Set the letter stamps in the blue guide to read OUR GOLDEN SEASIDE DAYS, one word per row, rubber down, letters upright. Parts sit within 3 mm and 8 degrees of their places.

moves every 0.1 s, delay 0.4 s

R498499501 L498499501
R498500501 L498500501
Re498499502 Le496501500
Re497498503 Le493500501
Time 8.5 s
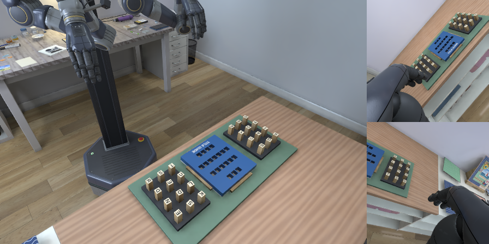C540 R427585419500600500540500408096t515488623i521606624m504606625r487607622l472604602e414586497 L506583502500600500460500592096t515512623i521394624m504394625r487393622l472396602e499595571

Re496497504 Le490500501
Re495496505 Le489500501
Re495495505 Le488499501
Re495495504 Le488499501
R499500500e495496504 L499499500e489498501
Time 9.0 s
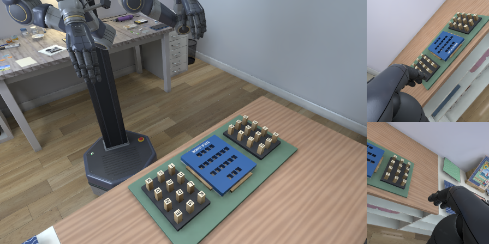C540 R427585419500600500540500408096t515488623i521606624m504606625r487607622l472604602e413586498 L506584502499600500460500592096t515512623i521394624m504394625r487393622l472396602e497595571

R499499500e496496503 Le492498500
hold
hold
hold
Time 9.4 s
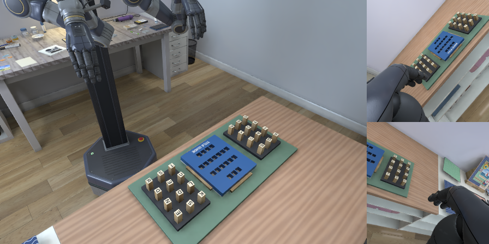C540 R427585419500600500540500408096t515488623i521606624m504606625r487607622l472604602e410583500 L505584502499600500460500592096t515512623i521394624m504394625r487393622l472396602e492594572

hold
R498499501
B505502502
B513504506
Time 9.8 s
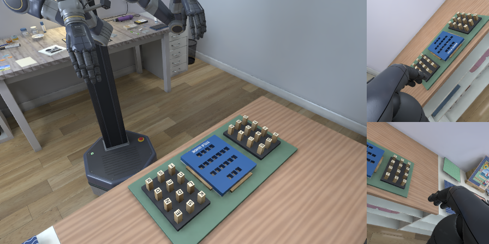C540 R427585419500600500540500408096t515488623i521606624m504606625r487607622l472604602e410583500 L506584502499600500460500592096t515512623i521394624m504394625r487393622l472396602e491594572

B521507511
B529510515
B537513518
B543515521
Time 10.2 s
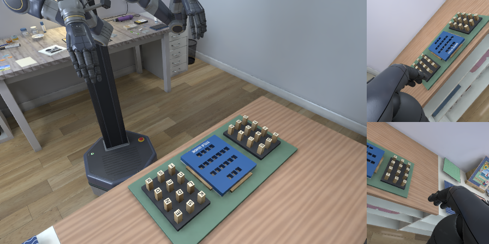C540 R429585418500600500541500409096t515488623i521606624m504606625r487607622l472604602e412583499 L507583502500600500459500591096t515512623i521394624m504394625r487393622l472396602e492594570

B548517524
B552518526
B555519528
B556520529
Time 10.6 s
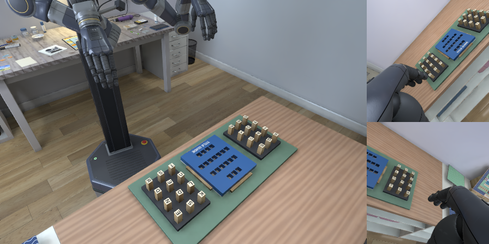C540 R450585407500600500546500411096t515488623i521606624m504606625r487607622l472604602e425583489 L523584496499600500453500589096t515512623i521394624m504394625r487393622l472396602e501594565

B557521529
B557520528
B556519528
B553518527
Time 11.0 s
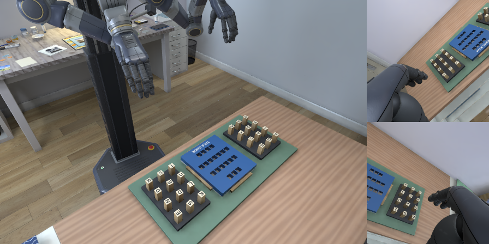C540 R475585396500600500553500415096t515488623i521606624m504606625r487607622l472604602e447583474 L541584490499600500447500585096t515512623i521394624m504394625r487393622l472396602e516594556

B548517524
L497498501 B543515521
B537513519
B530511515
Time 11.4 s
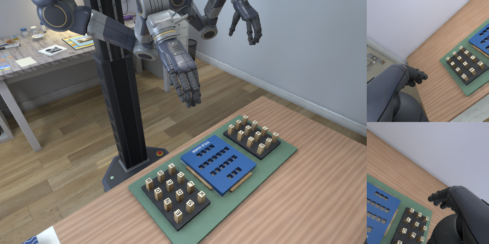C540 R506585386500600500560500420096t515488623i521606624m504606625r487607622l472604602e470583461 L563584485499600500440499580096t515512623i521394624m504394625r487393622l472396602e532594549

B522508511
B514505507
B506502504
hold
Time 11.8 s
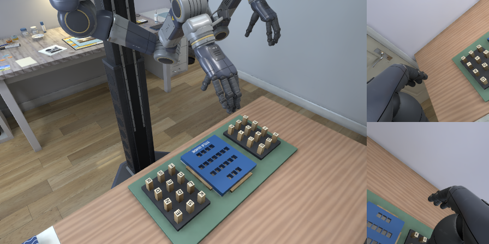C540 R527585380500600500564500424096t515488623i521606624m504606625r487607622l472604602e486583454 L578584482499600500435499576096t515512623i521394624m504394625r487393622l472396602e543594545

hold
hold
hold
hold
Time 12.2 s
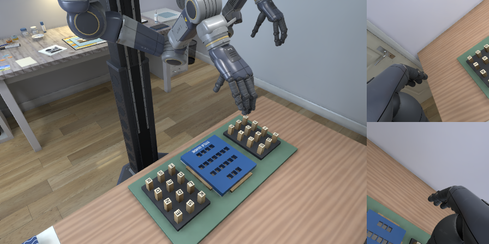C540 R531585380500600500566500424096t515488623i521606624m504606625r487607622l472604602e490583452 L581583482499600500434500575096t515512623i521394624m504394625r487393622l472396602e546594544

hold
hold
hold
hold
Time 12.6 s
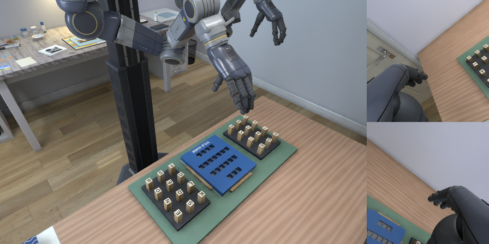C540 R531585380500600500566500424096t515488623i521606624m504606625r487607622l472604602e490583452 L581583482499600500434499575096t515512623i521394624m504394625r487393622l472396602e546594544

hold
Li499500500m500505500r500501500
Li497500500m500529496r500518501l500505503
Li496500500m501553477r500547490l503533506
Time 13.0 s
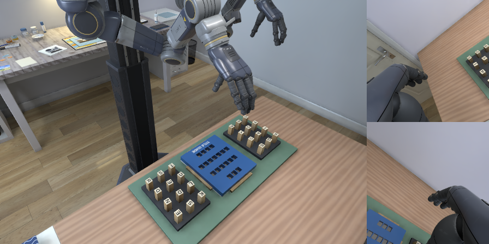C540 R531585380500600500566500424096t515488623i521606624m504606625r487607622l472604602e490583452 L581583482499600500434500575096t515512623i521394624m504394625r487393622l472396602e546594544

Li495500500m502553460r502563461l507560489
Lm502532455r503545449l507558460
Lr502519457l502530455
Lm500501489r501502480l501505469
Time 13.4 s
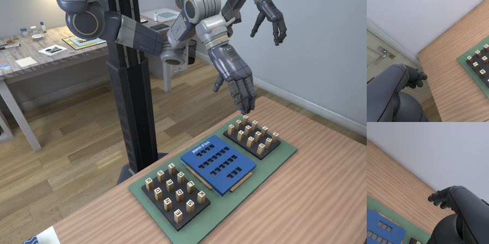C540 R531585380500600500566500424096t515488623i521606624m504606625r487607622l472604602e490583452 L581583482499600500434500575081t515512623i518395624m505436613r487428618l474417609e546594544

Lm500500497l501499491
Lr500500498l501500496
Rm500499500
Ri498500500m500488501r500494501l500499500 Lr500500499
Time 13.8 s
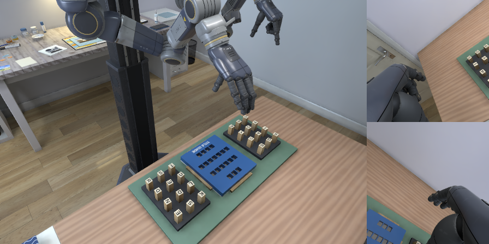C540 R531585380500600500566500424096t515488623i521606624m504606625r487607622l472604602e490583452 L581583482499600500434500575072t515512623i515395624m506456576r490460569l478461564e546594544

Ri496500500m500457488r500467498l502482507 Ll500500499
Ri495500500m502442464r502438474l505451500
Rm502456455r502445453l507438474
Ri498500500m502480465r503469452l505456455
Rl503484459
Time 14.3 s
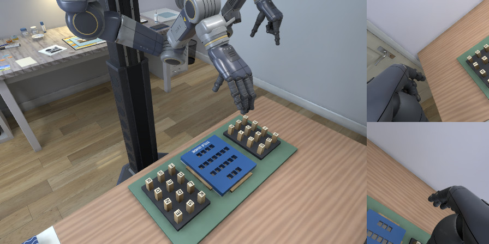C540 R531585380500600500566500424094t515488623i519606624m504589625r487596623l472600604e490583452 L581583482499600500434500575072t515512623i515395624m506456575r490460566l479461560e546594544

Rm500498493l500499479
Rm500500495
Rr501500498l501500498
Rr501500498
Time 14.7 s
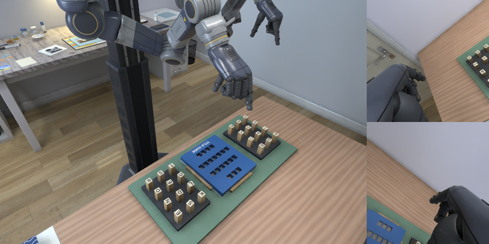C540 R531585380500600500565500424072t515488623i516605624m506544579r490540572l478538567e490583452 L581583482499600500434500575072t515512623i515395624m506456575r490460566l479461560e546594544

Rr500500498
Rr500500498
hold
hold
Rr500501499
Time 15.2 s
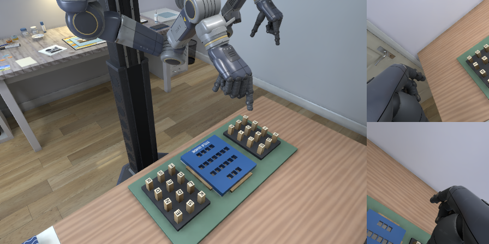C540 R531585380500600500566500424072t515488623i516605624m506544574r490539568l479539560e490583452 L581583482499600500434500575072t515512623i515395624m506456575r490460566l479461560e546594544

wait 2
L498500500
L498502501500499501500
L498506503500498502500
L497510506500497504500
L496514507500496506500e487506504
L495517508499495507500e484508504
L494521509499493508500e481511503
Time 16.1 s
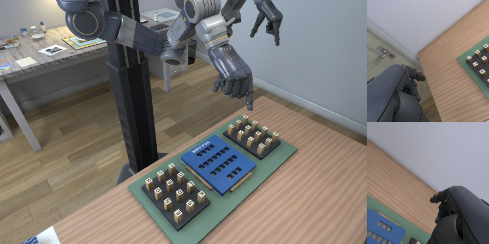C540 R531585380500600500566500424072t515488623i516605624m506544574r490540566l479539560e490583452 L581584483498600500434499575072t515512623i515395624m506456575r490460566l479461560e545595544

L493524509499492509500e479512501
L491527509499492510500e476513500
L488529508498492511500e473514498
L486531507497491512500e471515496
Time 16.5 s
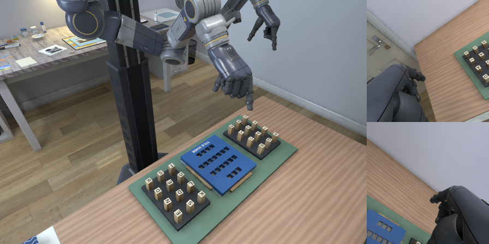C540 R531585380500600500566500424072t515488623i516605624m506544574r490540566l479539560e490583452 L579591486489599499429493570072t515512623i515395624m506456575r490460566l479461560e538599545

L484532505497490513500e469516493
L482533501496490514500e468517489
L480532496495490514500e468517485
L479531492494490513500e468517481
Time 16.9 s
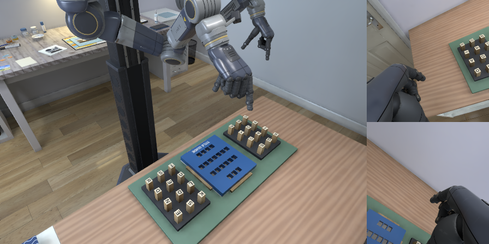C540 R531585380500600500566500424072t515488623i516605624m506544574r490540566l479539560e490583452 L574606490471595493422481560072t515512623i515395624m506456575r490460566l479461560e526605545

L479529487493491512500e469517477
L481525481491491512500e472516473
L483521476490491511500e476514469
L487516471490492510500e481513465
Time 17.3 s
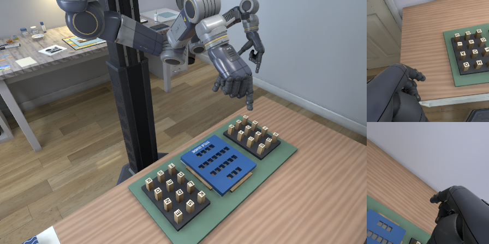C540 R531585380500600500566500424072t515488623i516605624m506544574r490540566l479539560e490583452 L566618488455588482419469550072t515512623i515395624m506456575r490460566l479461560e511613538

L491510466490493508500e487512461
L496505464490495505500e491510460
L501500464491496502500e496508462
L504496466492498500500e502506465
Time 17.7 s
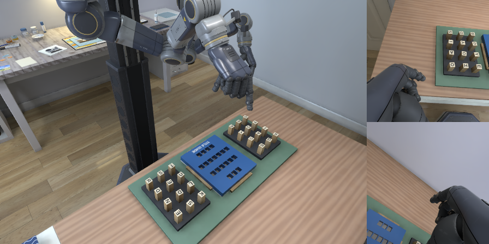C540 R531585380500600500566500424072t515488623i516605624m506544574r490540566l479539560e490583452 L558629479444575463419461544072t515512623i515395624m506456575r490460566l479461560e500619524

L505493469494501497500e505504470
L506491472496503494500e508503475
L506491476498504492500
L506492480500505491500
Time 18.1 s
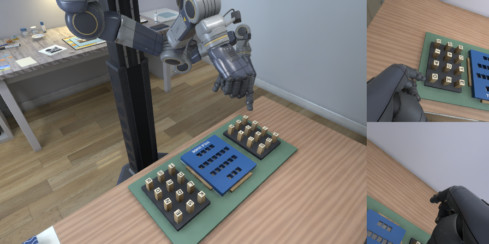C540 R531585380500600500566500424072t515488623i516605624m506544574r490540566l479539560e490583452 L558630462443564449419462544072t515512623i515395624m506456575r490460566l479461560e498623508

L505491482501507490500e511500487
L506491484502507490500e513500490
L509491487503506489500e514500493
L509491488503506488500e514500494
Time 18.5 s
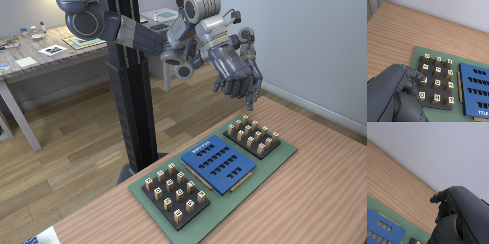C540 R531585380500600500566500424072t515488623i516605624m506544574r490540566l479539560e490583452 L561627451446567449418472550072t515512623i515395624m506456575r490460566l479461560e501624499

L509491490503506488500e514500496
L509491492504506488500e515499498
L510491494505506487500e516499500
L511492496506505488500e516499501
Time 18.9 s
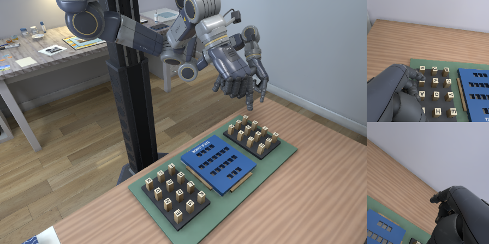C540 R531585380500600500566500424072t515488623i516605624m506544574r490540566l479539560e490583452 L565624444452576456420483557072t515512623i515395624m506456575r490460566l479461560e507624495

L511493498506505488500e516498502
L510493500506505489500e515498504
L509495501507504489500e514498506
L509496502507504490500e513498506
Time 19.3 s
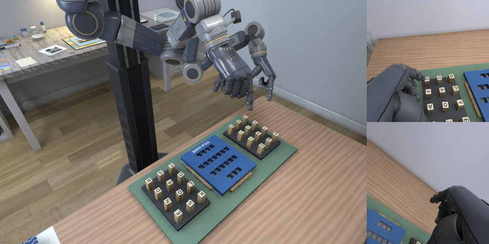C540 R531585380500600500566500424072t515488623i516605624m506544574r490540566l479539560e490583452 L571620441466588467423494564072t515512623i515395624m506456575r490460566l479461560e514624495

L508496503507504491500e512498507
L508497505507504491500e511498508
L507498505506503492500e510498508
L506498505506503493500e509498507
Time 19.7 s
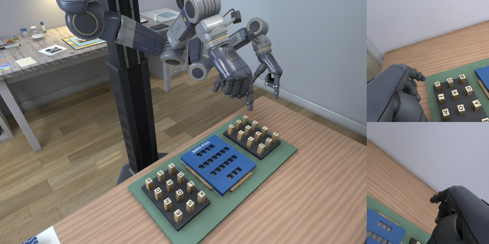C540 R531585380500600500566500424072t515488623i516605624m506544574r490540566l479539560e490583452 L576619442477595477427499568072t515512623i515395624m506456575r490460566l479461560e520623497

L505499505506503493500e508497507
L505499505506502494500e507498507
L504500505505502495500e507498506
L503500504504502496500e505498505
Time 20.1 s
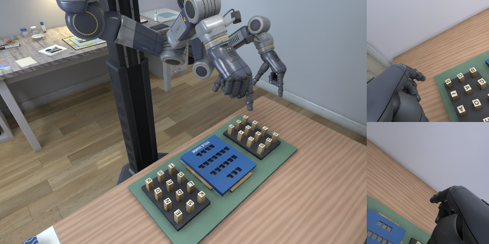C540 R531585380500600500566500424072t515488623i516605624m506544574r490540566l479539560e490583452 L581618444489599487431501572072t515512623i515395624m506456575r490460566l479461560e524622500

L502500504504501497500e504498505
L501499503503501498500e504498504
L499499502502501498500
L499499501
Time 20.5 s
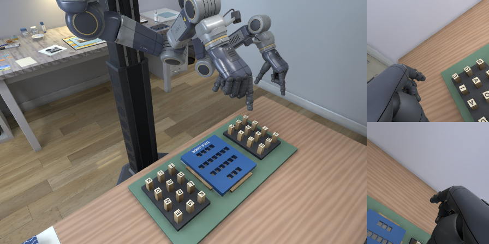C540 R531585380500600500566500424072t515488623i516605624m506544574r490540566l479539560e490583452 L584618447497600496434501575072t515512623i515395624m506456575r490460566l479461560e527621503

hold
hold
hold
hold
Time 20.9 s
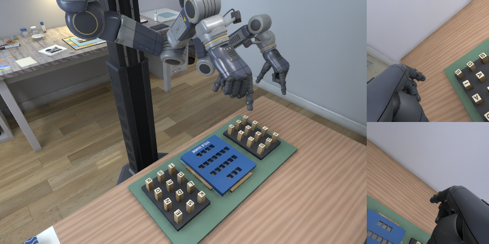C540 R531585380500600500566500424072t515488623i516605624m506544574r490540566l479539560e490583452 L585618448500600500435500576072t515512623i515395624m506456575r490460566l479461560e527621504

hold
L497499501
hold
L498499500
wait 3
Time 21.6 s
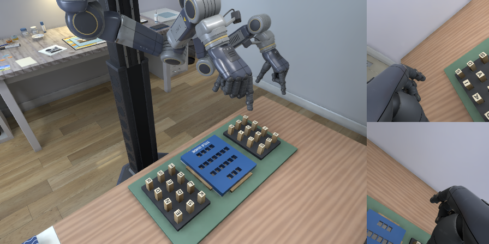C540 R531585380500600500566500424072t515488623i516605624m506544574r490540566l479539560e490583452 L584618448500600500435500576072t515512623i515395624m506456575r490460566l479461560e527621504

Re499506493
Re497516481
Re495522473
Re494521470
Re493519470
Re493516469
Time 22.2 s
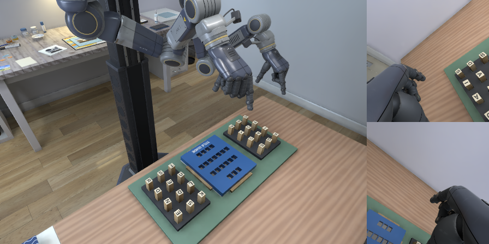C540 R531585380500600500566500424072t515488623i516605624m506544574r490540566l479539560e489586449 L584618448500600500435500576072t515512623i515395624m506456575r490460566l479461560e527621504

Re492514469
Re492512470
Re492509471
Re494506478
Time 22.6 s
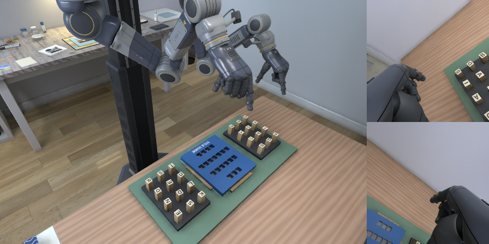C540 R531585380500600500565500424072t515488623i516605624m506544574r490540566l479539560e486595436 L584618448500600500435500576072t515512623i515395624m506456575r490460566l479461560e527621504

hold
hold
hold
hold
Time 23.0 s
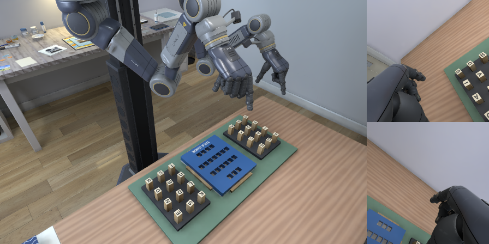C540 R531585379500600500565500424072t515488623i516605624m506544574r490540566l479539560e482599424 L584618448500600500435500576072t515512623i515395624m506456575r490460566l479461560e528621504

R497502499t500505501i500495501 L497500500t500495502i500511502
R494505498t500512501i500489501 L496502500t500488502i500517502
R490510496500501500500t500512501i500488501 L495504499500499500500t500489501i500516501
R487515495t500513500i500487500 L494506499t500488500i500511500
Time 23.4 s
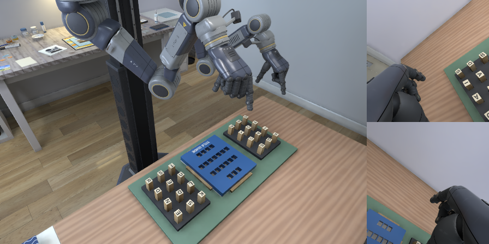C540 R531585380500600500565500424072t515488623i516605624m506544574r490540566l479539560e482599424 L584618448500600500435500576072t515512623i515395624m506456575r490460566l479461560e528621504

R483522493500501500500t500512500i500487500 L492509498500499500500t500491500i500511500
R480527492500502500500t500513500i500487500 L491512499500498500500t500489500i500512500
R478528491t500513500i500487500 L490512499t500489500i500511500
R478528491500502499500t500511500i500488500 L490512498500498499500t500490500i500512500
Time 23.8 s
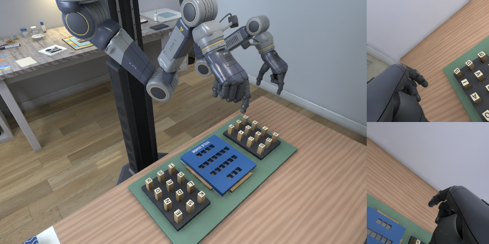C540 R528590378500600500565500424052t515501624i516592625m506544574r490540566l479539560e479603424 L583620448500600500434500575050t515500625i515413625m506456575r490460566l479461560e525622504

R478528491500502499500t500510500i500489500 L490513498t500490500i500506500
R478528492500502500500t500509500i500496500 L490513498500499500500t500491500i500505500
R478528492t500502500i499496500 L490512499500498500500t500490500
R479529492500502500500t500503500 L490512499500498500500t500498499i500507499m500500499r500500499l500500499
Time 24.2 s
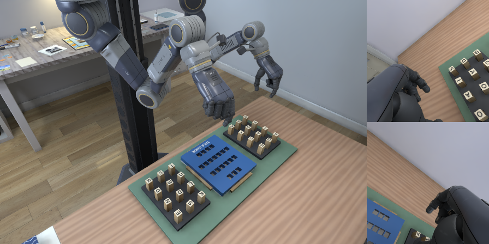C540 R519602374500600500563500422028t515517624i516575625m506544574r490540566l479539560e468612425 L579626447500600500432500573030t515487625i515427626m506456575r490460566l479461560e516623503

R479529491t500501500i500498500l500500499 L490512498500498500500t500498500i500501500r500499500
R479528491500502500500t501507499i501493499m500500499r500500498l500500498 L490512498t500497499i500503499
R478528491t500502500i500498500m500500501r500500499l500500499 L491513499500498500500t500492499i500506499m500500498r500500499l501500499
R479528492500502500500t500506499i500494499m500500499r500500499 L491513499t500499500i499500500m500500501r500501500l501500500
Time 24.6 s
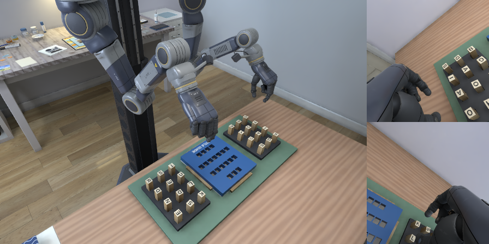C540 R509616370500600500560500420018t515523624i515569625m506544574r490540566l479539560e454619427 L575632446500600500430500571017t515477624i515434625m506456574r490460566l478461559e507624502

R479528492t499499500i499503500m500500501r500500501l500500501 L490512498500499500500t500500501i500497501m500500501
R479529492500502500500 L490512499500498500500t500502501r500500501l500500501
R479529492 L491513499
R479527492500501500500 L491513499500498499500
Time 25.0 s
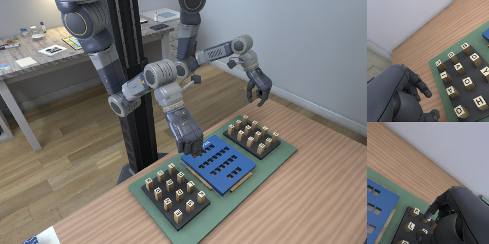C540 R501627367500600501559500419012t516527624i516565625m506544574r490540565l479539559e440623429 L572637445500600500429500570010t515472624i515437625m506456573r490460565l479461559e498624501

R482523493499502500500 L492511499
R486518495 L494508499500499500500
R491512497 L496505500
R495507499 L497503500
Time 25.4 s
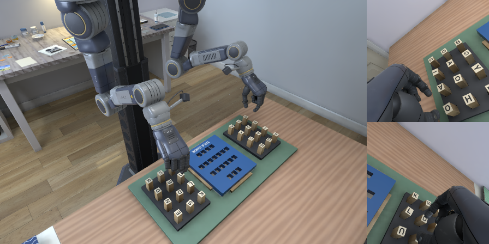C540 R492640363500600501557501418014t515526624i515568625m506544574r490540566l479539560e428624432 L568643444500600500427500568015t515474625i516433626m506456574r490460566l479461560e490622501

R498503500
hold
hold
hold
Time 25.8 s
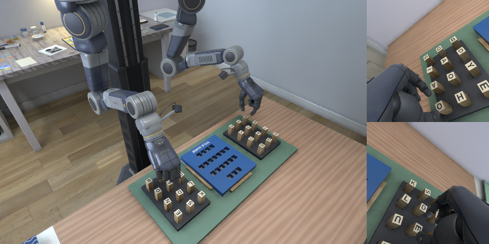C540 R488646361500600500556500417014t515526624i515568625m506544574r490540566l479539560e422624434 L566646444500600500426500567015t515474625i516433626m506456574r490460566l479461560e486622500

hold
L500500501
R499499502
hold
R499499501 L500499501
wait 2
L499506501e494498496
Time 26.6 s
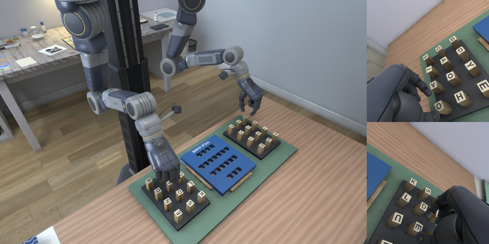C540 R488646361500600500556500417014t515526624i515568625m506544574r490540566l479539560e422624434 L566646444500600500426500567015t515474625i516433626m506456574r490460566l479461560e486622500

L499513501500499500500
L499517501
L499518501
L499514501
L499509501t500494500i500505500
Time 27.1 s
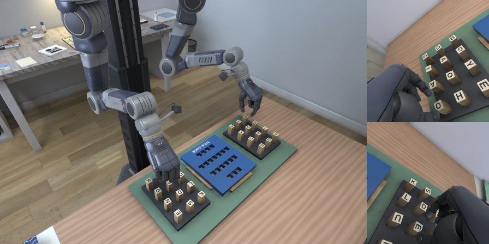C540 R488646361500600500556500417014t515526624i515568625m506544574r490540566l479539560e422624434 L566650444500600500426500567015t515474625i516433626m506456574r490460566l479461560e484621499

Lt500493500i500506500
L499501500500501500500t500493500i500506500
Lt500494500i500506500
L500499501t500496498i500505498r500500499
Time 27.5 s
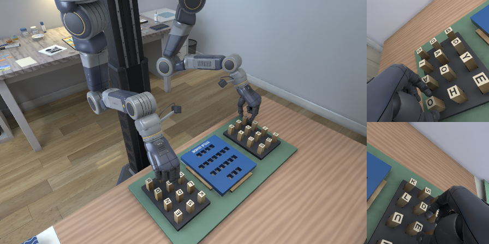C540 R488646361500600500556500417014t515526624i515568625m506544574r490540566l479539560e422624434 L566655444500600500426500567013t515473625i516433626m506456574r490460567l479461560e482620499

Lt501491497i502510497m500500497r500500497l500499498
L500497501t501488495i502513495l501500497
L499490501t501487496m500500497r500500497l501500497
L499481500t501487496i502513496m500500497r500500497l501499497
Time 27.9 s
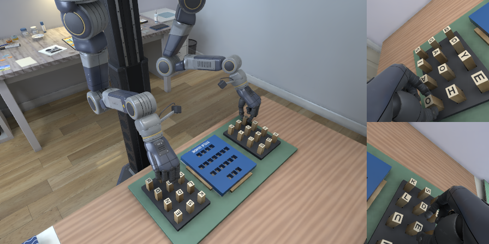C540 R488646361500600500556500417014t515526624i515568625m506544574r490540566l479539560e422624434 L566655444500600500426500567005t515468625i515439626m506456574r490460566l479461560e482620499

L498471496m500500497r500500497l501500497
L497465491m500500497r500500497l500500498
L494470481500501500500m500500497r500500497l500500498
L492480471500502500500
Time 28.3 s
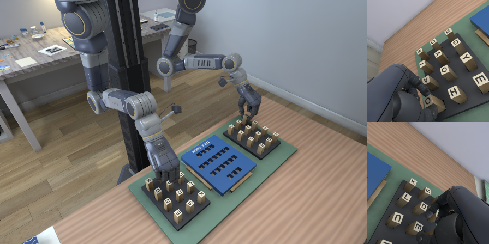C540 R488646361500600500556500417014t515526624i515568625m506544574r490540566l479539560e422624434 L566651444500600500426500567004t515467624i516440625m506456571r490460563l479461556e483621500

L489490460500502500500m500500497r500499497l500499498
L486497451499503500500
L484499447499503500500t502487496m500500497
L484500447500503501500m500500497r499499499l500499499
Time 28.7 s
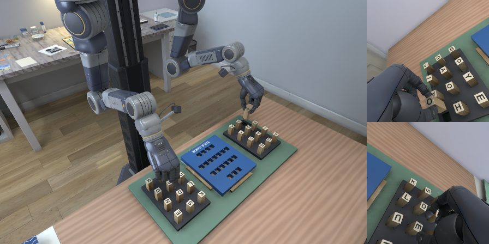C540 R488646361500600500556500417014t515526624i515568625m506544574r490540566l479539560e422624434 L563638434500600500427500569004t515467624i516440626m506456567r491460559l479460553e496623502

L485500447499503501500
L485499447499502500500e548484469
L484499447499502500500m500499500r500498499l500499499e540481463
L484499449499503500500
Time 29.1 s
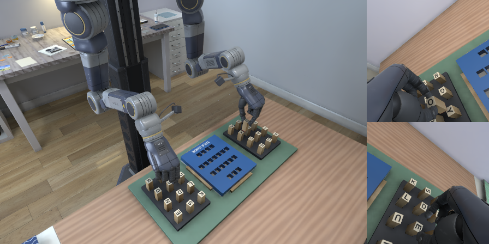C540 R488646361500600500556500417014t515526624i515568625m506544574r490540566l479539560e422624434 L557638414500600501430499572004t515467624i516440626m507456564r490459557l479459552e521623499

L487499457
L489499466499502501500
L493499478
L496499488499501500500
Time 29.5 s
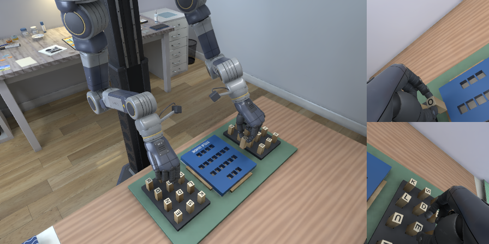C540 R488646361500600500556500417014t515526624i515568625m506544574r490540566l479539560e421624434 L551638390500600501433500574005t515467624i516440626m507455563r490457556l478458551e539615483

L498499495
hold
hold
hold
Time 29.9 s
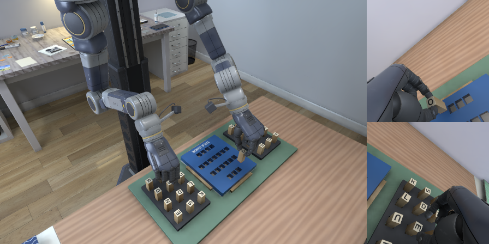C540 R488646361500600500556500417014t515526624i515568625m506544574r490540566l479539560e421624434 L547638379500600501434500576005t515467624i516440626m507455563r490457556l478458551e541610474

hold
R500503501 L501505502498499501500
R500506500 L502511503496497501500
R499509501 L502517503497498501500
R499512501 L500520502
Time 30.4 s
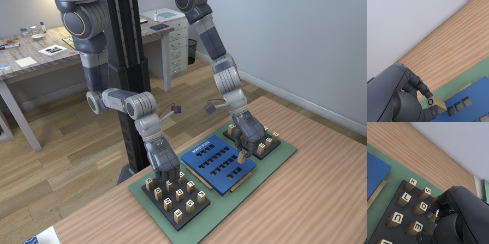C540 R488646361500600500556500417014t515526624i515568625m506544574r490540566l479539560e421624434 L547638379500600500435500576005t515467624i516440626m507455563r490457556l478458551e541610474

R499513501 L500518501t503487496
R500511501 L500514500
R500509501 L499511500
R499507501 L499509501
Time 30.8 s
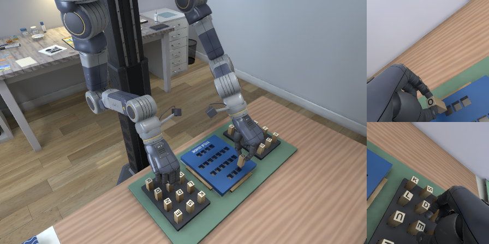C540 R488650361500600500556500417014t515526624i515568625m506544574r490540566l479539560e420624435 L548645379498600497433501574005t515467624i516440626m507455563r490457556l478458551e539613477

L499508502
R500501500
hold
hold
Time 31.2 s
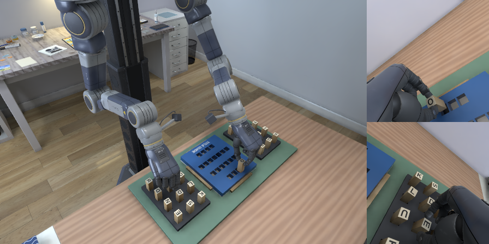C540 R487655361500600500556500417014t515526624i515568625m506544574r490540566l479539560e418623435 L548650379499600496433502574005t517467624i516440626m507455563r490457556l478458551e537614478

R500496501 L499498502
R500492501 L499495502
R500490500 L499491501e505497498
R499488500 L499486501e507496497
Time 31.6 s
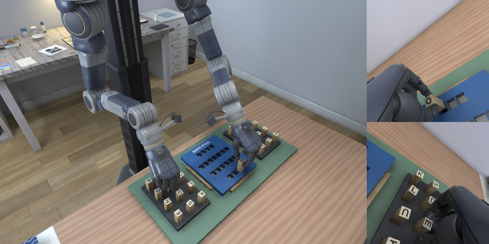C540 R487655361500600500556500417014t515526624i515568625m506544574r490540566l479539560e418623435 L548650379499600496433502574005t517467624i516440626m507455563r490457556l478458551e537614478

R499487501 L499482501
R499487501 L500479501
R499492501 L500485501
Lt500487496
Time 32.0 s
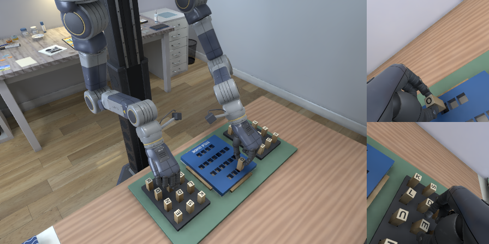C540 R488651361500600500556500417014t515526624i515568625m506544574r490540566l479539560e419624435 L548647379498600496433502574005t517467624i516440626m507455563r490457556l478458551e539613478

hold
R500499501
L499500501
R500502501 L498503502500503500500
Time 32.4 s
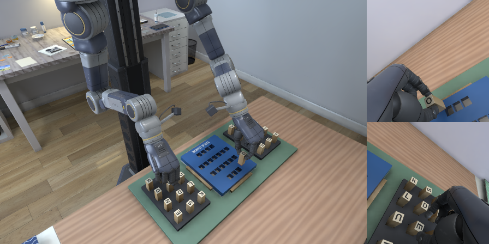C540 R487648361500600500556500417014t515526624i515568625m506544574r490540566l479539560e421624434 L548641379498600496433502574005t517467624i516440626m507455563r490457556l478458551e540612476

R500505501 L497507502499505500500
R500508501 L498511502499504500500
R500510501 L499514501
R499510501 L500515501
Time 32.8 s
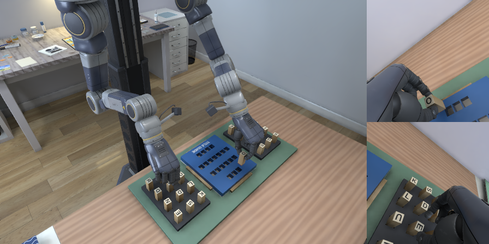C540 R488649361500600500556500417014t515526624i515568625m506544574r490540566l479539560e421624434 L547642379498600496435502576005t516467624i516440626m507455563r490457556l478458551e540612477

R499509501 L499515501
R499508501 L499514501
R500506501 L499511501
R500503501 L500508501
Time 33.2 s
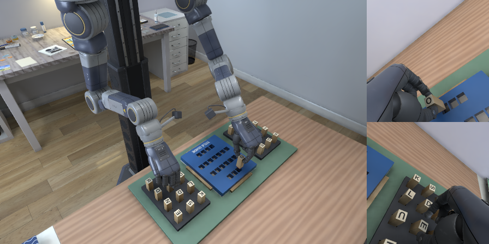C540 R488652361500600500556500417014t515526624i515568625m506544574r490540566l479539560e419624435 L547648379498600496437502578005t516467624i516440626m507455563r490457556l478458551e538614479

R500501501t500503500i500497500 L500507501t501491498i501510497
Rt500509500i501490500 L500504501t500497499i500503499
Rt500504500i500497500m500500499r500500499 L499502501t500501500i500499500
Rt500501500i500499500m500499500r499500500 Lt500502500i500498500
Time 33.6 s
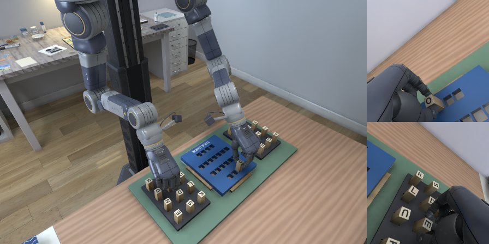C540 R488655361500600500556500417014t515526624i515568625m506544574r490540566l479539560e418623435 L547653379498600496437502578005t516467624i516440626m507455563r490457556l478458551e537615480

Rt500501500i500498500 Lt500503500i500497500
Rt501506498i501493498m500500499r500500499l500500499 L500499501t500504500i500496500
R499498500t501511497i501488497m500500497r500500497l501500497 L500497501t500505500i500494500m500502503r500502504l500502503
R499490501t501512496i501488496m500500497 L500490500t500503500m500501504r500501504l500501503
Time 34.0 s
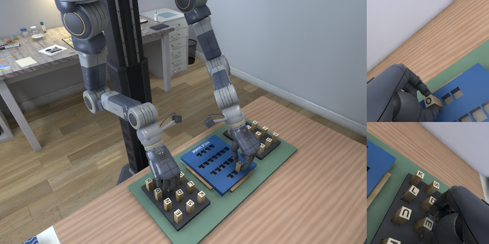C540 R488655361500600500556500417007t515531624i516563625m506544574r490540566l479539560e418623435 L547654379498600496437502578007t516469624i516438626m507455563r490457556l478458551e537615481

R500481501t501511497m500500497r500500497l501501497 L500484501i499498500m500502507r500502507l501502506
R501471502501498500500m500500497r500500497l501500497 L502482503m500501507l500501503
R503465503501494500500t501511497m500500497 L506484507500499500500m500500506r500500504l501502503
R506470506500487500500i502489497m500500497r500500497l500500498 L512489512501498500500r500500502l501501503e505499506
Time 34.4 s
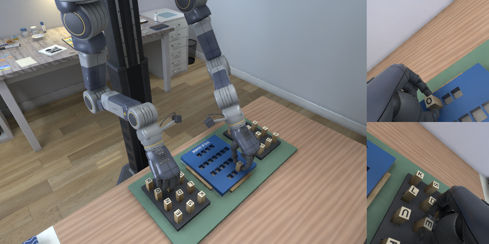C540 R488654361500600500556500417004t515533624i516560625m506543572r490540564l479539557e418624435 L547653379498600496437502578014t515474624i516432626m507456566r490459559l478459553e537615480

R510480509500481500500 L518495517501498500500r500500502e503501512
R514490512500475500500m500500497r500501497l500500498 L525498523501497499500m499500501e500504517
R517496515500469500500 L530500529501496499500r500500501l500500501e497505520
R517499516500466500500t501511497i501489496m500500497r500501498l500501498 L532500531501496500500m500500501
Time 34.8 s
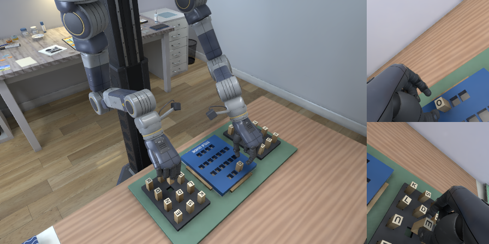C540 R489641362500600500564500423004t515533624i516560625m506544568r490540560l479539554e425624433 L550646382498600496436502577014t515474624i515432626m507457573r490459564l479461557e538614481

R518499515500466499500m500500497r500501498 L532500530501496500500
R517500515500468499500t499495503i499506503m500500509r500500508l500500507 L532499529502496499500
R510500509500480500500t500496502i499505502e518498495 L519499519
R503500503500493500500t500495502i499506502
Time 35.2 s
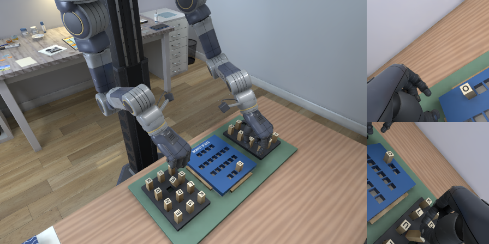C540 R496638368500600500591501458000t516540622i517552623m506544565r490541558l479539552e432624431 L563646393499600497432501573014t515474624i515432626m506457574r490459566l479461559e537617490

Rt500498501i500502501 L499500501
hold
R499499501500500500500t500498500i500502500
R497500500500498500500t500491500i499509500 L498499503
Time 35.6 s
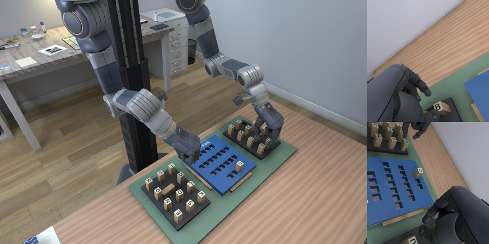C540 R502638372500600500599500487000t515537624i516557625m506543574r490540565l479539559e439623428 L572646401499600499430500571014t515474624i515432626m507457574r490459566l479461559e535618494

R494501499500495500500t500491500 L497499507500501500500
R487503497500491500500 L495499515500503500500
R480504495500485500500 L493499524500504500500
R471507492500479500500 L490500533500506500500
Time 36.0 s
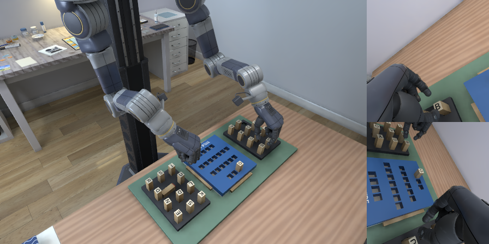C540 R501638372500600500599500489004t515533625i516560626m506544574r490541566l479539559e439623428 L571646401500600499430500571014t515474624i515432626m507457574r490459566l479461559e535618494

R465509490500473500500 L488500540501507500500
R469507491500476499500 L490499534501506499500
R479504493500483499500 L494499520
R485504496500488500500 L497500512500502500500
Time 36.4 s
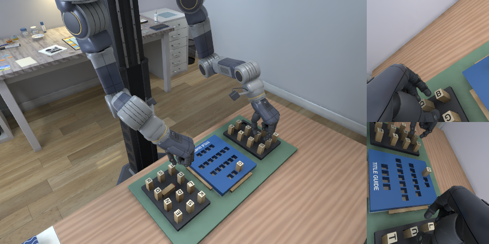C540 R493641369500600500599500511014t515526625i515567626m506544574r490541566l479539559e441623426 L569646411500600499434500575014t515474624i515432626m507457574r490459566l479461559e525622500

R487503497499489501500 L498500510
R487502496499490501500e499499489 L498500510501502500500
R486502496500490500500e485501485 L497499510
R486503496500490500500e474501483 L497499509500501500500
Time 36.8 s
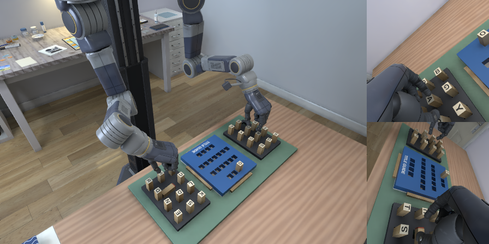C540 R482643366501600501592499538014t515526625i515567626m506544574r490541566l479539559e444621420 L566646422500600499439501579014t515474624i515432626m507457574r490459566l479461559e511624503

R486504497500490500500e471500483 L497500507500501500500
R486504497500490500500e472499484 L498500506500501500500
R487503497500490500500e476498485 L499500505
R489502498500492500500e481498487
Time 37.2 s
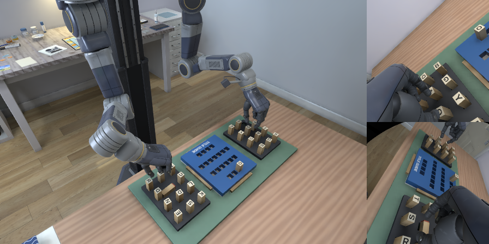C540 R477644364500600500585500552014t515526625i515567626m506544574r490541566l479539559e438621414 L565646426500600500441500580014t515474624i515432626m507457574r490459566l479461559e505624503

R492502499500494500500e487498491
Re494498496
hold
hold
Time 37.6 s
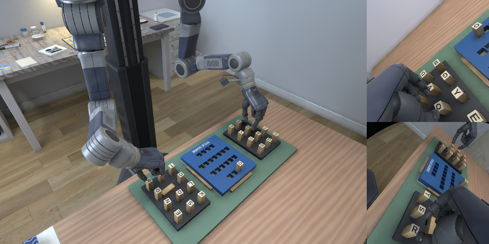C540 R471646363501600500577500564014t515526625i515567626m506544574r490541566l479539559e428621408 L565646427500600500441500581014t515474624i515432626m507457574r490459566l479461559e503624502

hold
R499506502
R499513502
R500516501
R500516501
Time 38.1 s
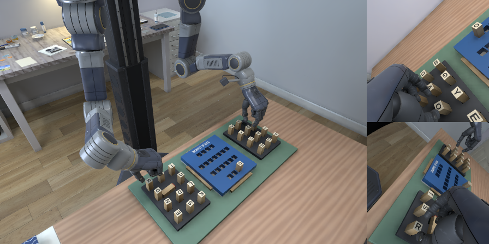C540 R471646363501600500575500566014t515526625i515567626m506544574r490541566l479539559e426620407 L565646427500600500441500581014t515474624i515432626m507457574r490459566l479461559e503624502

R499513501500499501500
R499509501t500506500i500494500
R500504501499500500500t500507500i500493500
Ri501493500
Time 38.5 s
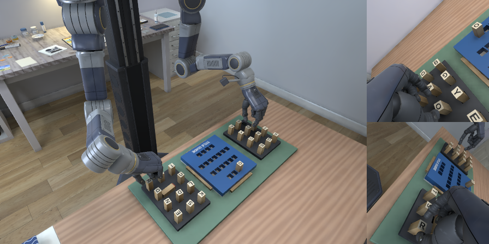C540 R471653363500600500575499566014t515526625i515567626m506544574r490541566l479539559e426621410 L565646427500600500441500581014t515474624i515432626m507457574r490459566l479461559e503624502

R500499501500501500500t500505500i501495500
Rt500505498i501494498m500500499
Rt501510497i501489496m500500497r500500498l500500498
Rt501512496i501488495r500500497l501500497
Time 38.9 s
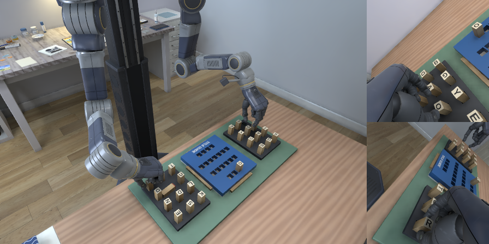C540 R471656363500600500575500566007t515531625i515562626m506544574r490541566l479539559e426621410 L565646427500600500441500581014t515474624i515432626m507457574r490459566l479461559e503624502

Rt501513496i502488496m500500497
Rm500500497r500500497l501501498
Rm500500497r500500497l500500498
R499497501m500500497l500500498
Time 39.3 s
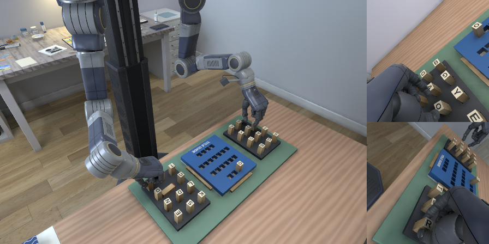C540 R471656363500600500576500566005t515532625i516560626m506544573r490541565l478539558e426621410 L565646427500600500441500581014t515474624i515432626m507457574r490459566l479461559e503624502

R499490501m500500497r500500497l500500498
R500481500
R504471501500502500500t502512496m500500497r500501497l500501498
R509465503500506500500
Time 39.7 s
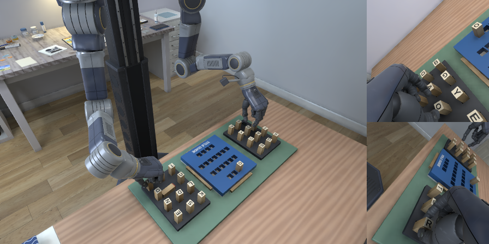C540 R471655363500600500576500566004t515533624i516560626m507544569r490540561l479540555e426621410 L565646427500600500441500581014t515474624i515432626m507457574r490459566l479461559e503624502

R517470504500512500500m500500497l500501498e501499495
R525480505500517500500r499501499
R534490506500524500500
R542497507500529499500
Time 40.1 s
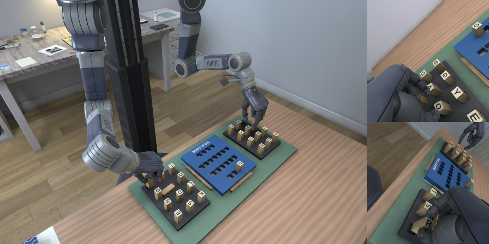C540 R472646363500600500577500564004t515533624i516560626m507544566r490541558l479540553e427620407 L565646427500600500441500581014t515474624i515432626m507457574r490459566l479461559e503624502

R546500508500531499500m500501499r500501499l500501499
R547500508500532500500
R546500508499532500500
R546500507499532499500
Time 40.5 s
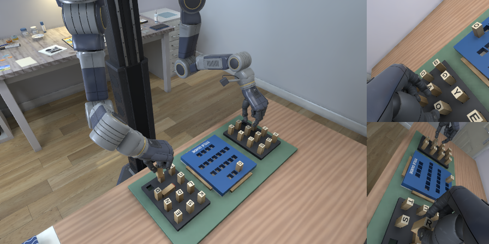C540 R484638365499600500593501538004t515533624i516560626m507544563r490542557l478541551e428621410 L565646427500600500441500581014t515474624i515432626m507457574r490459566l479461559e503624502

R546500508499532499500
R546500508499531499500
R546500507499531500500
R545500507499531500500
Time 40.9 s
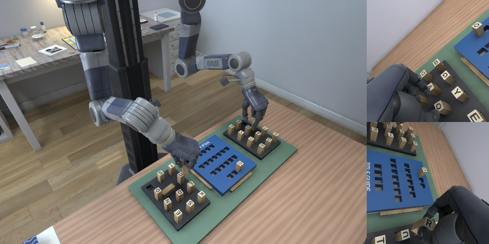C540 R507639368499600501599501485005t515533624i516560626m507545563r490543556l478542551e431622414 L565646427500600500441500581014t515474624i515432626m507457574r490459566l479461559e503624502

R539499506499527499500
R530499505499521499500
R519499504500514499500
R510499503500509499500
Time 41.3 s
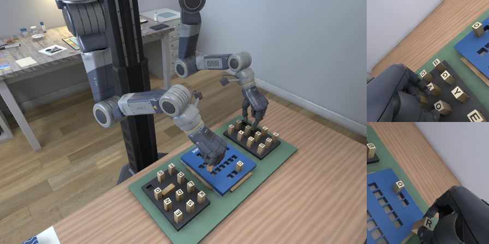C540 R525639370499600500585501447005t515533624i516560626m507545563r490543556l478542551e440620410 L565646427500600500441500581014t515474624i515432626m507457574r490459566l479461559e503624502

R504499501
hold
hold
hold
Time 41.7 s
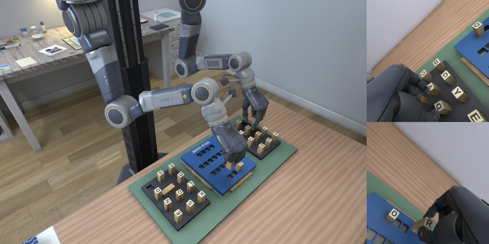C540 R537639372500600500567500426005t515533624i516560626m507545563r490543556l478542551e448617407 L565646427500600500441500581014t515474624i515432626m507457574r490459566l479461559e503624502

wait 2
R498501500
hold
R498500500
hold
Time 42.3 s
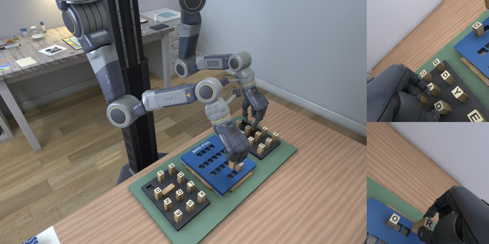C540 R538638372500600500565500424005t515533624i516560626m507545563r490543556l478542551e449617407 L565646427500600500441500581014t515474624i515432626m507457574r490459566l479461559e503624502

hold
R500504501500501500500 L499502501
R500511501500502499500 L498506501
R500517501 L498510501
R499520500 L499512500
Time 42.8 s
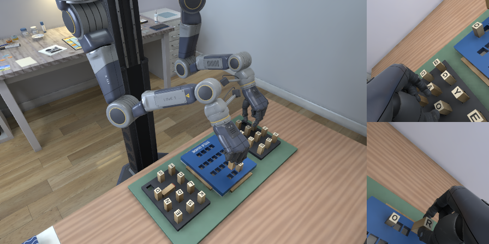C540 R538639372500600500565500424005t515533624i516560626m507545563r490543556l478542551e448617407 L565646427500600500441500581014t515474624i515432626m507457574r490459566l479461559e503624502

R499520500 L499512500
R499517500 L499511501
R499513501499500500500 L500509501
R499511501 L500507501t499496500i500506500
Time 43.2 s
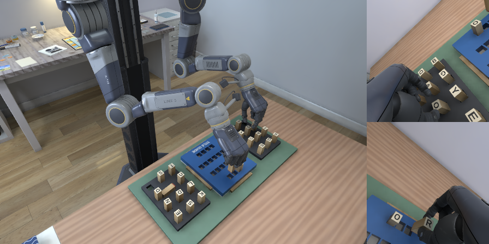C540 R538644372501600500564499423005t515533624i516560626m507545563r490543556l478542551e447618409 L565649427500600500441500581014t515474624i515432626m507457574r490459566l479461559e500624502

R499509501 L499504501t500490500i501507500
R499507501t501509498i501490497 L499502501t500496500i501507499
R499504501t500503499i500497499 Lt500496500i501506499
Rt500499500i500501500 L499500500
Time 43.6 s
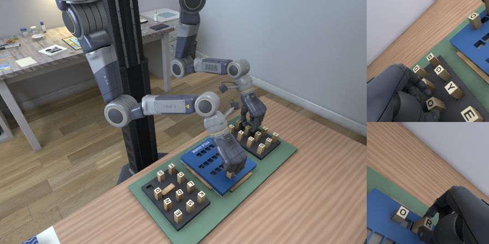C540 R538652372501600499564499423005t515533624i516560626m507545563r490543556l478542551e445619410 L565654427500600500441500581014t515474624i515432626m507457574r490459566l479461559e498623502

R499500500t500498500i500502500 Lt501492498i501507498m500500498r500500499l500499499
Rt500497500i500503500 Lt501487496i501511496m500500497r500500497l501500497
R499499500t500496500i500504500 Lt501486495i501512496m500500497
R499497500t500495500i500506500m500499505r500500503l500498503 Li502512496m500500497r500500497l501500497
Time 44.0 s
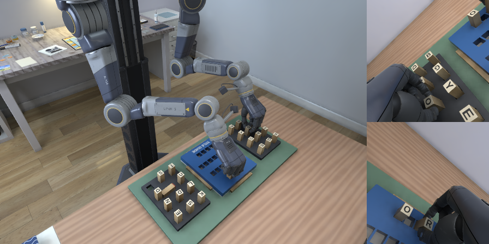C540 R538655372501600499564499423006t515532624i515561626m507545563r490543556l478542551e445619410 L565655427500600500441500581006t515469625i516439626m507457574r490459566l479461559e497623502

R500490501t500497500m500499504r500499504l500499504 Lt501487496m500500497r500500497l501500497
R499484500m500498508r500498507l500499504 L499497501i502513496m500500497
R496482499500497500500i499500500m500499507r500499504 L499490501m500500497r500500497l500500498
R491484496500493500500r500501504l501498504 L499481500500501500500
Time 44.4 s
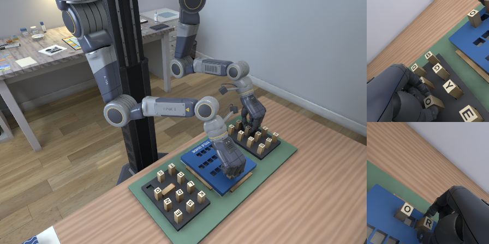C540 R538654372501600499564499423013t515527624i516566626m507545564r490543556l478542551e445619410 L565655427500600500441500581004t515467624i516440625m507456571r490459563l479461556e497623502

R483489492500487500500r500500502 L497470498500504500500m500500497r500499497l500499498
R476495488500481500500m499501502r500500502 L495464495500507500500
R467499483500474501500l500500502 L492470489500512500500m500500497
R460500479500468501500r500499501 L489480483500519500500r499499498l500499499e541497504
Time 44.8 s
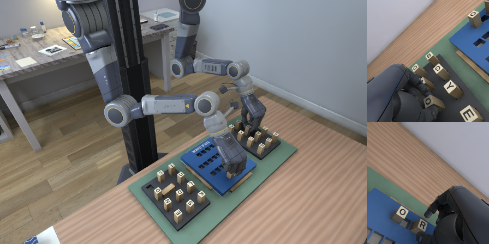C540 R537648371501600499567499425014t515526624i515568626m507543572r490541562l478541555e445619410 L565652427500600500441500581004t515467624i516440625m507456568r491460560l479461554e499624502

R458500477500466500500r500499501 L485491476500527500500
R458499477500465500500r500499501 L482498472500532500500m500499498r499499499
R458499478500464500500 L480499470500534500500r500499499l500499499
R457499478500464500500e492492473 L481499469500535500500
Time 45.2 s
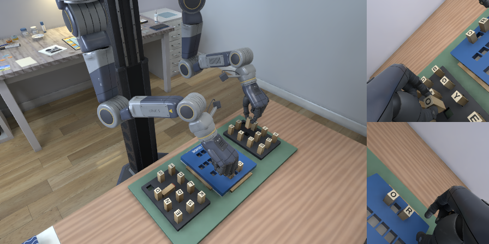C540 R523647364500600500590500456015t515526624i515568626m506544574r490541565l478539559e436621411 L562639422500600500458500591004t515467624i516440625m507456564r490459557l479460552e514623503

R457499478500465501500 L481500469500535501500
R459500479500466501500 L480500469499535501500
R465500482500470501500 L480499469499535500500
R472499486500477501500 L481499471499534500500
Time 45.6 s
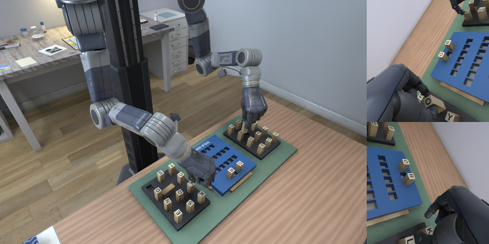C540 R507646355501600500600499501015t515526624i515568626m506544574r490540566l478539559e431619404 L555638411501600501500499600005t515467624i516440625m507455562r490458556l478459551e534619501

R481499491500484500500 L484499475499529501500
R489499496500490500500 L487499480499522501500
R495499499 L491499487499515500500
L495499494499509500500
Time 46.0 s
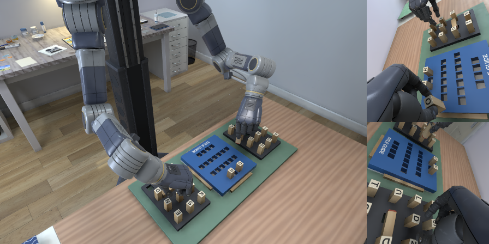C540 R490647347500600500589500546015t515526624i515568626m506544574r490540566l478539559e429614392 L546638398501600501551499586005t515467624i516440625m507455562r490457556l478458550e550609488

L498500498
L499500500
L500499501500500500500
hold
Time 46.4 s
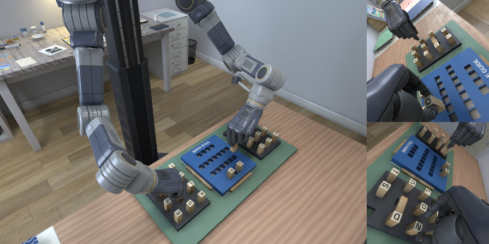C540 R486646344500600500582500557015t515526624i515568626m506544574r490540566l478539559e429612390 L541638390500600500575500567005t515467624i516440625m507455562r490457556l478458550e554603478

hold
hold
L500500502
R500499502
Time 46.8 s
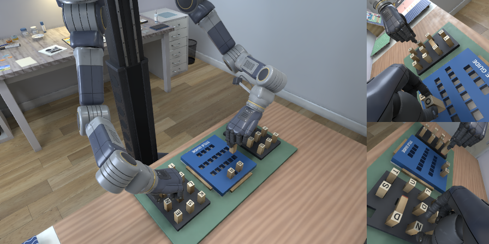C540 R486646344500600500583500556015t515526624i515568626m506544574r490540566l478539559e429612390 L541638389500600500576500565005t515467624i516440625m507455562r490457556l478458550e554603478

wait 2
R500500501
hold
R500501501500499500500 L499503502500502501500
R500504501500498500500 L499508502499504502500
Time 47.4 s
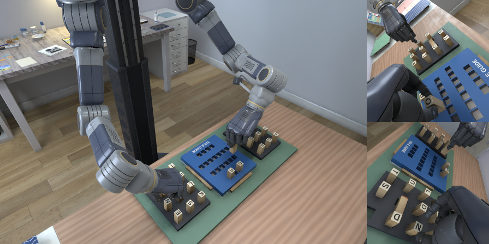C540 R486646345500600500583500556015t515526624i515568626m506544574r490540566l478539559e429612390 L541638389500600500576500565005t515467624i516440625m507455562r490457556l478458550e554603478

R500507501 L498513502499505502500e500500499
R499510501 L499519501e499501500
R499512501 L500521501
R499512501 L499519501
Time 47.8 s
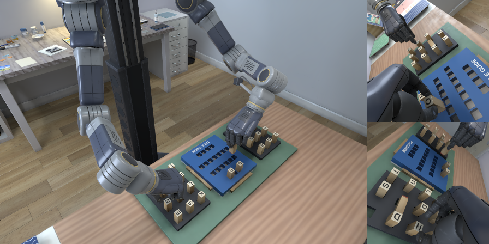C540 R486647344500600500582500557015t515526624i515568626m506544574r490540566l478539559e429612390 L541640390499600500578501563005t515467624i516440625m507455562r490457556l478458550e553603478

R500510501 L499515502
R500508501 L500512501
R500505501t500508500i501494500 L500510501
R500503501t500510500 L499507501
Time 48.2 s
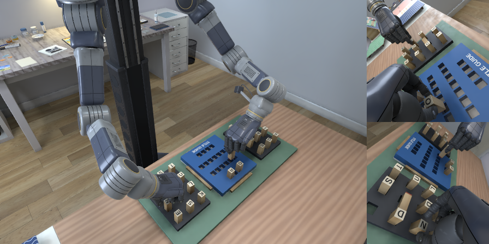C540 R486653344500600500582500558015t515526624i515568626m506544574r490540566l478539559e429613391 L541649390498600500579502561005t515467624i516440625m507455562r490457556l478458550e552605478

Rt500505500i501493500 L499505501t501493498i501506498
R499500501t500504500i500494500 Lt499500500i500501500
Rt500503499i500494498 L500501501t500502500i500499500
Rt501509497i501491497m500500497r500501498l501500498 Lt500503500i500497500
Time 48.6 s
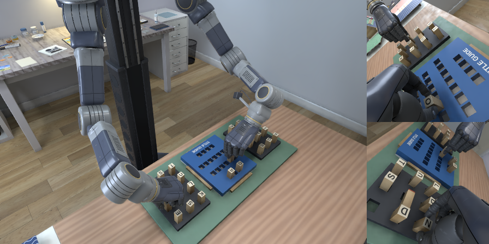C540 R486655344500600500582500558007t515532624i516564626m506544574r490540566l478539559e429613391 L541653390498600500579502561005t515467624i516440625m507455562r490457556l478458550e551606478

Rt502513495i502488495r500500497 Lt500503500i499496500
Rl501501497 L499498501t500505500i499493500m500500502r500501502l500501501
Rt501514496i502488496m500500497r500500497 L499494501t500503500i499495500m500501507r500502506l500501503
R500498501m500500497r500500497l501500498 L500487502i500497500m500501505r500501505l501502506
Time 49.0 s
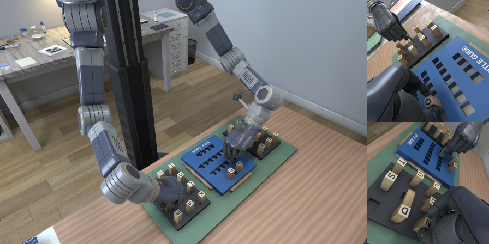C540 R486656344500600500582500558005t515532625i515561626m506544574r490540565l478539559e429613391 L541654390498600499579502561008t515470624i515438626m507455562r490457556l478458550e551606478

R500493501m500500497r500500497l500500498 L501483502500501500500m499501507r500501503
R500485501i502487496m500500497r500500497l500500498 L502483503500504500500m499500505r500500502l500501502
R501476502500502500500 L504487506499510500500m499500505r500500502l500500502
R503467504500505500500m500500497r500501497l500501498 L508493509499516500500m500500502r500500502
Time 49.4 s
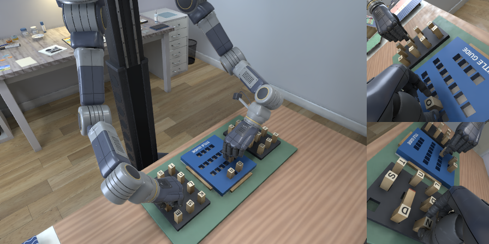C540 R486656344500600500582500558004t515534624i516561625m506544570r490540562l479540556e429613391 L541652390498600499579502561014t515474624i515432626m507456567r490459560l478460554e551605478

R508466508500510500500 L512497512500522499500m500500502r500500502
R514475513500515500500m500500497l500501498 L516499516500529499500r500500502l500500502
R520486519500522500500 L518500518500533499500r500500502
R525494523500529500500m500501498r499501499l500501499 L518499518500534499500r500500502e511475479
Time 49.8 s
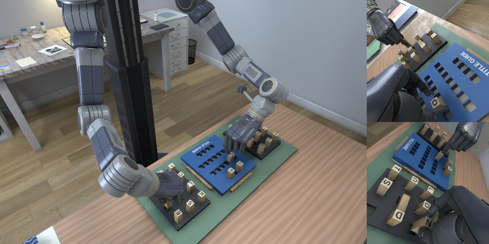C540 R488644345500600500585500553004t515534624i516561625m506544566r490541558l479541553e429613390 L544646392498600499589502545014t515474624i515432626m506457573r490459563l479461557e554602477

R529498526500533500500 L517499518500534499500e508475479
R530499527500535500500 L518499519500534499500e505478479
R530500527500535500500m500500499r500502499l500500499 L518499518500534499500
R530500527500535500500 L518499518500534499500
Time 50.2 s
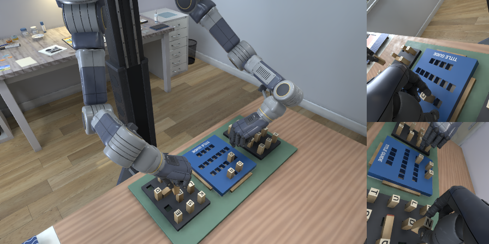C540 R497639353500600500598500519004t515534624i516561625m506545564r490541557l478542552e430617399 L552646399499600499600501498014t515474624i515432626m506457574r490459565l478461559e559594469

R530500526500535500500 L516500516500531500500
R529500526500535499500 L512500514501526500500
R527499524500532499500 L509499510500519499500
R522499520500526499500 L505499506500512499500
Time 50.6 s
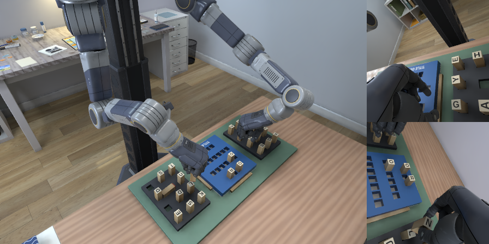C540 R509639363499600500596501473004t515534624i516561625m506545563r490543556l478542551e431622412 L559646406500600499589500454014t515474624i515432626m506457574r490459566l478461559e560586462

R516499513499519499500 L502500504500506499500
R509499508499513500500 L500500502
R504499505500507500500
L499499501500500500500
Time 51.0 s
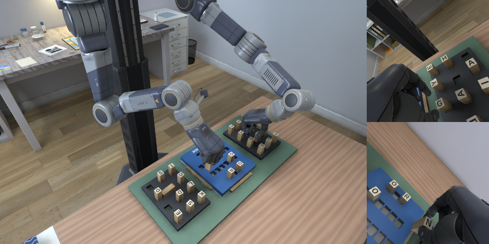C540 R521639373500600500574500433004t515534624i516561625m506545563r490543556l478542551e435622414 L564646410500600500571500430014t515474624i515432626m506457574r490459566l478461559e560583460

hold
hold
hold
hold
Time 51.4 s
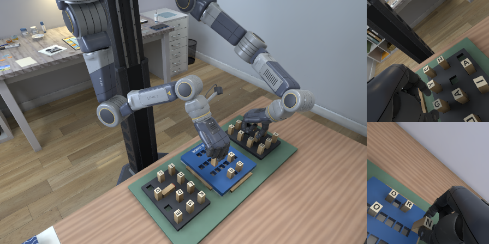C540 R524639375500600500565500424004t515534624i516561625m506545562r490543556l478542551e438621413 L564646411500600500570500429014t515474624i515432626m506457574r490459566l478461559e560583460

R499500500 L498499500
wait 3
R498505501500502500500 L498502502
R498511501500504499500 L498506502
R499517501 L498509502500499500500
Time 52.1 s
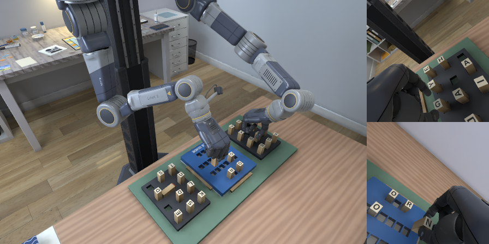C540 R524639375500600500566500425004t515534624i516561625m506545562r490543556l478542551e438621413 L564646411500600500570500429014t515474624i515432626m506457574r490459566l478461559e560583460

R499521501 L498511502
R499520500 L499512501500500500500
R499517500 L499511501
R499513500 L499509501
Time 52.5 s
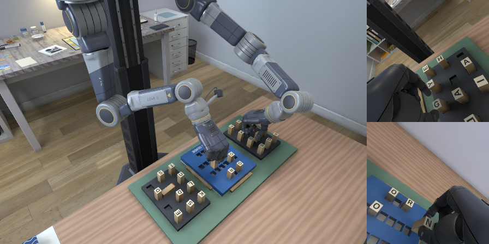C540 R524643375501600500563499422004t515534624i516561625m506545562r490543556l478542551e436622415 L564649411500600500571500429014t515474624i515432626m506457574r490459566l478461559e560584460

R499511501 L499507501t500497500i500506499
R499509501 L499504501t500490500
R499507501t502510497i501490497 L499502501500501500500i500506500
Rt500503499i500497499 Lt500496500i500504500
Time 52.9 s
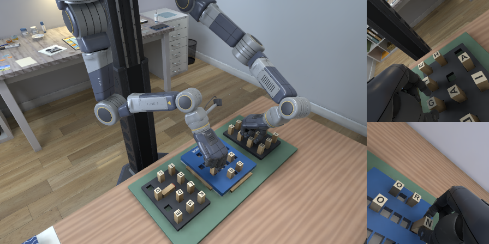C540 R524651375501600500563499422004t515534624i516561625m506545562r490543556l478542551e434623417 L563654411500600500571500429014t515474624i515432626m506457574r490459566l478461559e558585459

R499501500t500499500i500501500 Lt500501500i500501500
Rt500498500i500502500 Lt501496498i501505498r500500499
Rt500497500i500503500 Lt501490497i501509497m500500497r500500497l501500498
R499499501t500496500i500504500 Lt502487496i502511497
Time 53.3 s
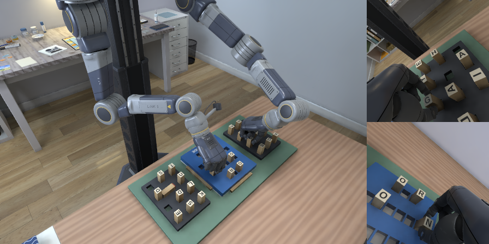C540 R524654375501600500563499422005t515533624i515562626m506545562r490543556l478542551e433623418 L563655411500600500570500428005t515467625i515437626m506457574r490459566l478461559e557586458

R499497501t500495500i500504500m500499505r500498504l501498504 Lm500500497r500500497l501499497
R499491501t500496500m500499504r500499503l500499503 L499498501i502511497m500500497r500500497
R499484500m500499508r500498507l501498506 L499497501m500500497l500500498
R496482499m500500505r500499504l500499503 L499490501m500500497r500500497l500500498
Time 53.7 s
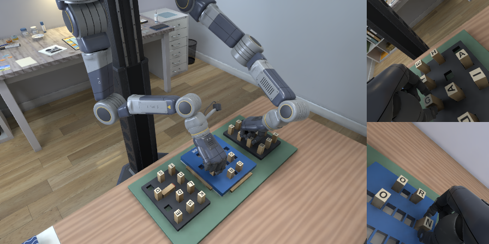C540 R524654375501600500563499422010t515530624i515565626m506545562r490543556l478542551e433623418 L563655411500600500570500429004t515466624i515438625m506457572r490459563l479461558e557586458

R491485497r500500504l500500502 L499480501500499500500m500500497l500500498
R482491493m500500502r500500502l500500502 L499470500500497500500e510491506
R474495488m500500502r500500502 L497464500500494500500m500500497r500499497l500499498e511490507
R465498484500499500500m500500502r500500502 L496470499500487500500e508495508
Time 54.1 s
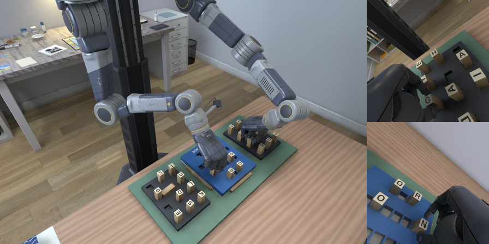C540 R523649375501600500563499422014t515526624i516568626m506544570r490541562l478539556e434623417 L563654411500600500570500429003t515466624i516439625m506456568r490459560l479460555e558585459

R458499480m500500502r500500502l501500502 L495480497500480500500e505500508
R455500479500499501500m500500502r500499501 L493491496500474500500m500499498r499499499l500499498e504506511
R454500479500499501500r500499501 L492497494500468500500
R454500479 L493499494500465500500
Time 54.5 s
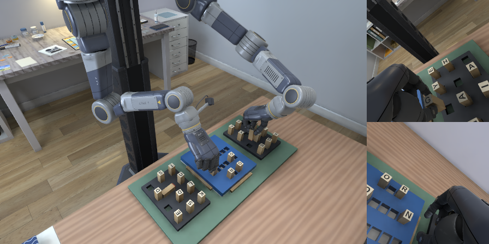C540 R513646370501600500563499423014t515526624i516568626m506544572r490541564l478539558e429623422 L563640410500600500577500437003t515466624i516439625m506456565r490459557l478459552e562583462

R456499479500499500500 L493500494500465500500
R463499482 L492500494500465500500
R470500486500499501500 L492500494499465500500
R480500491 L493499494499465500500
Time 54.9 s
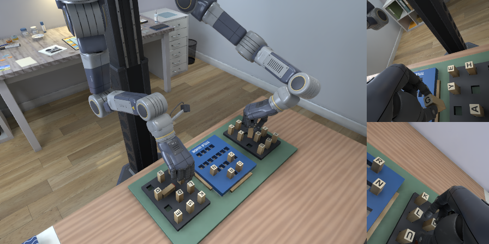C540 R490646359501600500564500423014t515526624i516568626m506544574r490540566l479539560e424624432 L560638407500600500599500484004t515466624i516439625m506455563r490458556l478458551e563588470

R488500495 L493499494500465500500e490520524
R494499498 L492499494500465501500e488519523
L492500494500465501500
R499500501 L492500494500465500500
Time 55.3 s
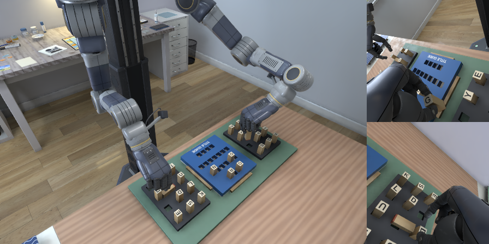C540 R480646354500600500565500424014t515526624i516568626m506544574r490540566l479539560e424624434 L557638405500600500596500530004t515466624i516439625m506455563r490458556l478458551e560597480

L492499494500465500500
L491499494500465500500
L492499494500466500500
L492500494500466500500
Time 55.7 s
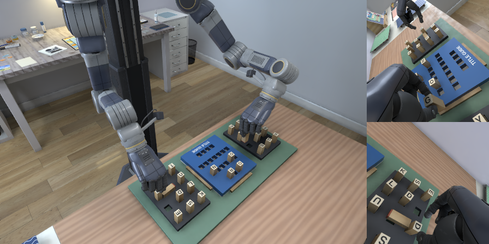C540 R478646354500600500565500424014t515526624i516568626m506544574r490540566l479539560e424624434 L554638402500600500567500574004t515466624i516439625m506455563r490458556l478458551e554606489

L492500494500465500500
L492499493500465499500
L492499493500465499500
L492500494500465500500e488505492
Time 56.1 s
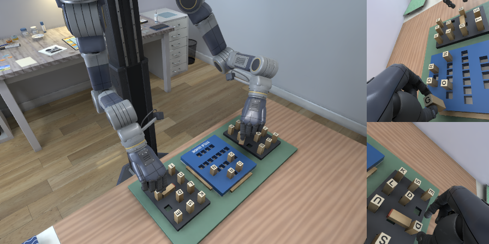C540 R478647354500600500565500424014t515526624i516568626m506544574r490540566l479539560e424624434 L551638399500600500521500598004t515466624i516439625m506455563r490458556l478458551e543614494

L493500494500465500500e493502489
L494499495500470500500e497500486
L495499496500477500500
L497500498500484499500
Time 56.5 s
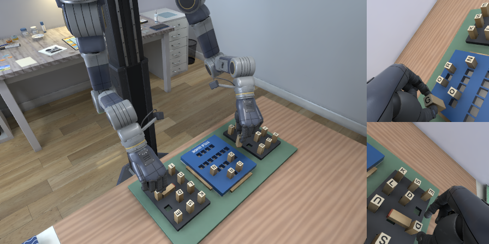C540 R478647354500600500565500424014t515526624i516568626m506544574r490540566l479539560e424624434 L547638395500600500463500593004t515466624i516439625m506455563r490458556l478458551e535618492

L499500499500491499500
L499499500500496500500
hold
hold
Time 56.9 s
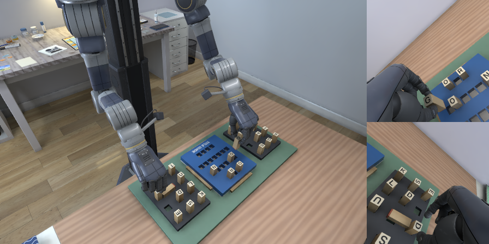C540 R478647354500600500565500424014t515526624i516568626m506544574r490540566l479539560e424624434 L545638393500600500437500578004t515466624i516439625m506455563r490458556l478458551e534618487

L500500501
L500501501
R500502501500499500500 L499505502498499499500
R500506501 L499510503497497498500
R500510501 L499517503
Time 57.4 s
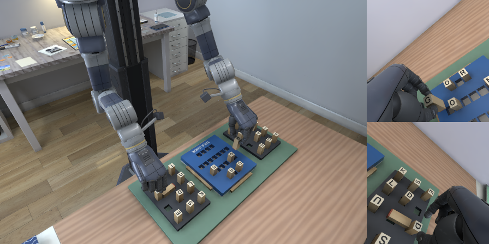C540 R478647354500600500565500424014t515526624i516568626m506544574r490540566l479539560e424624434 L545638393500600500435500576004t515466624i516439625m506455563r490458556l478458551e534617486

R500511501 L500522501
R500512501 L500520501500500499500
R500511501 L499517501
R500509501 L499514501
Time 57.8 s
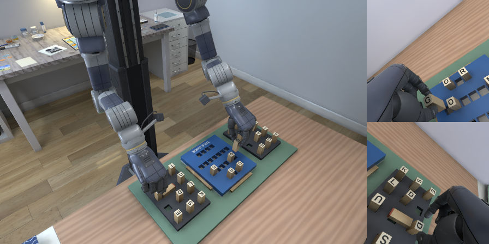C540 R478649354500600500566500425014t515526624i516568626m506544574r490540566l479539560e424624435 L545643394502600498433503574004t515466624i516439625m506455563r490458556l478458551e531619489

R499507501t501504500i500495500 L499511501
R499504501t501509500i500494500 L500508501
R499502501t500504500i500494500 L500506501t502492498i501509497r500499499
Rt500504500i500494500 L500504501t500497499i500503499r500499500
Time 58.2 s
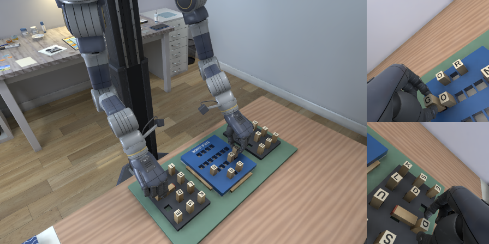C540 R478654354500600500566501425014t515526624i516568626m506544574r490540566l479539560e424624437 L545651394502600498433503574004t515466624i516439625m506455563r490458556l478458551e527621491

Rt499500500i500497499 L499502501t500501500i500499500r500501500
Rt501506499i501494498m500500499r500500499l500500499 Lt500502500i500498500r500501500
Rt501511497i502490496m500500497r500500497l500500497 Lt500503500i500497500
Rt501514496i502488496 L500499500t500504500i500496500
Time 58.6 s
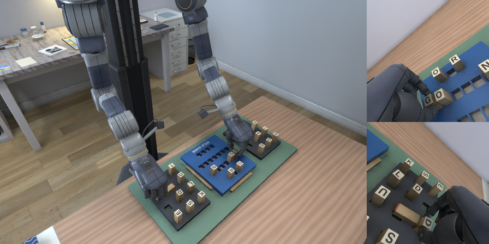C540 R478656354500600500566500425006t515532624i515562626m506544574r490540566l479539560e424624437 L545654394503600498433503574005t516467624i516438625m506455563r490457556l478458551e526621492

Rt501513496m500500497r500500497 L500497500t500504500m500500501r500500501l500500501
R500499501t501513496m500500497r500500497l501501498 L500491501t500504500m500501505r500502503l501502503
R500497501m500500497l501501498 L500484502m500502507r500501506l501502505
R500491501i502488496m500500497r500500497l501501498 L501482504500497500500i499499500m500501507r500501504l501503504
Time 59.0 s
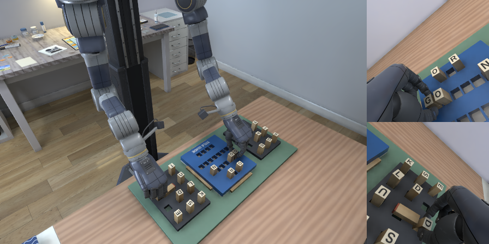C540 R478656354500600500566500425004t515533624i516560625m506544572r490540564l479539557e424624437 L545654394503600498433503574010t515470624i516435625m506455563r490458556l478458551e526621492

R500485501m500500497r500500497l500500498 L503484507500493500500m500502504r500500503l500501505
R500479500 L508490513500487501500m500500502r500500502e502499500
R500476501m500500497r500501497l500500498 L513496520500480501500m500500502r500500502e499500502
R502474503500498500500 L517499527500472501500r500500502l501500502
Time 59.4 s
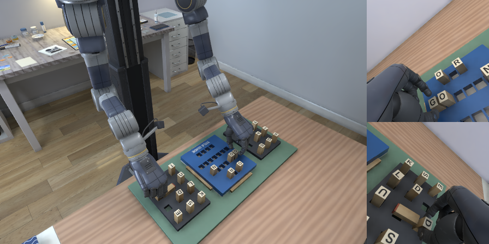C540 R478653354500600500566500425004t515533624i516560625m506544568r490540560l479540555e424624437 L546648395502600498430503572014t515474624i515432625m506457570r490460561l479461555e527620491

R506476505500494500500m500500497l500501498 L520499532500467501500m500499502r500500502
R513481508500488500500 L522499534500464501500r500500502
R520488512500483500500m500501498r499501499 L522500535500464501500r500500502
R528494516500476500500 L522500535501464501500m500499501
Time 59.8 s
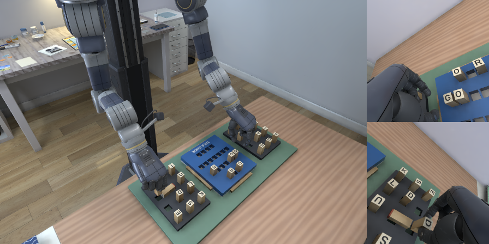C540 R479644354500600500567500426004t515533624i516560625m507544565r490541557l479540552e425624433 L551646402502600498413502549014t515474624i515432625m506458572r490460564l478461558e526621492

R534498519500471500500 L523500535501463501500
R537499521500469500500 L523500534501463501500
R537500521501469499500 L522500534501465501500
R536500521501469499500e509495471 L518499529501470500500
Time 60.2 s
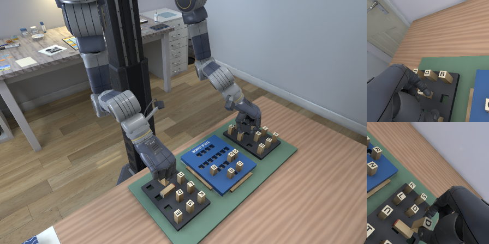C540 R487639359500600500584500445005t515533624i516560625m507545563r490542556l478541551e427624427 L561646417501600498400501498014t515474624i515432625m507457573r490460566l479461560e525621491

R536499521500469499500 L514499523501477500500
R535499521500470500500 L509499515500484500500e500499493
R536499521500469500500 L505500509500490500500e494501492
R536499521500469499500 L502500505e494501494
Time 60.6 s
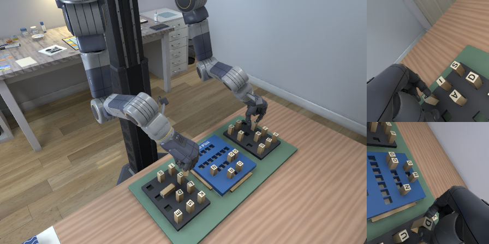C540 R506639368500600500600500495005t515533624i516560625m507545562r490542556l478541551e430622416 L571646432500600500417500445014t515474624i515432625m507456574r490460566l479461560e527620489

R535499521500470499500
R530499518500475499500 L500499501500500500500
R523499514501480499500t502513496r500501499
R515499509501487500500
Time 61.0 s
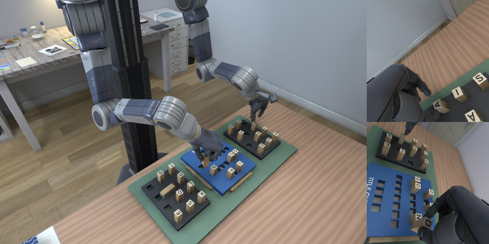C540 R520639376499600500593501536005t515533624i516560625m507545562r490542556l478541551e439618402 L573646435500600500424500435014t515474624i515432625m507456574r490460566l479461560e525620486

R508499505500492500500
R503500503
hold
hold
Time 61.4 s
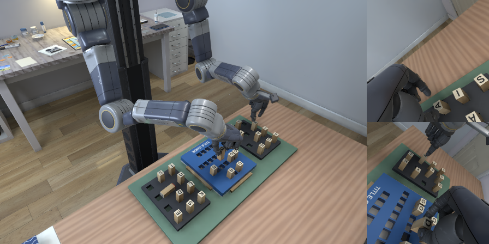C540 R531639382499600500578500563005t516533624i516560625m507545562r490542556l478541551e448611394 L574646435500600500424500435014t515474624i515432625m507456574r490460566l479461560e525620486

hold
R500504499499501500500 L499503501
R500511499499502500500 L498507501
R499517500 L498510501
R499520500 L499511501
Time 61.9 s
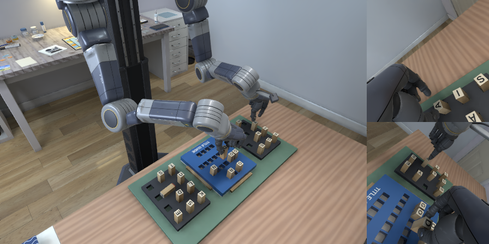C540 R532639383500600500576500565005t516533624i516560625m507545562r490543556l478541551e449611394 L574646435500600500424500435014t515474624i515432625m507456574r490460566l479461560e525620486

R499519500 L499512501
R500517501 L499511500
R500514501 L499509500
R499511501 L499507501t500497500i500504500
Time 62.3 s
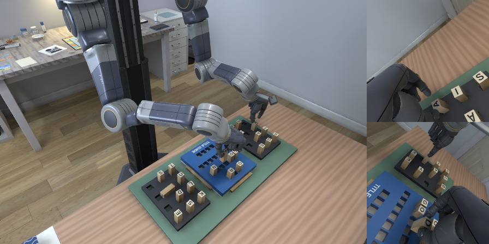C540 R532644382499600500577501564005t516533624i516560625m507545562r490543556l478541551e448612395 L573650435500600500424500435014t515474624i515432625m507456574r490460566l479461560e524621487

R499508501 L499504501t500493500i501508500
R499506501t502510497i501491498 L500502501t500496499i501505499r500500499
R499504500t500503499i500497499 Lt500499500i500503500r500500501
R499502500t500499500i500501500 Lt500500501i500504500r500500501
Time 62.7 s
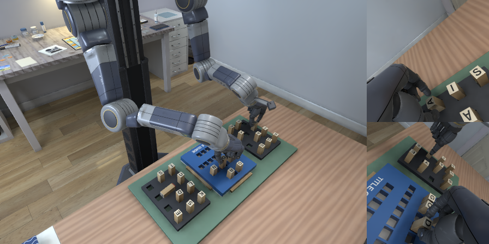C540 R533652382499600500577501564005t516533624i516560625m507545562r490543556l478541551e448613397 L573654435500600500424500435014t515474624i515432625m507456574r490460566l479461560e523621488

Rt500497500i500502499 Lt500497500i500504500r500500499
Rt500497500i500503500 Lt501491498i502509497m500500497r500500497l500500498
Rt500496500i500504500 Lt501487496i502511496
R499497501t500495500i500504500m500499505r500500503l500500503 Lm500500497r500500497l501500497
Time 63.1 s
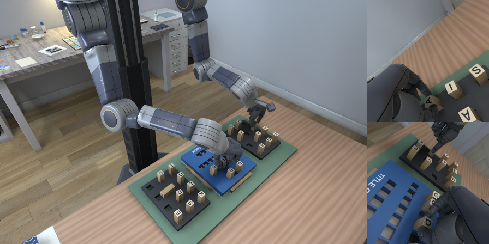C540 R533654382500600500577501564005t516533624i516561626m507545562r490543556l478541551e447613397 L573655435500600500424500435008t515470624i516438625m507456574r490460566l479461560e523621488

R499490501i499503500m500498507r500499503l500499503 L499499500t501488496i501511496m500500497r500500497
R499484500t499496500i499503500m500498508r500498507l501498506 L499497500m500500497r500500497l501499497
R496484498500503500500t499496500i499504500m500500506r500499504 L499490501m500500497r500500497
R492487497500507500500m500501505l500500503 L499482501m500500497r500500497l500500498
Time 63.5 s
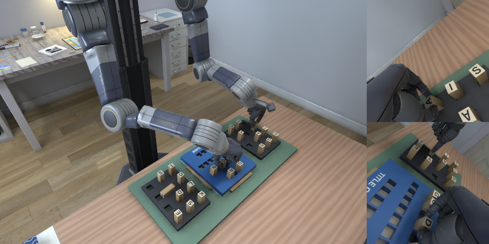C540 R533654382500600499577501564012t516528624i516566625m507545563r490542556l478541552e447613397 L573655435500600500424500435005t515468624i516440625m507456571r490460563l479461557e523621488

R487491495501510500500t500498500m500500502r500500502l500500502 L498476500500502500500m500500497l500500498
R483493492502513499500m500500502r500500502l500500502 L497472498500504500500m500500497r500499497l500500498e502498493
R480495490502516497500r500500502 L495473498500507500500e492500489
R471496485505524495500r500500502 L492478496501513500500m500500497l500499499e489502495
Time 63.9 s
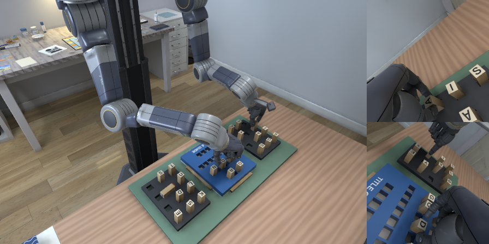C540 R532649381500600499579501562018t515524624i515570625m507543571r490541562l479539557e446614397 L573653435500600500424500435005t515468624i516440625m507456568r490460560l479460555e523621488

R461496480510531494500 L487484494501520500500
R457497477515534493500 L483491491500527499500m500499498r499499499l500499499
R457500477518535492500r500499501 L481497489500533500500
R458501477520534493500 L480499489500535500500
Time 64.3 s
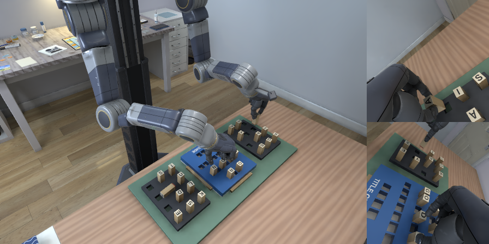C540 R524646378503600502591496542019t515523624i515571625m507543574r490541564l478539559e438619405 L572641434500600500419500441005t515468624i516440625m507456565r490459557l479460552e521621485

R458501477522533494500 L480500488499535500500r500498499l500499499
R458502477524532496500 L480500488499535500500
R459502478524529498500 L480500488500536500500
R466501482522524499500 L479500488500536500500
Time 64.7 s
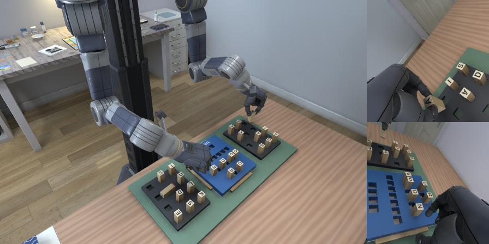C540 R506645368520596520598482489019t515523624i515571625m507543574r490540566l478539559e428623420 L565638430500600501402500481005t515468624i516440625m507455563r490458557l478459551e515623492

R474500486518518500500 L479500488500535500500
R482501491512511501500 L480499489499535500500
R489500495507506501500 L480499489499536500500
L480500489500536500500
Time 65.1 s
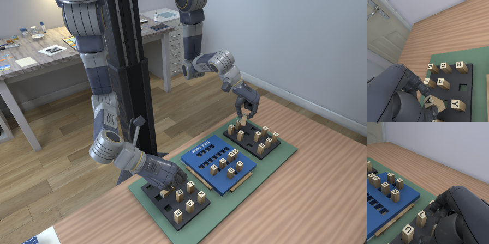C540 R489645359540583538580489441019t515523624i515571625m507543574r490540566l478539559e427624425 L556638424500600501406500535005t515468624i516440625m507455563r490457556l478458551e508624500

R499499500 L480500489500536500500
R500500500500500500500 L480500489500536500500
R500500501 L480499488499535500500
L480499488500535500500
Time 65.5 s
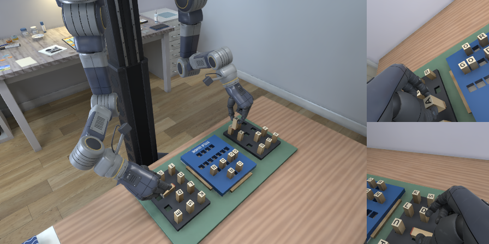C540 R482645356546576545570500428019t515523624i515571625m507543574r490540566l478539559e427624424 L547638419500600500437500578005t515468624i516440625m507455563r490457556l478458551e504624503

L480500489500536500500
L479500489500536500500
L479500488500536500500
L479499488500536500500
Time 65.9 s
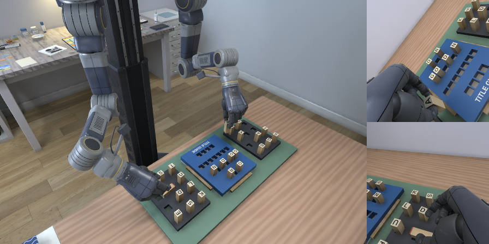C540 R482645356546576545569500428019t515523624i515571625m507543574r490540566l478539559e427624424 L538638413500600500486500599005t515468624i516440625m507455563r490457556l478458551e508624499

L481499489499534501500
L484499491499529501500
L487500493500522500500
L491500496500514500500
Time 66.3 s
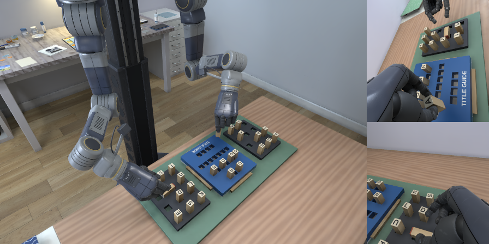C540 R482645356546576545570500428019t515523624i515571625m507543574r490540566l478539559e427624424 L529638408501600501540499592005t515468624i516440625m507455563r490457556l478458551e518623491

L494499499500508500500
L497499500500504500500
hold
hold
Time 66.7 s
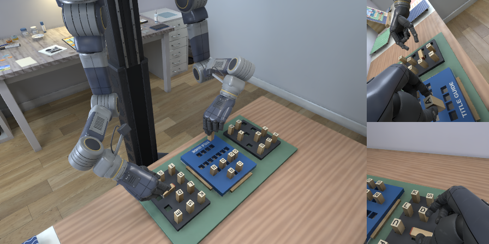C540 R482645356546576545570500428019t515523624i515571625m507543574r490540566l478539559e427624424 L523638404500600500572500569005t515468624i516440625m507455563r490457556l478458551e524620485

hold
hold
hold
L501500501
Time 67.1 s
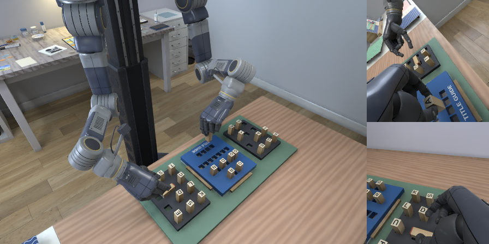C540 R482645356546576545570500428019t515523624i515571625m507543574r490540566l478539559e427624424 L522638403500600500576500565005t515468624i516440625m507455563r490457556l478458551e525620484

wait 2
R500500501 L500500501
R500506501500502501500 L499505501499499500500
R500513501500503501500 L499511502499498501500
R500519502 L499517502
R500521502 L500520501
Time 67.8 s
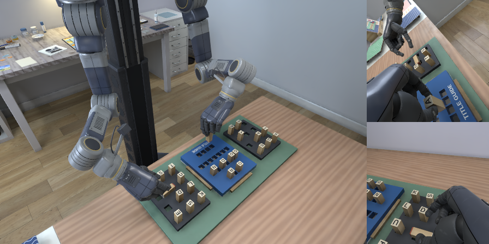C540 R482645356546576545570500428019t515523624i515571625m507543574r490540566l478539559e427624424 L522639403500600500576500566005t515468624i516440625m507455563r490457556l478458551e525620484

R500520501 L499520501
R500517500 L499517501
R500513501 L500514501
R500509501499500500500 L500511501
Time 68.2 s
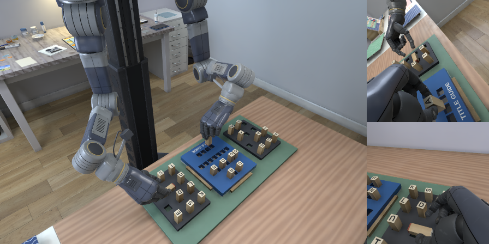C540 R483653356547576544568501426019t515523624i515571625m507543574r490540566l478539559e427624426 L522645404499600500574501567005t515468624i516440625m507455563r490457556l478458551e522621486

R500505501 L500508501
R500502501t500504500i500496500 L500506501t501491498i502509498
Rt500511500i501488500 L500504501t500497499i500503499
Rt500511500 Lt500501500i500499500
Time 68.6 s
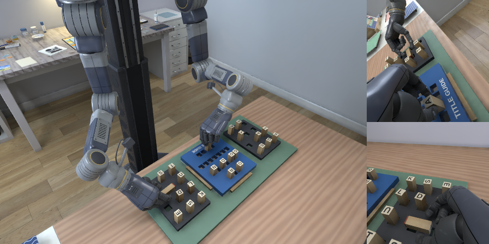C540 R483659356547577544568501426019t515523624i515571625m507543574r490540566l478539559e427624427 L522652404499600500574501567005t515468624i516440625m507455563r490457556l478458551e521622488

R499499501t500503500i500496500 Lt500502500i499498500
Rt500505499i501495499m500500499r500500499 Lt500503500i500497500
Ri501495498m500500497r500500497l501500497 Lt500503500i500497500
Rt500506498i501494498 L499497501i500496500m500500501r500501501l500500501
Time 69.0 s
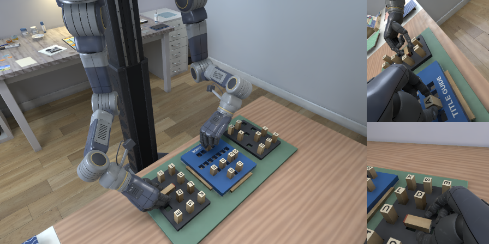C540 R483660356547577544568501426006t516531625i516562626m507543574r490540566l478539559e427624427 L522654404499600499574501567007t515469624i515439625m507455563r490457556l478458551e520622489

Rm500500497r500500497 L499491501t500502500m500501505r500502504l500502504
Rm500500497r500500497l500500498 L500485501t500502500i500497500m500501506r500501503l500501503
Rm500500497l500500498 L504482502m499500506r500501506l501502505
Rm500500497r500501498l500501498 L507483503m499499504l501500503
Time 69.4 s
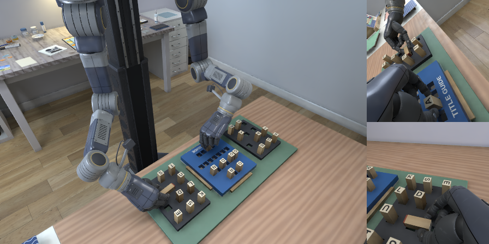C540 R483660356547577544568501426005t515532624i516561625m507543571r490540563l479539557e427624427 L522653404499600500574501567012t515472624i515435625m507455563r490457556l478458551e520622488

L506490503m499499503r500500502l500500503
Lm500500502r500500502l500500502
Rm500501499r500501499l500500499 Lm500500502r500500502
L499499501m500500502
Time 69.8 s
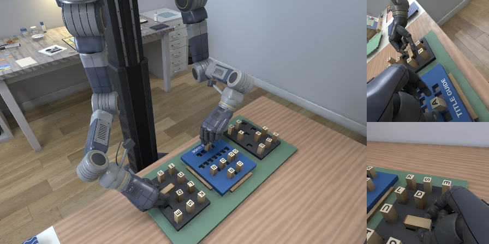C540 R483660356547577544568501426005t515532624i516561625m507544568r490540561l479540555e427624427 L523647404499600499574501567015t515474624i516432625m506455569r490459562l478460556e522621487

L501499502m500500502r500500502l501500501
L512499505
R500498501 L526498509m500501501r500501501
R500492501 L539498512500501500500m500501501r500501501l500501501
R500485501 L547499515
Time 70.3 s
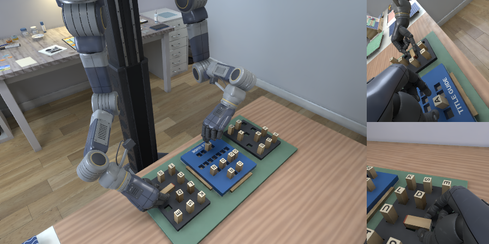C540 R483660356547577544568501426006t515532624i516561625m507545567r490541559l478540553e427624427 L525646405499600500574501567015t515474624i516432625m506455573r490459565l479460558e522621487

R500474501 L550500516m500500501
R500465501 L550500516
R500461501 L550499517501501499500e526490498
R499462501t501507499i500494499m500500499r500501499 L548499516
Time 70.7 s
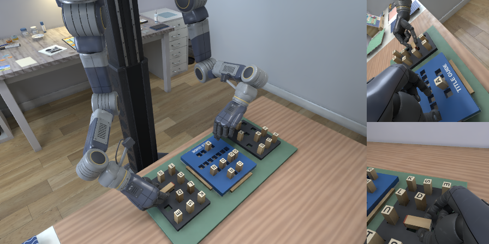C540 R483657356547577544568501426006t515532624i516561625m507545567r490541559l478540553e427624427 L540646409499600499575501566014t515474624i516432625m506456574r490460566l479461559e527620486

R499470501500500501500t502508498i501493498m500500498r500501498l500501499 L541500513
R499480500498500502500t502509498i501491498m500500497 L532499510
R499489500496500504500t501507498i501492497r499501498l500501498 L521499507
R498496500494500507500t500505499i500495499l501500499 L512499505
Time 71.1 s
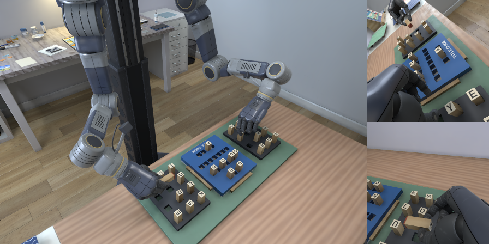C540 R483641356547577543567500426005t515532624i516561625m507545566r490541559l478540553e427624424 L562646415500600500576500566014t515474624i516432625m506456574r490460566l478461560e537616485

R498499499491500510500m499500501r499500500l501500500 L505499503
R498498499489500512500r500499501 L501499501
R498498499488500513500m500500502l500500501
R497499499488500513500
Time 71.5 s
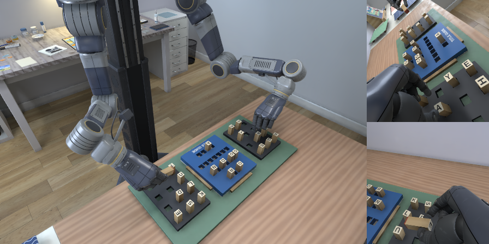C540 R482636355541582539567501426005t516532624i516560625m507545564r490543557l478541552e427624423 L572646418499600500576500565014t515474624i516432625m506456574r490460566l478461560e543613484

R498499499488500513500
R498499499488500513500
R498499499488500513500
R498499499488500513500
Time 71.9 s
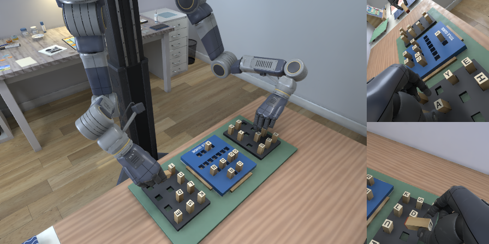C540 R481636354524594524567501426005t516532624i515561626m507544565r490542558l478541552e427624424 L573646418500600500576500566014t515474624i516432625m506456574r490460566l478461560e543613484

R497499499488500513500
R497500500488500513500
R498500499488500513500
R498500499488501513500
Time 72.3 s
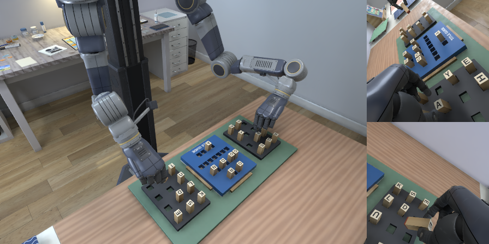C540 R479636352505600506567501425005t516532624i515561626m507545566r490542558l478541553e427624425 L573646418500600500576500566014t515474624i516432625m506456574r490460566l478461560e543613484

R498500499488501513500
R498500499488500513500
R497500499488500513500
R497501499487500513500
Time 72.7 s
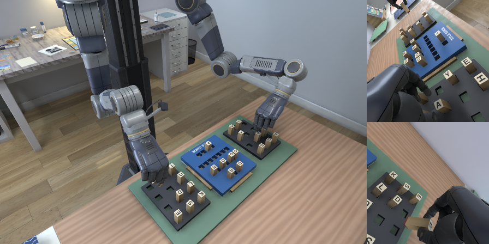C540 R478636351482597486566501425005t516532624i515561626m507545566r490542558l478541553e426624427 L573646418500600500576500566014t515474624i516432625m506456574r490460566l478461560e543613484

R497501498487500513500
R497501499488500514500
R497501498488500513500
R497502498488500512500
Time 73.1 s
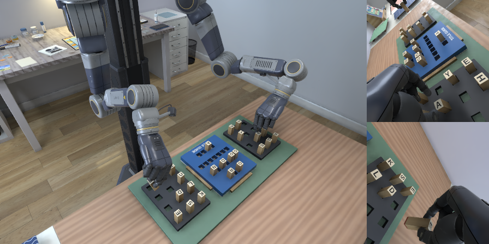C540 R476636349463588469566500424005t516532624i515561626m507545566r490542558l478541553e425624430 L573646418500600500576500566014t515474624i516432625m506456574r490460566l478461560e543613484

R497501499490500511500
R498500500492500509500
R498501500495500506500
R498502500497500503500
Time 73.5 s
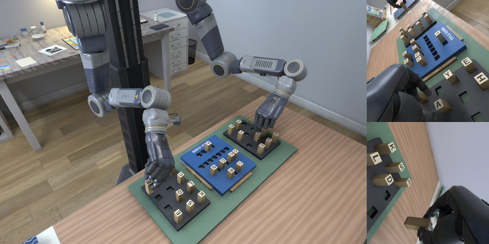C540 R475636348449574456565500424005t516532624i515561626m507545566r490542558l478541553e424624431 L573646418500600500576500566014t515474624i516432625m506456574r490460566l478461560e543613484

R499510500
R499519500
R499525500
R499527501
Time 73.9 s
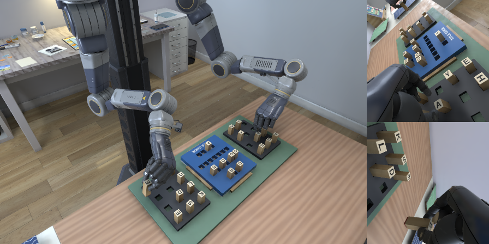C540 R474636347442565450565500424005t516532624i515561626m507545566r490542558l478541553e423624432 L573646418500600500576500566014t515474624i516432625m506456574r490460566l478461560e543613484

R499524501
R499519500
R499514500
R499509501
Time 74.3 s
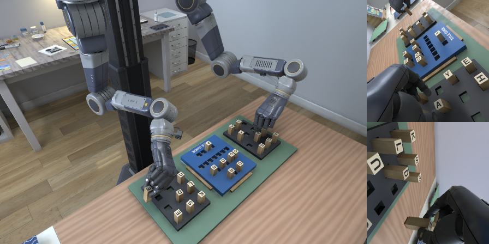C540 R474646347442564450565500424005t516532624i515561626m507545566r490542558l478541553e422624434 L573646418500600500576500566014t515474624i516432625m506456574r490460566l478461560e543613484

R499504501
hold
hold
Rt499504499i501494498r500500501
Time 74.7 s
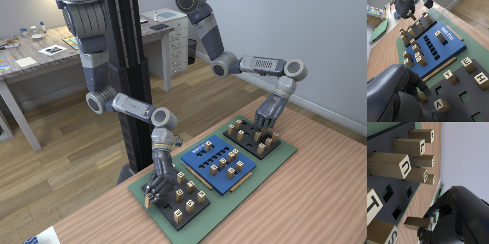C540 R474653347442564450565500424005t516532624i515561626m507545566r490542558l478541553e421624435 L573646418500600500576500566014t515474624i516432625m506456574r490460566l478461560e543613484

hold
L498499500
hold
hold
hold
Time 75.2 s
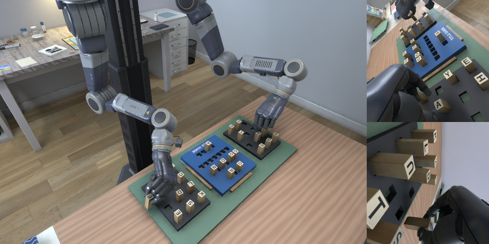C540 R474653347442564450565500424005t515532624i515561625m507545566r490542558l478541553e421624435 L573646418500600500576500566014t515474624i516432625m506456574r490460566l478461560e543613484

R499500500501500499500
R498501500501500497500
R498501500502500494500t501505499l501499501
R498502500504500492500
R498503499505500491500
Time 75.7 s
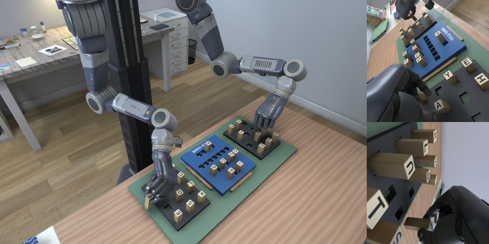C540 R474653347442565450565500424006t515532624i516560625m507545566r490542559l478541553e421624435 L573646418500600500576500566014t515474624i516432625m506456574r490460566l478461560e543613484

R498503499505500491500
R498501499504500494500
R499501500502500496500t501504499i501497499
Rt500501500i500499500
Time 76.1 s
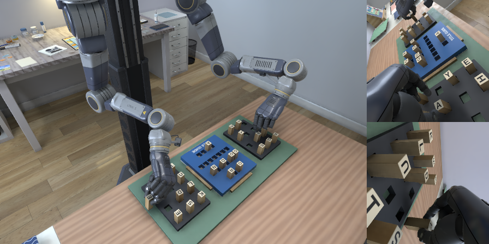C540 R474655347450573454565497424006t515532624i516560625m507545566r490542559l479540554e420623438 L573646418500600500576500566014t515474624i516432625m506456574r490460566l478461560e543613484

R499501501t500499500i500501500
Rt500498500i500502500
Rt500496500i500503500
Rt500495500i499504500
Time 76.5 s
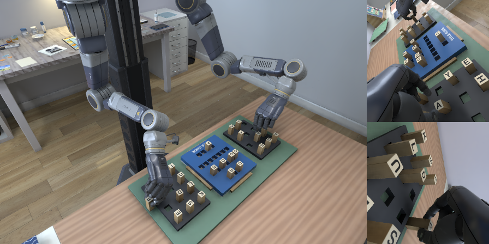C540 R474656347455578457565495424006t515532624i516561625m507545566r490542559l479540554e420623439 L573646418500600500576500566014t515474624i516432625m506456574r490460566l478461560e543613484

Rt500491500i499510500m500499503r500500502l500500502
R499499500m500499505r500500503l500500503
R499497500m499501504r500501503l500500503
R499491500m499500505r500500502l500500503
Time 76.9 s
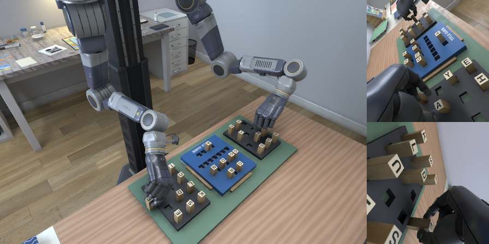C540 R474656347455578457565495424010t515529624i516563625m507545566r490542559l479540554e420623439 L573646418500600500576500566014t515474624i516432625m506456574r490460566l478461560e543613484

R499486501i500501500r500500502
R499482501m500499503
R499481501t500505500i500496500m500500502r500498503l501499502
R499488500501500499500i500495500
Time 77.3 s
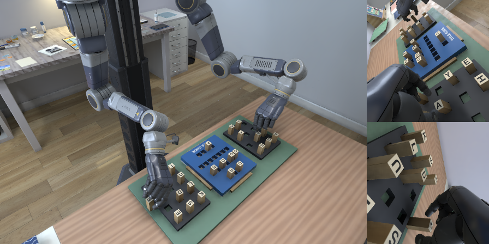C540 R474654347455578457565495424023t515521624i515573625m506544571r490542563l478540557e420623439 L573646418500600500576500566014t515474624i516432625m506456574r490460566l478461560e543613484

R499495500503500498500i500495500r500499502
R499498500505499496500t500504499i500495499
R498498500506499494500t500499500i500499500
R497498499508499492500t500504499i500495499m500500499r500500499l500500499
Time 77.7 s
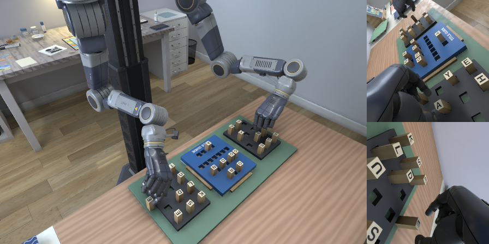C540 R474648347455578457565495424020t515523624i515572625m506543574r490541565l478539559e421624438 L573646418500600500576500566014t515474624i516432625m506456574r490460566l478461560e543613484

R497498498511499490500t501508498i501491498m500500497r500500497l500500497
R497498498512499489500t500499500i500501500m500500501r500500501l501500500
R497497498511499489500r500500501l500500501
R496498499511499489500i499505501m500500502
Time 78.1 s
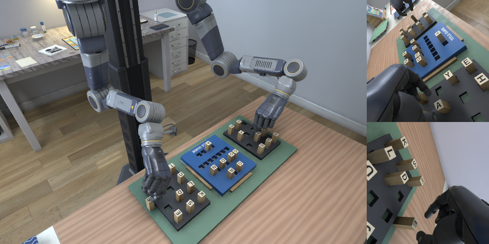C540 R474647347462585463565496424014t515526624i515568625m506543574r490540566l479539560e422624437 L573646418500600500576500566014t515474624i516432625m506456574r490460566l478461560e543613484

R497498499511498489500t500498501
R497497499511498489500
R497498499511499489500
R497498499510499491500
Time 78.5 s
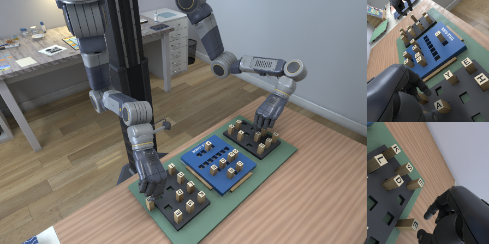C540 R473647346479596480566499425014t515526624i515567625m506543575r490540566l479539559e424624435 L573646418500600500576500566014t515474624i516432625m506456574r490460566l478461560e543613484

R498499499508499493500
R498499499505500495500
R499499500502500497500
R499499501501500499500
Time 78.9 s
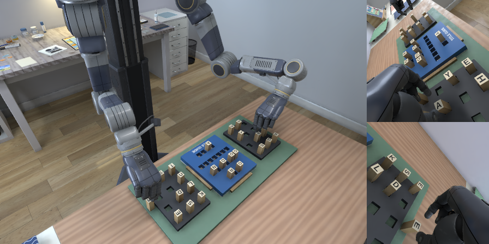C540 R473646346493600493568500427015t515526625i515567625m506543574r490540566l478539560e426624431 L573646418500600500576500566014t515474624i516432625m506456574r490460566l478461560e543613484

hold
hold
hold
R499500501500503500500
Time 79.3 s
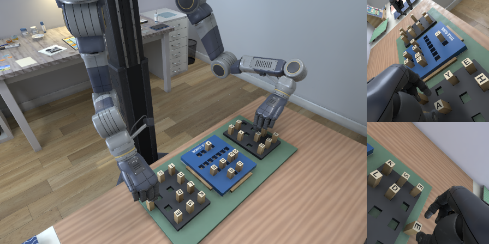C540 R473646346500600499568500427015t515526625i515567625m506543574r490540566l478539560e426624429 L573646418500600500576500566014t515474624i516432625m506456574r490460566l478461560e543613484

R499500501500506500500
R500500501500511500500
R500500501500517500500
R499499500499524500500
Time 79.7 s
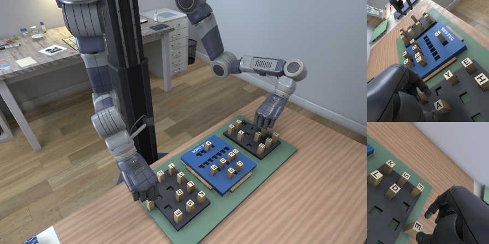C540 R473646346500600500567500426015t515526625i515567625m506543574r490540566l478539560e426624430 L573646418500600500576500566014t515474624i516432625m506456574r490460566l478461560e543613484

R499499500499529500500
R500499501500532499500
R500500501500532499500
R500500500500532500500
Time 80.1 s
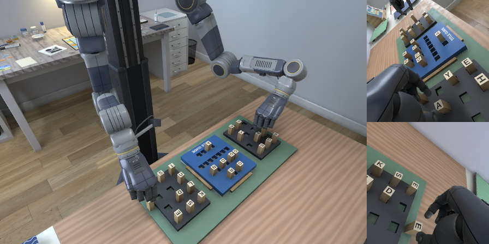C540 R472646346499600500546500411015t515526625i515567625m506543574r490540566l478539560e425624432 L573646418500600500576500566014t515474624i516432625m506456574r490460566l478461560e543613484

R500499500500532500500
R499499500500532500500e508498477
R499500500500532500500
R499500500500532500500
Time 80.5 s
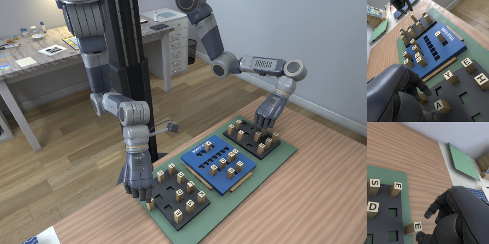C540 R473646346500600500500500400015t515526625i515567625m506543574r490540566l478539560e426624429 L573646418500600500576500566014t515474624i516432625m506456574r490460566l478461560e543613484

R500499501500531500500
R499499501500526500500
R500499501500520500500
R499499500500514500500
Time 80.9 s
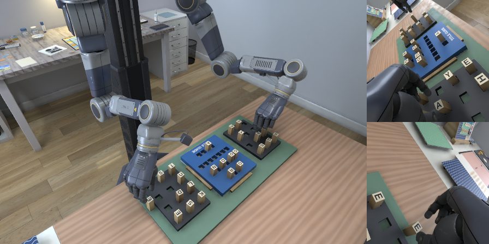C540 R473646346500600500449500414015t515526625i515567625m506543574r490540566l478539560e430623420 L573646418500600500576500566014t515474624i516432625m506456574r490460566l478461560e543613484

R499499500500509500500
R499500501
hold
hold
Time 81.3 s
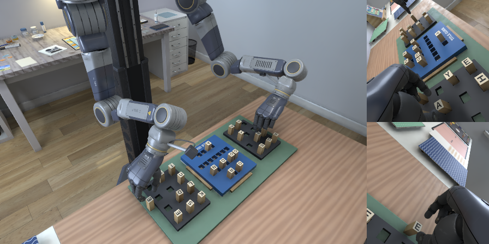C540 R473646346500600499428499431015t515526625i515567625m506543574r490540566l478539560e435621413 L573646418500600500576500566014t515474624i516432625m506456574r490460566l478461560e543613484

hold
R500506500
R500513500501499499500
R500517500
R499517501
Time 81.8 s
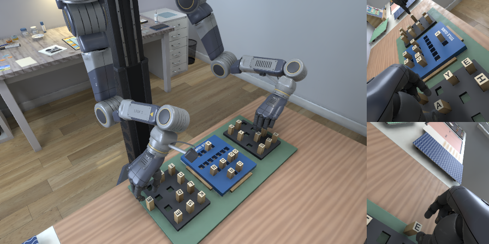C540 R473646346499600500426499433015t515526625i515567625m506543574r490540566l478539560e436621412 L573646418500600500576500566014t515474624i516432625m506456574r490460566l478461560e543613484

R499513501
R499508501t500505500i500497501
R499504501t500506500i501491501
R499501500499501500500t500506500i500495500
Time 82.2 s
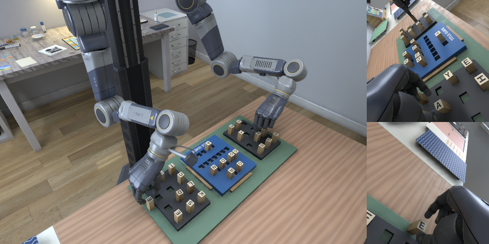C540 R473653346500600501426501432015t515526625i515567625m506543574r490540566l478539560e435622414 L573646418500600500576500566014t515474624i516432625m506456574r490460566l478461560e543613484

Rt500505500i501493500
R500499501500500500500t500501499i500496499
Rt500505498i501491498m500500499r500500499l501500499
Rt501510497i502487496m500500497r500500497l501500497
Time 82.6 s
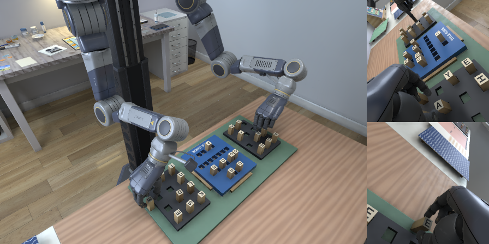C540 R473655346500600500426500433008t515530625i516562626m506543574r490540566l478539560e435622415 L573646418500600500576500566014t515474624i516432625m506456574r490460566l478461560e543613484

R499499500t501514496i502486495
Rm500500497r500500497l501500497
Rt501515496m500500497r500500497l501500497
R499497501m500500497
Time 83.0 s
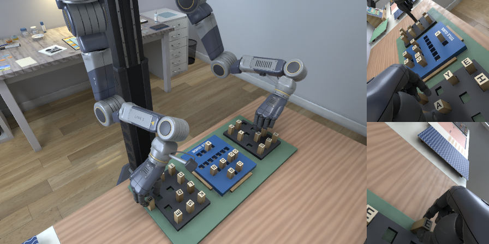C540 R473655346500600500426500433006t515531624i516559626m506543574r490540565l479539559e435622414 L573646418500600500576500566014t515474624i516432625m506456574r490460566l478461560e543613484

R499490501t501514496m500500497r500500497l500500498
R500481501m500500497r500501497l500500498
R503471503500497500500
R507465506500493500500m500500497r500501498l500501498
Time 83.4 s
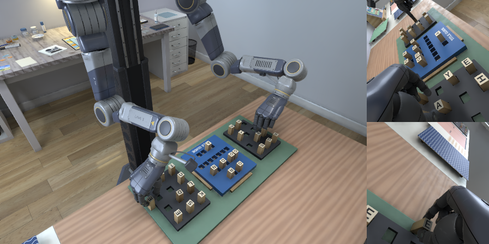C540 R473655346500600500426500433005t515532624i516559626m506544569r490540561l479539555e435622414 L573646418500600500576500566014t515474624i516432625m506456574r490460566l478461560e543613484

R515470511500487500500
R524480515500480500500m500500497r500501498
R534491521500472500500
R541498526500466500500t502514496m500501498r499501499l500501499
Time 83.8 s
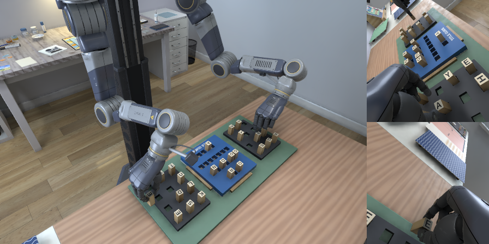C540 R475643347500600500429500429005t515532624i516559626m506544566r490541558l479539553e436621412 L573646418500600500576500566014t515474624i516432625m506456574r490460566l478461560e543613484

R543500528500464500500
R543499528500464500500
R543499528500464499500r500501499l500501500
R544499528500464499500e501499496
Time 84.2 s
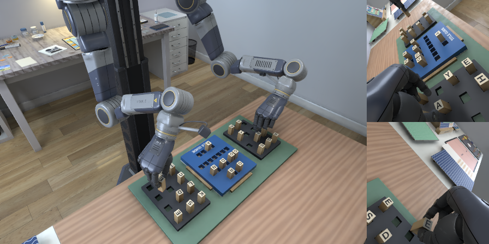C540 R487638354500600500456500410005t515532624i516559626m506544564r490542557l479540552e436621414 L573646418500600500576500566014t515474624i516432625m506456574r490460566l478461560e543613484

R544500528500464499500e503498492
R542500526500465499500
R536499522500470499500
R528499518501477499500
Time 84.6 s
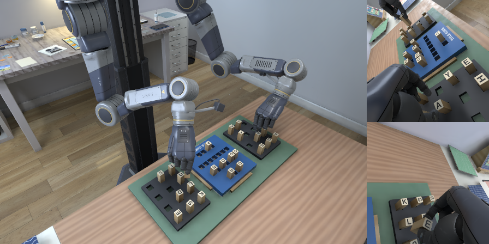C540 R506638366500600500510500401005t515532624i516559626m506545563r490542556l478542551e436622414 L573646418500600500576500566014t515474624i516432625m506456574r490460566l478461560e543613484

R518500512501484499500
R510499507500490499500
R504499503
hold
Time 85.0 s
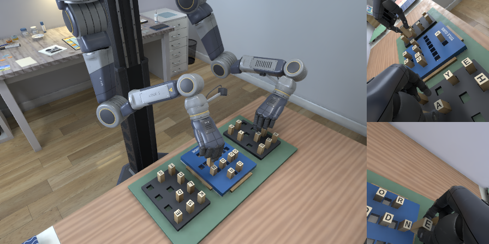C540 R524638376500600500555500417005t515532624i516559626m506545563r490543556l478542551e439620411 L573646418500600500576500566014t515474624i516432625m506456574r490460566l478461560e543613484

hold
R498499500500500500500
hold
R499501500 L499500500
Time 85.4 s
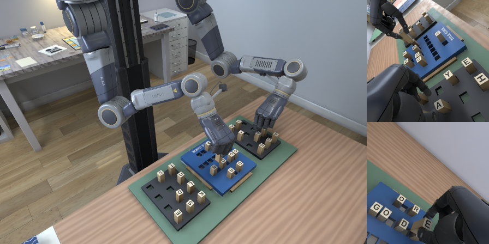C540 R528638379500600500565500424005t515532624i516559626m506545563r490543556l478542551e440620410 L573646418500600500576500566014t515474624i516432625m506456574r490460566l478461560e543613484

R499505499500501500500 L499502500
R499511498501502500500 L499506500
R499517499 L499510501
R499521500500501500500 L498512501
R499520500 L498511501
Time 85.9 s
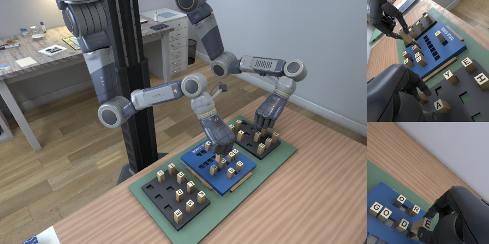C540 R528639379500600500565500424005t515532624i516559626m506545563r490543556l478542551e440620410 L573646418500600500575500566014t515474624i516432625m506456574r490460566l478461560e543613484

R499516501 L499510500
R499513501 L499509500
R499511500 L499507501t500497500i499503500
R499509500 L499505501t500493500i500508500
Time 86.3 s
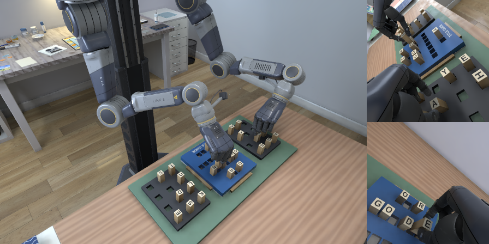C540 R528648378500600501564501423005t515532624i516559626m506545563r490543556l478542551e438621412 L573651418500600500575500566014t515474624i516432625m506456574r490460566l478461560e542613484

R499507500t501511497i501490497 Lt500496499i500504499m500500499r500500499
R499504500t500504499i500497499 L499500500t500499500i500502500m500501500r500499500
Rt500499500i500501500 Lt500498500i500504500
R499500500t500498500i500502500 Lt500498501i500503501
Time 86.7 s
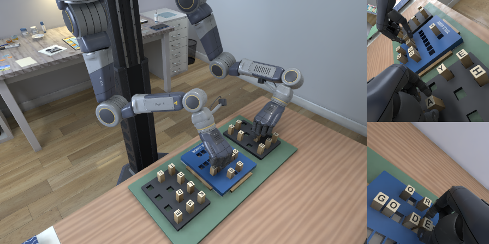C540 R528653378500600501564501423005t515532624i516559626m506545563r490543556l478542551e436622414 L573655418500600500575500566010t515471624i515435625m506456574r490460566l478461560e541614485

Rt500496500i500503500 Li500504500m500499500
R499499501t500496500i499504500 Lt500498500m500499500r500501500
R499497501t500495500i499507500m500498503r500500503l501498502 Lt501493498i501508497m500499498r500500498l501499498
R499490501t500498500m500497505r500499504l500499503 Lt501488496i502512495m500500497r500500497
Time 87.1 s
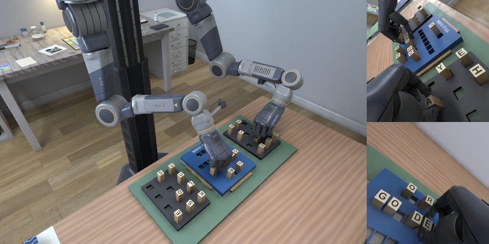C540 R528654378500600501564500423008t515530625i515561626m506545563r490543556l478542551e436622414 L573655418500600500576500566006t515469624i515439626m506457574r490459566l478461560e541614484

R499484500m500499507r500498507l501498506 L499498501m500500497r500500497l501500497
R497483498500503500500m500500504r500499504l500499503 L499490501t501487496i502512496m500500497r500500497l501500497
R495485495500507500500m500500503r500500504l501498503 L498481500m500500497r500500497
R492489490500512500500i500499499m500500502r500500502l501499503 L496470499500498500500m500500497r500500497l500500498
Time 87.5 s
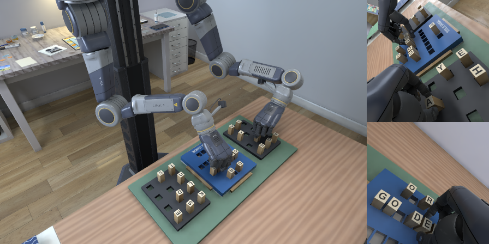C540 R528653379500600501564501423015t515525624i515567626m506543566r490542558l478541553e437622414 L573655418500600500576500566005t515468624i516441625m506456573r490459564l479461558e541614484

R488495484500518500500m500500502r500500502 L493464498500494500500m500500497r500500497l500500498
R483499478500526500500m500500502r500500502 L489470495500488500500
R480500473500532500500m500500502 L483481492500483500500t502487496m500500497r500499497l500499498
R479499472499534500500r500499501 L477490488500477500500
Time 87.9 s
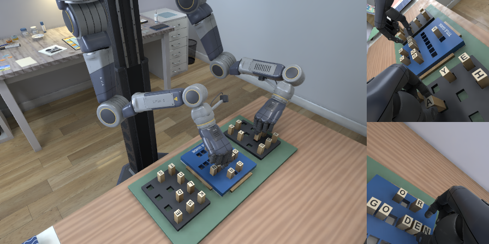C540 R527646376500600501555500417015t515526624i515569626m507542570r490541563l479539557e438621412 L572647418500600500575500566005t515468624i516441625m506456569r490460561l479461555e542613484

R479499471499534501500m500501502r500499501 L473496486500471500500
R479499471500534501500 L471499486500469500500m500500497r499499498l500499499
R479499472500534500500 L471500485499469500500
R479500472500534500500 L471500485499469500500
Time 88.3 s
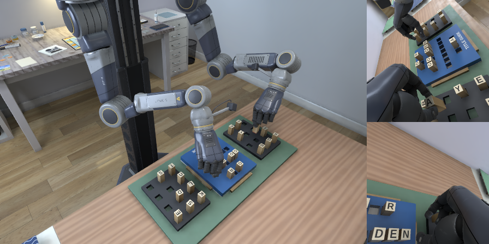C540 R519646365500600500514500401014t515526624i515568625m507542572r490541565l479539559e442620410 L566638414500600500556500583005t515468624i516441625m507456566r490459558l479460553e536617485

R479500472500533500500e517488483 L471499485500468500500
R482499476500529500500 L471499485500468500500
R486499481500522500500 L471500485500469500500
R491499489500514500500 L471500486500469500500
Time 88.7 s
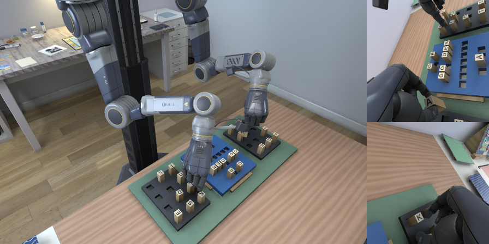C540 R510646352500600500463500407015t515526624i515568625m507543574r490540566l479539559e449616405 L553638408500600500512500599005t515468624i516441625m507456563r490458556l478459552e521622490

R494499494499509500500 L472499486499469500500
R497500497 L476499488499473500500
R499500500500501501500 L482499491500479500500
L488500494500486500500
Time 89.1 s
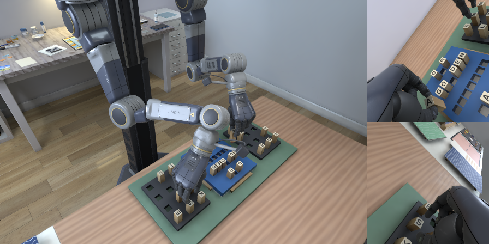C540 R503646343501600500432501426015t515526624i515568625m507543574r490540566l479539559e454612400 L539638401500600500460500592005t515468624i516441625m507456563r490458556l478459552e515623492

R500499501500500500500 L493500497500491500500
L496500500
hold
L499499501
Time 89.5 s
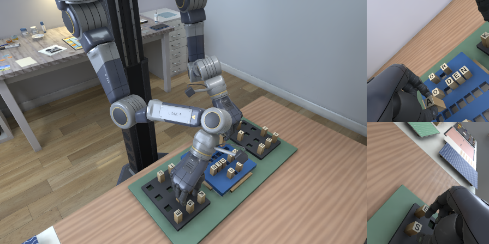C540 R503646343500600500431500428015t515526624i515568625m507543574r490540566l479539559e455612400 L532638397501600500436500577005t515468624i516441625m507456563r490458556l478459552e516623488

hold
L500500501
R500502500 L500505501500499501500
R500506500500499500500 L500511501
R500509501 L500517501
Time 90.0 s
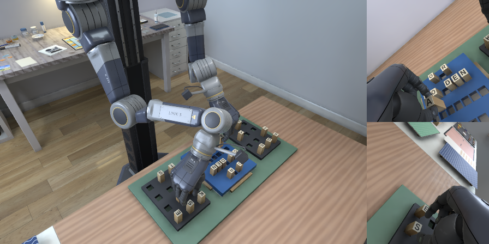C540 R503646343500600500431500428015t515526624i515568625m507543574r490540566l479539559e455612400 L531638397500600500435500576005t515468624i516441625m507456563r490458556l478459552e516622487

R500512501 L500520501
R499512501 L499519501
R499511501 L499516501
R499509501 L500514501
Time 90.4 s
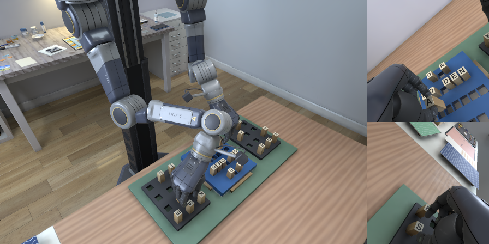C540 R503649343500600500431500427015t515526624i515568625m507543574r490540566l479539559e454612400 L532642397500600500434499575004t515468624i516441625m507456563r490458556l478459552e515623489

R500507501t500505500i500497500 L500511501
R500504501i501490501 L500509501
R499502501500501500500t500505500 L499506501t501490497i501509497m500499500r500499500
Rt500505500i501494500 L499504501t500497499i500503499m500499500
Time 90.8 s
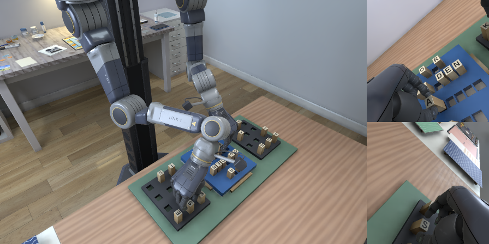C540 R503654343500600500431500428015t515526624i515568625m507543574r490540566l479539559e454613401 L531650397500600500434499575004t515468624i516441625m507456563r490458556l478459552e513623492

Rt500502500i500497499 Lt500501500i500499500m500501500r500501500
Rt500505499i501493498 Lt500502500i500498500m500501500r500501500
Rt501509497i502488496m500500497r500500497l500501498 Lt500503500i500497500
Rt501513496i502485495l501500497 Lt500504500i500496500
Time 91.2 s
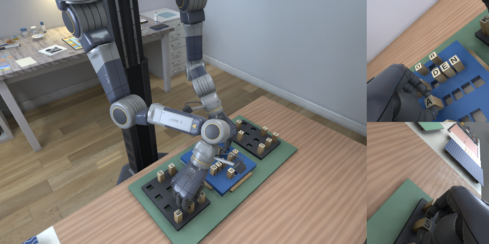C540 R503655343500600500431500428006t515530625i516560626m507543574r490540566l479539559e454613401 L531653397500600500434499575005t515468624i516440625m507455563r490458556l478459552e512623493

Ri502486495m500500497r500500497l501500497 L500497501t500504500i499495500m500501505r500501504l500501502
R500499501t501514496m500500497r500500497l501500497 L500491501m500501504l500502506
R500497501m500500497r500500497 L500485501m500501506r500501507
R500490501m500500497r500500497l500500498 L503483502i500499500l500501503
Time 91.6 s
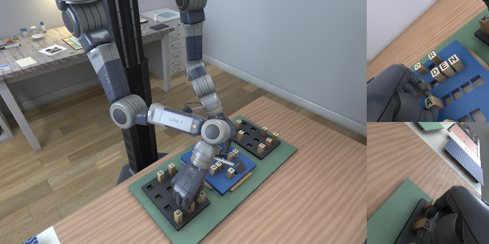C540 R503655343500600500430500428005t515531624i516559626m507543571r490540563l479539557e454613401 L531653397500600500434499575011t515472624i516436625m507456563r490459557l478459552e512623493

R500481501m500500497r500500497l500500498 L508485504500499500500r500500504l501500502
R501470504499497500500 L517490507m500500502l501500502
R502464509500493500500m500500497r500501498l500501498 L526495510m500500502r500500502
R506470516500487500500 L535499514500499500500
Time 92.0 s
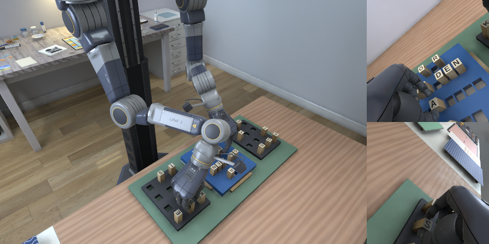C540 R503654343500600500430500428005t515531624i516559626m507544568r490540560l479539554e454612401 L532648397500600500434500575014t515474624i515432625m507458569r490460563l478461557e513623491

R510480524500481500500m500500497r500501498l500501499 L543500517m499500502l500500501
R514491533500474500500 L546500518499498499500m499500502
R517497539500468500500 L546499518
R518499542500465500500m500501499r499501499l500501499 L546499518500499500500m500499502
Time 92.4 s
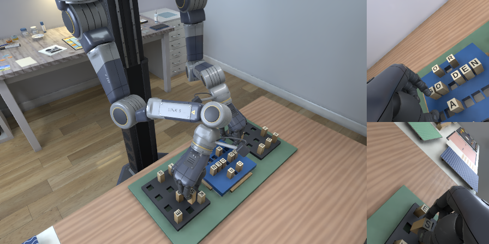C540 R505641346500600500439500421005t515531624i516559626m507544565r491540558l479540552e454613401 L543646401499600500433499574014t515474624i515432625m507458571r490460566l479461559e513623492

R518500542500465500500e482509511 L546499517500498500500
R518500541500466500500 L546500517
R518500541501466500500t502514496r500502499l500501500 L545500517m500499501
R518500542501465500500 L538499515500499499500
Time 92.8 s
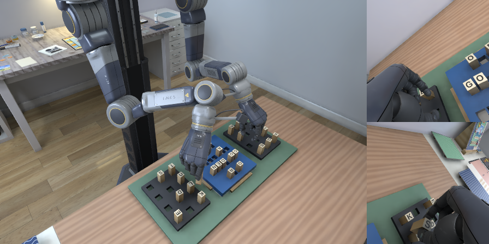C540 R512638362500600500480500402005t515531624i516559626m507544563r490541557l479541551e447617407 L564646408500600500432500573014t515474624i515432625m506458573r490460566l479461560e514623493

R517499541500466499500 L529499512
R514499535500472499500 L519499508500499500500
R511500527500478500500 L511499504500499500500
R507500517500485500500 L505499502
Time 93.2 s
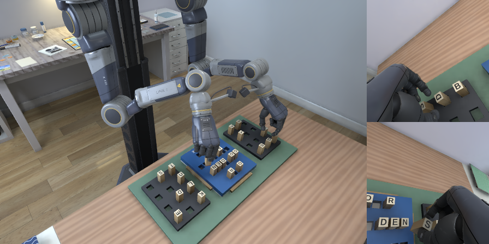C540 R521638380499600500532500405005t515531624i516559626m507545563r490543556l478542551e441620412 L583646415500600500430500572015t515474624i515432625m506457574r490460566l479461560e519622490

R504499510501491499500
R501499505501496499500
hold
R499500501500500500500
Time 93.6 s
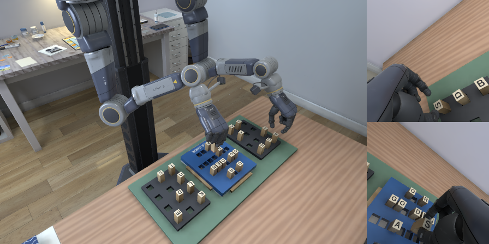C540 R526638392499600499563500422005t515531624i516559626m507545563r490543556l478542551e439621414 L590646417500600500429500571015t515474624i515432625m506457574r490460566l479461560e522622489

R499500500
hold
hold
hold
hold
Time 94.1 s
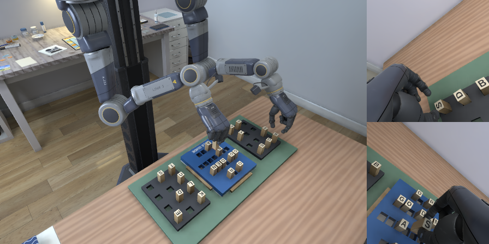C540 R527638393500600500565500424005t515531624i516559626m507545563r490543556l478542551e438621414 L589646417500600500429500571015t515474624i515432625m506457574r490460566l479461560e522622489

hold
R499505498 L498503500
R500511497501500501500 L498506500500499500500
R500517499 L498509500
R499520500 L499511500
R499520500 L499512500
R499517501 L499511500
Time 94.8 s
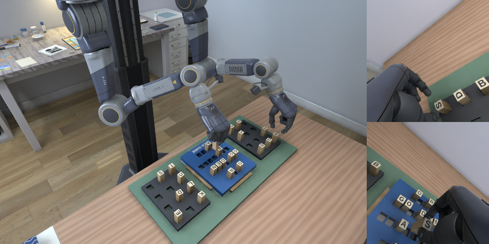C540 R527640393500600500565500424005t515531624i516559626m507545563r490543556l478542551e438622414 L589647417500600500429500571015t515474624i515432625m506457574r490460566l479461560e521622489

R499513501 L499509501
R499511500 L499506501t500497500i500504500
R499509500 L499504500t500492500i500508500
R499507500t502511497i502490497 L499502500500501500500t501496500i501505499m500500499r500500499l500500499
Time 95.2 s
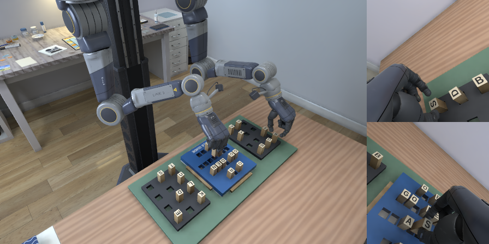C540 R527648392499600501565502424005t515531624i516559626m507545563r490543556l478542551e435622417 L589652417500600500429500570015t515474624i515432625m506457574r490460566l479461560e520622490

R499504501t500504499i500497499 Lt500499500i500503500m499500500r500499500l501500500
R499501501t500499500i500501500 L500500501t500497500i500502500m500500501
R499500501t500498500i500502500 Lt500497499i500504499m500500499
Rt500496500i500503500 Lt501492498i502509497m500500497r500500497l500500498
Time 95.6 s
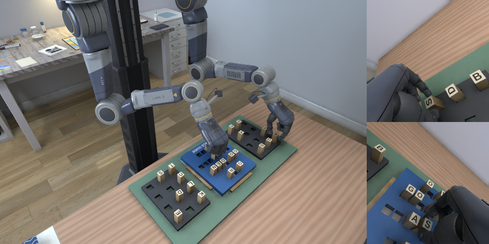C540 R527654392499600501565502424005t515531624i516559626m507545563r490543556l478542551e434623418 L589655417500600500429500571007t515469624i515438625m506456574r490460566l478461560e520622491

R499499500t500496500i499504500 Lt501489497i502513496
R499497500t500495500i499507500m500499505r500498504l500498504 Lt501488497i502511497m500500497l501500497
R499490500t500498500m500499504l500499503 L499498500m500500497r500500497l501500497
R499484500m499499508r500498507l501498506 L499497500m500500497
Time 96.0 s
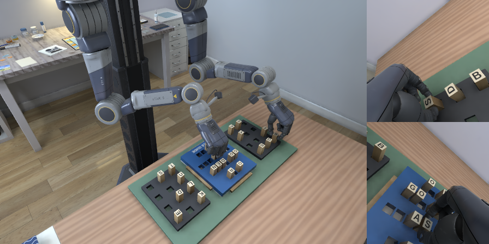C540 R527654392499600501565501424008t515529625i516561626m507545563r490543556l478542551e434623418 L589655417499600500429500571006t515469624i515439625m506456574r490459566l479461560e520622491

R497483499500503500500r500500504l500500503 L499490500i501511496m500500497r500500497l500500498
R493485498500506500500m499501504r500500502l500500503 L498481500m500500497r500500497l500500498
R487490495499511500500m500500502r500500502l500500502 L496470500500503499500e510498498
R481495492499517500500m500500502 L492464499500506499500m500500497r500499497l500499498
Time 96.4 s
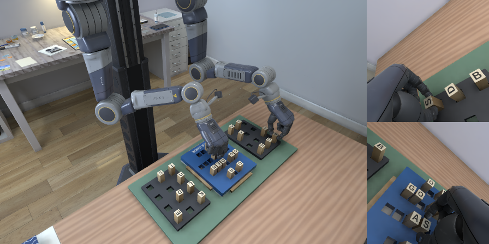C540 R527651392499600501565501424015t515525625i515568626m507544567r490541559l478541554e435623417 L589655417499600500429500571004t515468624i516440625m506456570r490460562l479461556e520622490

R473498488500524500500m500500502r500500502 L487469498500512500500
R468499486500529500500m500500502r500500502l501500501 L480480495500518501500m500500497l500499498
R467500485500531500500 L473490493500525500500
R467500485499532500500r500499501 L468497492500530500500m500499498r499499499l500499499
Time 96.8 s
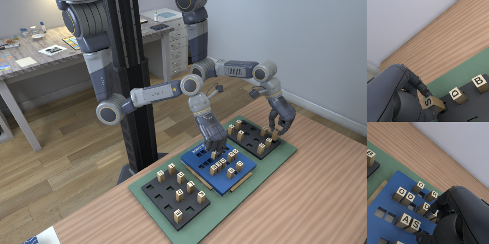C540 R523646391499600500555501417016t515525625i515569626m506543572r490541563l478540558e435623418 L588645416500600500432500573004t515468624i516440625m506456567r490460559l479461554e523622490

R466500484499532500500r500499501l500499501 L466500491500532500500
R466500484500531501500 L466499491500533500500
R466500484500531501500 L465499491500533500500r500499499
R468499485500530500500 L467500492500531500500
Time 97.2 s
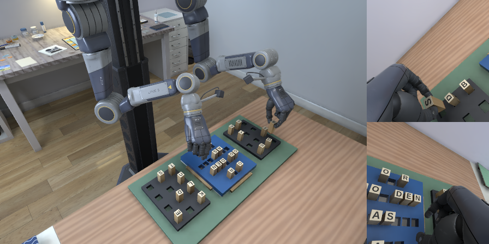C540 R508646384500600500509500400015t515525625i515569626m506543574r490541566l479540559e433623420 L577638414500600500463500593005t515468624i516440625m506456563r490459557l479459551e524621490

R475499489500523500500 L473500494500524501500
R482500492500517501500 L481499495500518501500
R485500494500514501500 L485499496500515500500
R486499494500513500500e503500502 L485500497500513500500
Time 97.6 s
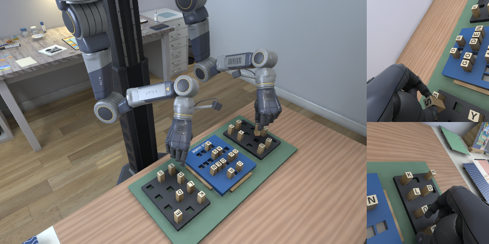C540 R495646378500600500468500405015t515525625i515569626m506543574r490540566l478539560e433623421 L564638410501600500505500600005t515468624i516440625m506455563r490458556l478459551e526621489

R485499493500513500500e507500511 L484500497500515500500
R485500494500513500500e510500516 L479499495500519500500
R485500494500513500500e511500517 L475499494500522500500
R486500495499512500500e511499513 L475500494500523500500
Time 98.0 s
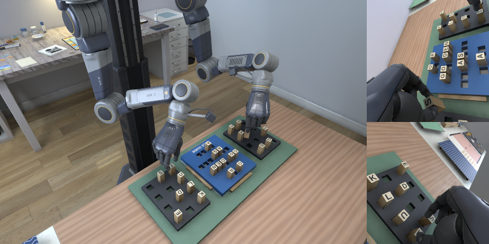C540 R488646374500600500444500417015t515525625i515569626m506543574r490540566l478539560e434623421 L556638408500600500533500595005t515468624i516440625m506455563r490457556l478459551e528620487

R490500496500509501500e508499509 L478500495500521501500
R493500498500505501500e506499504 L483499496500516501500
R497500500500502500500 L489499497500510500500
L493499499500506500500
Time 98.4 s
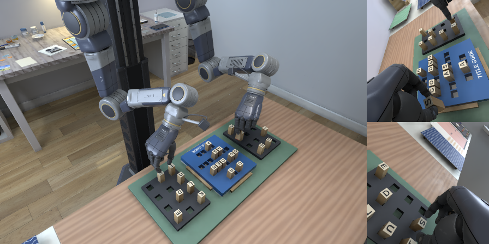C540 R481646371501600500429501430015t515525625i515569626m506543574r490540566l478539560e438623427 L547638406500600500559500581005t515468624i516440625m506455563r490457556l478459551e531618484

hold
R499499500 L499500501
hold
hold
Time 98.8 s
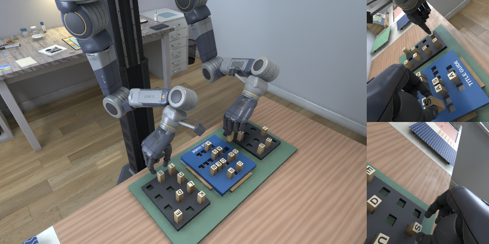C540 R479646370500600500424500435015t515525625i515569626m506543574r490540566l478539560e439623429 L540638404500600500575500566005t515468624i516440625m506455563r490457556l478459551e533617481

R500502501 L499503501
R500505501 L498508501500499499500
R500508501 L498514501
R500511501 L499520501
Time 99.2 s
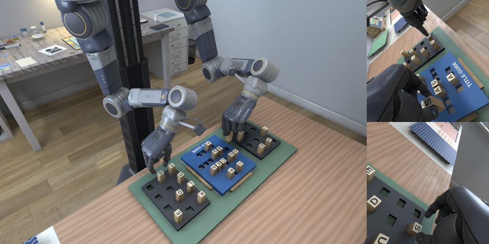C540 R479646370500600500424500435015t515525625i515569626m506543574r490540566l478539560e439623429 L540638404500600500576500565005t515468624i516440625m506455563r490457556l478459551e533617481

R499512501 L499521501
R499511501 L500518500
R499510501 L500515500
R500508501t500501500i500497500 L499512501t502488496i502510497l500499500
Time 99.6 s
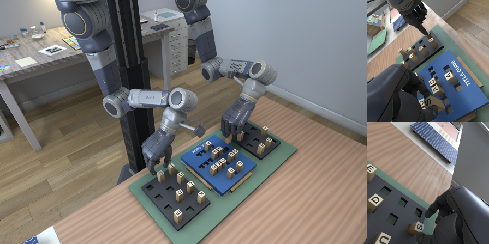C540 R480650370500600500424500435015t515525625i515569626m506543574r490540566l478539560e438623429 L539644404500600500575500566005t515468624i516440625m506455563r490457556l478459551e531618483

R500505501t500506500i500493500 L499509501
R499503500 L499507501
Rt500505500i501492500 L499505501t500495499i500505499
Rt500505500 L499503501t500501500i500500499l500501500
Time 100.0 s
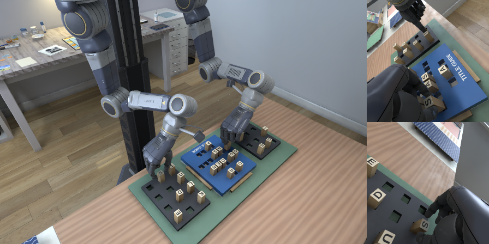C540 R480654370500600500424500435015t515525625i515568626m506543574r490540566l478539560e436623429 L540651404500600500575500566005t515468624i516440625m506455563r490457556l478459551e529619484

Rt500502500 Lt500502500i500499499
Rt500505499i501494498r500500499 L500500500t500503500i500498499
Rt501510497i502489496m500500497r500500497l501500498 L500499500t500504500i499497500
Rt501513496i502487495 L499498500t500505500i499495500m500501503r500501502l501501502
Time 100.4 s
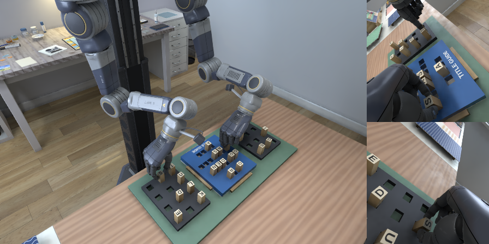C540 R479655370500600500424500435006t515531625i515561626m506543574r490540566l478539560e436623429 L539654404500600500575500566005t515467624i516439626m506455563r490457556l478458551e528619485

Rm500500497r500500497l501501497 L499493501t500503500m500500504r500501504l501501503
Rt502515495i502486495m500500497r500500497l501500497 L499486501m500501508r500503505l501502504
R499493501m500500497r500500497 L500483503i500499501r500501506l501501505
R499485501t501514496m500500497r500500497l500500498 L501483507m500499504r500500504
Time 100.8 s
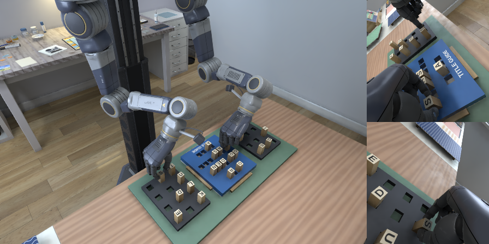C540 R479655370500600500424500435005t515531625i516559626m506543572r490540564l479539559e436623429 L540654404500600500575500566011t515472624i515436625m506455563r490457556l478459551e528619485

R500476502500499500500 L504487513m500500502r500500504l500500503
R502469502500496500500m500500497r500500497l500500498 L506494519m500500502r500500502l500500502
R503468503499492500500e513498508 L507498526m500500502r500500502l500500502
R504476505500485500500t502514496m500500497r500501498l500501498e506499511 L510499536m500500502
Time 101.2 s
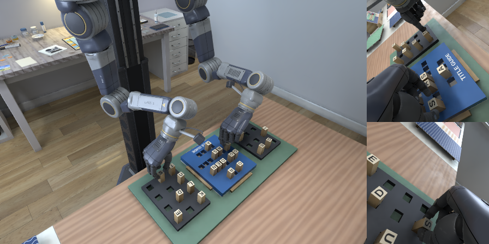C540 R479653370500600500424500435004t515532624i516559626m506543569r490540561l479539555e437623429 L540648405501600500575500566014t515474624i515432625m506456570r490460562l479461556e529619484

R507485508500478500500 L512499540500501500500m500500502r500500501
R509493509500471500500m500501498l500501499 L510500535
R511498510500466500500m500501498r499501499l500501499 L507500526
R512500511500465500500 L504500517
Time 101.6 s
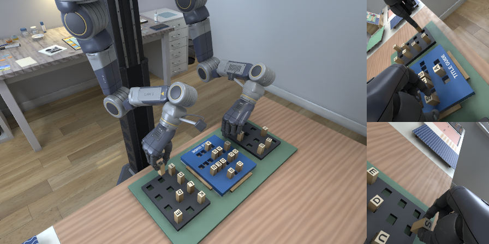C540 R481641371500600500431500428004t515532624i516559626m506544566r491540558l479539553e440623431 L543646414500600500575500566014t515474624i515432626m506456572r490459565l478461559e526621490

R512500511500465500500 L502499509
R512500511500465500500r500502499l500501499 L501500504
R512500511500464499500
R512499511500464499500
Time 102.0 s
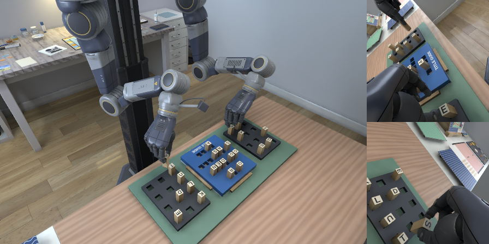C540 R485638375500600500470500405005t515532624i516559626m506545563r490541557l478541552e430624432 L547646428500600499576500566014t515474624i515432626m506456574r490459566l478461559e522622494

R512499511500465500500
R512500510500465500500
R512500510500464499500
R512499511500464499500
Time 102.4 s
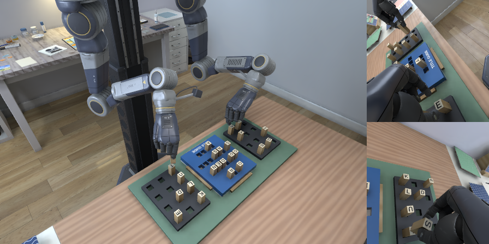C540 R491638379500600500523500403005t515532624i516559626m507545563r490543556l478542551e420624432 L548646429500600500576500565014t515474624i515432626m506456574r490459566l478461559e522622494

R512499511500465500500
R512500511500465500500
R512500511500464500500
R512499511500464499500
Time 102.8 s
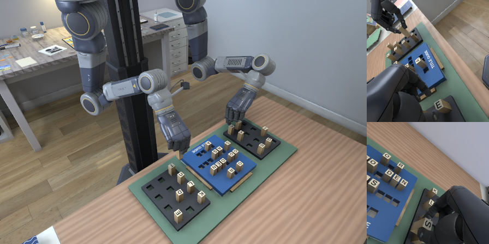C540 R498638384500600500575500433005t515532624i516559626m507545563r490543556l478542551e417623433 L548646429500600500576500565014t515474624i515432626m506456574r490459566l478461559e522622494

R512499511500464499500
R512500511500464500500
R512500511500464500500
R512499511500464500500
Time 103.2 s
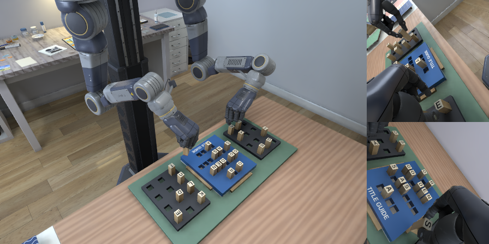C540 R503638389500600500598500481005t515532624i516559626m507545563r490543556l478542551e425624433 L548646429500600500576500565014t515474624i515432626m506456574r490459566l478461559e522622494

R511499510500466500500
R509499509500472500500
R507500507500479500500
R504499504500487500500e515495497
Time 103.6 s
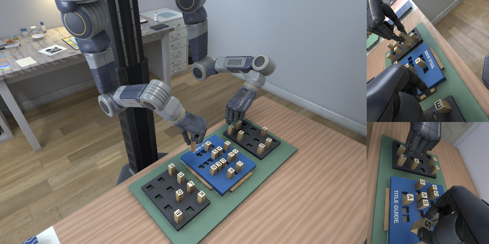C540 R508638393500600500596500528005t515532624i516559626m507545563r490543556l478542551e439623429 L548646429500600500576500565014t515474624i515432626m506456574r490459566l478461559e522622494

R502499502500493500500t503514496i502487496
R500500502500497500500
hold
hold
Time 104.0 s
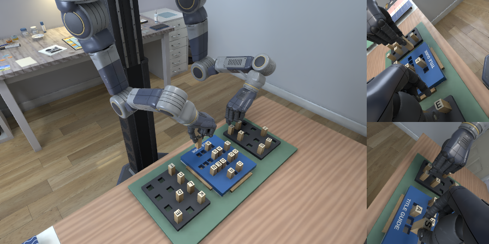C540 R513638396500600500578500562005t515532624i516559626m507545563r490543556l478542551e448621425 L548646429500600500576500565014t515474624i515432626m506456574r490459566l478461559e522622494

R499499500
R499501500500500499500 L499500500
R500506500 L498503500
R501513500499499499500 L498507500
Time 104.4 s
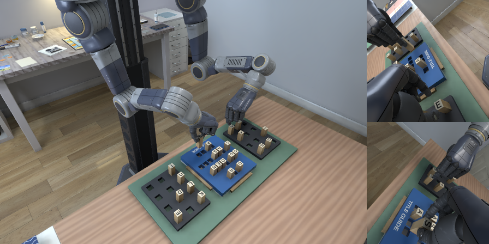C540 R513638396500600500576500565005t516532625i516560626m507545563r490543556l478542551e449620425 L548646429500600500576500565014t515474624i515432626m506456574r490459566l478461559e522622494

R501518500 L499510501
R499521501 L499512501
R499519501 L499512500
R499515501 L499510500
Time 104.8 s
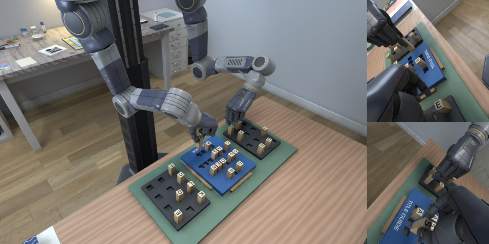C540 R513640396500600500575500566005t517532625i516560626m507545563r490543556l478542551e448621426 L548647429500600500576500565014t515474624i515432626m506456574r490459566l478461559e521622494

R499513500 L499508500
R499511500 L499506501t500494501i500506500
R499508500 L499504501t500490501
R499505501t501509498i501491498 L500502500500500500500t500496500i500507500
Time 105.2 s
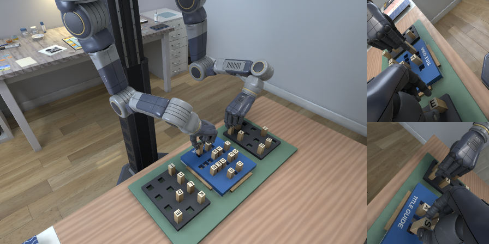C540 R514650396501600499575500566005t517532625i516560626m507545563r490543556l478542551e445622427 L548653429500600500576500565014t515474624i515432626m506456574r490459566l478461559e519623495

R499503501t500501500i500499500 L500500500t500495500i501506500
R499502501t500499500i500501500 Lt500496498i501506498
Rt500497500i500502500 Lt501489497i502509497m500500497r500500497l501500498
R499500500t500497499i500503499 Lt502486495i502512495
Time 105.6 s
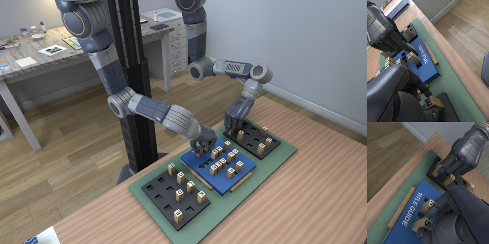C540 R514653396501600499575500566005t517532625i516560626m507545563r490543556l478542551e443622427 L548655429500600500576500565006t515468625i515437626m506456574r490459566l478461559e519623495

R499499500t500494499i499507499m500500502r500499501l500499501 Lm500500497r500500497l501500497
R499495500t499495500m500497504r500499502l500500503 Lt501486496i501513496m500500497r500500497l501500497
R499488501t499497500m500499507r500498506l500499504 L499499501i502513496m500500497
R499484500t499500500m500500506r500499504l501498506 L499495501m500500497r500500497l500500498
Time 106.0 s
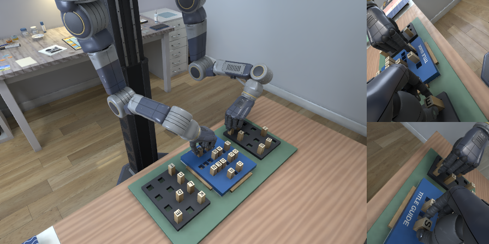C540 R513654396501600499575500566008t516530625i516562626m507545563r490543556l478542551e443622427 L548655429500600500576500565004t515467625i516439626m506456573r490459564l479461558e519623495

R498483498500497500500m500501505r500497504 L499487501m500500497r500500497l500500498
R496486496500492500500i500499500m500501505r500498503l500500502 L499478500500499500500
R494492492500486500500m500500502r500499503l500500502 L498469498500497500500m500500497r500499497l500499498
R494497490500483500500m500500502 L497467496500494500500
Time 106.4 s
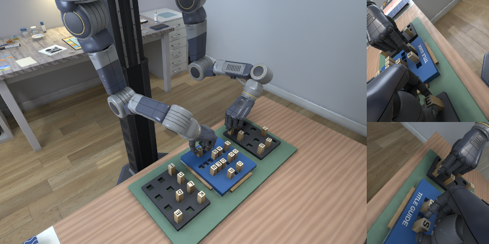C540 R513650396501600499575500566015t515525624i515569625m507543569r490541561l478541555e444622427 L548654429500600500576500565004t515466624i516439626m507456569r490460561l479461555e519623495

R494498491500484500500 L497478495500493500500m500500497l500499498
R494499492500486500500r500501501 L497489496500493501500
R494499493500487500500r500501501 L497493496500492500500t502487496m500499498r499499499l500499499
R495499493500487500500r500501501l501499501e503496483 L497493496500492500500
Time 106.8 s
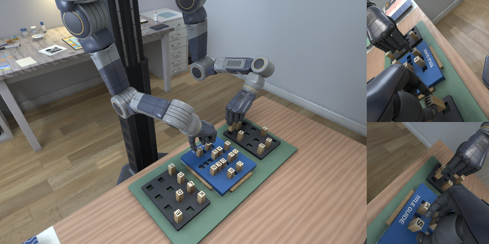C540 R512646394501600499564500577015t515526624i515568625m507543573r490539564l478540558e450620423 L548644428500600500573500568004t515466624i516439626m507456566r490459558l479460553e522622494

R495499492500486500500e492497471 L496495494500490500500
R494499491500485500500r500500501e485496463 L496497492500487500500r500499499
R492500491500485500500e485494463 L495499491500485500500
R492500491500484501500e488491465 L495500491500485500500
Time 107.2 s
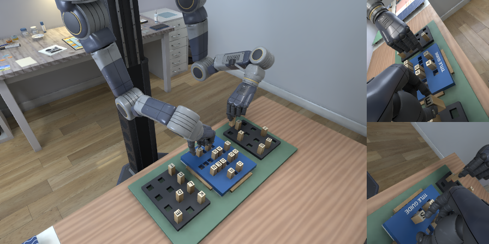C540 R510646390501600500546500589015t515526624i515568625m507543574r490540565l478540559e453618417 L547639426500600500565500576004t515466624i516439626m507455563r490458557l478459551e521622494

R492500490500481501500e489486461 L494500489500482500500
R491500487500476500500e490480455 L493499485499476500500
R489500484500471500500e492473453 L492499483499472499500
R487500482500469500500e496468456 L491499482500470499500
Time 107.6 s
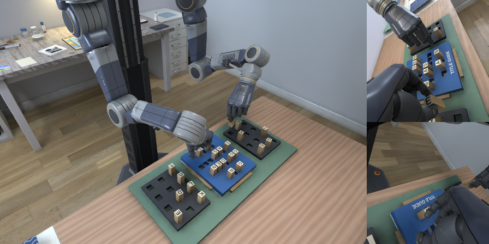C540 R507646386501600500525500597015t515526624i515568625m507543574r490540566l479539560e447615402 L545638423500600500549500587004t515466624i516439626m507455563r490457556l478459551e518623495

R487500482500469500500e500465461 L491499481500469500500
R487500482500468501500e504465466 L491500481499469500500
R488500483499470501500e506468473 L491500481499469500500
R490500486500475500500e506475482 L491499481500468500500
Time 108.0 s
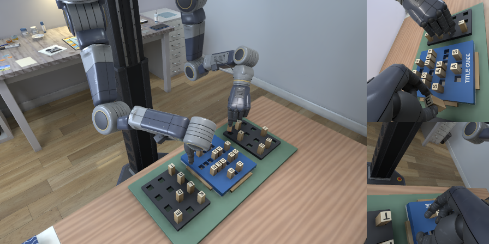C540 R503646379501600500486500599015t515526624i515568625m507543574r490540566l479539560e443605382 L542638416500600500514500599004t515466624i516439626m507455563r490457556l478459551e512624497

R493499490500481500500e505482489 L492499482500470500500
R495499494500487500500e505489494 L493499485499475500500
R497500497500493500500e503493497 L495499489499481500500
L497499494500488500500
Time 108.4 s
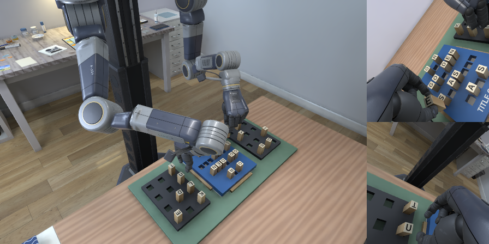C540 R497646371500600500441500581015t515526624i515568625m507543574r490540566l479539560e444591371 L538638406500600500462500592004t515466624i516439626m507455563r490457556l478459551e512624496

L498500497500493500500
hold
hold
hold
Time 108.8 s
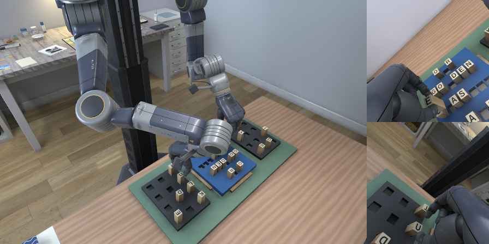C540 R496646368500600500431500573015t515526624i515568625m507543574r490540566l479539560e445588369 L536638401500600500438500578004t515466624i516439626m507455563r490457556l478459551e516623491

hold
R500499502
R500499503 L500500502
hold
hold
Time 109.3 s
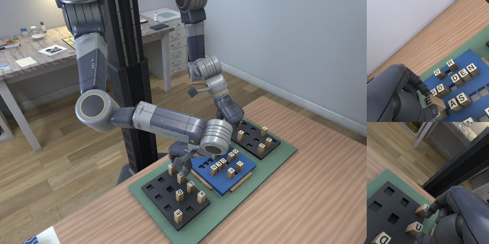C540 R496646368500600500431500573015t515526624i515568625m507543574r490540566l479539560e445588369 L536638400500600500435500576004t515466624i516439626m507455563r490457556l478459551e516623490

hold
R500502500500499500500 L499505502500499500500
R500506500e504496498 L499511502500498499500
R500510500e504496498 L499517502500498499500
R499511500e503497499 L499520501
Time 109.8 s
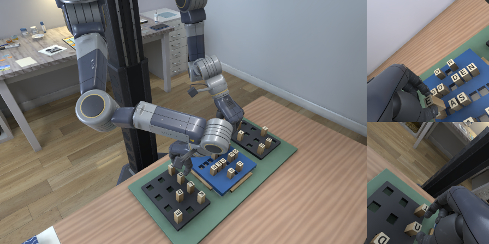C540 R496646369500600500431500573015t515526624i515568625m507543574r490540566l479539560e445588369 L536638400500600500435500576004t515466624i516439626m507455563r490457556l478459551e516623490

R499511501e503498500 L499520501
R499511501e505498499 L500517501
R499509501e504498499 L500514501
R500506501t500503500i500496500e504497499 L500511501
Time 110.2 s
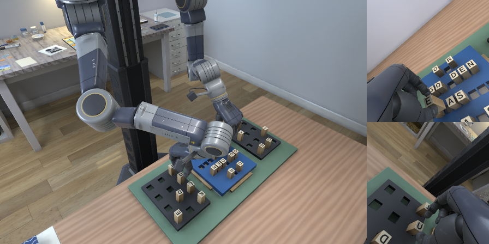C540 R496650368500600500431500572015t515526624i515568625m507543574r490540566l479539560e446587368 L536644401501600500433501574004t515466624i516439626m507455563r490457556l478459551e514623493

R500504501t500510500i500495500 L500508501
Ri500495500 L500506501t502490497i501511497
R499501501t500504500i500494500 L499504501t501497499i500504499
Rt500499500i500498500 Lt500501500i500499500
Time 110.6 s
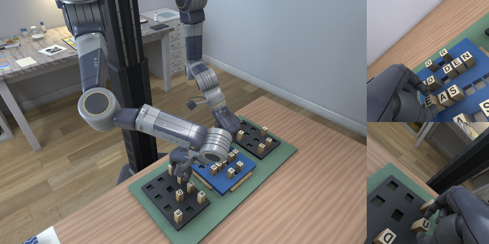C540 R496654369500600500431500572014t515526624i515567626m507543574r490540566l479539560e447586368 L536652400501600500433501574004t515466624i516439626m507455563r490457556l478459551e512624496

Rt500503499i501494498r500500499l500500499 L499501501t499502500i500498500
Rt501510497i502491497m500500497r500500497l500500497 L500500501t500503500i500497500
Rt501514496i502489496l501500497 L500499501t500504500i500496500
Rm500500497r500500497 L500497501t500505500i500495500m500501505r500500503l500500503
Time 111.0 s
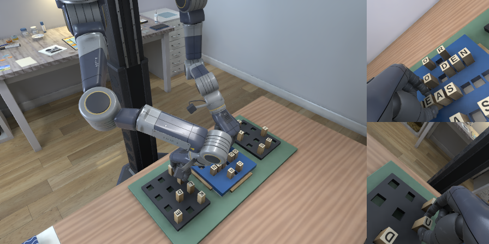C540 R496655369500600500431500572005t515533624i515563626m507543574r490540566l479539560e447586368 L535654401501600500433501574005t516467624i516439626m507455563r490457556l478459551e511624496

Ri501489496m500500497r500500497l501501497 L500490501m500501504r500501504l500501503
R500497501m500500497 L500484501m500500506r500502507l501502506
R500489501t502512496m500500497r500500497l500500498 L502483502499503500500m500500506r500501504
R500480501500501500500m500500497r500500497l500500498e498489493 L505485504500507500500m500501506r500500504l500500503
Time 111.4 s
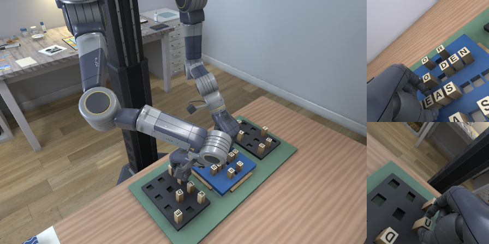C540 R496655368500600500431500572004t515534624i516561625m507543571r490540563l479539557e447586368 L536654401501600500433501574012t515472625i516434626m507455564r490458556l478459552e511624496

R501471501500504500500e497480488 L511489508500512500500r500500502l500500502
R502465502500507500500m500500497r500501498l500501498e497474486 L517495511500518500500m499500502r500500502l500500502
R505470503500513500500e498476488 L524499515501525500500r500500502
R509480503500520500500e499484492 L529499518501531500500m500500501r500500502
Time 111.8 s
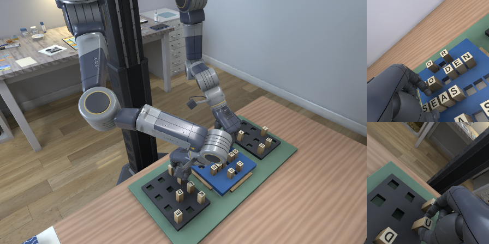C540 R497652369500600500431500572003t515534624i515561625m507544568r491540560l479539555e446584367 L536648401501600499435501576015t515474625i516432626m507456571r490459562l479461557e512624495

R514490503500527500500m500501498r499501499l500501499e496497498 L531500519500533500500m500500501r500501501
R517497503500533500500e493507501 L531500519500534500500
R517500504500536500500e489510501 L531499518500534500500
R517500504500537500500r500501499l500501499e485511501 L531499518500534500500
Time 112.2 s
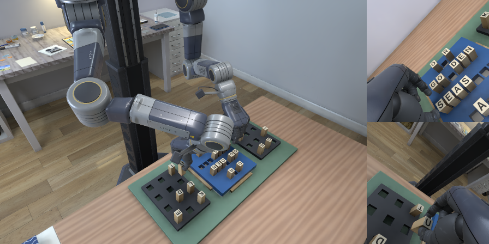C540 R498640369500600500443500582003t515534624i515561625m507544565r491541558l479540552e444575362 L545646406501600500462500592015t515474625i516432626m506457573r490459565l478461559e511624498

R517499504500536499500e483516504 L530499518500534500500
R517499504500536499500e482517505 L530499519500534500500
R517500504500536500500e482514505 L531499519500534500500
R517500504500536500500e482512505 L530499518500533500500
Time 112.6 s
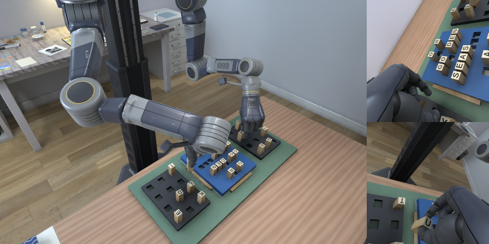C540 R506638370500600499489500599004t515534624i515561625m507545563r490541557l478541552e439578362 L559646414500600500511500599015t515474625i516432626m506457574r490460566l478461559e521622493

R517499504500536499500e482511505 L525499515500528500500
R516499504500536499500e483510505 L519500512500522500500
R516499504500536500500e487509505 L513500509500515500500
R517499504500536500500e491507504 L507499506500509499500
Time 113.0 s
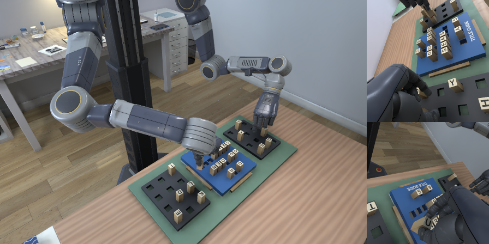C540 R514638371499600500543501590004t515534624i515561625m507545563r490542556l478542551e431585364 L573646421500600500558500581015t515474625i516432626m506457574r490460566l478461559e539615488

R517500504500537500500e494506503 L502499503
R517500504500537500500e499505503
R517499505500536500500 L500499500500500500500
R517499505500536499500
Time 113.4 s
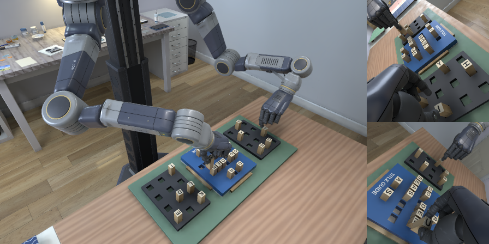C540 R522638372499600500583501555004t515534624i515561625m507545563r490542556l478542551e425588366 L581646426499600500580501561015t515474625i516432626m506457574r490460566l478461559e548610486

R517499504500537499500
R517499503500537500500
R517499503499537500500
R517500503499536500500e535507512
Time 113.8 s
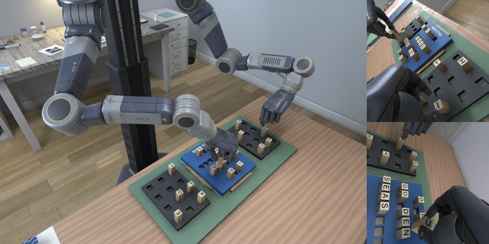C540 R529638374499600500600501504004t515534624i515561625m507545563r490542556l478542551e427591368 L581646426500600500581500559015t515474625i516432626m506457574r490460566l478461559e548610486

R514500502499531500500e533502510
R511499501499524500500e528500509
R507500502500516500500e520500506
R503500502500510500500
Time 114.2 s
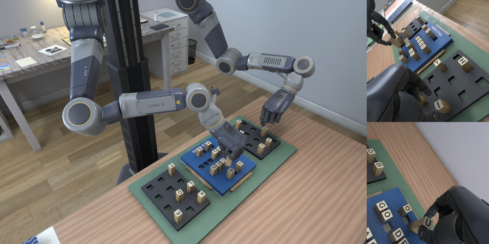C540 R537638375500600500587500451004t515534624i515561625m507545563r490542556l478542551e439597373 L581646426500600500581500559015t515474625i516432626m506457574r490460566l478461559e548610486

hold
hold
R499499500
hold
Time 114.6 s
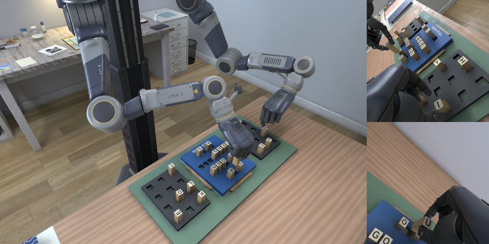C540 R542638376500600500566500425004t515534624i515561625m507545563r490542556l478542551e448597376 L582646426500600500581500559015t515474625i516432626m506457574r490460566l478461559e548610486

R499499500
hold
R498499499 L498500500
hold
L498499500
hold
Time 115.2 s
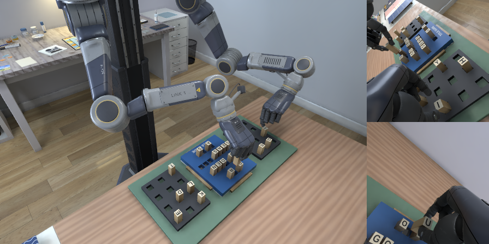C540 R542638376500600500566500425004t515534624i515561625m507545563r490542556l478542551e448597376 L582646426500600500581500559015t515474625i516432626m506457574r490460566l478461559e548610486

R499500500
hold
R499502500500501499500 L499501500
R498507500 L499504500
R498514500 L498508500
R499520500 L498511501
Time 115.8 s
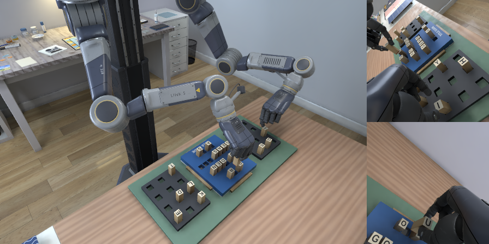C540 R542638375500600500566500425004t515534624i515561625m507545563r490542556l478542551e448597376 L581646426500600500581500559015t515474625i516432626m506457574r490460566l478461559e548610486

R499521501500500499500 L499512501
R499518501 L499511500
R499515500 L499509500
R499512500 L499507501
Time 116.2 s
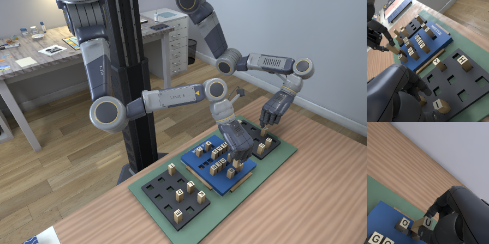C540 R542643375500600500565500424004t515534624i515561625m507545563r490542556l478542551e447599378 L581649426500600500581500559015t515474625i516432626m506457574r490460566l478461559e547610486

R498510501e500500500 L499506501t500495500i500507500
R498508500 L499503500
R499505500t500506498i501494498 L499501500t500495500i500507500
Rt499500500i500499500 Lt500495500i500506500
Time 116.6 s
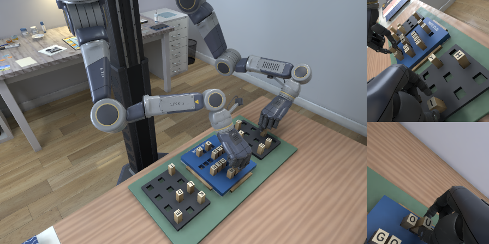C540 R542651375501600500565499424004t515534624i515561625m507545563r490542556l478542551e446602380 L581653426500600500581500559015t515474625i516432626m506457574r490460566l478461559e547611486

R499500500t500499500i500501500 Lt500495500
R499500500t500497500i500503500 Lt500497499i501505498
Rt501497500i500504500 Lt500493497i501510496m500500498r500500498l501500499
R499498500t501496500i500504500 Lt501491497i502511496m500500497r500500497l501500497
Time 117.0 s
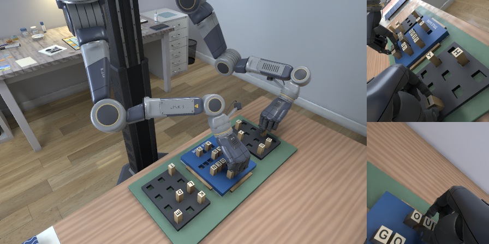C540 R542654375501600500565499424005t515534624i515562625m507545563r490542556l478542551e446602380 L581655426500600500581500559007t515469625i516438626m506457574r490460566l478461559e547611486

R499494500t500496500i500502500m500499504r500499502l500499501 Lt501488496i502511496
R499487500i500501500m500499506r500499506l501498505 Lt501487496i502512496m500500497r500500497
R497483500500501500500t500498500i500501500m499500506r500499506l500499503 L498493501t501487496m500500497r500500497l501500498
R494483497500504500500m499500506l501499506 L498485501m500500497l501499498
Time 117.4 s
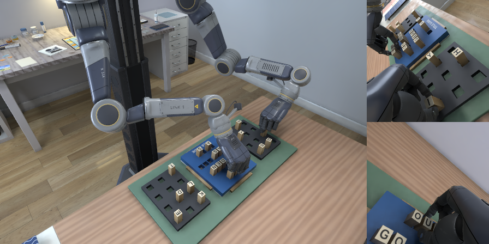C540 R542654375501600500565499424011t516530624i515566625m507545563r490542556l478542551e446602380 L581655426500600500581500559005t515469624i516441625m506456573r490460564l479461558e547611486

R490487493500509500500t500499500m499500505r500500502l500499504 L497476499500499500500m500500497r500500497l500499498e505496501
R484492487500514500500m500499504r500500502 L494466497500496500500
R477497482500521500500m500500502r500500502 L488466493500491500500m500500497r500499497l500500498
R471500477501527500500m500500502r500500502l501500501e495504502 L481475489500485500500
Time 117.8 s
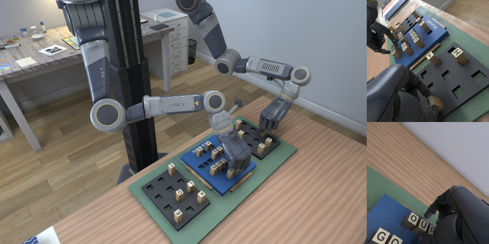C540 R542649375501600500564499423014t515527624i515568625m506544569r490541562l478540555e446601379 L581653426500600500581500559004t515468624i516441625m506456570r490460561l479460555e547611486

R468500473501531500500r500500502e496503501 L472486483501478500500m500500497r500499498l500499498
R466499472500532501500e497503502 L464494478500472500500
R466500473500532501500e498503503 L460498475500468500500
R466500472500532501500e499502502 L459499475500467500500m500499498r499499499l500499499
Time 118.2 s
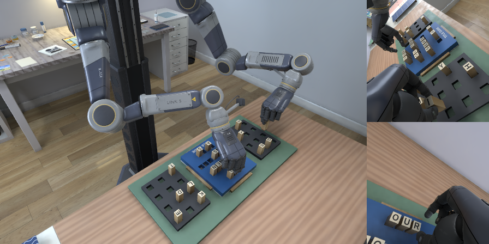C540 R534646369501600500542499409014t515526624i515568625m506543573r490541564l478539559e443602380 L578640424500600500575500567005t515468624i516441625m506456566r490460558l479460553e545612487

R467499472500531501500 L459500475500467500500
R467499473500531501500 L460500475500467500500
R467500473500532501500 L460500475500467500500r500498499
R467500473500532500500e502495496 L459500475499467500500
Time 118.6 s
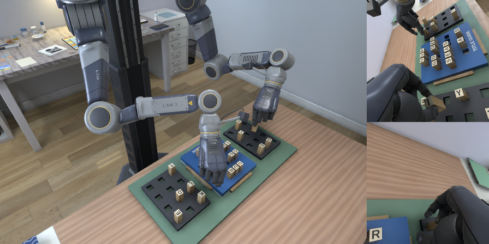C540 R519646356501600500495500400014t515526624i515568625m506543574r490541566l479539559e441604381 L562638414500600501540499592005t515468624i516441625m506456564r490459557l478459552e529620489

R470499475499529500500 L459499475499466500500
R475499479499523501500 L460499475500466501500
R482500486500517501500 L464499477499470500500
R489499492500511500500 L471499482499475500500
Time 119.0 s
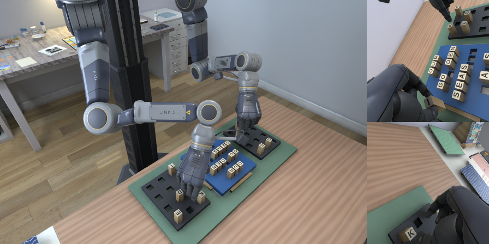C540 R505646344501600501449501414014t515526624i515568625m506543574r490541566l479539559e441604381 L545638403500600501491499600005t515468624i516441625m506455563r490457556l478458551e518623491

R494499497500506500500 L479499487499481500500
L487499492499488500500
R500499501 L493499497500493500500
hold
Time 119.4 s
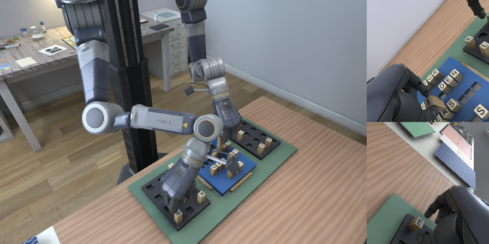C540 R495646336500600500424500435014t515526624i515568625m506543574r490541566l479539559e442602380 L528638392500600500448500585005t515468624i516441625m506455563r490457556l478458551e518621484

hold
L500500501
hold
hold
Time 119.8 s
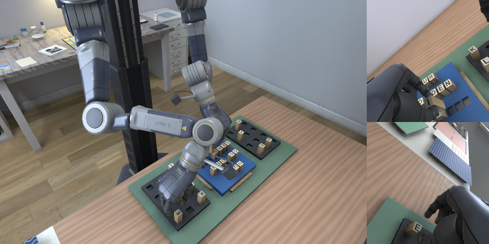C540 R494646335500600500422500437014t515526624i515568625m506543574r490541566l479539559e442602379 L523638389500600500434500575005t515468624i516441625m506455563r490457556l478458551e519620479

hold
R500499502 L500500502
L501500502
hold
L500499501
hold
R500500501 L499500501
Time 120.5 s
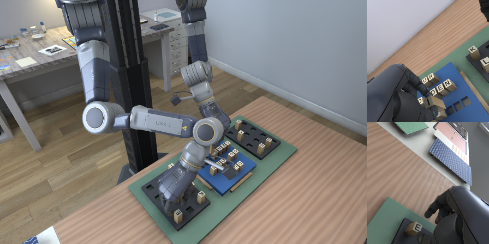C540 R494646335500600500422500437014t515526624i515568625m506543574r490541566l479539559e442602379 L523638389500600500434500576005t515468624i516441625m506455563r490457556l478458551e518620480

R500503501 L499505501
R500506501500499500500 L500511502500499500500
R500509501 L500517502
R499511501 L500521501
R499511501 L500520501
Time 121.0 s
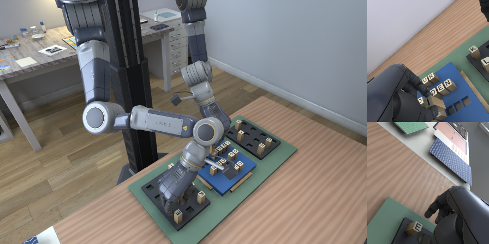C540 R494647335500600500422500437014t515526624i515568625m506543574r490541566l479539559e442602380 L523639389500600500434500576005t515468624i516441625m506455563r490457556l478458551e518620480

R500510501 L500516501
R500509501 L499513502
R500507501t500503500i500497500 L499511502
R500504501t499507500i500492500 L500509501
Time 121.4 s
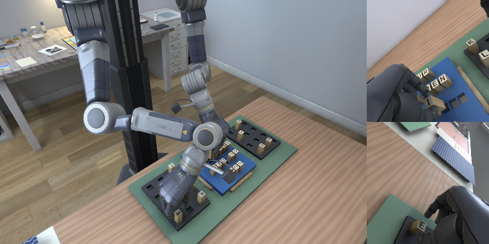C540 R494652335500600500423500437014t515526624i515568625m506543574r490541566l479539559e442603381 L523648389500600500434500575005t515468624i516441625m506455563r490457556l478458551e517621483

R500502501500501500500t500503499i500496499m500501499 L500507501t501490497i501509497
Rt500501500i500498500m500501500 L500504501t500497499i500503499
Rt500502500i500496500 Lt500501500i500499500
R499499501t500502501i500497501 L500500501t500502500i500498500
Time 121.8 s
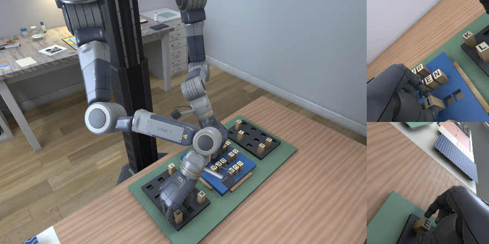C540 R494655335500600500423500437010t515529624i515565625m506543574r490541566l479539559e443604382 L523653389500600500434500575005t515468624i516441625m506455563r490457556l478458551e516622485

Rt500503501i500495500 Lt500503500i500497500
Rt500501500i500497499 L500499501t500504500i500496500
Rt501506498i501493498m500500498r500500499l500500499 L499497501t500505500i499494500m500501505r500502504l501502503
Rt501512496i502489496m500500497r500500497l500500497 L499490501t500502500m500501504l500501503
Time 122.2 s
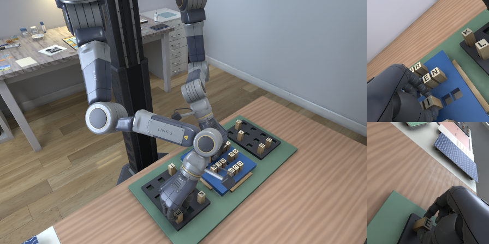C540 R495655335500600500422500437007t515531624i515561626m506544574r490541566l479539559e443604382 L523654389500600500434500575008t515470624i516439626m506455563r490457556l478458551e516622485

R500497501t501513496i502489496 L500484501t500501500m500501508r500502507l500501504
R500490501t501513496i502487496m500500497r500500497 L502483503500503500500i500499500m500500505r500500504l500501502
R500480502m500500497r500500497l501501498 L505485506500507500500r500500502l501503504
R500470504499497500500m500500497l501501498e497494491 L510490511500513500500m500500502r500500502l501502503
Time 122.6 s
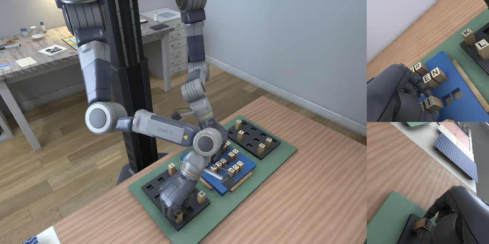C540 R494655335500600500422500437005t515532624i516560625m506544573r490541565l479539558e443604382 L523652389500600500434500575015t515474624i515433626m506456566r490458558l478459553e516622485

R502464507499494500500m500500497r500500497l500501498 L515495515500519500500m500500502r500500502l501500504
R504470513500488500500 L520498520500527500500m500500502r500500502l500500502
R507480520500482500500m500500497r500501497l500500498 L524500525500533500500m500500502r500500502l500500501
R510491527500476501500 L527500527500535500500m500500502
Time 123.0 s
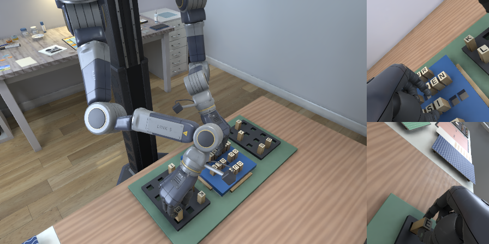C540 R495648336500600500423500436005t515532624i516559626m506544569r490540561l479540555e442603380 L525646392500600500442500582015t515474624i515432626m506456571r490459563l479462557e516622487

R513497531500471501500m500500497r500501498l500501498 L527499526500536500500r500501501
R513500533500469500500e484506504 L526499525500536500500
R513500533501468500500m500500497r499501499l500501499 L526499525500536500500
R513500533501468500500 L525499526500536500500
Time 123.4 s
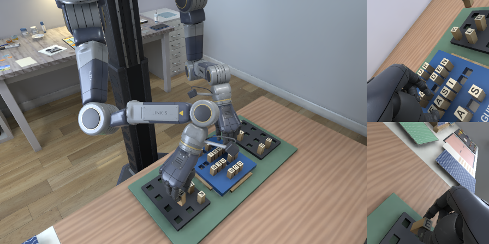C540 R498638343500600500443500418005t515532624i516559626m506545566r490541558l479540553e438604380 L536646401500600501484499599015t515474624i515432626m507457573r490459565l479461559e513624495

R513499533500468500500 L524500525500535500500
R512499534500468500500e486502501 L521500521500530500500
R512499534500469499500e487499498 L517499517500524500500
R512500533500469499500e488498497 L511499512500516500500
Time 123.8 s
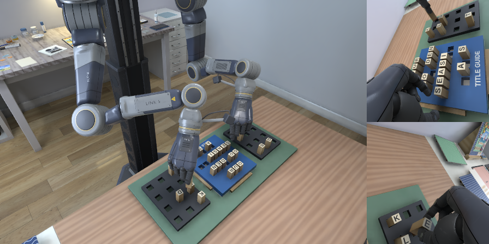C540 R505638359500600500493500400005t515532624i516560626m506545563r490542557l478542552e431606382 L549646413500600500543500590015t515474624i515432626m507457574r490460566l479461559e519623493

R512500532501469500500e490497497 L506499507500510499500
R510499527501474500500e493496496 L502500503
R508499521500480500500
R505500515500486500500
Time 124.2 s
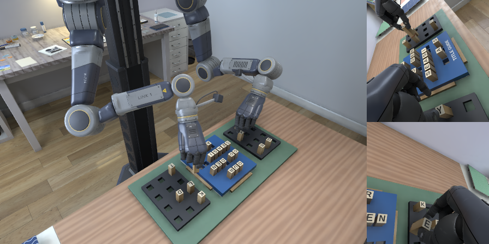C540 R510638372500600499535499406005t515532624i516560626m506545563r490542557l478542552e426607382 L555646419499600500568501574015t515474624i515432626m507457574r490460566l479461559e529620489

R503500509500491499500
R501499504
hold
R499500501501500500500
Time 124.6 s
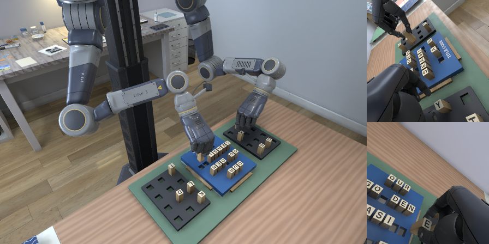C540 R514638382499600500563500422005t515532624i516560626m506545563r490542557l478542552e424605380 L556646420500600500571500571015t515474624i515432626m507457574r490460566l479461559e530620489

hold
hold
R499505500498503499500 L499502501
R500510499497504499500 L499506501
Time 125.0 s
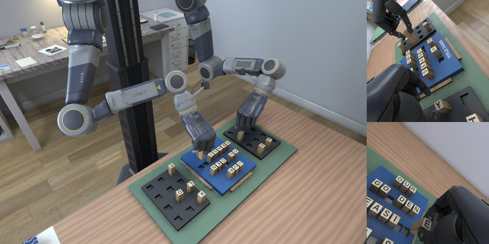C540 R514638382500600500566500425005t515532624i516560626m506545563r490542557l478542552e423605380 L556646420500600500570500571015t515474624i515432626m507457574r490460566l479461559e530620489

R500514500498503499500 L499510501
R500517501 L500512501
R499516501e497502502 L500512500
R499513500 L499511500
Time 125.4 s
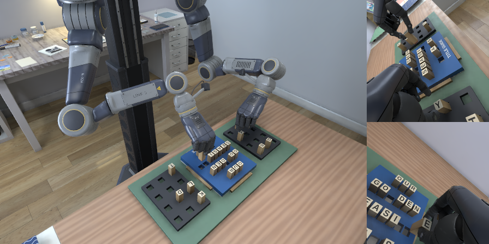C540 R515641382501600498563498422005t515532624i516560626m506545563r490542557l478542552e423606382 L556648420500600500570500571015t515474624i515432626m507457574r490460566l479461559e529620489

R499510500 L499509500
R499508501 L499506501
R499504501 L499503501
hold
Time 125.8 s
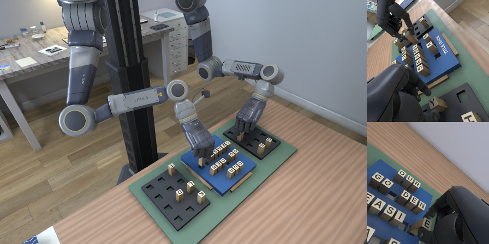C540 R515648382501600497562497422005t515532624i516560626m506545563r490542557l478542552e421608383 L556653420500600500570500571015t515474624i515432626m507457574r490460566l479461559e528620490

hold
hold
hold
hold
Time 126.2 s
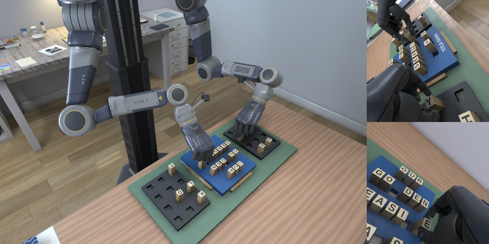C540 R515650382501600498562497422005t515532624i516560626m506545563r490542557l478542552e421608384 L556654420500600500570500571015t515474624i515432626m507457574r490460566l479461559e527621490

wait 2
R499503500 L499500501t500492500i500506500
R499506500 L499501501t500490500
R499507501 Lt500496500i500506500
R499505501t501510497i501491497r500501499 Lt500496500i501506500
R500503500t500503499i500497499 Lt501498499i501505499
R500502500t500499500i500501500r500499500 Lt501492497i501508497m500500498r500500498l500499499
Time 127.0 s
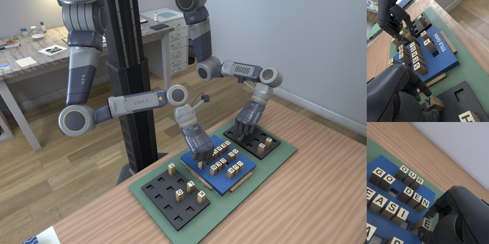C540 R515651382501600498562497422005t515532624i516560626m506545563r490542557l478542552e421609384 L556655420500600500570500571007t515469624i515436626m507457574r490460566l479461559e527621490

Rt500498500i500502500r500499500 Lt502487496i502512496m500500497r500500497l501500497
Rt500497500i500503500 Lt501487496i502511496m500500497l501499497
R499498501t500496500i499504500 Li502512496m500500497r500500497
R499497501t500495500i499506500m500499505r500499502l501498502 L499497500m500500497r500500497l501499498
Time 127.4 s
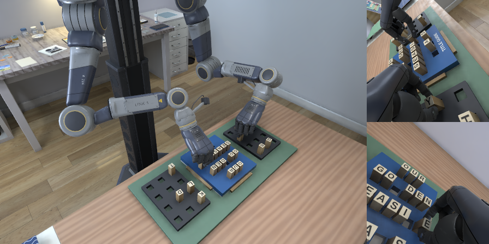C540 R515653382501600498562497422006t515531624i515561626m506545563r490542556l478542552e420609385 L556655420500600500570500571005t515468624i516439626m507456574r490460565l478461559e527621490

R499491501t500497500r500499506l501498503 L499490500m500500497l500500498
R499485500m500499508l500498506 L499481500m500500497r500500497l500500498
R497484497 L497471500500497500500e508497499
R495487494m500501504r500500502 L494465498500493501500m500500497r500499497l500499498
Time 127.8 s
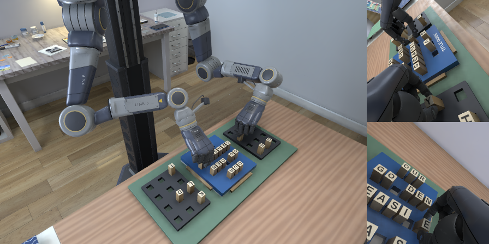C540 R515653382501600498562497422013t515527624i515565626m506544563r490541557l478541552e420609385 L556654420500600500570500571004t515467624i516439625m507456570r490460562l479460556e527621490

R490492487501501500500m500500502r500500502l501500502 L488470495500487501500
R486497479501502501500m500500502r500500502e485493494 L482480491500481500500m500500497l500499498
R480499471m500500502r500500502l501500502e479491494 L475490488500474500500
R477499465500502500500m500500502r500500502l500500501e474490495 L470497485500468500500m500499498r500499499l500499499
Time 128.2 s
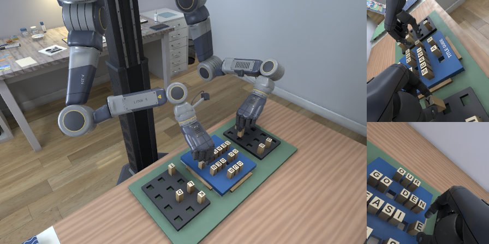C540 R514647380502600498562497422015t515526624i515568626m507543571r490541563l478539558e420608384 L555643419500600500567500575004t515467624i516439625m507456567r490460559l479460553e530620490

R475499463501503500500 L468499484500465500500
R476500464 L468499484500465500500
R480500469501502501500 L469500485500464500500r499499499
R484499476 L469500485500464500500
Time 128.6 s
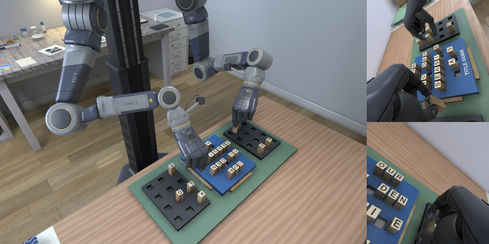C540 R506646368501600498560498420015t515525624i515568626m507543573r490540565l479539559e411604382 L545638414500600500534500594004t515467624i516439625m507456564r490459557l478459551e520623493

R489499484500501500500e491494498 L469500484500465500500
R494499491e495495498 L470499485499466500500
R497500496e499498498 L475499487499470500500
Re501500499 L481499490499476500500
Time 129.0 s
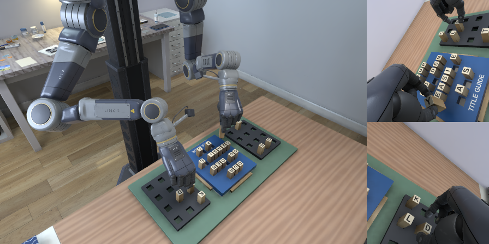C540 R497646355500600500558500418015t515525624i515568626m507543574r490540566l479539560e403601381 L531638407500600501482499598004t515467624i516439625m507455563r490458556l478458551e511624498

L488499494500484500500
R501498502 L492499497500490500500
hold
R500499502 L499500501
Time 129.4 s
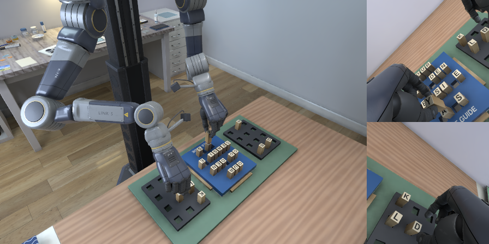C540 R495646352500600500557500418015t515525624i515568626m507543574r490540566l479539560e401600381 L520638401500600500442500581004t515467624i516439625m507455563r490458556l478458551e514623491

hold
hold
hold
hold
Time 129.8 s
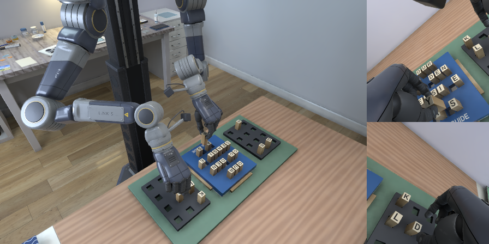C540 R495646352500600500557500418015t515525624i515568626m507543574r490540566l479539560e401600381 L517638400500600500435500576004t515467624i516439625m507455563r490458556l478458551e515623488

hold
L501500502
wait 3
R500502501 L500505502500498500500
R500506501 L499511502
R500510502 L499517502499499500500
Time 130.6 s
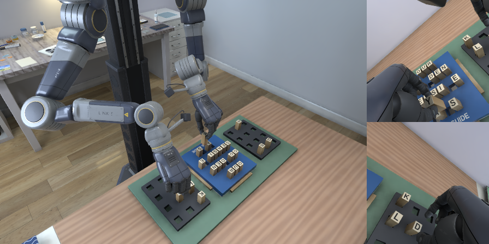C540 R495646352500600500557500418015t515525624i515568626m507543574r490540566l479539560e401600381 L518638400500600500435500576004t515467624i516439625m507455563r490458556l478458551e515623488

R500512502 L500521502
R500512501 L500520501
R500510501 L500517501
R500509501 L500514501
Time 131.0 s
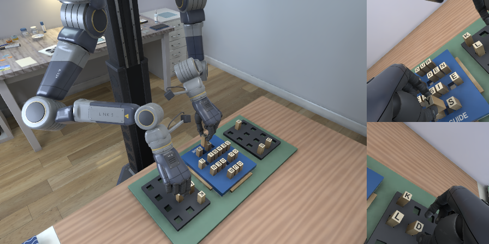C540 R495649352500600500558500418015t515525624i515568626m507543574r490540566l479539560e401601382 L517642400500600500433500575004t515467624i516439625m507455563r490458556l478458551e514623491

R500507501t501504500i501494499 L500512502
R499504501t501510500i501493499 L500508501
R499502501t500510500 L500506501t501491497i501509497r500499500
Rt500504500i500496500 L500504501t500497499i500503499r500499500
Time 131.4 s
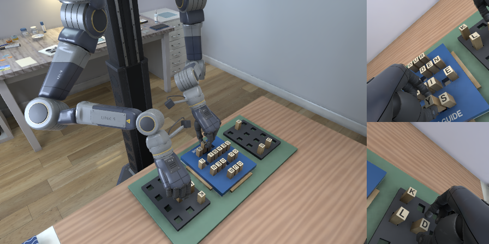C540 R495654352500600500557500418015t515525624i515568626m507543574r490540566l479539560e401602384 L517650400500600500433500574004t515467624i516439625m507455563r490458556l478458551e512624494

Rt500499500i500499500 L500502501t500501500i500499500r500501500
R500500501500501500500t501504498i501494498m500501499r500500499l500500499 Lt500502500i500498500r500501500
Rt501510497i501490497m500500497r500500497l501500497 Lt500503500i500497500
Rt501512496i501490496 Lt500504500i500496500
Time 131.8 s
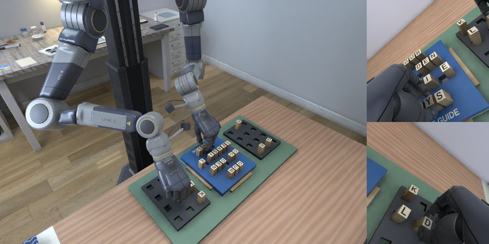C540 R495655352500600500557500418005t515533625i515563625m507543574r490540566l479539560e401603384 L518654400500600499433500574005t515467624i515439625m507455563r490457556l478458551e511624496

Ri501490497m500500497r500500497 L500497502t500505500i500495500m500502503r500500503l501502502
Rt501512497m500500497r500500497l501500497 L500491502m500503505r500501504l501503503
R500497501t501511497m500500497 L500485501500499500500m499501509r500501507l501502506
R500489501i502489497m500500497r500500497e500494494 L504486502500497500500
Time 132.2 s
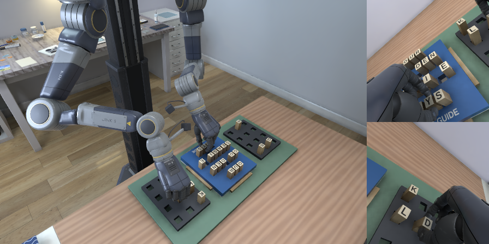C540 R495655352500600500557500418004t515533624i516561625m507543572r490540563l479539557e401603384 L518654400500600499433500574010t515470624i515436625m507455563r490458556l478458551e511624496

R500480501m500500497r500501497l500500498 L509489503500494500500r500500504
R500471502 L518492505500488500500m500500502r500500502l500500502
R500465502500499500500m500500497r500501498l500501498 L527493508500482500500m500500502r500500502l500500502
R500470501500498500500 L537495510500475500500
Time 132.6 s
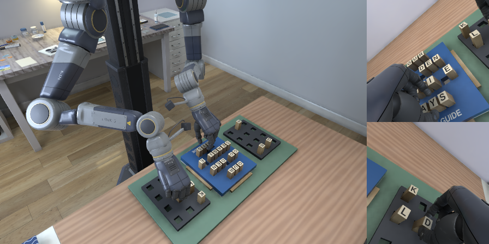C540 R495653352500600500557500418004t515534624i515561625m507544568r490540560l479539555e401602383 L518649400500600499432500573014t515474624i516432625m506457571r490459563l479461557e512624494

R501480502500498500500m500501497r499501498 L545497511500469500500m500499501
R503490505500497501500 L548498512500467500500
R506496509500496500500l500501499e503496495 L549499513500467500500
R510499517500496500500e507499496 L549500513500467500500
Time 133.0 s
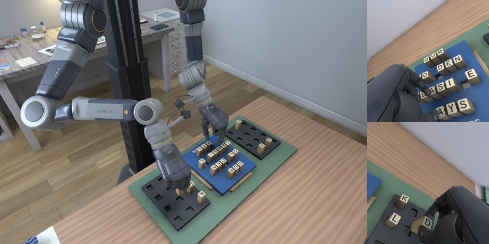C540 R495641352500600500558500418004t515534624i516561625m507544565r490541558l479540552e401598380 L530646403500600499415500553015t515474624i516432625m506457574r490459565l479461559e514623491

R515500525500496500500e514503497 L548499513500467500500
R522500535500497500500e523507497 L548499513501467500500
R527499542499498500500e532509498 L548500513501467500500
R529499544500498500500r500501499l500501500e537510500 L548500512500468500500
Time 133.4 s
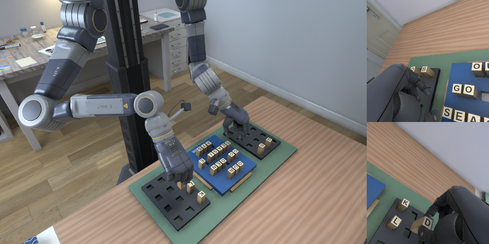C540 R499638357500600500563500422004t515534624i516561625m507545563r490542556l478541551e403597378 L554646408500600499400500499015t515474624i516432625m506456574r490459566l479461559e519621484

R528500543e538508501 L547499512500469500500
R524500537e535506502 L540499511500473500500
R518500529e529504502 L530499508500479500500
R511499520 L519499506500486499500
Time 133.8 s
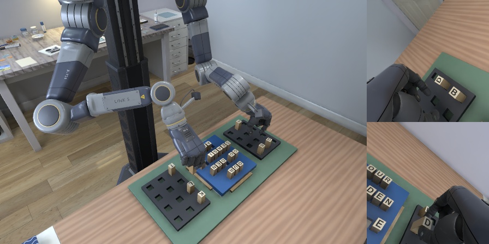C540 R511638374500600500565500424004t515534624i516561625m507545563r490542556l478542551e415601377 L575646413500600500413500451015t515474624i516432625m506456574r490459566l479461559e526616473

R506499512 L511499504500491499500
L505499502
R500500502 L501499501
hold
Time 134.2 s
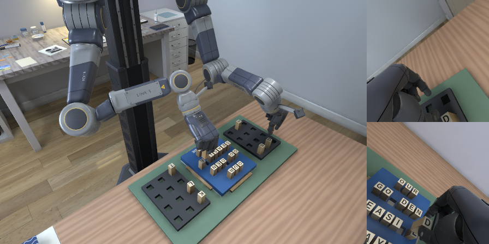C540 R518638385500600500565500424004t515534624i516561625m507545563r490543556l478542551e428603378 L587646416500600500430500428015t515474624i516432625m506456574r490459566l479461559e533611465

hold
hold
hold
R499499500
L499499500
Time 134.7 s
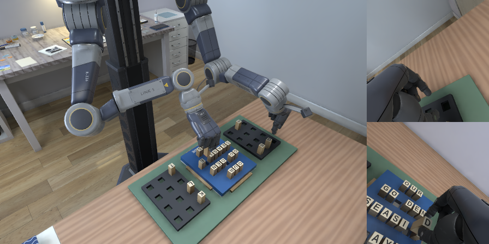C540 R519638386500600500565500424004t515534624i516561625m507545563r490543556l478542551e429603378 L588646416500600500432500427015t515474624i516432625m506456574r490459566l479461559e534610464

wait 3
R499505500499501499500
R499511500498502499500
R499517500499502499500
R499520501
R499520501
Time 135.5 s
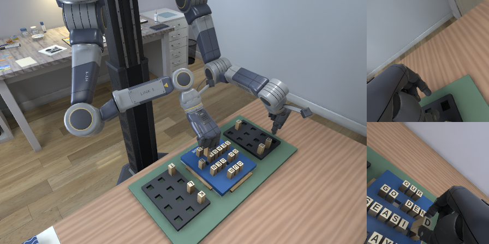C540 R519638386500600500565500424004t515534624i516561625m507545563r490543556l478542551e428603378 L588646416500600500432500427015t515474624i516432625m506456574r490459566l479461559e534610464

R499517501e498501502
R499513500
R500511500
R499509501
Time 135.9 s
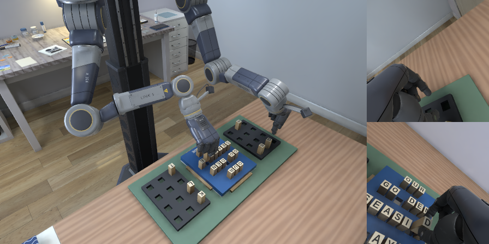C540 R518647386501600499564499423004t515534624i516561625m507545563r490543556l478542551e426606381 L588646416500600500432500427015t515474624i516432625m506456574r490459566l479461559e534610464

R499506501t502508498i501492498
R499504501t500503499i500497499
R500502501t500499500i500501500
Rt500498500i500502500
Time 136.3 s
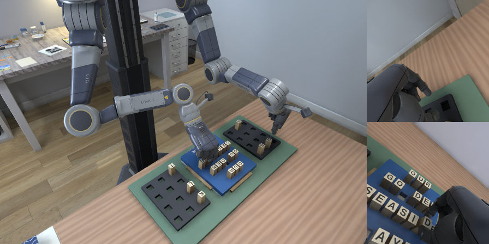C540 R519652385501600499564499423004t515534624i516561625m507545563r490543556l478542551e425607382 L588646416500600500432500427015t515474624i516432625m506456574r490459566l479461559e534610464

Rt500497500i500503500
Rt500496500i500504500
R499497501t500496500i500503500m500500501r500500501
R499490501t500496500m500499505r500499502l500500503
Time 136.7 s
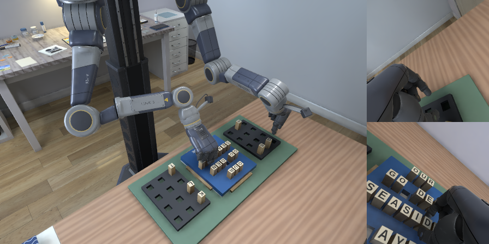C540 R518654385501600499563499423006t515532624i516563625m507545563r490543556l478542551e425607383 L588646416500600500432500427015t515474624i516432625m506456574r490459566l479461559e534610464

R499484500m500498507r500498506l501498505
R497483496i500501500m499499507r500499504l501497504 L497499500
R495485492500501500500m499500506r500497504l501498504 L495499497
R490490484500502501500m500500502r500498503l500500503 L491500493
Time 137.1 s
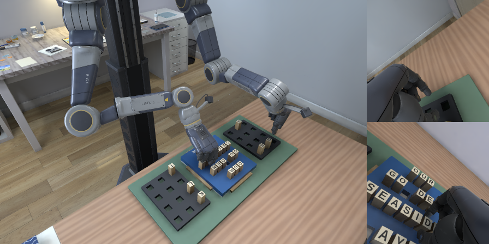C540 R518652386501600499564498423013t515528624i516567625m507544564r490542557l478542552e425607382 L588646416500600500432500427015t515474624i516432625m506456574r490459566l479461559e534610464

R486495476500503501500i499500500m500500502r500499503e485493493 L488499491
R480499466500504500500m500501502l500500502e478492493 L486499490
R477500460501505500500r500500502e474492495 L487499489
R479499463501505500500r500500502 L490499492
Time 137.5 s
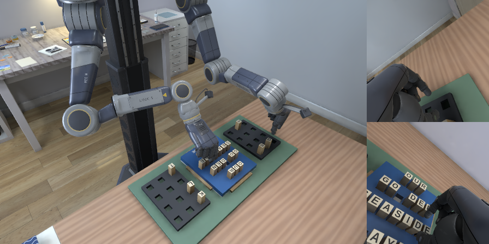C540 R517647383501600499563499422014t515526624i516568625m506543572r490540562l479539557e424605381 L587646415500600500432500427015t515474624i516432625m506456574r490459566l479461559e533609463

R483499471500504500500 L494499496
R489499481r500501501
R494499489500501501500
R497499496500501501500
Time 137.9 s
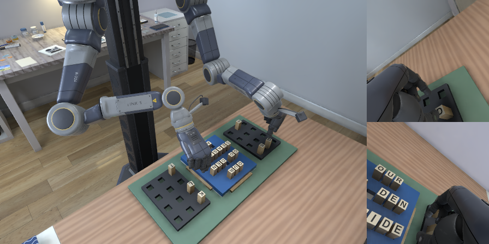C540 R508646367500600500558500418014t515526624i515568625m506544574r490539565l478539559e413602379 L581646410500600500432500427015t515474624i516432625m506456574r490459566l479461559e531608461

hold
hold
hold
L499506501
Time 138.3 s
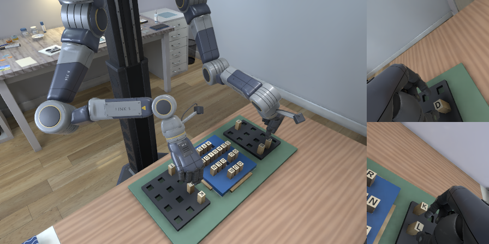C540 R504646360500600500555500417015t515526624i515568625m506544574r490540566l478539559e410601379 L580646409500600500432500427015t515474624i516432625m506456574r490459566l479461559e531608460

L499513502500499500500
L499517502
L500517501
L500513501
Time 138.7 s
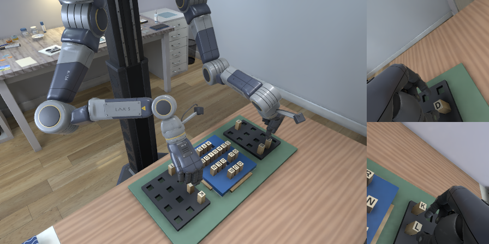C540 R504646360500600500555500416015t515526624i515568625m506544574r490540566l478539559e410601379 L580647409500600500432500427015t515474624i516432625m506456574r490459566l479461559e531608460

L500508501t500497501i499504500
Lt500490500i500510500
L499500501500501500500t500496499i500505499
Lt500498500i500503500
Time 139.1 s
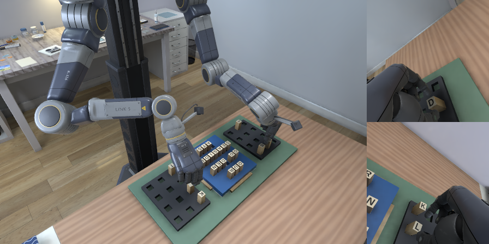C540 R504646360500600500555500416015t515526624i515568625m506544574r490540566l478539559e410601379 L580654409500600500432500426015t515474624i516432625m506456574r490459566l479461559e530609461

Lt500499500i500503500
Lt501493499i501508499m500500499r500500499l500500499
Lt501489497i502512496m500500497r500500497l501500497
Lt501487496i502513495
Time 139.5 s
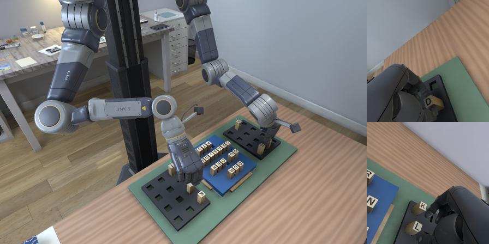C540 R504646360500600500555500416015t515526624i515568625m506544574r490540566l478539559e410601379 L580655409500600500432500427007t515469624i515438625m506456574r490459566l479461559e530609461

Lt501486496i502513496m500500497r500500497
L500499501m500500497r500500497l501499498
L500497501m500500497l501500498
L500490501t502487496m500500497r500500497l500500498
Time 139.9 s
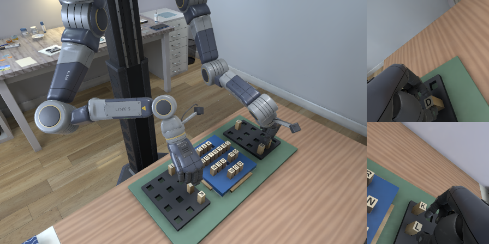C540 R504646360500600500555500416015t515526624i515568625m506544574r490540566l478539559e410601379 L580655409500600500432500427004t515468624i516441625m506456572r490459563l479461557e530609461

L500481501m500500497l500500498
L500471501500503500500
L500465501500506500500m500500497r500499497l500499498
L500470502500512500500e507501506
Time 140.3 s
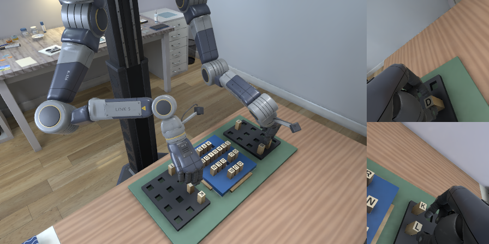C540 R504646360500600500555500416015t515526624i515568625m506544574r490540566l478539559e410601379 L580653409500600500432500427004t515468624i516440626m506456569r490459560l479461555e530609461

L499480501500518500500
L499490502500525500500i502513495m500499497r500499499l500499499
L500497501500531500500
L500500501500533500500
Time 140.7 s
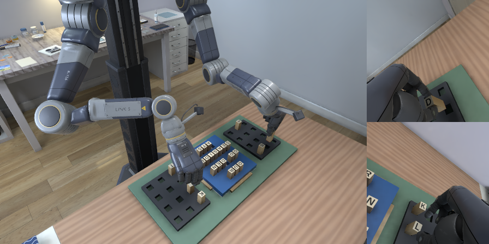C540 R504646360500600500555500416015t515526624i515568625m506544574r490540566l478539559e410601379 L580640409500600500425500434004t515467624i516440626m506456565r490459557l479460552e532609462

L499500501500534500500
L495500501500534500500
L489500501499533500500
L480499500499533500500
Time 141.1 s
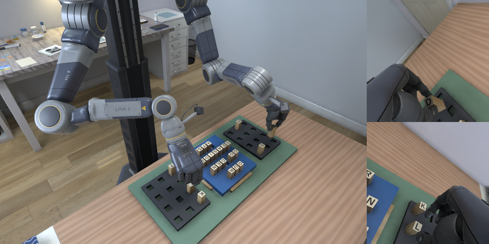C540 R504646360500600500555500416015t515526624i515568625m506544574r490540566l478539559e410601379 L580638409500600500404500472005t515468624i516440625m506455563r490458556l478459551e531614472

L470499499500533500500
L458499499500533499500
L450500499500533500500
L446500498500528500500
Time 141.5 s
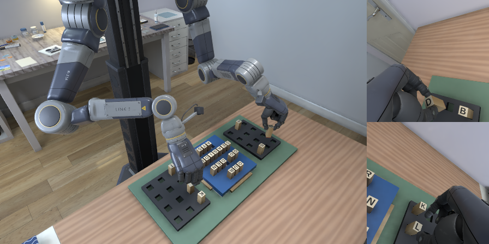C540 R504646360500600500555500416015t515526624i515568625m506544574r490540566l478539559e410601378 L576638409499600500403499522005t515468624i516440625m506455562r490458556l478459551e526620483

L446500498500522500500
L446500498500515500500
L448500498500508501500
L455500499500503501500
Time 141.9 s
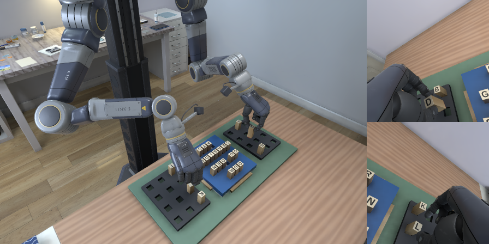C540 R504646360500600500555500416015t515526624i515568625m506544574r490540566l478539559e410601378 L555638408500600500423500564005t515468624i516440625m506455562r490458556l478459551e517623492

L465500499
L476499500
L486499500
L494500501
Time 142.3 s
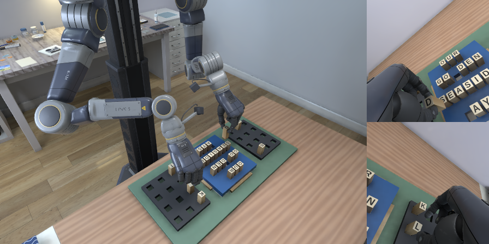C540 R504646360500600500555500416015t515526624i515568625m506544574r490540566l478539559e410601378 L533638407500600500434500575005t515468624i516440625m506455562r490458556l478459551e512624496

hold
hold
hold
hold
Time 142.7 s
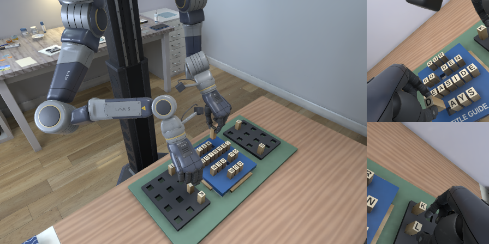C540 R504646360500600500555500416015t515526624i515568625m506544574r490540566l478539559e410601378 L526638407500600500434500575005t515468624i516440625m506455562r490458556l478459551e512624496

R500503501 L500505501
R500507501500499500500 L500511501
R500510501 L500517501
R500511501 L500520501500499500500
R500512502e499501502 L500520501
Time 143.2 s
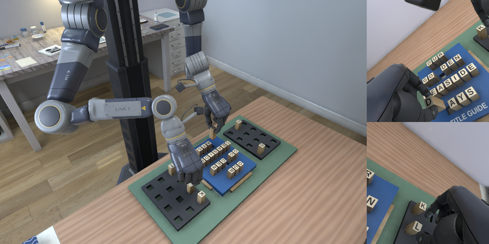C540 R504646360500600500555500416015t515526624i515568625m506544574r490540566l478539559e410601379 L526639407500600500434500575005t515468624i516440625m506455562r490458556l478459551e511624497

R500511501e499501502 L501517501500500500500
R499509501e499502502 L500514501
R500507501t500503500i500496500e500502502 L500511501
R500504501t500507500i501492500e500501501 L500508501
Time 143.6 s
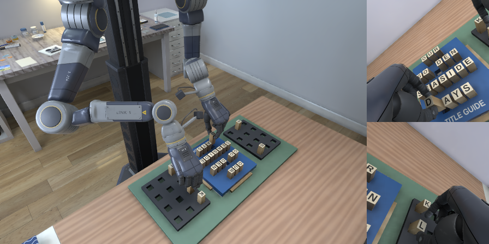C540 R504652360500600500556500417015t515526624i515568625m506544574r490540566l478539559e410602380 L526647407500600501433499575005t515468624i516440625m506455562r490458556l478459551e509624500

R500502501499501499500t500504499i501496499r500500499l501500500e501501501 L500507501t501490497i502510497r500499499
Rt500501500i500497500r500501500 L499504501t500497499i500503499r500499500
R500499501500500500500t500502500i500496500 L499501501t500501500i500499500r500501500
Rt500502501i500497501r500500501 L500500501t500502500i499498500r500501500
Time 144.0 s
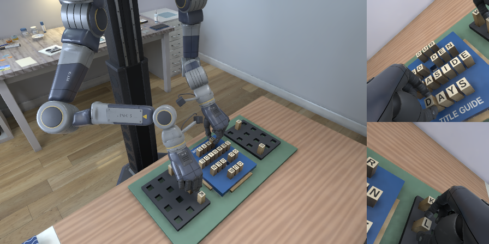C540 R504655359500600500556500417010t515529624i515565625m506544574r490540566l478539559e410603381 L526652407499600501434499575005t515468624i516440625m506455562r490458556l478459551e507624502

Rt500503500i500498500 L500500501t500503500i500497500
Ri500496498 L500499501t500504500i500496500
Rt500507498i501491497m500500498r500500497l500500498 L500497501t500505500i500494500m500501505r500501502l500500503
Rt501511496i502487495m500500497 L500491501t500503500m500501504r500501506l500501503
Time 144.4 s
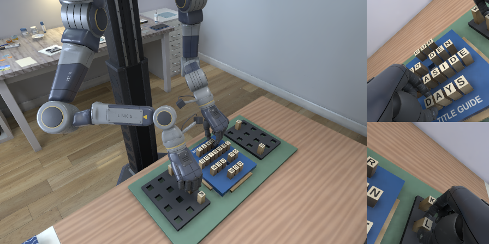C540 R504655359500600500555500416007t515531624i516561626m506544574r490541566l479539559e410603381 L526654407499600501434499575008t515469624i515438626m506455562r490458556l478459551e507624503

R500498501t501512496i502488496r500500497l501500497 L500484502m500501508r500501505l500501505
R500490501t501513496i502488496m500500497r500500497 L503479503m500500505l501502504
R500481502m500500497r500500497l501500498 L507478506m500499504r500500502l500500503
R503471505m500500497r500500497l500500498 L516480512m500500502l500500502
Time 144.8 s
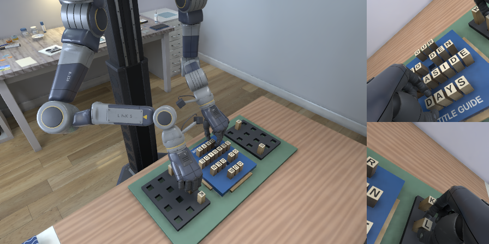C540 R504655359500600500555500416005t515532624i516559625m506544572r490540564l479539557e410603381 L526651407499600500433499575015t515474624i515432626m506456566r491459560l478459554e507624502

R507464508500499500500 L524483517m500500502r499500502l500500502
R514469513500498500500m500500497r500500497l500500498e519491487 L533488523r499500502
R523480520500497500500e527493488 L540492528m500500502r500500502
R532491528500496500500m500500497r500501497l500501498e537497492 L543496530r500500502l501500501
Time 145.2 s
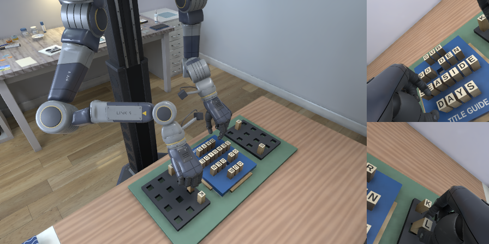C540 R505646360500600500555500417005t515532624i516559625m506544569r490540561l479540555e411602379 L531642410499600500434499575015t515474624i515432626m507456571r491459563l478460558e508624501

R538497533500496500500e543499497 L543499530500501499500
R540499534500496500500m500500497l500501499e546498500 L543500530m500500501
R539500534500495500500e545496502 L542500528
R533500530500496500500m500501498r499501499l500501499e538496504 L535500524
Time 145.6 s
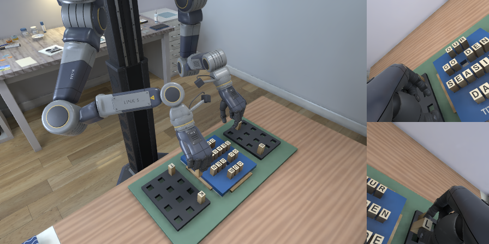C540 R514638368500600500559500419005t515532624i516559625m506544566r490540558l479540553e422599374 L546639420499600500434499575015t515474624i515432626m507456573r490460565l478461559e503624504

R525499523500497499500e530496505 L527499519
R516499515499498499500 L518499513
R509499509r500502499 L509499508
R503500504500499500500 L503499504
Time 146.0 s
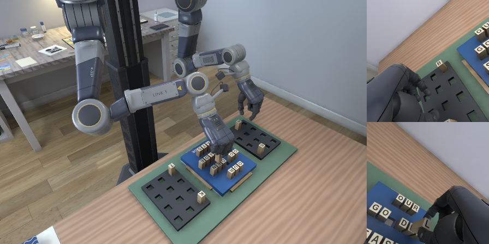C540 R531638382499600500564501423005t515532624i516559625m507545563r490541557l478541552e441598375 L564640432500600500434499575015t515474624i515432626m507456574r490460566l479461560e502624503

hold
hold
hold
hold
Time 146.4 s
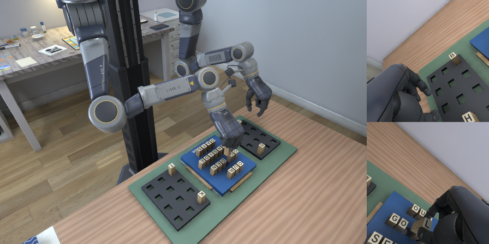C540 R537638386500600499565500424005t515532624i516559625m507545563r490543556l478542551e447597376 L570639435500600500434500575015t515474624i515432626m507456574r490460566l479461560e503624501

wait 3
R500505499501502500500
R500511498501503500500
R500516498
R500519500
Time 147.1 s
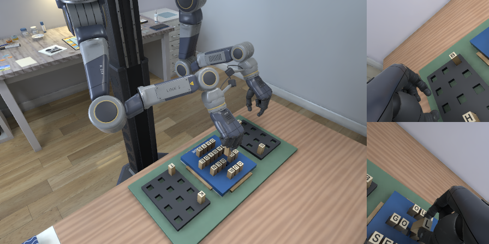C540 R537638386500600500565500424005t515532624i516559625m507545563r490543556l478542551e447597376 L570639435500600500434500575015t515474624i515432626m507456574r490460566l479461560e503624501

R499519501
R499517501
R499514500e499502501
R499511500
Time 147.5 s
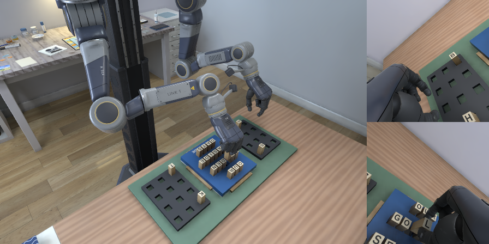C540 R537645385500600501563501423005t515532624i516559625m507545563r490543556l478542551e446600378 L570639435500600500434500575015t515474624i515432626m507456574r490460566l479461560e503624501

R499508500
R499506501t501510498i501492498
R499504501t500503499i500497499
R499502500t500499500i500501500
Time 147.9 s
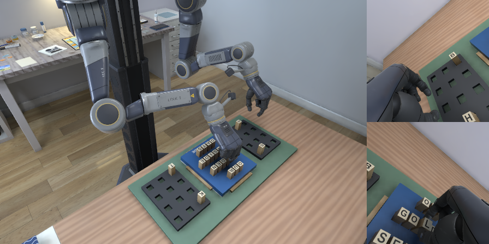C540 R537652385500600500564501423005t515532624i516559625m507545563r490543556l478542551e445601379 L570639435500600501434500575015t515474624i515432626m507456574r490460566l479461560e503624501

Rt500497500i500502500
Rt500497500i500503500
Rt500496500i500504500
R499497501i500504500m500500502r500499502l500499501
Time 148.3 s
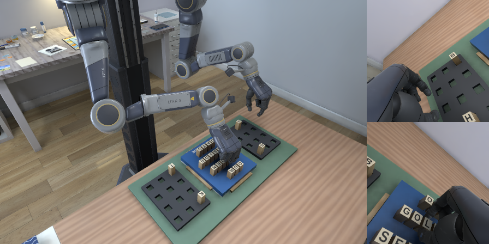C540 R537654386500600501564501423007t515531624i515561625m507545563r490543556l478542551e445602380 L570639435500600500434500575015t515474624i515432626m507456574r490460566l479461560e503624501

R499490501i499504500m500498504r500498504
R499484500m500498508r500499503l501498505
R495480498t500499500m500499504r500499506l501499504
R490478496m500500502r500499505e494494492
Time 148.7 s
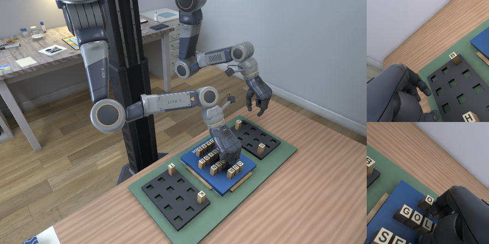C540 R537653386500600501564501423014t515527624i516565625m507545564r490542557l478541552e445602380 L570639435500600500434500575015t515474624i515432626m507456574r490460566l479461560e503624501

R482480492m500500502r500500504l500500502e485495491
R473484488r500500502l500500502e475498492
R463488482r500500502e462502494
R455491478m500500502l500500502e452503496
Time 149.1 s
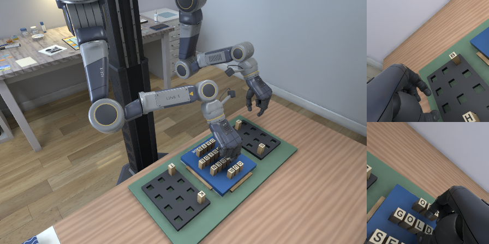C540 R535646385500600500563500423014t515526624i515568625m507544569r490541562l479540556e444600378 L570639435500600500434500575015t515474624i515432626m507456574r490460566l479461560e503624501

R452495477500499500500m500500502e447501500
R452499477r500500501e446498504
R453500477m499500502l501500501e446495507 L500500501
R453500477m499501502e447491509
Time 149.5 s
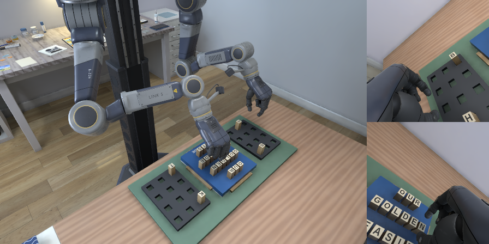C540 R517640376500600500564500423014t515526624i515568625m507543572r490541565l478540558e428600375 L570640435500600500434500575015t515474624i515432626m507456574r490460566l479461560e503624501

R452500477500499500500e448487511
R453499477e450484513
R460499481e460484512
R469500485
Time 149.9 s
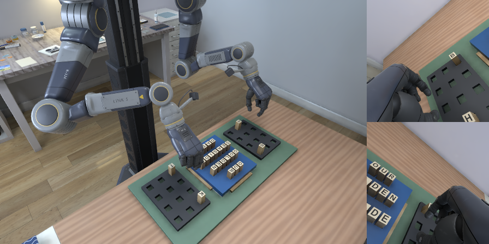C540 R499640367500600500564500423014t515526624i515568625m506543574r490541566l479539559e404598379 L570640435500600500434500575015t515474624i515432626m507456574r490460566l479461560e503624501

R480500490
R488499495499500501500
R494499498
R498499500500500500500 L500499501499500500500
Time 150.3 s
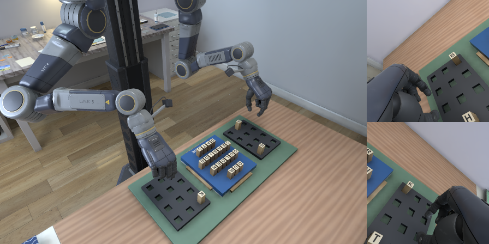C540 R482640359501600500565500424015t515526624i515568625m506544574r490541566l479539559e385592384 L570639435500600500434500575015t515474624i515432626m507456574r490460566l479461560e503624501

hold
hold
hold
hold
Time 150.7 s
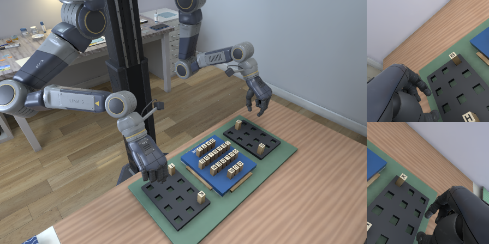C540 R479640357500600500565500424015t515526624i515568625m506544574r490541566l479539559e382590386 L570639435500600500434500575015t515474624i515432626m507456574r490460566l479461560e503624501

hold
R501499501
hold
hold
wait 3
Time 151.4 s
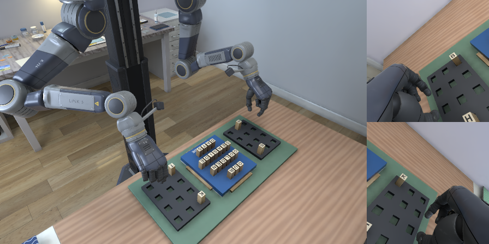C540 R479640357500600500565500424015t515526624i515568625m506544574r490541566l479539559e383590385 L570639435500600500434500575015t515474624i515432626m507456574r490460566l479461560e503624501

hold
hold
hold
hold
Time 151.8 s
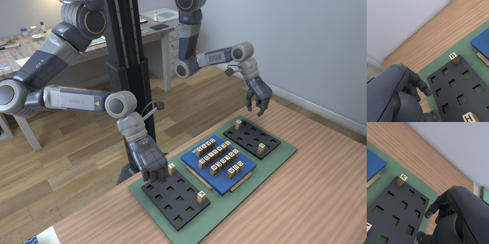C540 R479640357500600500565500424015t515526624i515568625m506544574r490541566l479539559e383590385 L570639435500600500434500575015t515474624i515432626m507456574r490460566l479461560e503624501

hold
hold
hold
hold
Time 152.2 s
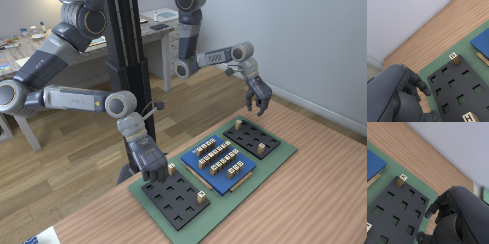C540 R479640357500600500565500424015t515526624i515568625m506544574r490541566l479539559e383590385 L570639435500600500434500575015t515474624i515432626m507456574r490460566l479461560e503624501

done
